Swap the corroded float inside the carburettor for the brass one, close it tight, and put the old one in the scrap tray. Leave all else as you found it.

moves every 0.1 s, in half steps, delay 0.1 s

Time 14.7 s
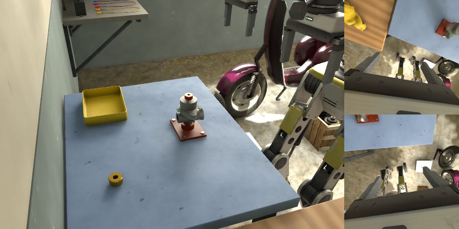C534 R556585502500600500456500590110e555540573 L573575402500600500456500590110e639538378

hold
B503500499
B512500496
B525500493
B538500489
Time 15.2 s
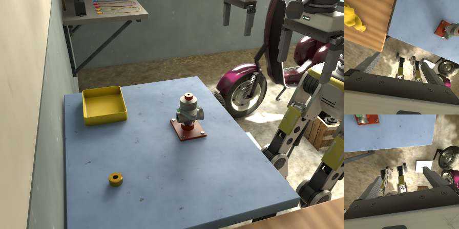C534 R554585501500600500457500590110e554540573 L570575401500600500457500590110e637538377

B548499486
B555499484
B560499483
B564499481
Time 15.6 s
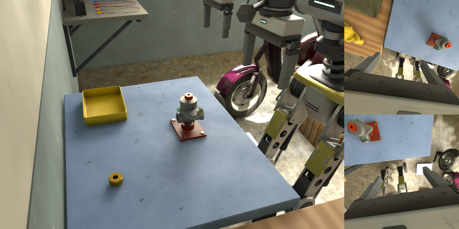C534 R534585497500600500461500592110e539540569 L546575396500600500461500592110e614538369

B565499481
B562499482
B557499483
B550499485
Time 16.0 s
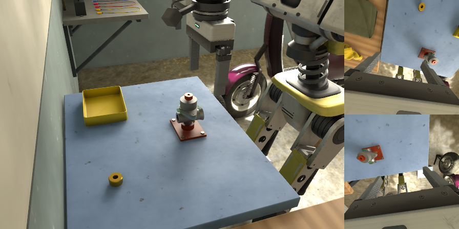C534 R508585492500600500466500594110e518540564 L515576390500600500466500594110e582538360

B541499488
B531500491
B519500494
hold
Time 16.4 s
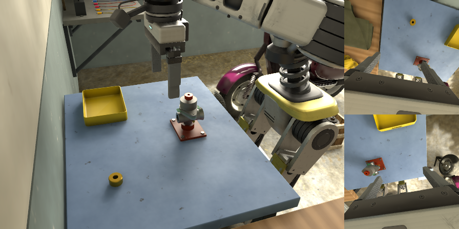C534 R493585490501600500469500595110e504540561 L496576388500600500469500595110e559538356

hold
hold
hold
hold
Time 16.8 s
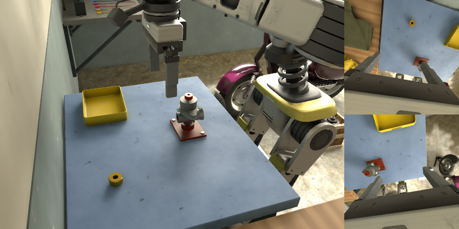C534 R493585490500600500469500595110e503540561 L496575389500600500469500595110e557538355

hold
hold
R505504491500506500460 L516508504500504500465
R511510479500512500460 L534518506500508500500
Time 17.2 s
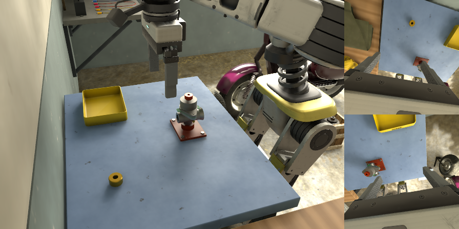C534 R493585490500600500470500595110e502540561 L496576389500600500470500595110e557538355

R519518462500520500460 L557528511500512500500
R524522449500528500473 L577538515500518500500
R530526439500532500500 L588546519500520500500
R532528435500534500500 L592548519500522500500
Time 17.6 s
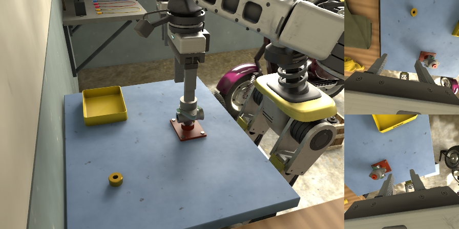C534 R497589481500600500487500599044e499540554 L510583391499600500480500598075e565542350

R530530435500534500500e478490435 L594548520500522498500
R530530437498536500500 L594548520502522498500e559516481
R532528437498536500500 L586550519500522498500
R532528435500536500500 L572552517500518500500
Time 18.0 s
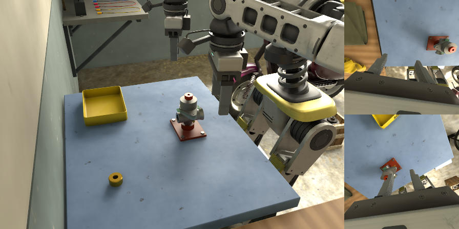C534 R504596467500600500513500599044e494538540 L530593395500600500497500600075e578547344

R530528435500536500500 L545550510500510498500
R530528435498534500500 L522542503502504498500
R527528443498532500500 L508528503
R522528452500528500500 L502518502500500500500
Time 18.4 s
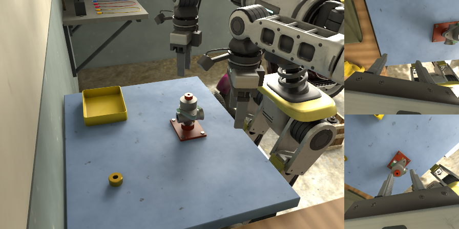C534 R511602453500600500538500592044e491538524 L539603397500600500504500600075e585551342

R514528469500518500500
R508528485498508500500
R503522494 L500500500
R500516498
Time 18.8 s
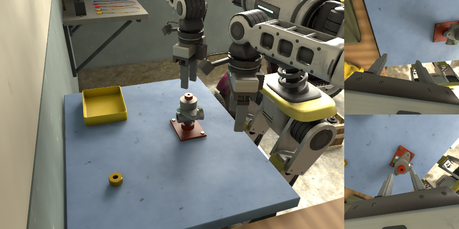C534 R513608447500600500549500587044e491540515 L539605397500600500504500600075e585552342

R500508500
hold
hold
hold
hold
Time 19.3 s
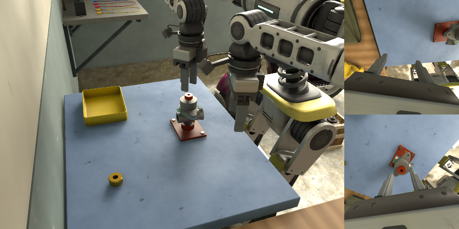C534 R514609447500600500548500588044e490542514 L539605397500600500504500600075e585552342

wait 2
R500504500500506500500
R500508500500512500500
R500514500500516500500e503496492
R500516498500522500500e500498496
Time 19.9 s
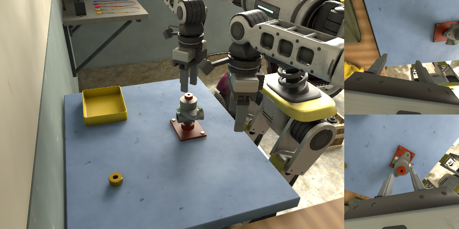C534 R513611447500600500553500584044e490542514 L539605397500600500504500600075e585552342

R500516498500524500500
R500516500500522500500
R500514500500518500500
R500510500500512500500
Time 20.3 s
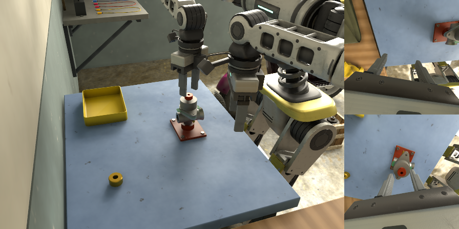C534 R513614447500600500567500574044e490542513 L539605397500600500504500600075e585552342

R500506500500508500500
R500502500500508500500
R500502500500524500500
R500502500500548500500
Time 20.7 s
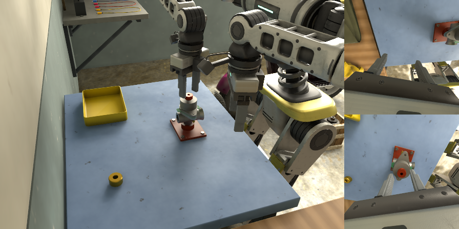C534 R514615447500600500573500568044e490543513 L539605397500600500504500600075e585552342

R500502500500576500500
R500502500500596500500
R500504500500604500500e502488498
R500504500500608500500
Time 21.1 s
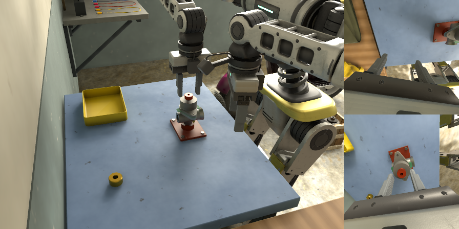C534 R514616447500600500599500515044e490542513 L539605397500600500504500600075e585552342

R500504500500608500500
R500504500500608500500
R500504500500608500500e505484495
R500504500500608500500
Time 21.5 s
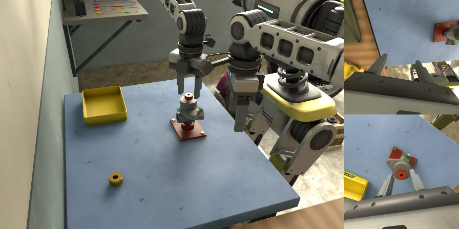C534 R514617447500600500579500439044e491541512 L539605397500600500504500600075e585552342

R500504500500608500500
R500504500500608500500
R500504500500608500500
R500504500500608500500
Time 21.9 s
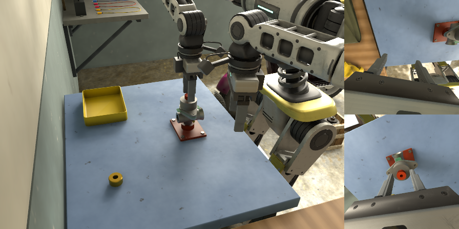C534 R514618447500600500511500401044e492538511 L539605397500600500504500600075e585552342

R500504500500608500500
R500504500500604500500e507482493
R500502500500584500500
R500502500500562500500
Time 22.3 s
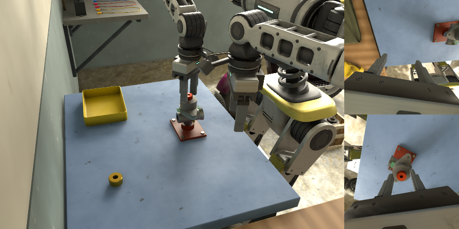C534 R514619447500600500438500421044e493535510 L539605397500600500504500600075e585553342

R500502500500534500500
hold
hold
R500500500500500500470
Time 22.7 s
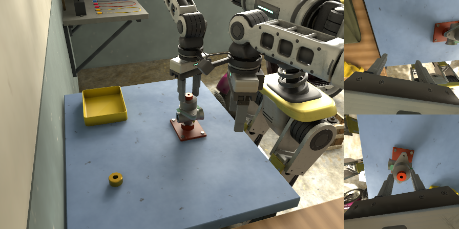C534 R514619447500600500423500436044e493534509 L539605397500600500504500600075e585553342

hold
hold
hold
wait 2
R500500500500476500500
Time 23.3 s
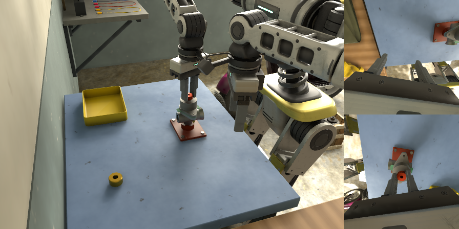C534 R514619447500600500423500437023e493534509 L539605397500600500504500600075e585553342

R500500500500450500500
R500498500500424500500
R500498500500404500500
R500498500500394500500
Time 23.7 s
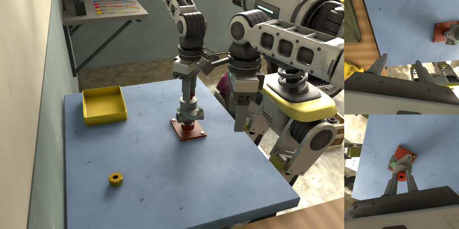C534 R514619447500600500456500410023e493536510 L539605397500600500504500600075e585553342

R500498500500392500500
R500498500500390500500
R500498498500390500500e498506504
R500498498500392500500
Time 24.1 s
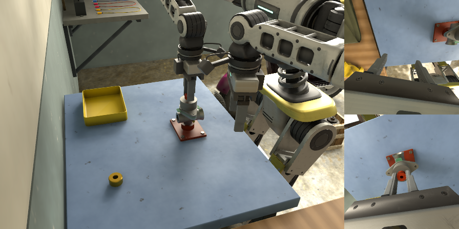C534 R514619447500600500536500407023e491539511 L539605397500600500504500600075e585553342

R500498498500392500500
R500498498500392500500
R500498498500392500500
R500498498500390500500
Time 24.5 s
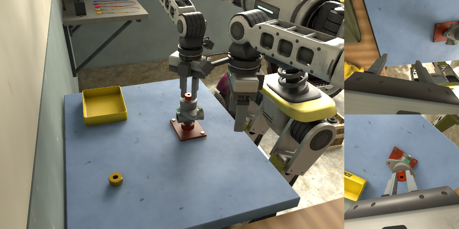C534 R514619447500600500592500461023e491541512 L539605397500600500504500600075e585553342

R500498498500390500500e500500498
R500496498500392500500
R500496498500392500500
R500496498500392500500
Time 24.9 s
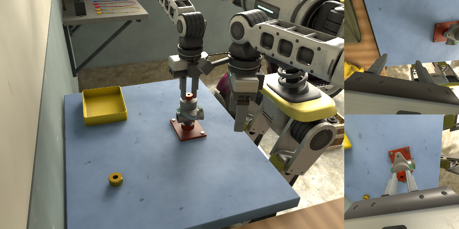C534 R513619447500600500592500540023e491543512 L539605397500600500504500600075e585552342

R500496498500390500500
R500496498500390502500
R502496498500392502500
R502496498500392500500e500500500
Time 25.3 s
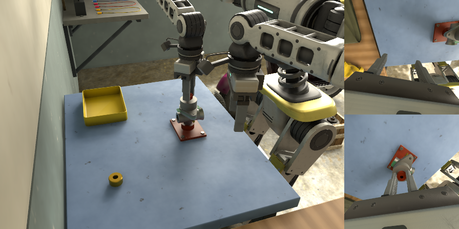C534 R513619447500600500533500594023e490545513 L539605397500600500504500600075e585553342

R502496498500392500500
R502496498500392502500
R502496500500390502500
R502496500500390500500
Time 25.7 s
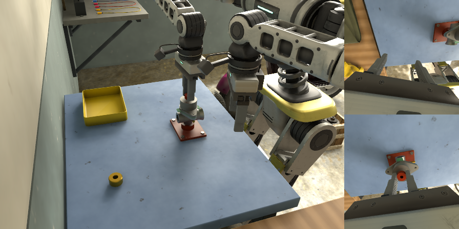C534 R513619447500600500455500589023e490546513 L539605397500600500504500600075e585553342

R502496500500392500500e500500500
R502496500500392500500
R502494500500394500500
R500494500500414500500
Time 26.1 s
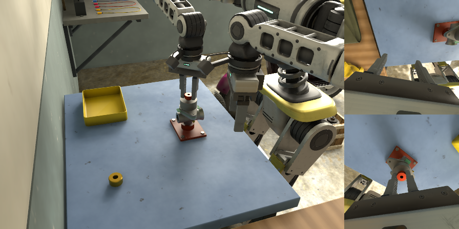C534 R513619447500600500404500529023e490548513 L539605397500600500504500600075e585553342

R500494500500438500500
R500494500500466500500
hold
hold
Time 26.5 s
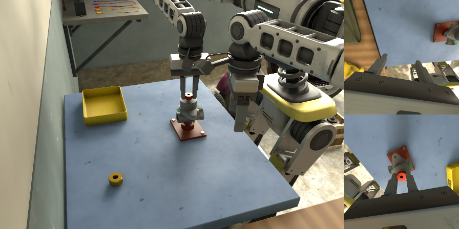C534 R514619447500600500400500490023e489549513 L539605397500600500504500600075e585553342

R500500500
hold
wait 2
R500498500500522500510
R500496500500548500500
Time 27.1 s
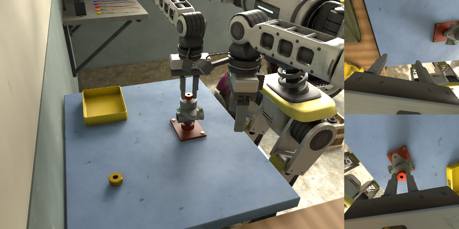C534 R514619447500600500400500492023e489549513 L539605397500600500504500600075e585553342

R502496500500576500500
R502498502500598500500
R500500500500606500500
R500502500500608500500e500490502
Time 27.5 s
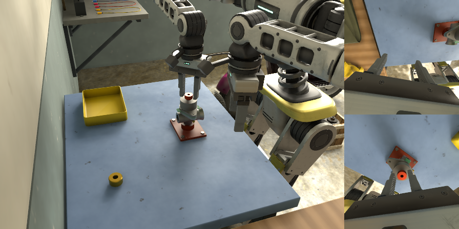C534 R514618447500600500414500551033e489548513 L539605397500600500504500600075e585553342

R500502500500610500500
R500500500500610500500
R500500500500608500500
R500500500500608500500
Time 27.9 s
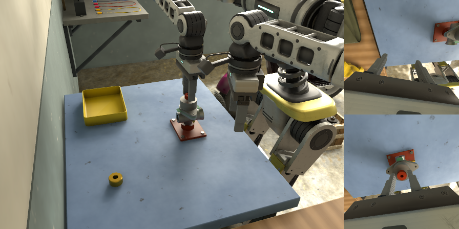C534 R514618447500600500478500598033e490547513 L539605397500600500504500600075e585552342

R500500500500608500500e502490498
R500500500500608500500
R500500500498608500500
R500500500498608500500
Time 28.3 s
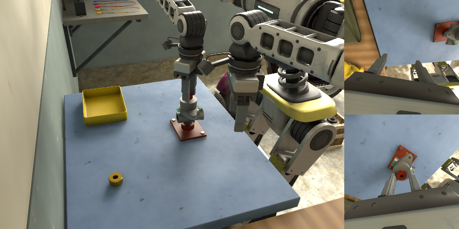C534 R514618447500600500555500583033e490546513 L539605397500600500504500600075e585553342

R500500502500610500500e502488498
R500500500500610500500
R500500500500608500500
R500500500500608500500
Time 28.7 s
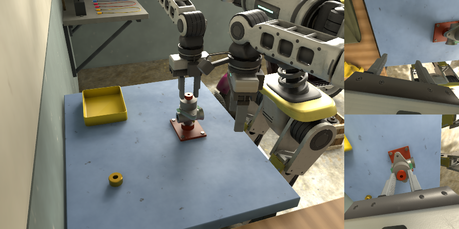C534 R514618447500600500599500517033e490544512 L539605397500600500504500600075e585552342

R500500500500608500500
R500502500500608500500e502490498
R500502500500608500500
R500500500500608500500
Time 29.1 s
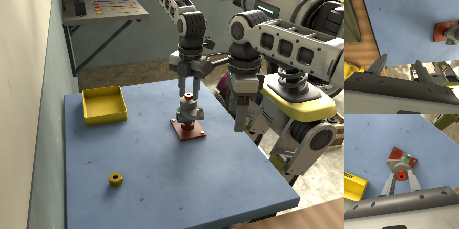C534 R514618447500600500580500440033e491542512 L539605397500600500504500600075e585553342

R500498500500608500500e505484495
R500500500500610500500
R500500500500610500500
R500500500498608500500
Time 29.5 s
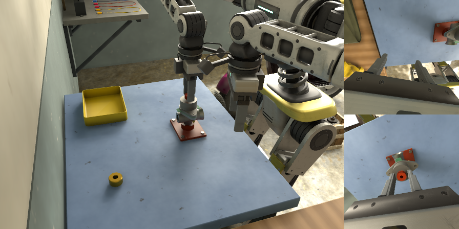C534 R514618447500600500511500401033e491540511 L539605397500600500504500600075e585553342

R500500500498608500500
R500502500500604500500
R500500500500586500500
R500500500500558500481e505488495
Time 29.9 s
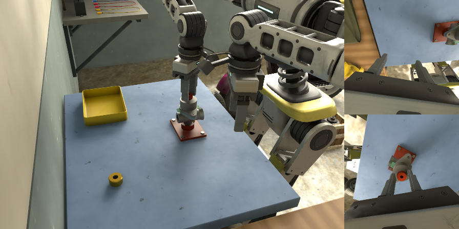C534 R514619447500600500439500421033e492538511 L539605397500600500504500600075e585553342

R500500500500512500500
R500500500500466500500
R502500500500426500500
R502500500500402500500
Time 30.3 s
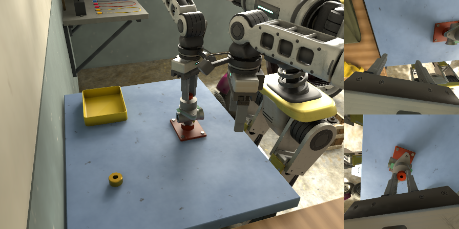C534 R514618447500600500440499420023e492537511 L539605397500600500504500600075e585553342

R500500500502392500500
R500498500502392500500
R500498500502392500500
R500498500502392500500e498506500
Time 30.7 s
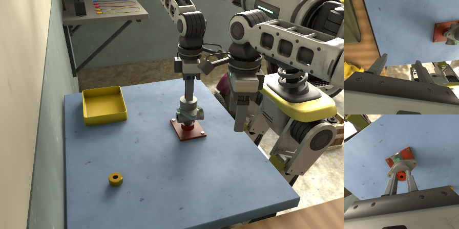C534 R514618447500600500515500401023e491540512 L539605397500600500504500600075e585553342

R500498500502390500500
R500498500502390502500
R500498500500392502500
R500498498500392502500
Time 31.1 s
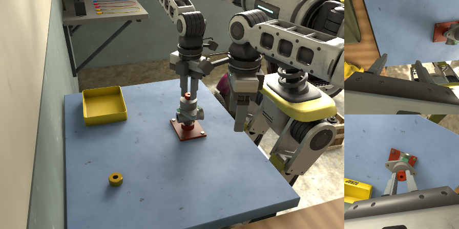C534 R514618447501600500583499444023e491542512 L539605397500600500504500600075e585552342

R500498498500392502500
R500498498500392502500e500500498
R500498498500390502500
R502498498500390502500
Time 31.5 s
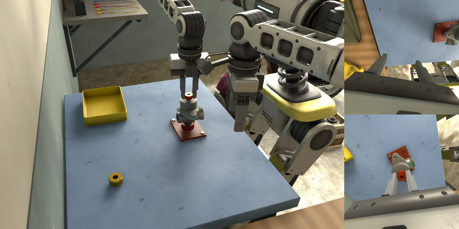C534 R514618447501600500598499521023e490544513 L539605397500600500504500600075e585552342

R502498498500392502500
R502498498498392502500
R502498498498390502500
R502496498498390502500e500500502
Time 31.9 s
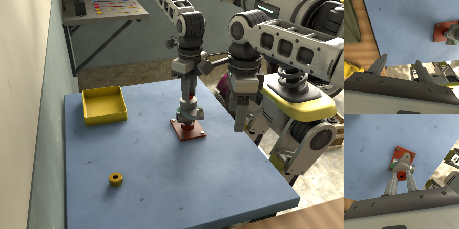C534 R513618447501600501552499585023e490546513 L539605397500600500504500600075e585552342

R502496498498392502500
R502496498498392500500
R502496500498390500500
R502496500498390500500
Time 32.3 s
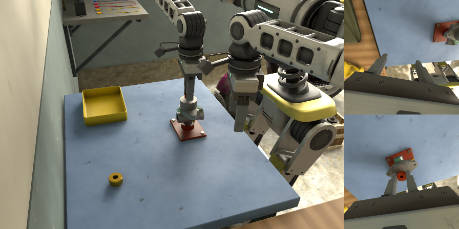C534 R513618447500600501474499596023e490547513 L539605397500600500504500600075e585553342

R502496500498392500500e499500506
R502496500498392500500
R502496500498392500500
R502496500498396500500
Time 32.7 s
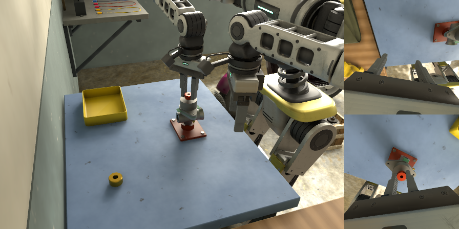C534 R513618447499600501412499547023e490548513 L539605397500600500504500600075e585553342

R502496500500414498500
R502496500500436498500 L500500500
R502496500500466498500
hold
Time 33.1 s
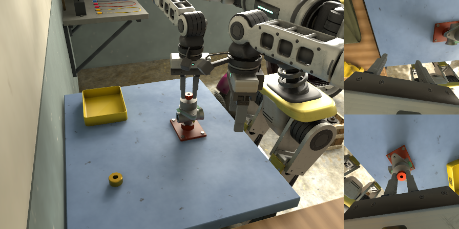C534 R514618447499600500400499492023e489549513 L539605397500600500504500600075e585553342

hold
R500500500500500500500
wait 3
R502498500500522498510
R502496500500548498500
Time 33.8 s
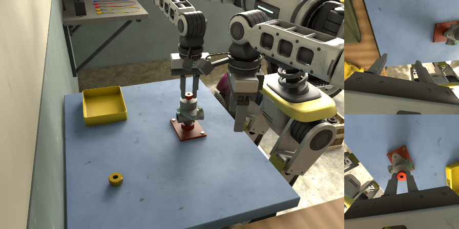C534 R514618447499600500400499492023e489549513 L539605397500600500504500600075e585553342

R500496500500576500500
R498500500500598500500
R500502500498606500500
R500500500498608500500e502492498
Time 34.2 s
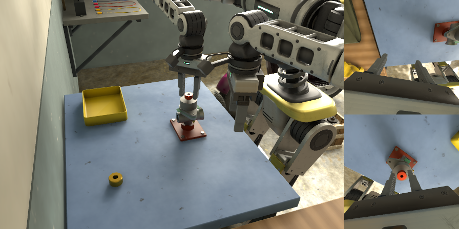C534 R514618447500600500414500551033e489549513 L539605397500600500504500600075e585553342

R500500500500610500500
R500500500500610498500
R500500500500608498500
R500500500500608500500
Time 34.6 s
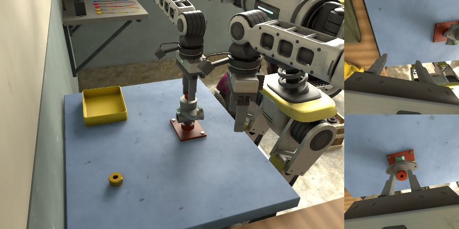C534 R514618447500600500478500598033e490548513 L539605397500600500504500600075e585553342

R500500500500608500500e502488496
R500500500498608500500
R500500500500608500500
R500500500500608500500
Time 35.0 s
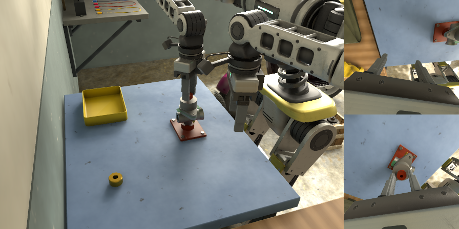C534 R514618447500600500555500583033e490546513 L539605397500600500504500600075e585553342

R500500500500610500500
R500500500500610500500
R500500500500608500500
R500500500500608500500e502488496
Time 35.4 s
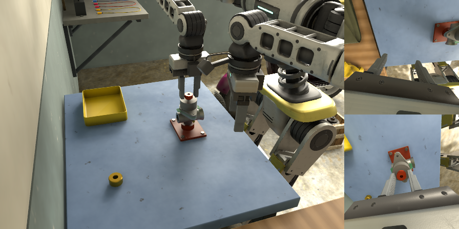C534 R514618447500600500599500517033e490546513 L539605397500600500504500600075e585553342

R500500500500608500500
R500500500500608500500
R500502500500608500500
R500500500500608500500
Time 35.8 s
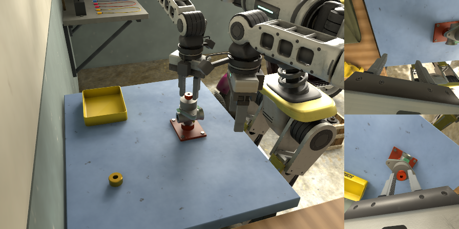C534 R514618447500600500580500440033e490544512 L539605397500600500504500600075e585553342

R500500500500610500500e502488498
R500500500500610500500
R502500500500608500500
R502500500500608500500
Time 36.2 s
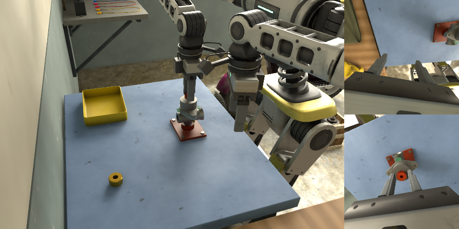C534 R514618447500600500511500401033e491542512 L539605397500600500504500600075e585553342

R500500500500608500500
R500500500500604500500e504484497
R500500500500586500500
R500500500500558500481
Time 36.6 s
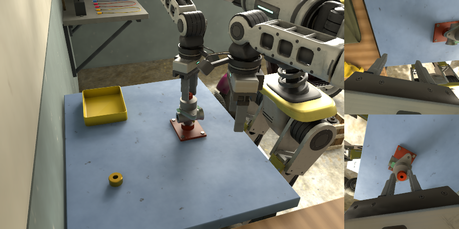C534 R514618447500600500438500421033e491540511 L539605397500600500504500600075e585553342

R500500500500512500500
R500500500500466500500
R500500500500426500500
R500500500500402500500
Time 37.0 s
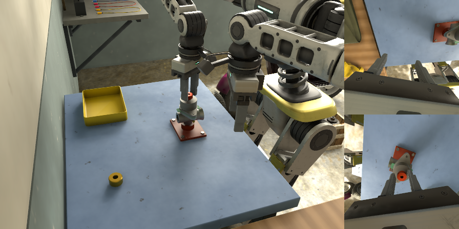C534 R514618447500600500441500420033e491539511 L539605397500600500504500600075e585553342

R500500500500394500500
R500500500500392500500
R500500500500392500500e498508504
R500500500500392500500
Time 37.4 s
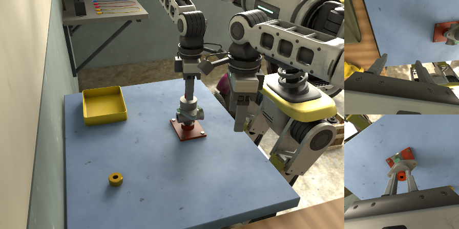C534 R514618447500600500516500401023e491542512 L539605397500600500504500600075e585553342

R500500498500390500500
R500500498500390500500
R500498498500392500500e500502498
R500498498500392500500
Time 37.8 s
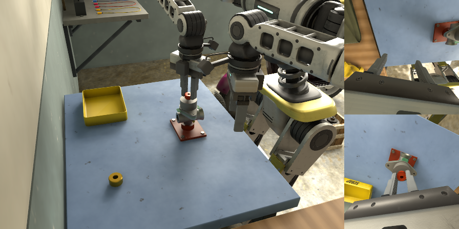C534 R514618447500600500583500444023e490544513 L539605397500600500504500600075e585553342

R500498498500390502500
R500498498500390502500
R500498498500392502500
R500498496500392502500
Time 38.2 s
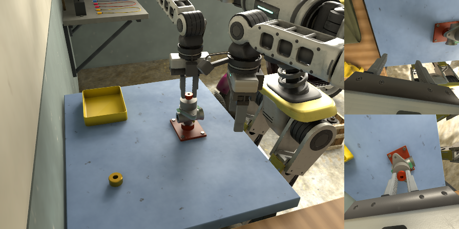C534 R513618447500600500598500521023e490545513 L539605397500600500504500600075e585553342

R502498496500392502500
R502498496500390500500e500500496
R502498498498390500500
R502498498498392500500
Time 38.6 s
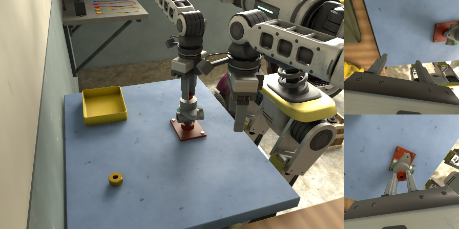C534 R513618447500600501552499586023e490547513 L539605397500600500504500600075e585553342

R502498498500392500500
R504498498500390500500
R504498498500390500500
R504498500500392500500e500496502
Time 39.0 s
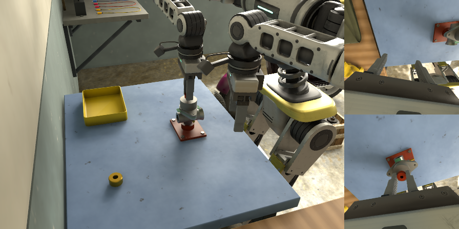C534 R513618447500600500473500596023e489548513 L539605397500600500504500600075e585553342

R504496500500392500500
R504496500500390500500
R502496500500390500500
R502496500500396500500
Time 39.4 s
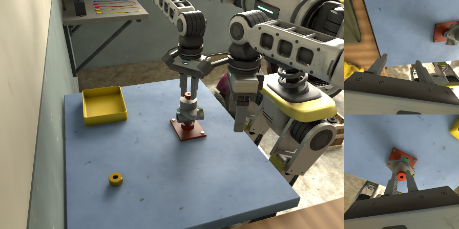C534 R513618447500600500412500547023e489549513 L539605397500600500504500600075e585553342

R502496500500414500500
R502496502500438500500
R502496502500466500500
hold
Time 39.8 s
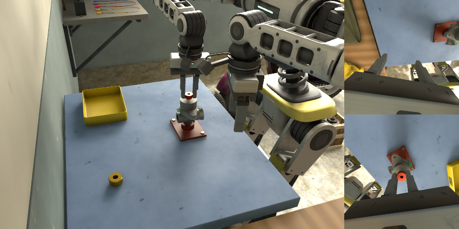C534 R514618447500600500400500492023e489550514 L539605397500600500504500600075e585553342

hold
R500500500500500500500
hold
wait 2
R502498502500524500510
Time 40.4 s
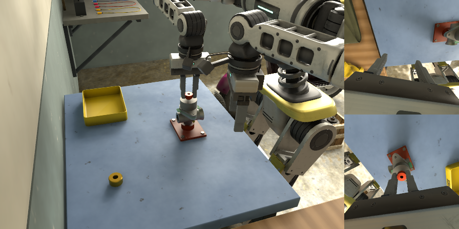C534 R514618447500600500401500490023e489550514 L539605397500600500504500600075e585553342

R502496502500550500500
R502496502500576500500
R502496502500598500500
R500498500500608500500
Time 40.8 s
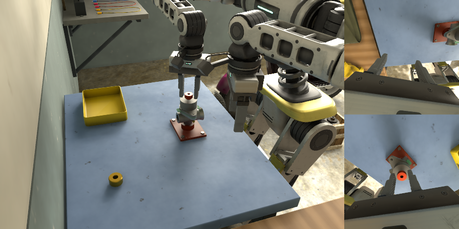C534 R514618447500600500405500532033e489550514 L539605397500600500504500600075e585553342

R498502500500608500500e500494502
R500502500498608500500
R502500500498610500500
R500500500500610498500
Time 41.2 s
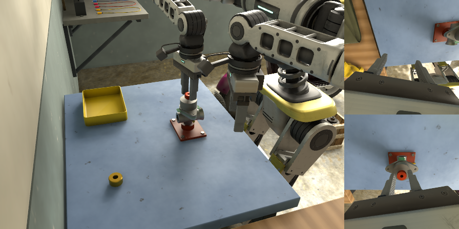C534 R514618447500600500458500591033e489549514 L539605397500600500504500600075e585553342

R500500500500608498500e502492496
R500500500500608500500
R500500500500608500500
R500500500500608500500
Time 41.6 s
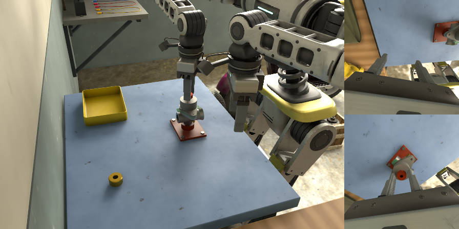C534 R514618447500600500537500593033e490548513 L539605397500600500504500600075e585553342

R500500500500608500500
R500500500500610500500
R500500500500610500500e500492500
R500500500500608500500
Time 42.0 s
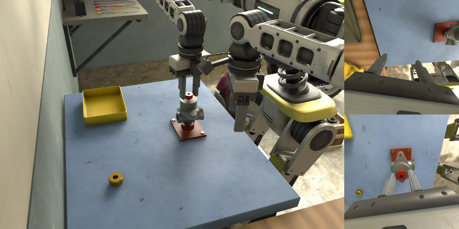C534 R514618447500600500593500536033e490548513 L539605397500600500504500600075e585553342

R500502500500608500500
R500502500500608500500
R500500500500608500500e502488498
R500500500500608500500
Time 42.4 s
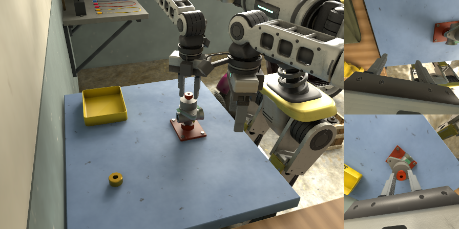C534 R514618447500600500591500458033e490547513 L539605397500600500504500600075e585553342

R500500500500608500500
R500500500500610500500
R500500500500610500500
R500500500500608500500
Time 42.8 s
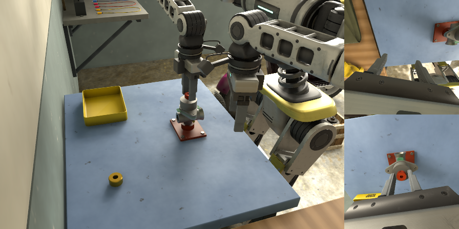C534 R514618447500600500531500405033e490545513 L539605397500600500504500600075e585553342

R500500500500608500500e502488498
R500500500500608500500
R500500500500604500500
R500502500500586500500
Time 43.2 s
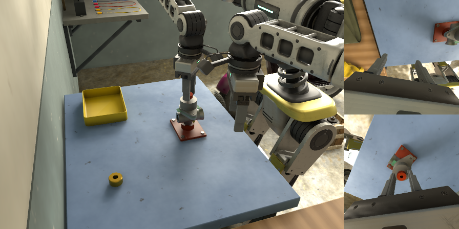C534 R514618447500600500453500412033e491543512 L539605397500600500504500600075e585552342

R500500500500558500481
R500500500500512500500
R500500500500466500500
R500500500500426500500
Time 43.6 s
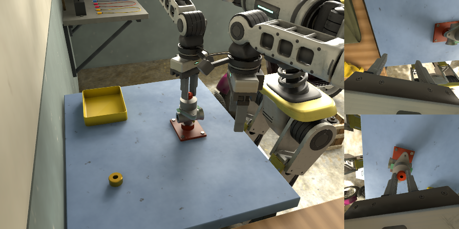C534 R514618447500600500431500428023e491542512 L539605397500600500504500600075e585553342

R500500500500402500500e500502500
R500498500500392500500
R500498500500392500500
R500498500500392500500
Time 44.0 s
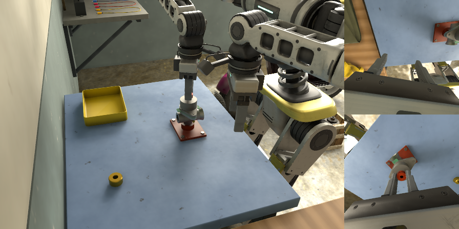C534 R514618447500600500496500400023e490543512 L539605397500600500504500600075e585553342

R500498500500392500500
R500498500500392500500
R500498500500390500500
R500498500500390500500e500500500
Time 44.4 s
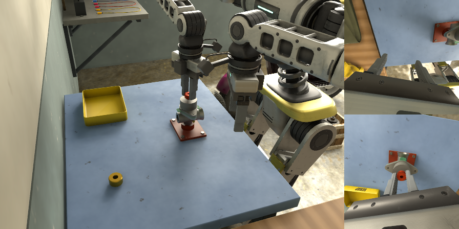C534 R514618447500600500569500428023e490545513 L539605397500600500504500600075e585553342

R500498498500392502500
R500498498500392502500
R500498498500392500500
R500498498500392500500
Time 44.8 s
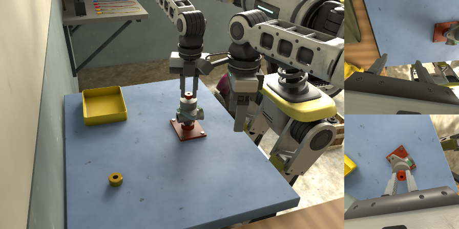C534 R514618447500600500600500501023e490546513 L539605397500600500504500600075e585553342

R502498498500390502500
R502498498500390500500
R502496498500392500500e500498500
R502496498498392500500
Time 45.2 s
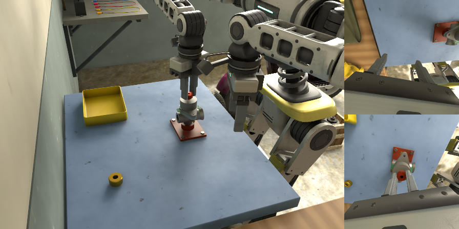C534 R513618447500600500568500573023e489548513 L539605397500600500504500600075e585553342

R502496498500390500500
R502496500500390500500
R502496500498392500500
R502496500500392500500
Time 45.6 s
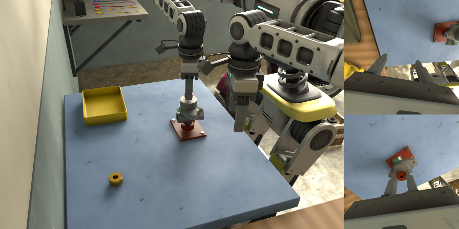C534 R513618447500600500493500600023e489549513 L539605397500600500504500600075e585553342

R502496500500392500500e500496502
R502496500500390500500
R502496500500390500500
R502496500500392500500
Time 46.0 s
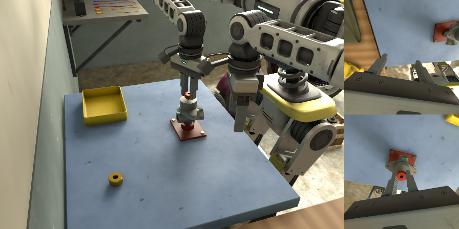C534 R513618447500600500423500564023e489549513 L539605397500600500504500600075e585553342

R502496500500396500500
R502496500500414500500
R502496500500438500500
R502496500500466500500
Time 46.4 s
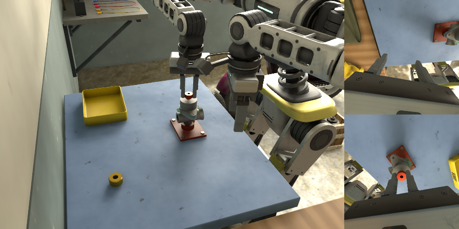C534 R514618447500600500400500500023e489551514 L539605397500600500504500600075e585553342

hold
hold
R500500500500500500500
hold
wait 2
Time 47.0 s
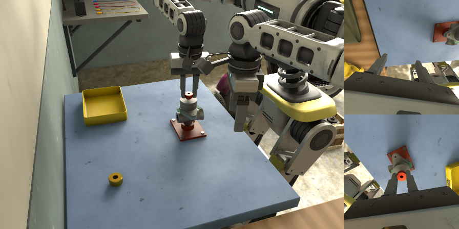C534 R514618447500600500401500490023e489551514 L539605397500600500504500600075e585553342

R502498500500522500510
R502496500500550500500
R500496500500576500500
R500500500500596500500
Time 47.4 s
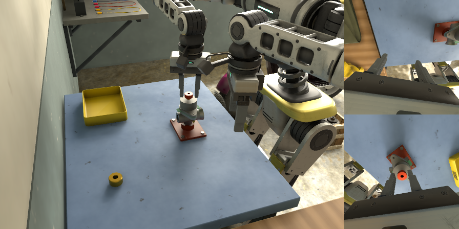C534 R514617447500600500401500515033e489551514 L539605397500600500504500600075e585553342

R500500500500606500500
R500500500500608500500
R500500500498610500500e502492498
R500502500498610500500
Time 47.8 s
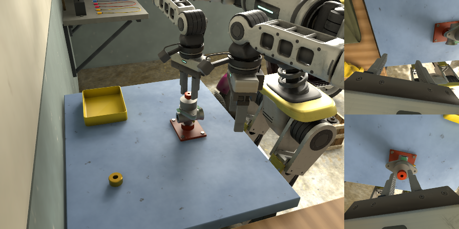C534 R514617447500600500441500580033e489551514 L539605397500600500504500600075e585553342

R498500500500608500500
R500500500500608500500
R500500500500608500500
R500500500498608500500
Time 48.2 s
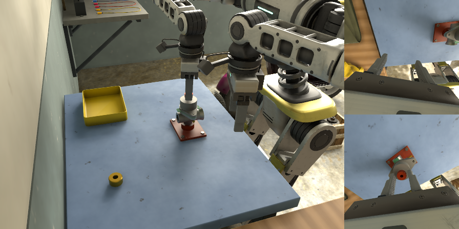C534 R514617447500600500518500598033e489550513 L539605397500600500504500600075e585553342

R500500500498610500500e500494502
R500500500500610498500
R500500500500608498500
R500502500500608500500e502490496
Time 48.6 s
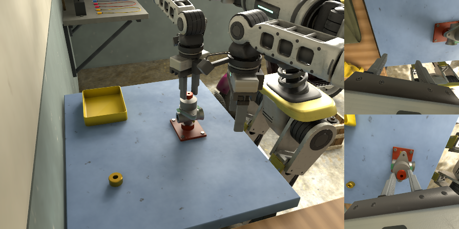C534 R514617447500600500584500554033e489549514 L539605397500600500504500600075e585552342

R500500500500608500500
R500500500500608500500
R500500500500608500500
R500500500500608500500
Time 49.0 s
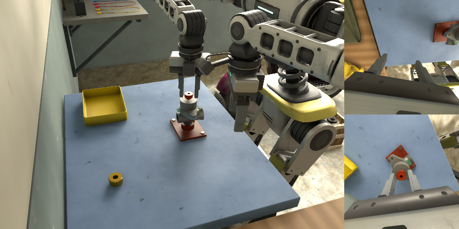C534 R514617447500600500597500477033e490547513 L539605397500600500504500600075e585553342

R500500500500610500500
R500500500500610500500
R500500500500608500500e502486496
R500500500500608500500
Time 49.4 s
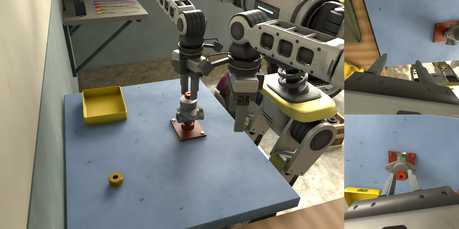C534 R514617447500600500550500413033e490547513 L539605397500600500504500600075e585553342

R500500500500608500500
R500502500500608500500
R500502500500608500500
R500500500500606500500
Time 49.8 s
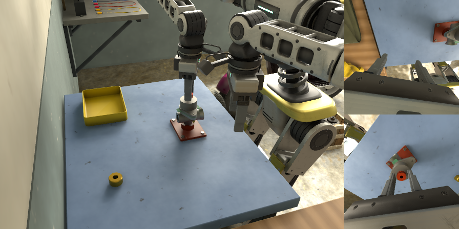C534 R514618447500600500472500404033e490545513 L539605397500600500504500600075e585553342

R500500500500586500500
R500500500500558500481
R500500500500512500500
R500500500500464500500
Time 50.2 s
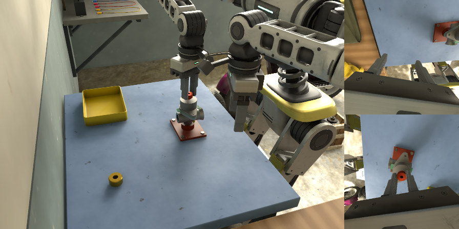C534 R514618447500600500426500432023e490544512 L539605397500600500504500600075e585553342

R500498500500426500500
R500498500500402500500
R500498500500394500500e500502502
R500498500500392500500
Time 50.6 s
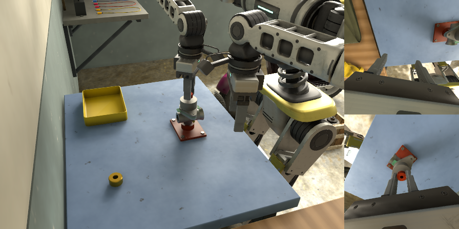C534 R514618447500600500476500403023e490545513 L539605397500600500504500600075e585553342

R500498500500392500500
R500498500500392500500
R500498498500390500500
R500498498500390500500
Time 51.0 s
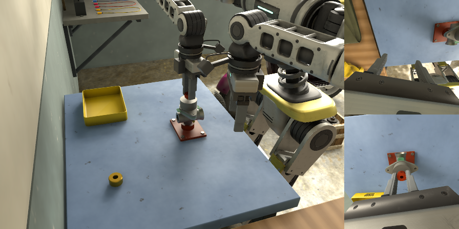C534 R514618447500600500553500415023e490547513 L539605397500600500504500600075e585553342

R500498498500392500500e500500498
R500498498500392500500
R500498498500392502500
R500498498500390502500
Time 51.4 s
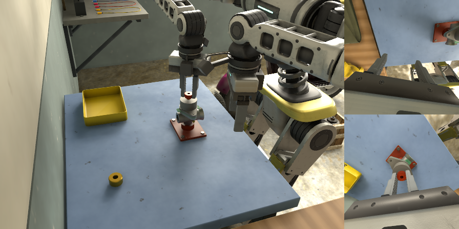C534 R514618447500600500598500480023e490547514 L539605397500600500504500600075e585553342

R500496498500390502500
R502496498500392502500
R502496498500392502500
R502496498500390502500e500496500
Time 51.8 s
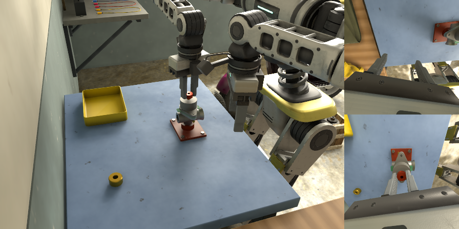C534 R513618447500600500582500558023e489549514 L539605397500600500504500600075e585553342

R502496498500390502500
R502496498500392502500
R502496498498392500500
R502496498498390500500
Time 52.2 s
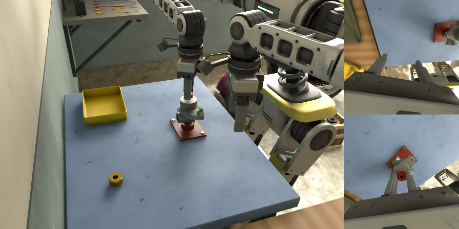C534 R513618447500600501514499599023e489550514 L539605397500600500504500600075e585553342

R502496498498390500500
R502496500498392500500e502496498
R502496500498392500500
R502496500500392500500
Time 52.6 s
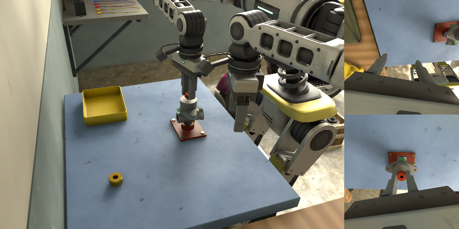C534 R513618447500600500438500578023e489550514 L539605397500600500504500600075e585553342

R502496500500392500500
R502494500500394500500
R502494500500414500500
R502494500500438500500
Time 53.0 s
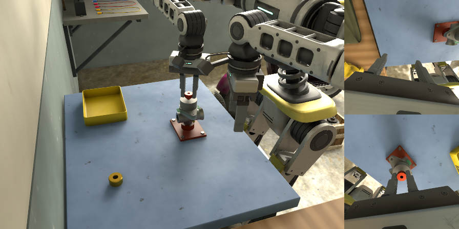C534 R514617447500600500401500511023e489551514 L539605397500600500504500600075e585553342

R502494500500466500500
hold
hold
R500500500500500500500
hold
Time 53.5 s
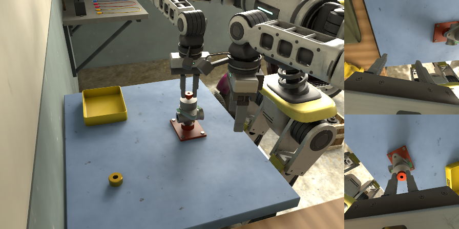C534 R514617447500600500400500490023e489552514 L539605397500600500504500600075e585553342

hold
hold
R502498500500522500510
R502496500500548500500
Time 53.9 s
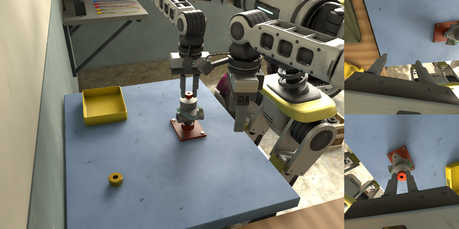C534 R514617447500600500400500492023e489552514 L539605397500600500504500600075e585553342

R500496500500576500500
R500498502500598500500
R500500502498608500500
R500500500498608500500
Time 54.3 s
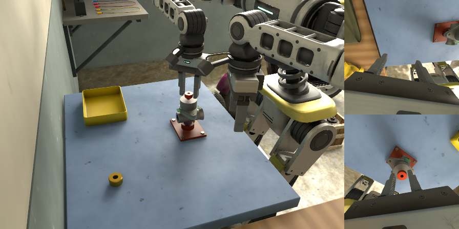C534 R514617447500600500414500551033e489552514 L539605397500600500504500600075e585553342

R500502500500608498500e500494500
R500502500500608498500
R500500500500608500500
R500500500500608500500
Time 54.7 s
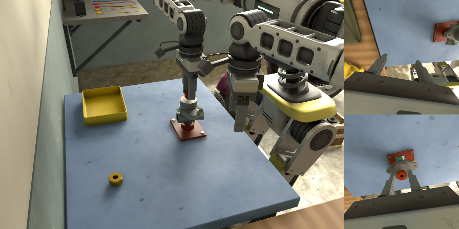C534 R514617447500600500477500597033e489551514 L539605397500600500504500600075e585553342

R500500500500610500500e502490496
R500500500500610500500
R500500500500608500500
R500500500500608500500
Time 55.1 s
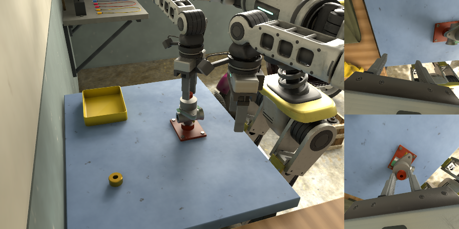C534 R514617447500600500556500583033e489549514 L539605397500600500504500600075e585553342

R500500500500608500500
R500500500498608500500
R500500500498608500500
R500500500500610500500e502488496
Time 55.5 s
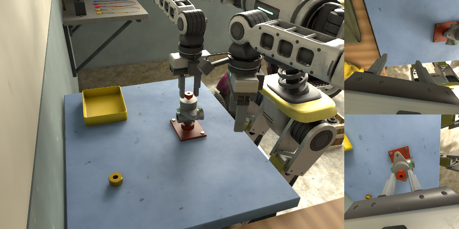C534 R514617447500600500598500517033e489549514 L539605397500600500504500600075e585553342

R500500500500610500500
R500500500500608500500
R500500500500608500500
R500500500500608500500
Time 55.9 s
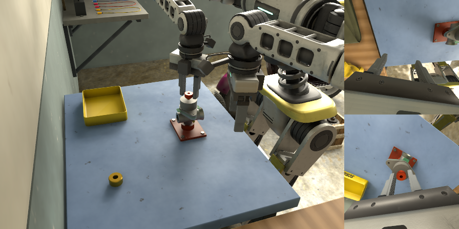C534 R514617447500600500580500440033e490547513 L539605397500600500504500600075e585553342

R500500500500608500500
R500500500500608500500
R500500500500610500500e502486496
R500502500500610500500
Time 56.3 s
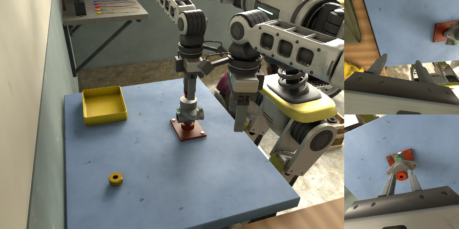C534 R514617447500600500512500401033e490546513 L539605397500600500504500600075e585553342

R500502500500608500500
R500500500498604500500
R500500500498586500500
R500500500500558500481
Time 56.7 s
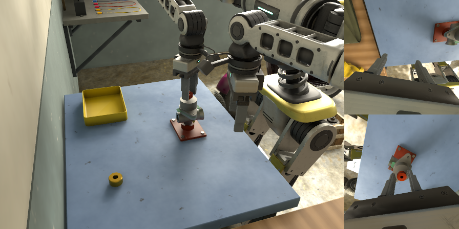C534 R514617447500600500438499421033e490544513 L539605397500600500504500600075e585553342

R500500500500510500500
R500500500500464500500
R500500500500426500500
R498498500500404500500
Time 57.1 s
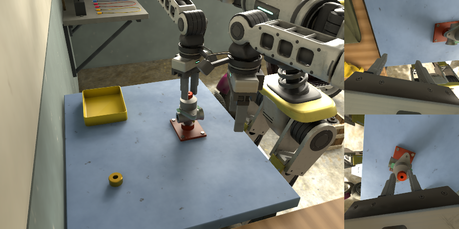C534 R514617447500600500441500419033e490544513 L539605397500600500504500600075e585553342

R498498500502394500500
R498498500500392500500e500502500
R498498500500392500500
R498498500502392502500
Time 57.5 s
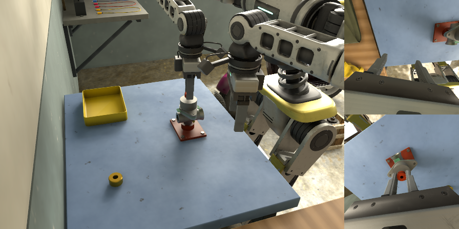C534 R514617447500600500516500401023e490546513 L539605397500600500504500600075e585553342

R498498498500392500500
R498498498500392500500
R498498498500390502500
R500498498500390502500
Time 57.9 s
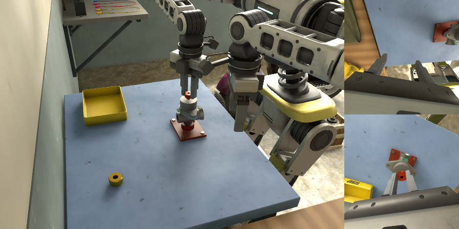C534 R514617447500600500582500443023e490548514 L539605397500600500504500600075e585553342

R500498498500392502500e500498498
R500498496500392502500
R500498496500390502500
R500498496500390502500
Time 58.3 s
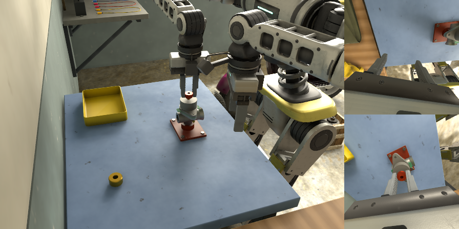C534 R513617447500600500598499521023e489549514 L539605397500600500504500600075e585553342

R502496496500392502500
R502496496498392502500
R502496498498390502500
R502498498500390500500
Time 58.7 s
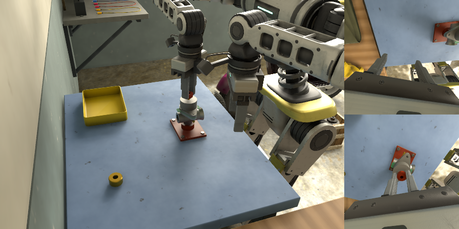C534 R513617447500600500552500585023e489550514 L539605397500600500504500600075e585553342

R502500498500392500500e500500500
R502500500500392500500
R502498500500390500500
R502500500500390500500
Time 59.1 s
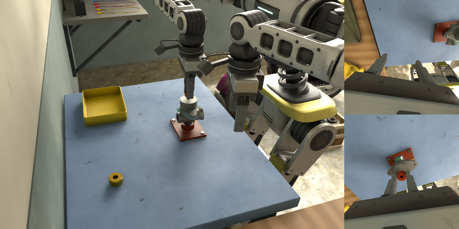C534 R514617447500600500474500596023e489551514 L539605397500600500504500600075e585553342

R500500500500392500500
R500500500502392500500
R500500500500392502500
R500500500500396500500e500496502
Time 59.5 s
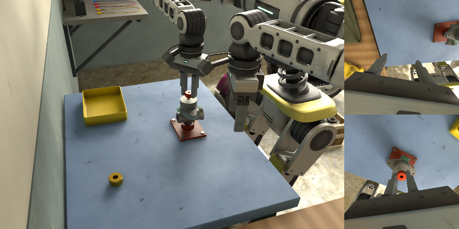C534 R514617447500600500412500547023e489552514 L539605397500600500504500600075e585553342

R500498500500414500500
R500498500500438500500
R500500500500466500500
hold
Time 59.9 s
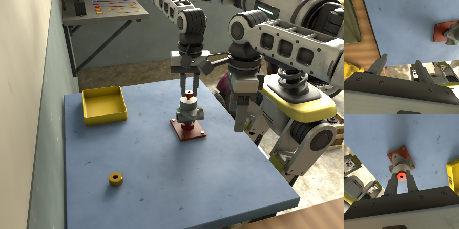C534 R514616447500600500400500492023e489552514 L539605397500600500504500600075e585553342

hold
R498484500 L494502513500500500496
R496472503500502500500 L486502529
R482482516500512500500 L474504551
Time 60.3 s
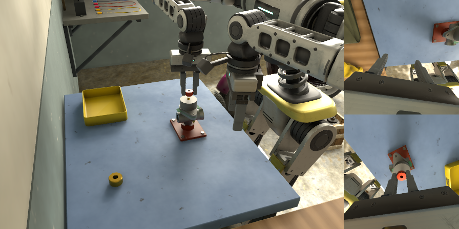C534 R514614447500600500400500490023e489551514 L538605399500600500504500600071e583553342

R468502528500526500500 L465506568
R459518537500534500500 L458508581
R457526539500536500500 L455508587e395488554
R455530541500536500500 L455508589
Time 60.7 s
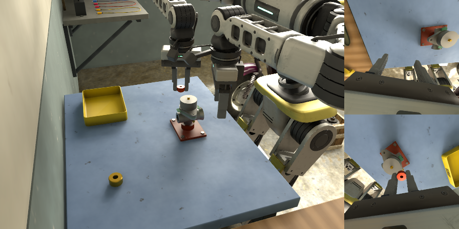C534 R507615453500600500400500510023e489551522 L530606415500600500504500600071e565552348

R453530541500536500500 L455508589
R453530541500536500500 L455510589
R455530541500536502500 L455510587
R459530537500536500500 L460510580
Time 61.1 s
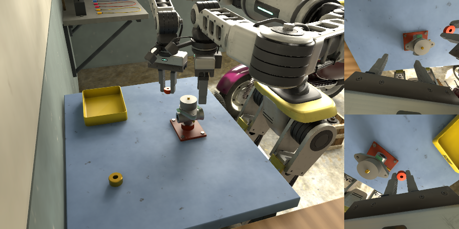C534 R496622462500600500407500536023e489555532 L520608434500600500504500600071e544551363

R462532534500536500500 L466512566
R464538530502532500500 L477518541
R468546528502526500500 L489524521
R477562519500514500500e503524508 L497522508
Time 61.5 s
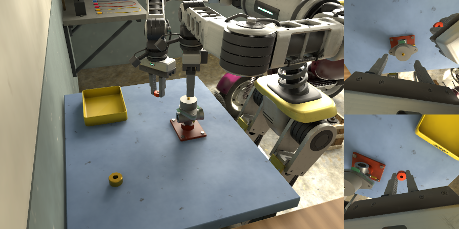C534 R488630469500600500419500559023e491559539 L514612446500600500504500600071e534553377

R486574512e502528502 L498516502
R493564505500500502500
R498546502 L500502500
R500528498
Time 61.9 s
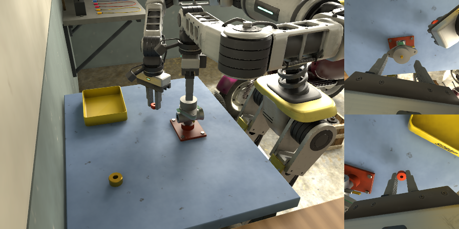C534 R486644472500600500421500562023e491564540 L514615447500600500504500600071e533554378

R500516500
R500508500
hold
hold
R500500500
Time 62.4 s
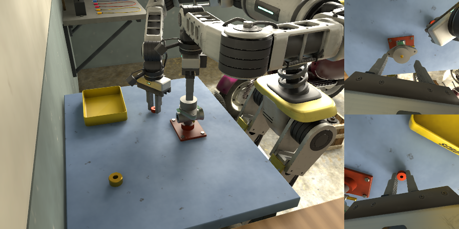C534 R486646472500600500421499562023e491566539 L514615447500600500504500600071e533554378

hold
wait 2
R500500500500500500527 L500514500
L500530500
L500538500
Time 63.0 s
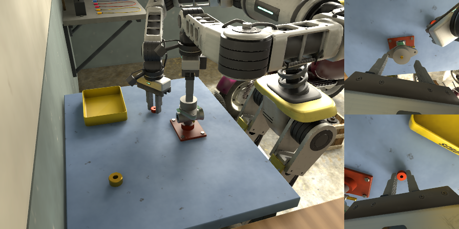C534 R486646472500600500421499562042e491566539 L514617447500600500504500600071e533555378

L502536500
L500526500
L500518502
hold
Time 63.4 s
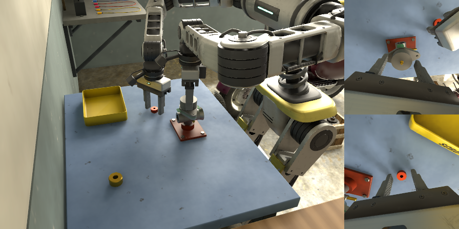C534 R486646472500600500421499562050e491566539 L514623447500600500504500600071e533559378

hold
L500500498500500500473
hold
hold
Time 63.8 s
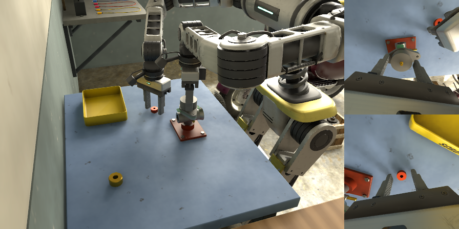C534 R486646472500600500421499562050e491566539 L514624447500600500504500600052e533560378

hold
hold
L500500500500500500491
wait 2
L500484500
L500468500
L500456500
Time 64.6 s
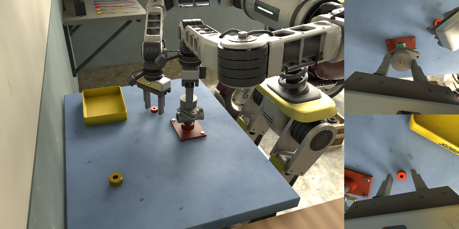C534 R486646472500600500421499562050e491566539 L514622447500600500504500600051e533559378

R500498500 L500450500
R500486500 L497450494
R502470500 L492458485
R507446495 L477482461
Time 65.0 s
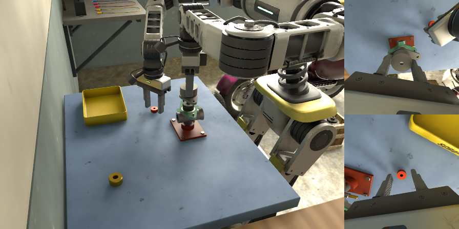C534 R486644472499600500421499562050e491566539 L513612446500600500504500600051e533554377

R511428489500502500500 L462506435
R523424481500510498500 L456520418
R534430470500518498500 L452524414
R548440457500526500500 L452532416
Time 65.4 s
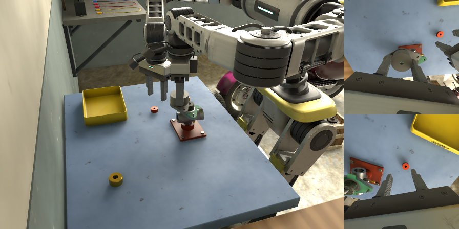C534 R489629469500600500425500566050e491560540 L505613432500600500504500600051e539554369

R559448447500534500500 L455544420
R566454442500536500500 L464564435
R568456440500536500500e494472431 L473580454
R565460444500534498500e498472431 L487586476
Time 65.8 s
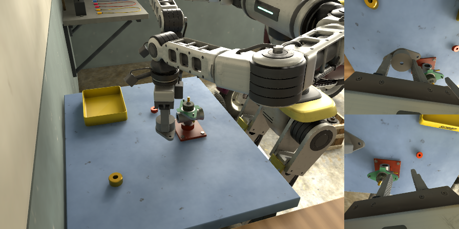C534 R502618457499600500443500582050e489555529 L496625416500600500504500600051e544560363

R558468451500530498500 L497582492
R541488465498522500500 L500564500
R523506481498512500500 L500544502
R509514493 L500526502
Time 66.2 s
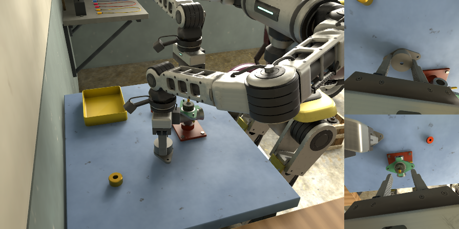C534 R513613448500600500460500592050e489550516 L495640414500600500504500600051e544568364

R502514498500502500500 L500516500
R500510500 L500508500
R500504500
hold
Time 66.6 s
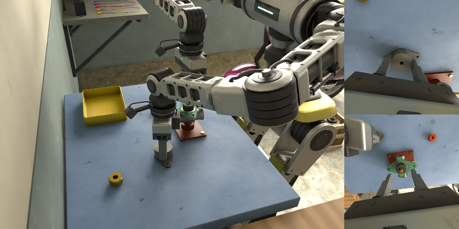C534 R514616447500600500461500592050e489551514 L495644414500600500504500600051e544570364

hold
L500502500500500500520
hold
L500500500
hold
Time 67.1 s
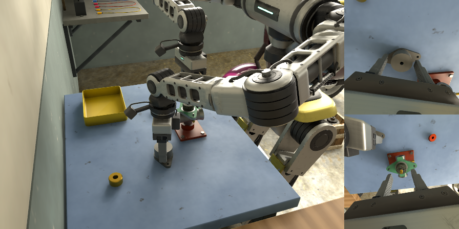C534 R514616447500600500461500592050e489552514 L495644414500600500504500600071e544570364

R500506500 L500492500
R500516500 L500478500
R500528500 L498460498
R500536500 L495442495e498464496
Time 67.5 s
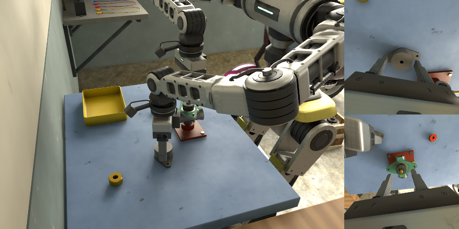C534 R513617447500600500461500592050e489552514 L495642414500600500504500600071e544569364

R500536498 L482438484500494500482
R500530500 L463448469500486500500
R500522500 L447470453500478500500
R500514500 L434492444500474500500
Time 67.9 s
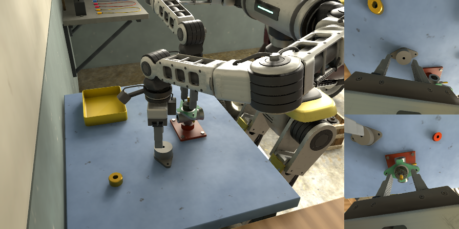C534 R514624447500600500461500592050e489556514 L491630411500600500499500600053e544562363

R500508500 L431508437500474500500
L429512437500474500500
R500502500500500500481 L433510441500474500500
R500500500 L440510448500476500500
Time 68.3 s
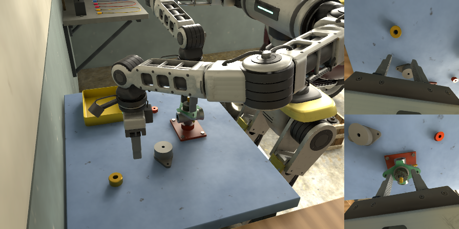C534 R514627447500600500461500592050e489557513 L476630398500600500479500598053e541563367

L454516462498484502500
L472522478498492502500
R500500500500500500496 L487524490
L497518496
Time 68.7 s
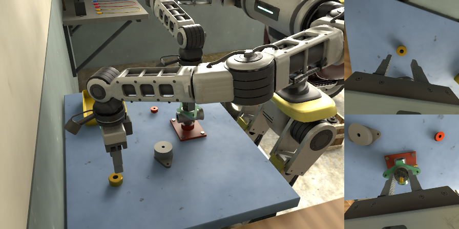C534 R514627447500600500461500592034e489557513 L466633389500600500467500594053e536566374

L500512498
L500506500
hold
hold
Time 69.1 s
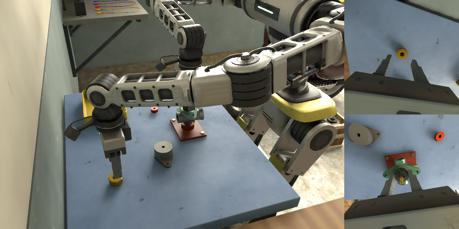C534 R514627447500600500461500592034e489557513 L466636389500600500467500594053e535567375

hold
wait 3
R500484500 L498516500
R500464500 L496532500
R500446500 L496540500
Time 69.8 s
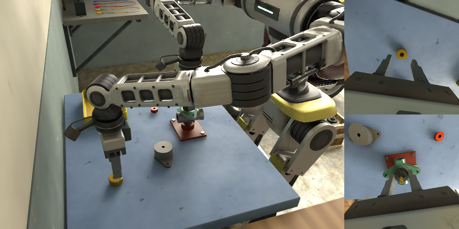C534 R514625447500600500461500592034e489557514 L466637389500600500467500594053e535568375

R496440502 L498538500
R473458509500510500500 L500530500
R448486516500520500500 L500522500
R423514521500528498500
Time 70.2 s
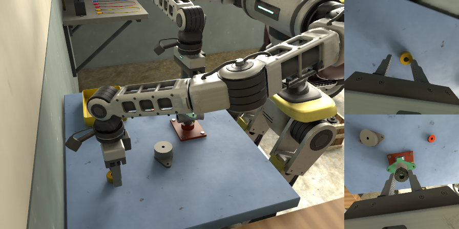C534 R511614448499600500464500593034e489551516 L465643389499600500467500594053e534571378

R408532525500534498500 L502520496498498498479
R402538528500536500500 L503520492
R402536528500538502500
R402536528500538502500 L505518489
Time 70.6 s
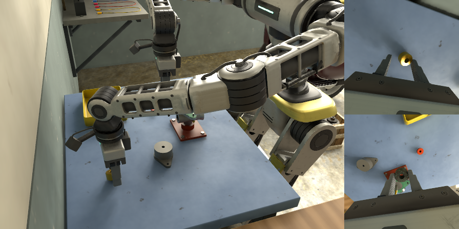C534 R493619454500600500487500599034e489555525 L464643390499600502467498594053e534572378

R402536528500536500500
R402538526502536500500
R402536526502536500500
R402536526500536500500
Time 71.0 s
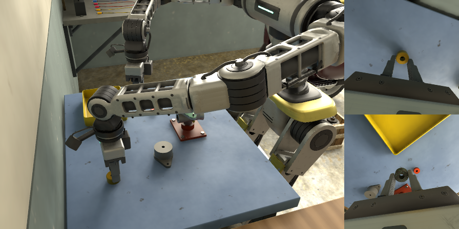C534 R472627460500600500515500599034e489559529 L464643391498600502467497594033e534572378

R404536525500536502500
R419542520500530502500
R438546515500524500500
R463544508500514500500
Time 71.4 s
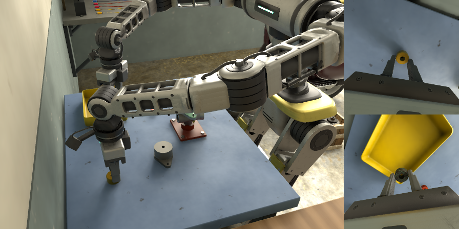C534 R453635466500600500540500592034e489565526 L464643391498600502467497594033e534572378

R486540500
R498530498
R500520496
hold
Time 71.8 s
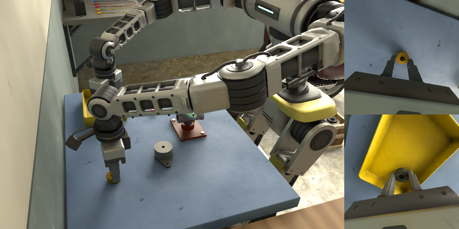C534 R448644468500600500546500589034e489569523 L464643391498600502467497594033e534572378

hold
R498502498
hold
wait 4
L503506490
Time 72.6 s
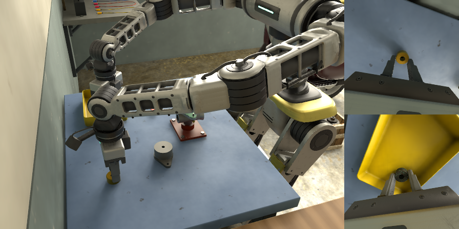C534 R448645467500600500545500589034e489570523 L464643391498600502467497594033e534572378

L499490494495498495520
L494482501
L493476507498500500500
L496486503
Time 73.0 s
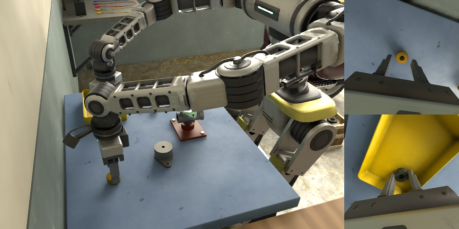C534 R448645467500600500545500589034e489570523 L464641390500600500466500594053e533571379

L498496500
hold
hold
L500500500
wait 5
L500510498
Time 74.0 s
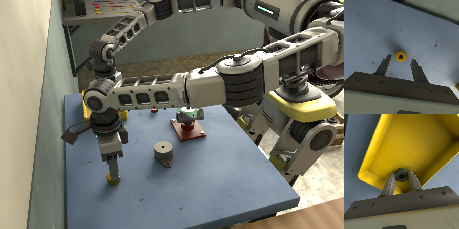C534 R448645467500600500545500589034e489570523 L463639391500600500466500594053e533570379

L500522496
L500526498
L500522500
L500518500
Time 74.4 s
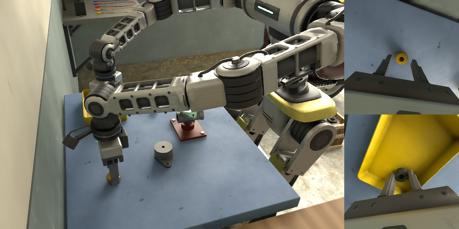C534 R448645467500600500545500589034e489570523 L463643390500600500466500594053e533571380

L500514500
hold
hold
L500500500500500500480
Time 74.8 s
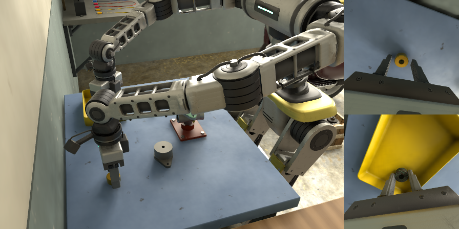C534 R448645467500600500545500589034e489570523 L463646390500600500466500594053e533573381

hold
hold
L498500500500500500497
hold
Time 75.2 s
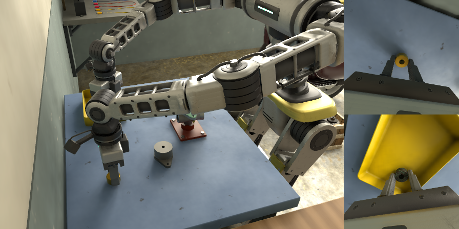C534 R448645467500600500545500589034e489570523 L463646390500600500466500594035e533573381

L500500500
hold
hold
hold
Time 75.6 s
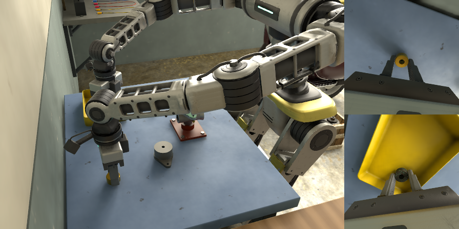C534 R448645467500600500545500589034e489570523 L463646390500600500466500594034e533573381

R500502500500500500514
hold
hold
hold
R500490500 L500492500
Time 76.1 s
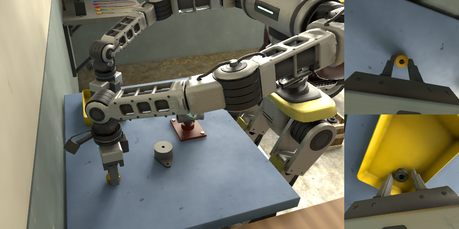C534 R448645467500600500545500589048e489570523 L463646390500600500466500594034e533573381

R500476500 L502476502
R510458501500500500496e498470518 L512460516
R526444503e497460528 L532454538
R552452506 L552454557
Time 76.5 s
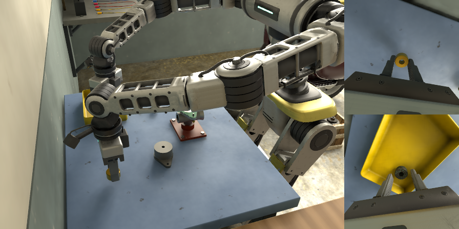C534 R449640467500600500545500589044e489567524 L464641391500600500466500594034e534570378

R581476510 L562458570
R597496512 L565462574
R601504512 L567464577e510472483
R599506512 L567462577
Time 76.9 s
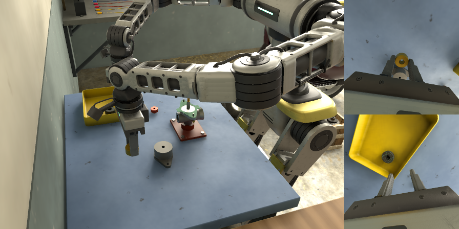C534 R464634469500600500545500589044e490561535 L477632405499600500466500594034e539565370

R591506511 L567462575
R569512510 L567464575
R542522505 L565462576
R518526502 L565464578
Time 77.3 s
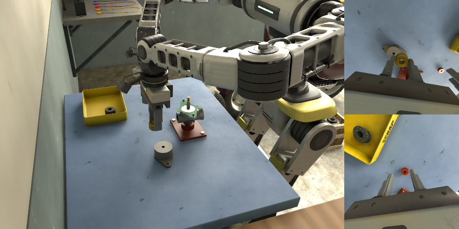C534 R483635472500600500545500589044e491561541 L492623421499600500466500594034e539560368

R506520501 L565464576
R500512500 L564464572
L560466568
L550478556
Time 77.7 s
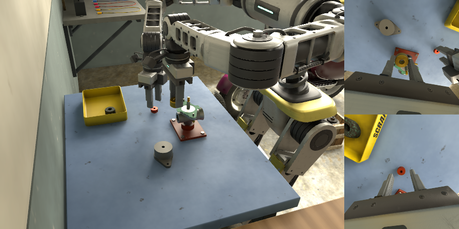C534 R486640472500600500545500589044e491563541 L506615438499600500466500594034e536556373

R500500500 L534496538
L517508522
L507514509
L502512502
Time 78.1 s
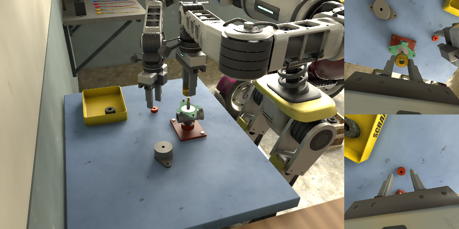C534 R486640472500600500545500589044e491563540 L514613447500600500466500594034e533555377

hold
L500502500
hold
hold
L500512500
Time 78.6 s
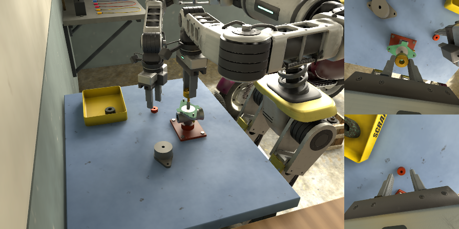C534 R486640472500600500545500589044e491563540 L514615447500600500466500594034e533556378

L500524500
L500532500
L498532500
L500532500
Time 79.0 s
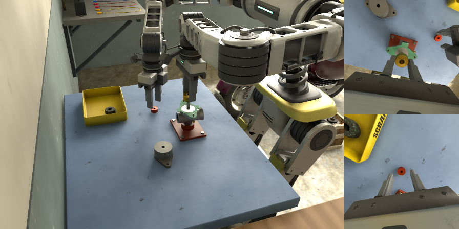C534 R486640472500600500545500589044e491563540 L514619447500600500466500594034e533558378

L500530500
L500526500
L502522498
L502516498
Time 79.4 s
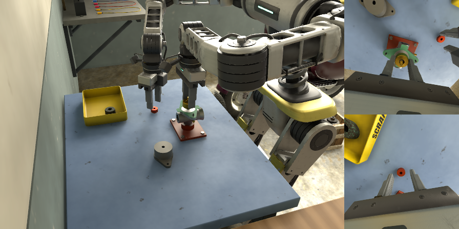C534 R485641472499600501546499589044e491564540 L514625447499600501466499594034e533561378

L502512498
hold
hold
R503506494
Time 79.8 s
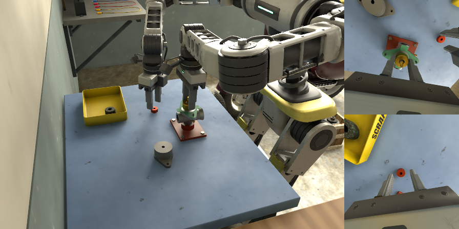C534 R485641472499600502546499589044e491564540 L514626447498600502466498594034e533562377

R503518492496494498500
R503514494496472498500
R502506498498446498500
R502502500500422498500
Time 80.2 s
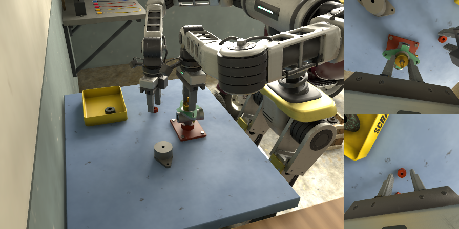C534 R486644471500600500532500595044e491565540 L514627447499600501466499594034e533562378

R500500500500408500500
R500500500500408500500
R500500500500420500500
R500500500500446500500
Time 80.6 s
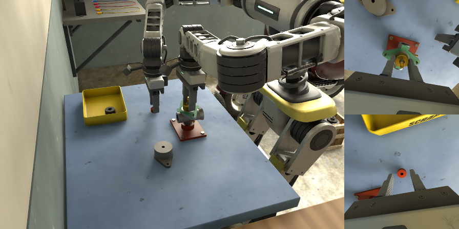C534 R486644472500600500469500595044e491564539 L514627447500600500466500594034e533562378

R500500500500470500500
R500500500500486500500
hold
hold
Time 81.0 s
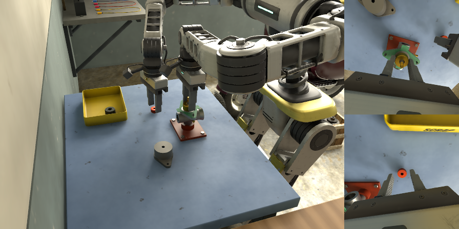C534 R486644471500600500449500586044e491564539 L514627447500600500466500594034e533562378

L500502498500500500512
hold
hold
hold
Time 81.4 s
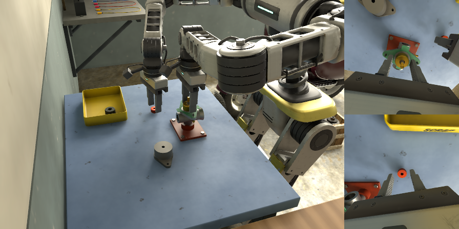C534 R486644471500600500450500586044e491564539 L514627447500600500466500594046e533562378

L500496500
L500486500
L500470500
L498448500
L495438493500502500525e505460493
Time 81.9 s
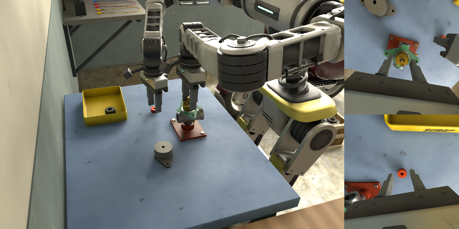C534 R486644471500600500450500586044e491564539 L514624447500600500466500594046e533561378

Re498494496 L482464468500510500500
L467500440500520500500
L457524424500526500500
L455534422500528500500
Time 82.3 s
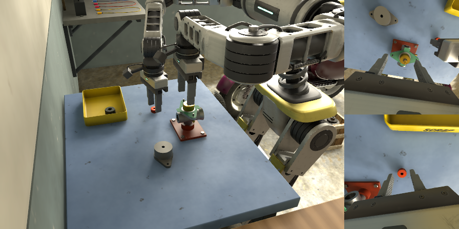C534 R486643471500600500450500586044e491563539 L510616440499600500474500596071e536556373

L453536420500526500500
L455536420498526500500
L460534429498524500500
L467532442500520500500
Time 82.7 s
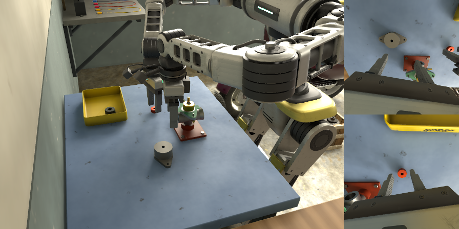C534 R486644471500600500450500586044e491563539 L500624423500600500493500600071e542560365

L480532463500512500500
L490530483500506500500
L497522496
L500514500
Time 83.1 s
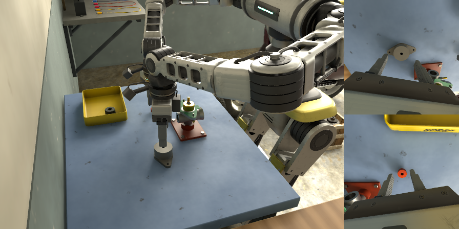C534 R486644471500600500450500586044e491563539 L495631414501600500504500600071e544563363

L500508500
hold
hold
hold
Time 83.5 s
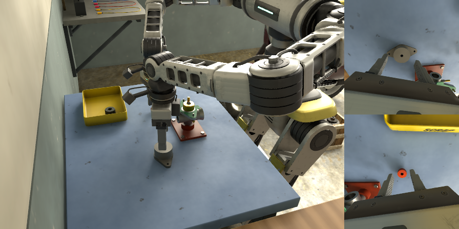C534 R486644471500600500450500586044e491563539 L495633414500600500504500600071e544564363

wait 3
L500510500
L500522500
L500532500
L500536500
L500532500
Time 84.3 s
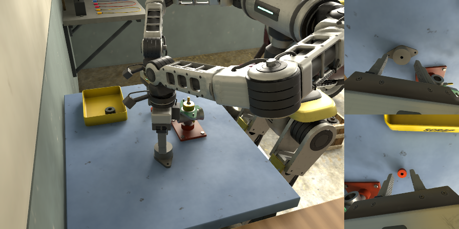C534 R486644471500600500450500586044e491563539 L495637414501600500504500600071e544566364

L500526500
L500518500
L500512500
hold
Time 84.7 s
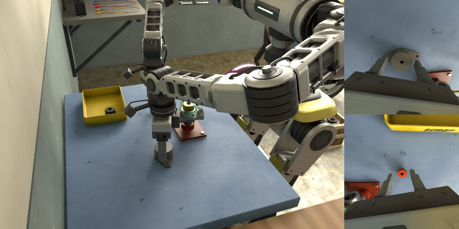C534 R486644471500600500450500586044e491563539 L495643414500600500504500600071e544569364

hold
L500500502500500502473
hold
hold
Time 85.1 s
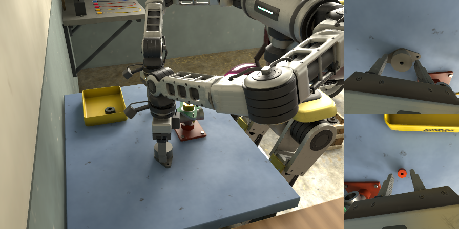C534 R486644471500600500450500586044e491563539 L495643414500600500504500600062e544569364

hold
hold
L500500498500500500491
hold
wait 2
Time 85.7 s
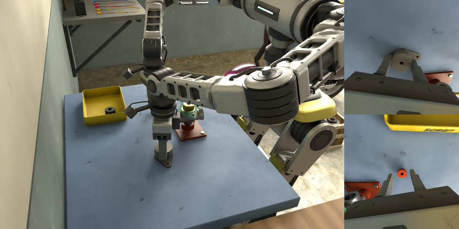C534 R486644471500600500450500586044e491563539 L495643414500600500504500600051e544569364

L500484500
L500466502
L503444506
L506426513
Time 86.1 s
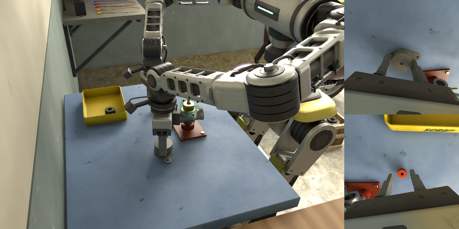C534 R486644471500600500450500586044e491563539 L495639415500600500504500600051e544568364

L513420522
L520422535
L528428552
L536436567
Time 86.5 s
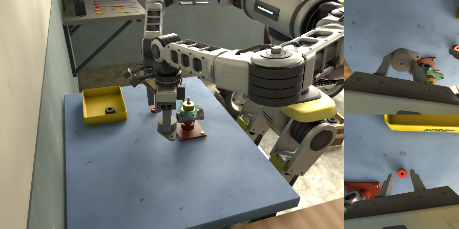C534 R486644471500600500450500586044e491563539 L499622420499600500504500600051e544560363

L543446576e474466531
L545454580
L546462582500500498500
L545474578
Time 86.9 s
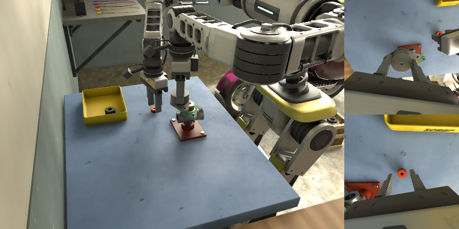C534 R486644471500600500450500586044e491563539 L508610437499600500504500600051e538553370

L532512554
L515552526
L505556509
L500540502
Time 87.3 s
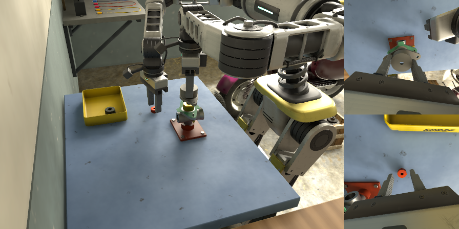C534 R486644471500600500450500586044e491563539 L514615447500600500504500600051e533554377

L500524500
L500516500
L500508500
L500502500
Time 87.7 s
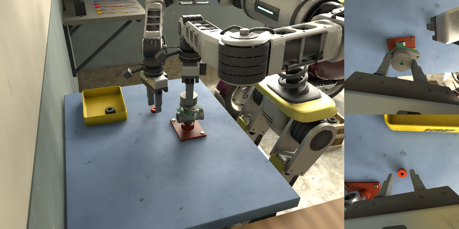C534 R486644471500600500450500586044e491563539 L514620447500600500504500600051e533558378

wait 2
R500502500 L500502500
R500508502 L500506500
R500512502 L500508500
R500510502 L500510500
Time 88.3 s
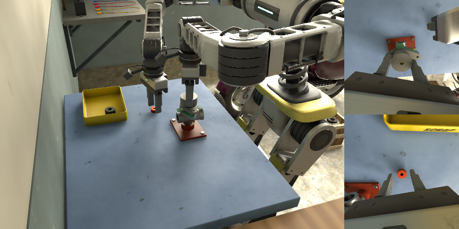C534 R486645472500600500450500586044e491563539 L514621447500600500504500600051e533558378

R500508500 L500510500
L500510500
R500502500 L500510500
L500508500
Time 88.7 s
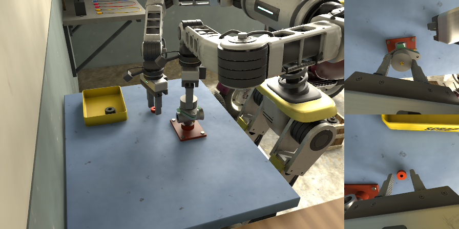C534 R486646472500600500450500586044e491564539 L514624447500600500504500600051e533559378

hold
hold
L500500500
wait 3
R500500500500500500470 L500500500500500500520
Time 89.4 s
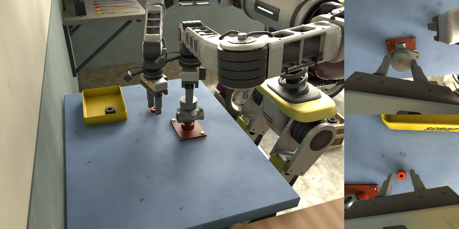C534 R486646472500600500450500586044e491564539 L514624447500600500504500600051e533560378

hold
hold
hold
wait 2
R500484500 L500486500
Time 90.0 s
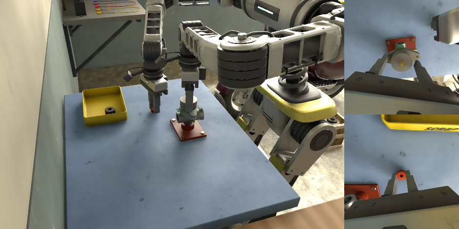C534 R486646472500600500450500586023e491564539 L514624447500600500504500600071e533560378

R502466498 L500470498
R509450493500494500500 L503448494
R514444488500486500500 L508434487500500500519
R520448482500476500500 L519436464
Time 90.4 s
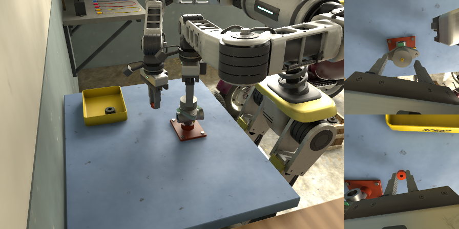C534 R486640471500600500448500586023e491561540 L514618447500600500504500600071e533556377

R525460477500468500500 L532452439
R529466473502464500500 L540472422
R529468473500464500500 L543488413
R531470474500464500500 L545494411
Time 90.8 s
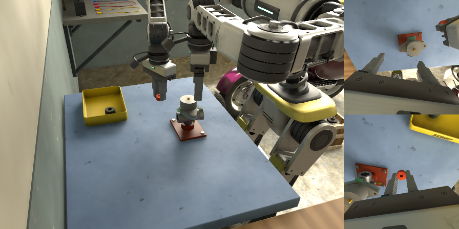C534 R492630467500600500431500572023e490557536 L520607435500600500504500600090e542551366

R532468472500464500500 L547494411
R532468472500464500500 L547496411e599502435
R529470473500464500500 L545496411e606500444
R529470473500464500500 L540496418
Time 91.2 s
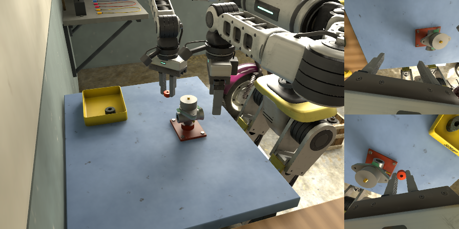C534 R498623461500600500414500551023e489553531 L530606415500600500504500600090e562552350

R531470474500464500500 L537496428
R532468472500464500500 L527496447
R531468474500464500500 L519498464
R529470473500464500500 L511498477
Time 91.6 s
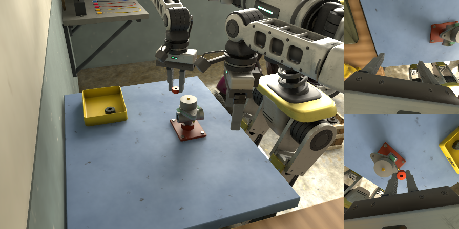C534 R505617455500600500403500525023e489550524 L538605400500600500504500600090e582553342

R527474475500464498500e504478466 L508498485
R523482477500466500500e504484470
R520494482500470500500 L500500498
R516512488500482500500
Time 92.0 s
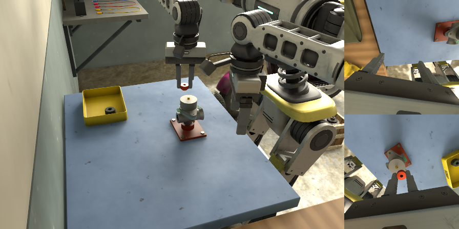C534 R511611449500600500400500498023e489546518 L540604396500600500504500600090e587554342

R509524491
R505524495
R502518498
hold
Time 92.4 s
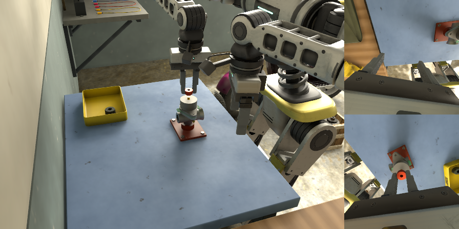C534 R513615447500600500400500490023e489549514 L539604396500600500504500600090e587554342

hold
R500500500
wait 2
R500504500
R500508500
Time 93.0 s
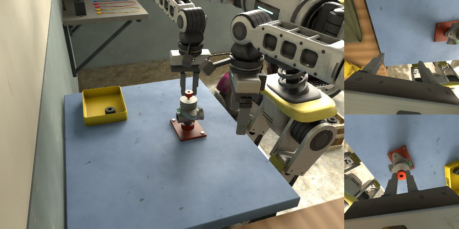C534 R513616447500600500400500491023e489549514 L539604396500600500504500600090e587554342

R500510500
R500508500
hold
hold
R500506500500522500500
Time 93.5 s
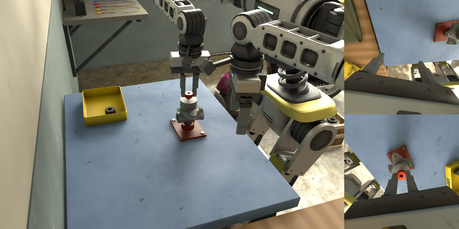C534 R513617447500600500400500491023e489550514 L539604396500600500504500600090e586554342

R500506500500548500500
R500506500498576500500
R500506500498598500500
R500506500500608500500e500496498
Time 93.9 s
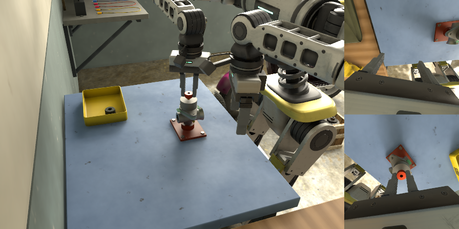C534 R514617447500600500403500523023e489550514 L539604396500600500504500600090e587554342

R498506500500610500500
R498506500500610500500
R498506500500610500500
R498506500500610500500e500496502
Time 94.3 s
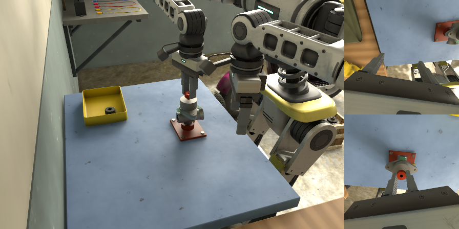C534 R514617447500600500449500586023e489549514 L540604396500600500504500600090e587554342

R498506502500610500500
R498506502500610500500
R498506502500610500500e500496502
R498506502500610500500
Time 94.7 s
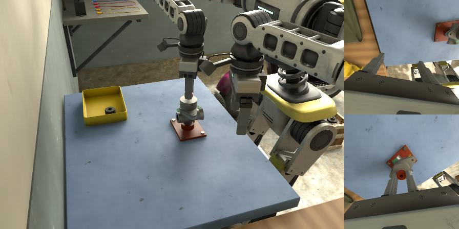C534 R514617447500600500527500596023e489548514 L540604396500600500504500600090e587554342

R498506502500610500500
R498506504500610500500e502492498
R498506504500612500500
R500506504500612500500
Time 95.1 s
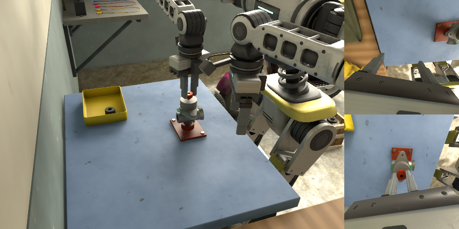C534 R514617447500600500588500547023e490547513 L539605396500600500504500600090e587554342

R500506504500610500500
R500506504500610500500
R500506504500610500500 L500500500
R502506504500610500500e502490498
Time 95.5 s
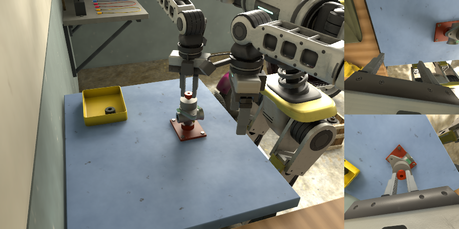C534 R513617447500600500595500468023e490546513 L539604396500600500504500600090e586554342

R502506504500610500500
R502506504500610500500
R502506502500610500500
R502506502500610500500
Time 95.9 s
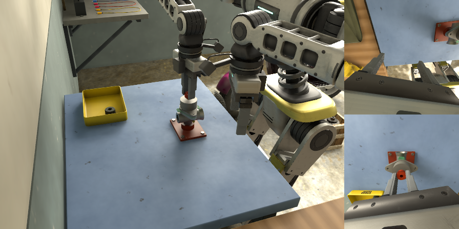C534 R513617447500600500541500409023e490544513 L539605396500600500504500600090e587554342

R502506502500610500500e502488496
R502506502500610498500
R502506500500606500500
R502506500500588500500
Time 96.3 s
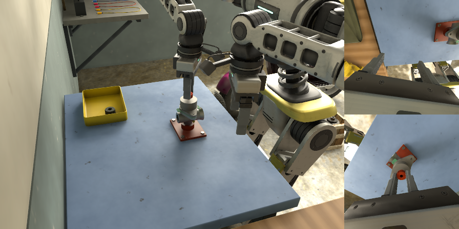C534 R513617447500600500462500407023e491541512 L539604396500600500504500600090e587554342

R502506500498564500500
R502506500498534500500
R502506500498512500500
hold
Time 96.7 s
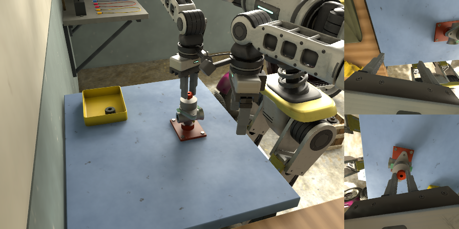C534 R513617447500600500424500435023e491540512 L539605396500600500504500600090e587554342

hold
R500500500500500500500
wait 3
R500504500500476500510
R502506500500450500500
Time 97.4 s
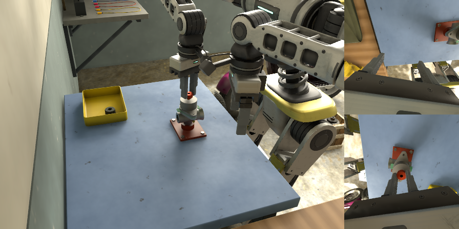C534 R513617447500600500423500436023e491540512 L539604396500600500504500600090e587554342

R502506500500424500500
R500502498500404500500
R500500500500394500500
R500500500500392500500
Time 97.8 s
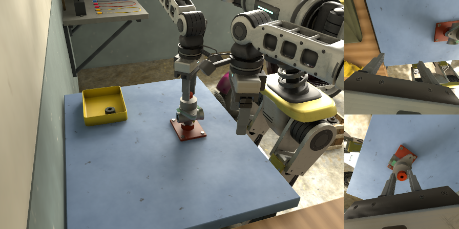C534 R514618447500600500466500406033e491542512 L539604396500600500504500600090e587554342

R500500500500392500500
R500498500500392500500e500502500
R500498500500392500500
R500500500500390500500
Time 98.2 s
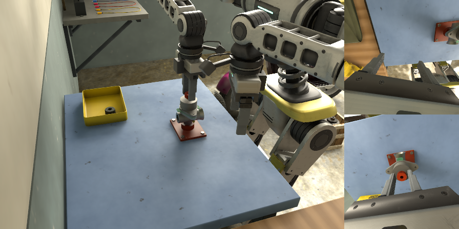C534 R514618447500600500545500411033e490544513 L539604396500600500504500600090e587554342

R498500500500390500500
R500500500500392500500
R500500500500392500500
R500500500500392500500
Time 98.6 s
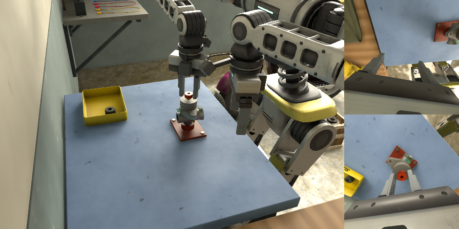C534 R514618447500600500596500471033e490546513 L539604396500600500504500600090e587554342

R500500500500392500500e500500500
R500500500500392500500
R500500500500392500500
R500500500500392500500
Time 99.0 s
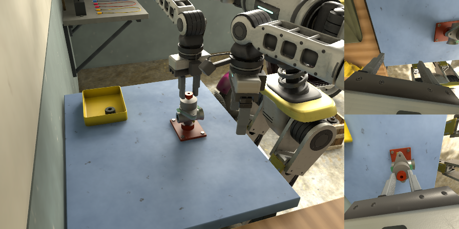C534 R514618447500600500587500550033e490547513 L539604396500600500504500600090e587554342

R500500500500392500500
R500500500500392500500
R500500500500392500500e500500500
R500500500500392500500
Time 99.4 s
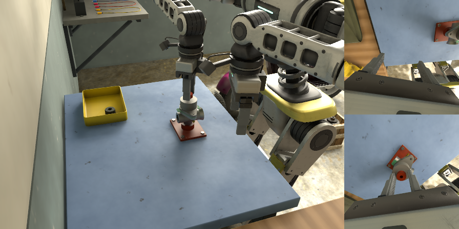C534 R514618447500600500524500597033e489549514 L539604396500600500504500600090e587554342

R500500500500392500500
R500500500500392500500
R500500500500390502500
R500500500500390502500
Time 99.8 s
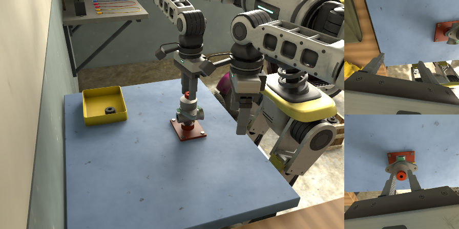C534 R514618447500600500446500584033e489550514 L539605396500600500504500600090e587554342

R500498500500392500500
R500498500500396500500e500500502
R500500500502414500500
R500500500502440500481
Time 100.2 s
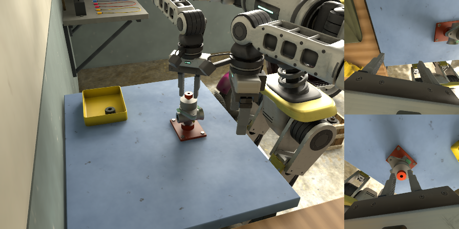C534 R514617447500600499402500520033e489551514 L539605396500600500504500600090e587554342

R500500500500488500500
R500500500500536500500
R500500500500576500500
R500500500500598500500e500494502
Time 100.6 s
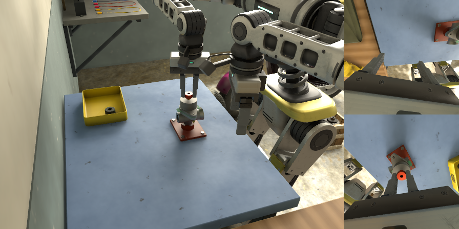C534 R514617447500600500400500507023e489551514 L539604396500600500504500600090e587554342

R500500500500606500500
R500500500500608500500
R500500500500608500500e500492502
R500500502500608500500
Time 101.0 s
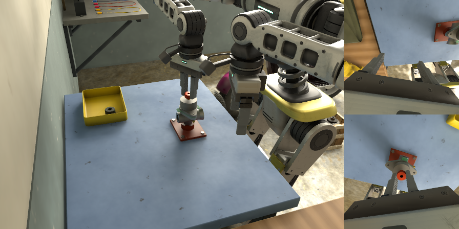C534 R514617447500600500433500574023e489550514 L539604396500600500504500600090e587554342

R500500502500608500500
R500500502500610500500
R500500502500610500500e502490498
R500500502500608500500
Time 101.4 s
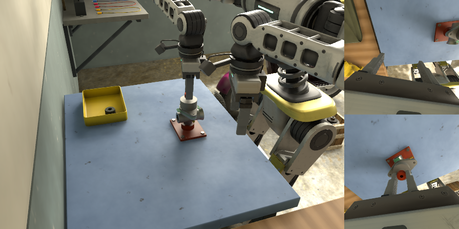C534 R514617447500600500508500600023e489549514 L539605396500600500504500600090e587554342

R500500502500608500500
R500500502500608500500
R500500502500608500500
R500500502500608500500
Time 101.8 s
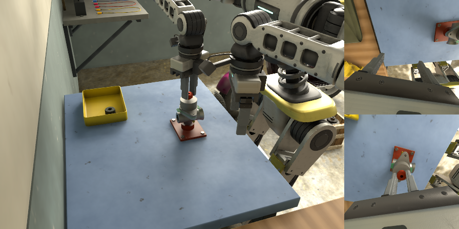C534 R514617447500600500578500563023e490547513 L539604396500600500504500600090e587554342

R500500502500608500500e502488498
R500500502500610500500
R500500502500610500500
R500500502500608500500
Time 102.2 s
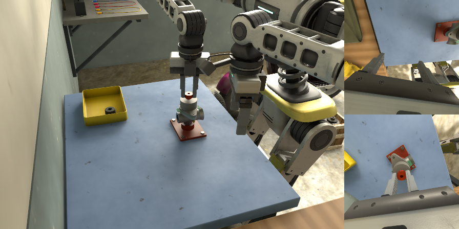C534 R513617447500600500599500487023e490546513 L539604396500600500504500600090e587554342

R500500502500608500500
R500500502500608500500
R502500502500608500500
R502500502500608500500e502486500
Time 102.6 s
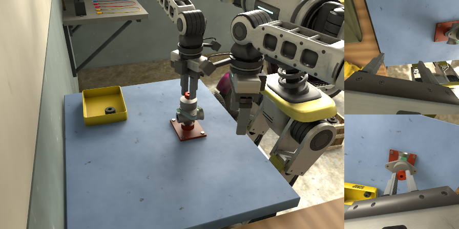C534 R513618447500600500559500419023e490545513 L539605396500600500504500600090e587554342

R502500502500608500500
R502500502500608500500
R502500502500610500500
R502500502500606500500
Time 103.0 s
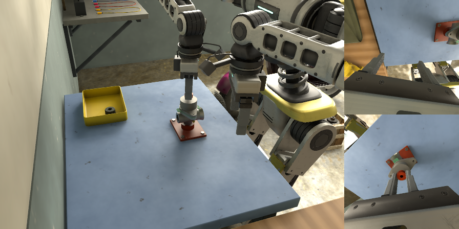C534 R513618447500600500482500402023e491543513 L539605396500600500504500600090e587554342

R502500500500586500500
R500500500500562500500
R500500500500534500500
R500500500500512500500
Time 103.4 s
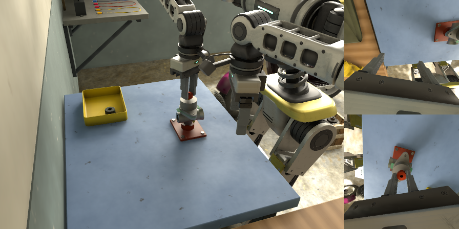C534 R513618447500600500427500432023e491541512 L539605396500600500504500600090e587554342

hold
hold
R500500500500476500510e500496502
R500500500500450500500
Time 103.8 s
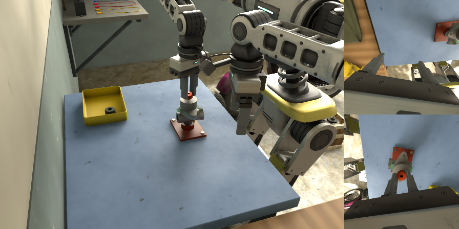C534 R513618447500600500423500436023e491541512 L539604396500600500504500600090e587554342

R500500500500424500500
R500500500500402500500
R500500500500394500500
R500500500500392500500
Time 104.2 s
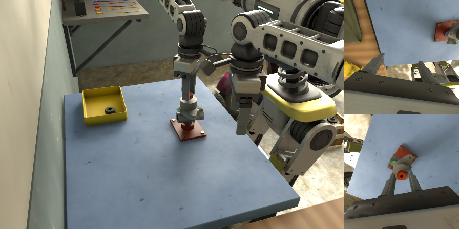C534 R513618447500600500466500406033e491542512 L539605396500600500504500600090e587554342

R500500500500392500500e500502500
R500500500500392500500
R500500500500392500500
R500500500498392500500
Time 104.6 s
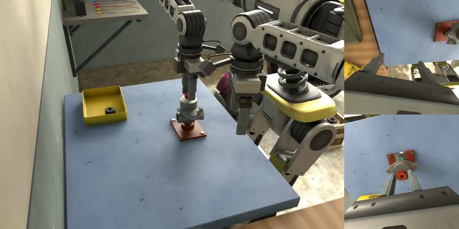C534 R514618447500600500545500411033e490544513 L539605396500600500504500600090e587554342

R500500502500392500500
R500500502500392500500
R500500498500392500500
R500500500500392500500e500502500
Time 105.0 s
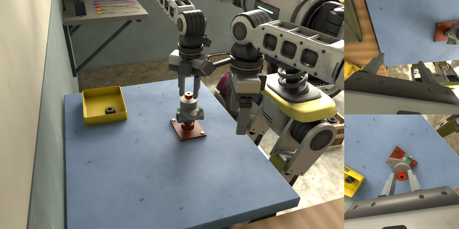C534 R514618447500600500596500471033e490546513 L539604396500600500504500600090e587554342

R500500500500390500500
R500500500500390500500
R500500500500392500500
R500500500500392500500
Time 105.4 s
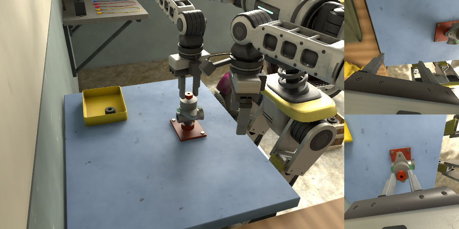C534 R514618447500600500587500550033e490547514 L539604396500600500504500600090e587554342

R500500500500392500500e500500500
R500500500500392500500
R500500500500392500500
R500502500500392500500
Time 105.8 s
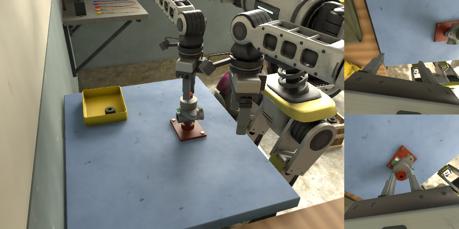C534 R514618447500600500524500597033e489548514 L539604396500600500504500600090e587554342

R500500500500392500500
R500500500500392500500
R500500500500392500500e500500500
R500500500500392500500
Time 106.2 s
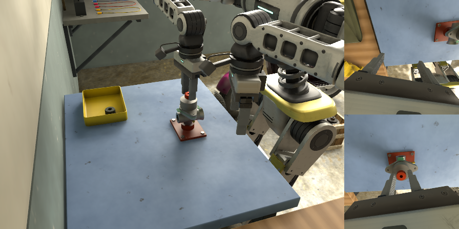C534 R514618447500600500446500584033e489550514 L539604396500600500504500600090e587554342

R500500500500392500500
R500500500500394500500
R500500500500412502500
R500500500500440502481
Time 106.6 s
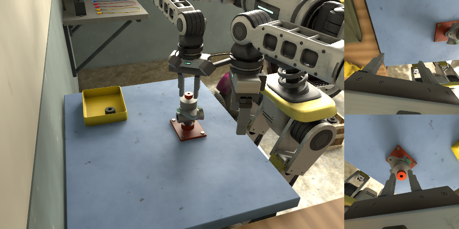C534 R514618447500600500402500520033e489551514 L539605396500600500504500600090e587554342

R500500500500490500500
R500500500500536498500
R500500500500574500500e500494500
R500500500500598500500
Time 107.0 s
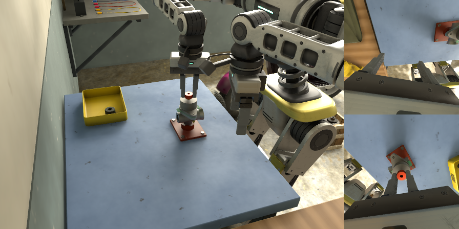C534 R514618447500600500400500508023e489551514 L539604396500600500504500600090e587554342

R500500500500608498500
R500500500500608498500e502490498
R500500500500608500500
R498500500498608500500
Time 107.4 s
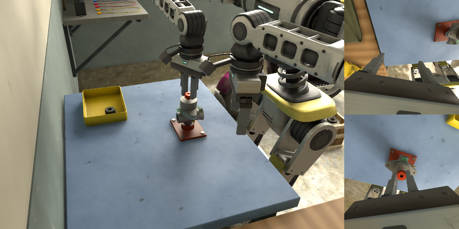C534 R514618447500600500433499574023e489549514 L540605396500600500504500600090e587554342

R498500500498608500500
R498500502498608500500
R498500502498610500500
R498500502498610500500
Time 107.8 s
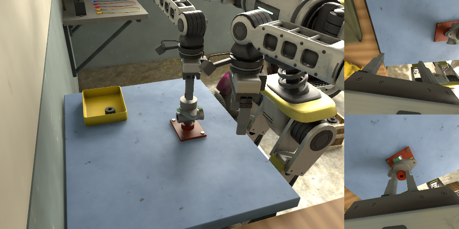C534 R514618447500600501508500600023e489549513 L539604396500600500504500600090e587554342

R498500502498608500500
R498500502498608500500e502490500
R498500502498608500500
R500500502498608500500
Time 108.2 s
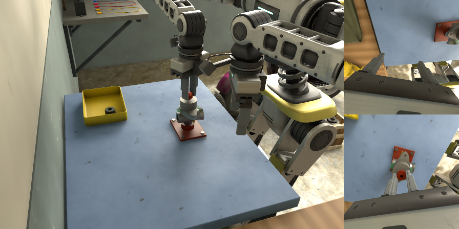C534 R514618447500600501578499563023e490548513 L539604396500600500504500600090e587554342

R500500504500610502500
R500500504500610502500
R500500504500608500500
R500500504500608500500e502488500
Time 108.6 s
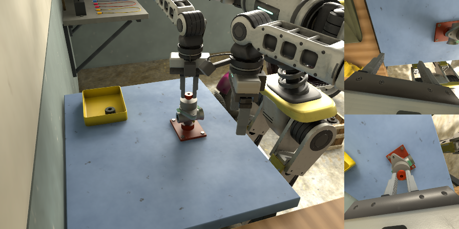C534 R513618447500600500599500486023e490547513 L539605396500600500504500600090e587554342

R502500504500608500500
R502500502500608500500
R502500502500608500500
R502500502500608500500
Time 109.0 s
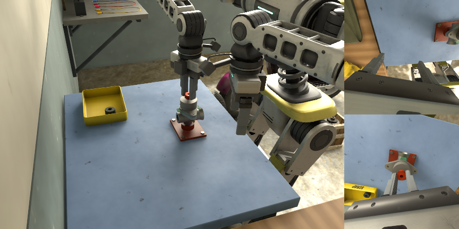C534 R513618447500600500559500419023e490545513 L539605396500600500504500600090e587554342

R502500502500608500500
R502500502500608500500e502486498
R502500502500608500500
R502500502500604500500
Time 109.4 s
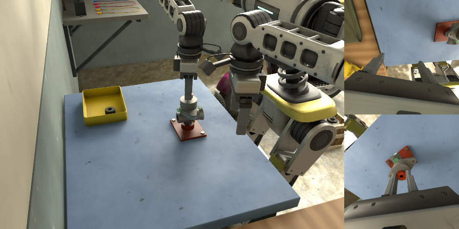C534 R513618447500600500482499402023e490543513 L539604396500600500504500600090e587554342

R502500500500586498500
R502500500500564498500
R502500500500534500500
R502500500500512500500
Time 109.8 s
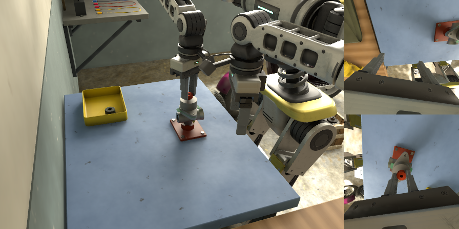C534 R513618447500600500426500432023e491542512 L539605396500600500504500600090e587554342

hold
hold
R502500500500476498510
R502500500500448500500
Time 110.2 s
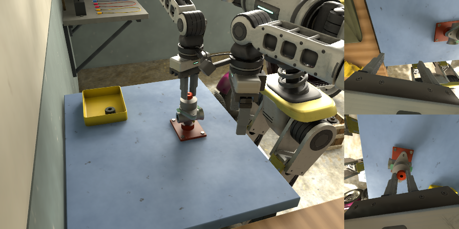C534 R513618447499600500423499437023e491542512 L539605396500600500504500600090e587554342

R500500500500422500500
R498500500500404500500e500504500
R498500500500394500500
R500500500500392500500
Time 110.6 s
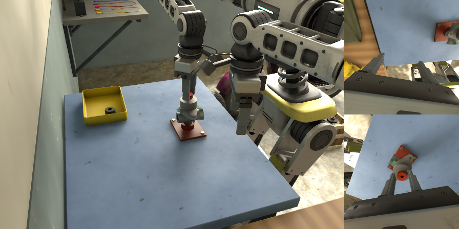C534 R514618447500600500466500406033e490543513 L539605396500600500504500600090e587554342

R500500500500392500500
R498500500500392502500
R498500500500392502500
R500500500500392500500
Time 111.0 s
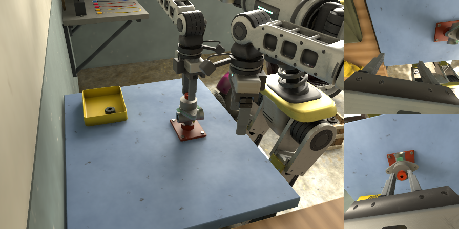C534 R513618447500600500545500411033e490545513 L539604396500600500504500600090e587554342

R502500500500392500500e500502498
R500500500500392500500
R500500500500390500500
R500500500500390500500
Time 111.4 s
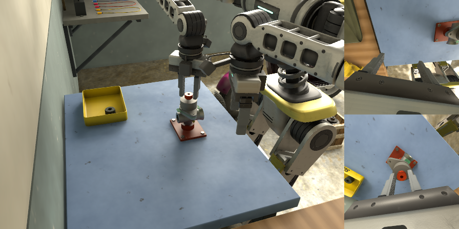C534 R514618447500600500596500471033e490546513 L539604396500600500504500600090e587554342

R500500500500392500500
R500500500500392500500
R500500500500392500500e500500500
R500500500500392500500
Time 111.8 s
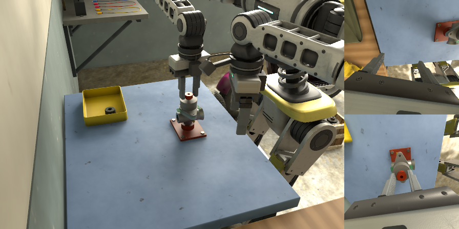C534 R514618447500600500587500550033e489548514 L539605396500600500504500600090e587554342

R500500500500392502500
R500500500500392500500
R500500500500392500500
R500500500500392500500
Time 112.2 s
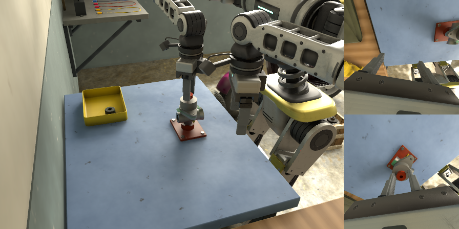C534 R514618447500600500524500597033e489549514 L539604396500600500504500600090e587554342

R500500500500392500500
R500500500500392500500e500500500
R500500500500392500500
R500500500500390502500
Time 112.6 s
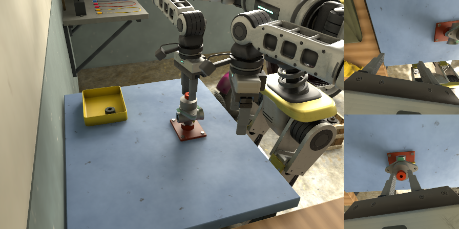C534 R514618447500600500446500584033e489550514 L539604396500600500504500600090e587554342

R500500500500390502500
R500500500500396500500
R500500500502414500500
R500500500502440500481
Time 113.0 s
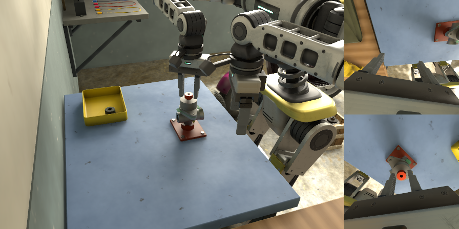C534 R514618447500600500402500520033e489551514 L539604396500600500504500600090e587554342

R500500500500488500500
R500502500500536500500e500494502
R500502500500576500500
R500500500500598500500
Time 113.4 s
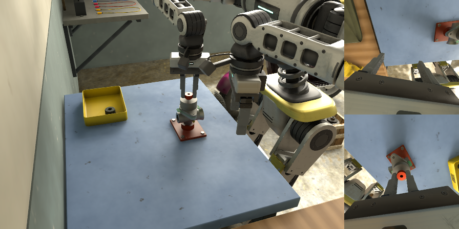C534 R514618447500600500400500507023e489551514 L539605396500600500504500600090e587554342

R500500500500608500500
R500502500500608500500
R500502500498608500500e502492498
R500502500498608500500
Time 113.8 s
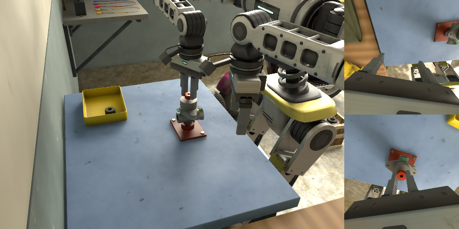C534 R514618447500600500433500574023e489550514 L539604396500600500504500600090e587554342

R498502500500608500500
R498502502500610500500
R498502502498610500500
R498500502500608500500
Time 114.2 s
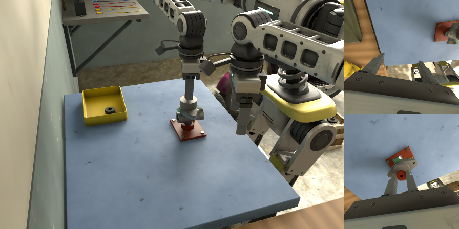C534 R514618447500600500508500600023e489549513 L539604396500600500504500600090e587554342

R500500502500608500500e500492502
R500500502500608500500
R500502502500608500500
R500502502500610500500
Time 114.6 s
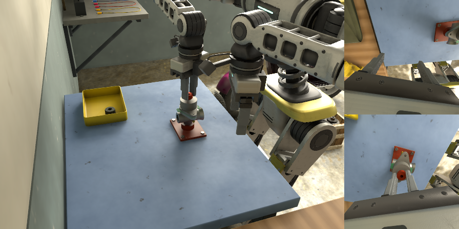C534 R514618447500600500578500563023e489548513 L539604396500600500504500600090e587554342

R500502502500610500500e502488498
R500502502500608500500
R500500502500608500500
R500500502500608500500
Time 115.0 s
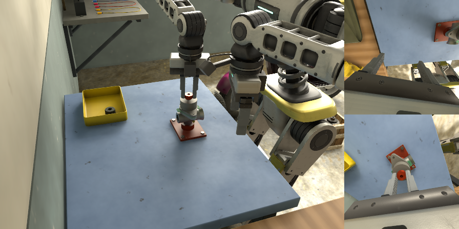C534 R514618447500600500599500487023e490546513 L539605396500600500504500600090e587554342

R500500502500608500500
R502500502500608500500
R502500502500608500500
R502500502498608500500e502488500
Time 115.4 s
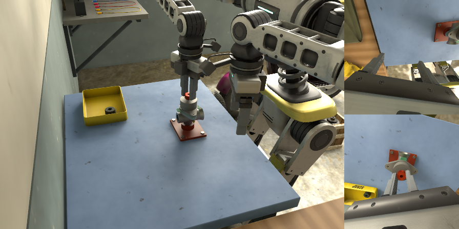C534 R513618447500600500559500419023e490546513 L539604396500600500504500600090e587554342

R502500502498608500500
R502500502498608500500
R502500502498610500500
R502500500498606500500
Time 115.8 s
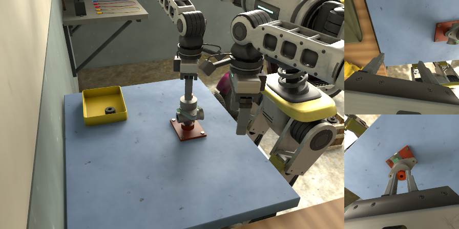C534 R513618447500600500482500402023e490544513 L539605396500600500504500600090e587554342

R502500500498586500500e504488497
R502500500498562500500
R502500500498534500500
hold
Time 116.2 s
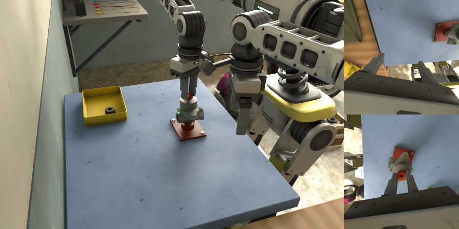C534 R513618447500600500426500432023e491542512 L539605396500600500504500600090e587554342

hold
R502500500500476500510
R502500500500450500500
R500500500498422500500
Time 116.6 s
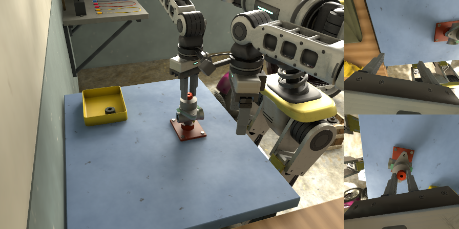C534 R514618447500600501427501431033e491542512 L539604396500600500504500600090e587554342

R498500500498402500500
R500500500500394500500
R500500500500392502500
R500500498500392502500
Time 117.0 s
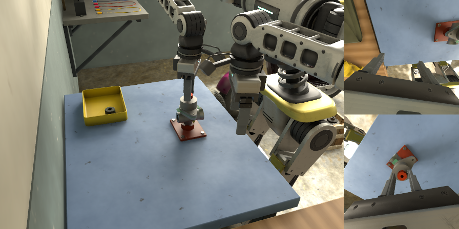C534 R514618447500600500486500401033e490544513 L539604396500600500504500600090e587554342

R500500500500392500500e500500500
R500500500500392500500
R498500500500392500500
R500502500500392500500
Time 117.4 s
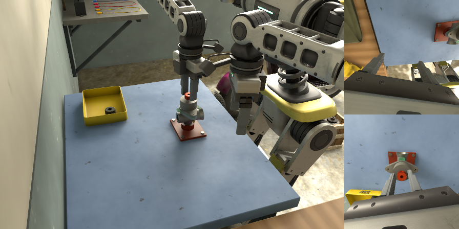C534 R514618447500600500562500421033e490545513 L539604396500600500504500600090e587554342

R500500500500392500500
R500500500500392500500
R500500500500392500500
R500500500500392500500
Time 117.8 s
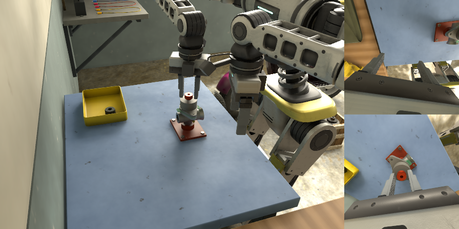C534 R514618447500600500600500491033e490547513 L539604396500600500504500600090e587554342

R500500500500390500500e500500500
R500500500500390500500
R500500500500392500500
R500500500500392500500
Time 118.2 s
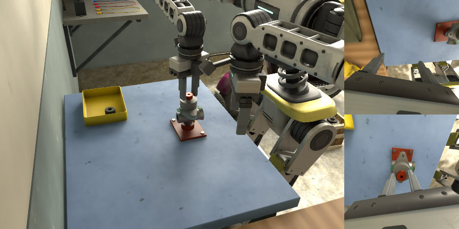C534 R514618447500600500575500566033e490548514 L539604396500600500504500600090e587554342

R500500500500392502500
R500500500500392502500
R500500500500392500500
R500500500502392500500e500498498
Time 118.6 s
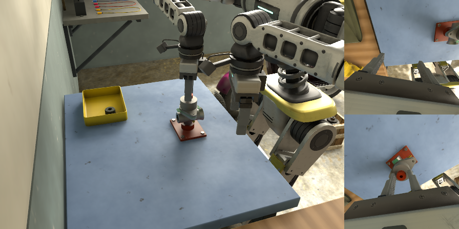C534 R514618447500600500504500600033e489550514 L539604396500600500504500600090e587554342

R500500500502392500500
R500500500500392500500
R500500500500392500500
R500500500500392500500
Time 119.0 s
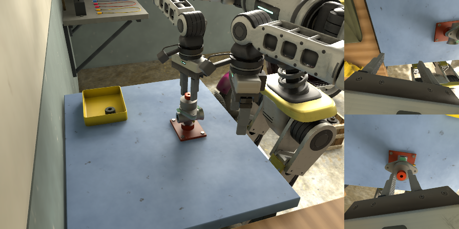C534 R514618447500600500430500572033e489550514 L539605396500600500504500600090e587554342

R500500500500394500500
R500500500500412500500e500496502
R500500500500440500481
R500500500500490500500
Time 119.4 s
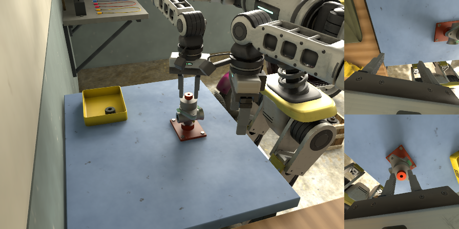C534 R514618447500600500400500505033e489551514 L539604396500600500504500600090e587554342

R500500500500536500500
R500500500500574500500
R500500500500598500500
R500500500500608500500
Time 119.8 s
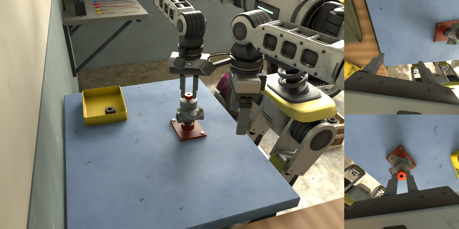C534 R514618447500600500403500524023e489551514 L539604396500600500504500600090e587554342

R500500500500608500500
R498500500500608500500e500494500
R498500500500608500500
R498500500500608500500
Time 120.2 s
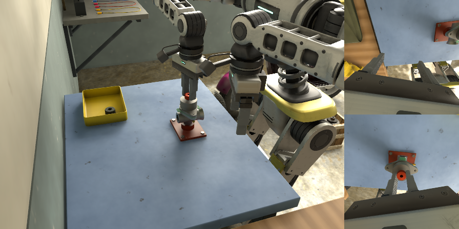C534 R514618447500600500450500586023e489550514 L539604396500600500504500600090e587554342

R498500502500608500500e502490498
R498500502500610500500
R498500502500610500500
R498500502500608500500
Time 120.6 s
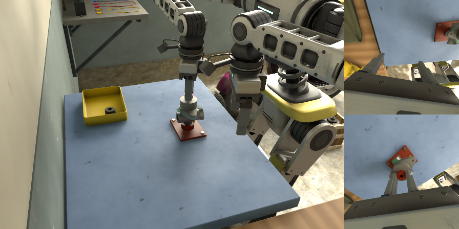C534 R514618447500600500528500596023e489549513 L540605396500600500504500600090e587554342

R498500502500608500500
R498500502498610500500
R500500504498610500500
R500500504500608500500e502488500
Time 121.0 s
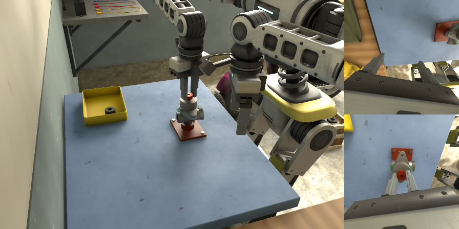C534 R514618447500600500589500546023e490548513 L539604396500600500504500600090e587554342

R500500504500608500500
R500500504500608500500
R500500504500608500500
R502500504500610500500
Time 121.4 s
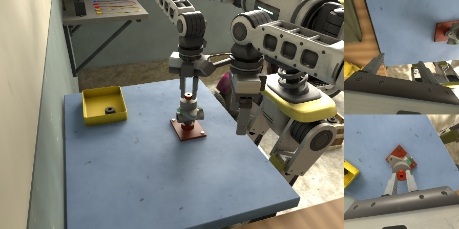C534 R513618447500600500595500467023e490547513 L539605396500600500504500600090e587554342

R502500504500610500500
R502500502500608500500
R502500502500608500500e502486498
R502500502500608500500
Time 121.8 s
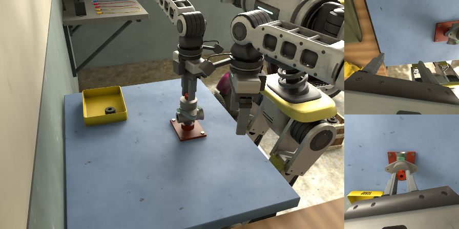C534 R513618447500600500541500409023e490546513 L539605396500600500504500600090e587554342

R502500502500608500500
R502500502498608500500
R502500500498604500500
R502500500500586500500
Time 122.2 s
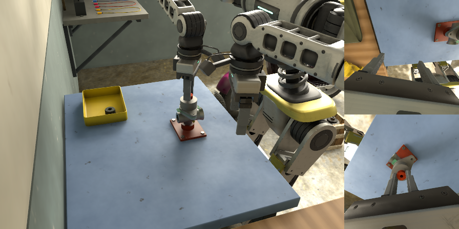C534 R513618447500600500462500407023e490544513 L539605396500600500504500600090e587554342

R502500500498564500500
R502500500498536500500
hold
hold
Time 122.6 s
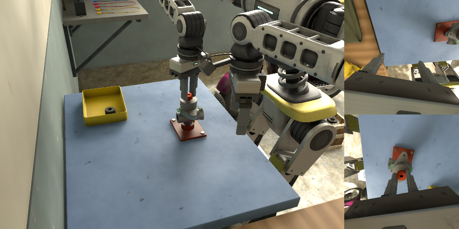C534 R513618447500600500423500436023e491543512 L539605396500600500504500600090e587554342

R502500500498476500510
R502500500500448500500
R502500500500422500500e500500500
R500500500498402500500
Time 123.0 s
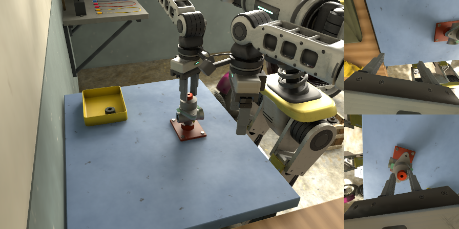C534 R514618447500600501435501424033e490543512 L539604396500600500504500600090e587554342

R498500500498394500500
R498500500500392500500
R500500500500392502500
R500500500500392502500
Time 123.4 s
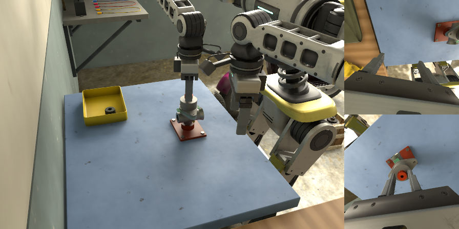C534 R513618447500600500506500400033e490545513 L539604396500600500504500600090e587554342

R500500500500392500500e500502498
R500500500500392500500
R500500500500392500500
R500500500500392500500
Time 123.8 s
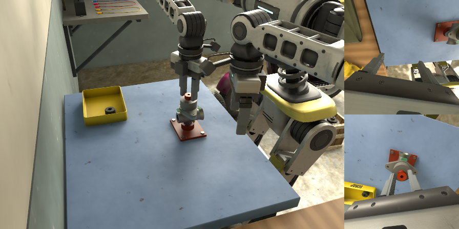C534 R514618447500600500576500435033e490546513 L539604396500600500504500600090e587554342

R500500500500392500500
R500500500500390500500
R500500500500390500500
R500500500500392500500e500500500
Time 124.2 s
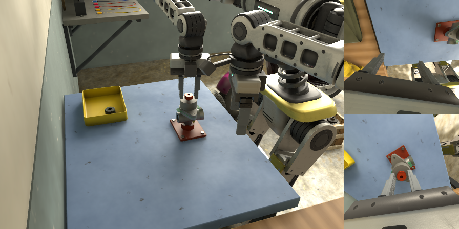C534 R514618447500600500599500511033e490548514 L539605396500600500504500600090e587554342

R500500500500392500500
R500500500500392500500
R500500500500392500500
R500500500500392500500
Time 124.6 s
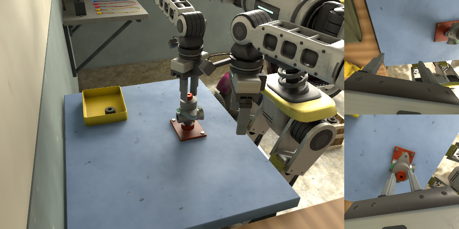C534 R514618447500600500560500580033e489549514 L539604396500600500504500600090e587554342

R500500500500392502500
R500500500500392502500
R500500500500392500500e500500500
R500500500502392500500
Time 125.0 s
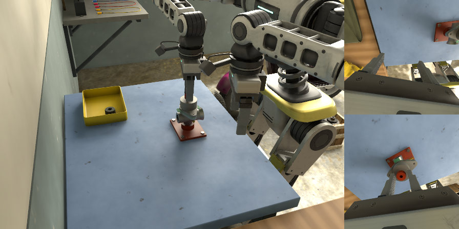C534 R514618447500600500484500599033e489550514 L539604396500600500504500600090e587554342

R500500500502392500500
R500500500500392500500
R500500500500392500500
R500500500500394500500
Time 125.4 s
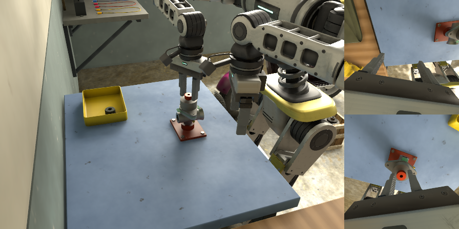C534 R514618447500600500417500557033e489551514 L539605396500600500504500600090e587554342

R500500498500412500500e500498500
R500500500500440500481
R500500500500490500500
R500500500500536500500
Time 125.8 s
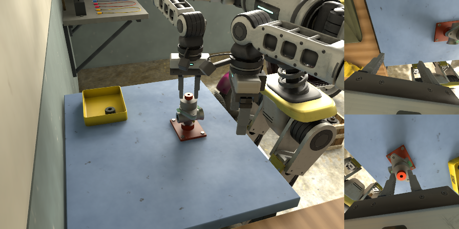C534 R514618447500600500400500496024e489551514 L539605396500600500504500600090e587554342

R500500500500574500500
R500500500500598500500
R500500500500608500500e500494500
R500500500500608500500
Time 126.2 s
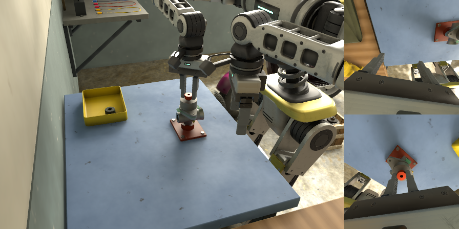C534 R514618447500600500409500542023e489551514 L539604396500600500504500600090e587554342

R500500500500608500500
R498500500500608500500
R498500500500608500500e502490498
R498500502500608500500
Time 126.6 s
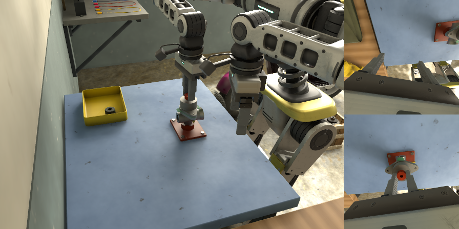C534 R514619447500600500468500595023e489550514 L539605396500600500504500600090e587554342

R498500502500608500500
R498500502500610500500
R498500502498610500500
R498500502498608500500
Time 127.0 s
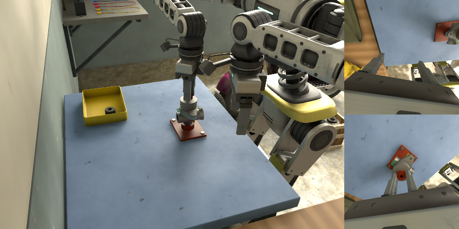C534 R514619447500600500547500588023e489549513 L539604396500600500504500600090e587554342

R500500502500608500500
R500500502500610500500e500492502
R500500504500610500500
R500500504500612500500
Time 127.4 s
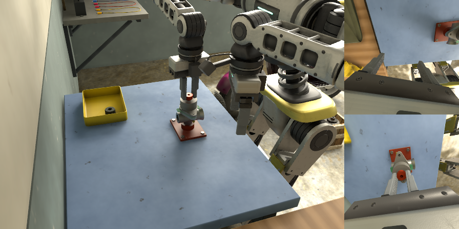C534 R514619447500600500596500528023e490548513 L539604396500600500504500600090e587554342

R500500504500614500500
R500500502500614500500e502490496
R500500500500614500500
R500500500500614500500
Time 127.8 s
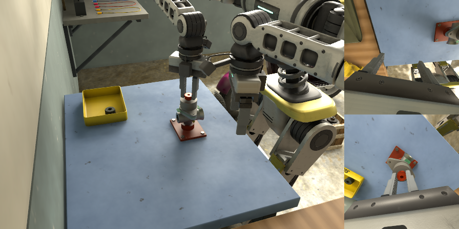C534 R514619447500600500587500451024e490547513 L539605396500600500504500600090e587554342

R500500500500614500500
R498500500500614500500
R498500500500616500500e502488498
R498500502500614500500
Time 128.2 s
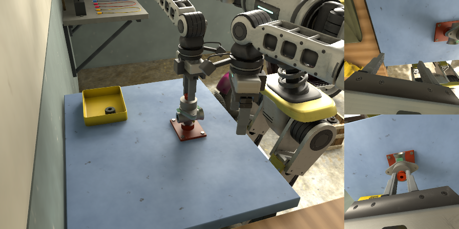C534 R514619447500600500525500403024e490546513 L539604396500600500504500600090e587554342

R500500502500614500500
R500500502500612498500
R500500502500592498500
R500500502500570500500
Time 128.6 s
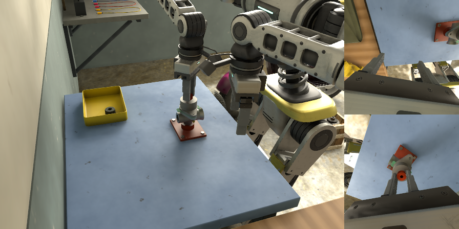C534 R514619447500600500448500415024e490544513 L539604396500600500504500600090e587554342

R500500502500540500500
R502500500500516500500
hold
hold
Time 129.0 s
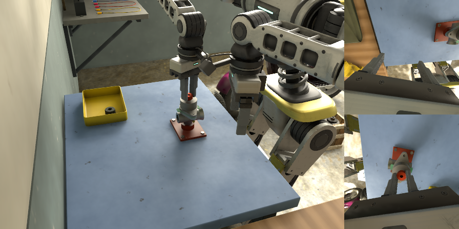C534 R513619447500600500424500435023e490544513 L539604396500600500504500600090e587554342

R500500500500504500522
hold
hold
hold
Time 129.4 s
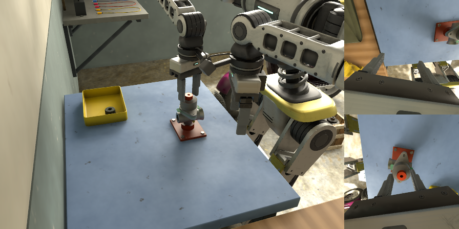C534 R513619447500600500423500436045e490543512 L539604396500600500504500600090e587554342

R500498500
R500488500
R502472502500500500540
R504454515500496500540
R504442531500490500530e505462539
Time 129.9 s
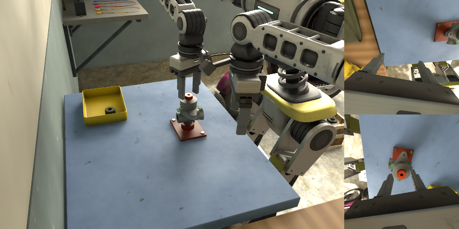C534 R514616447500600500423500436060e491542513 L539604396500600500504500600090e587554342

R508442553500482500500
R512446568500478500500
R512454568500478500500
R509462558500482500500
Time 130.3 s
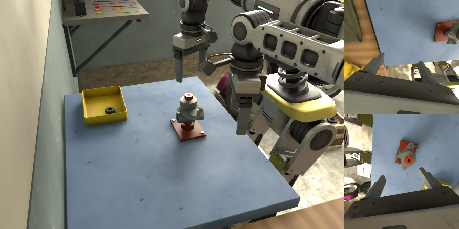C534 R515604458500600500431500428090e492535525 L539605396500600500504500600090e587554342

R505472541502486500500
R505480527502490498500
R504486519
R501492512500498500500
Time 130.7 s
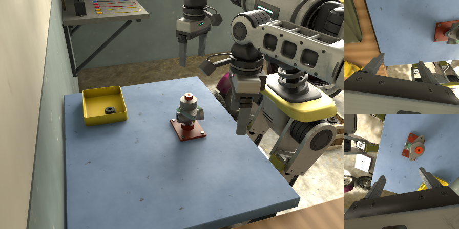C534 R517597467500600500440500420090e494533535 L539605396500600500504500600090e587554342

hold
R500500502
hold
R500500500
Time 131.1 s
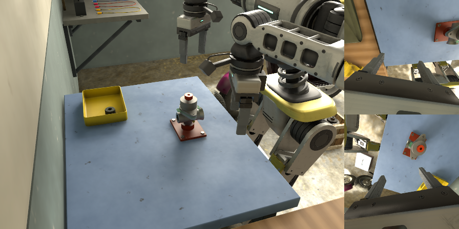C534 R517596469500600500440500420090e495533537 L539604396500600500504500600090e587554342

hold
hold
hold
hold
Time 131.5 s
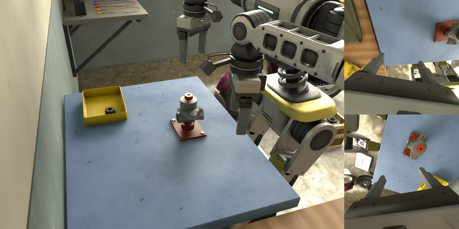C534 R517596469500600500440500420090e495533537 L539604396500600500504500600090e587554342

hold
hold
hold
hold
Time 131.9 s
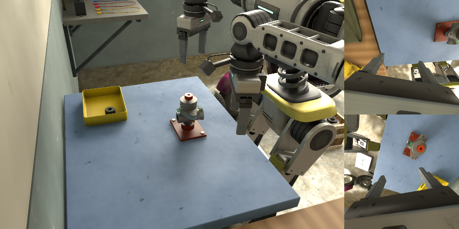C534 R517596469500600500440500420090e495533537 L539604396500600500504500600090e587554342

done
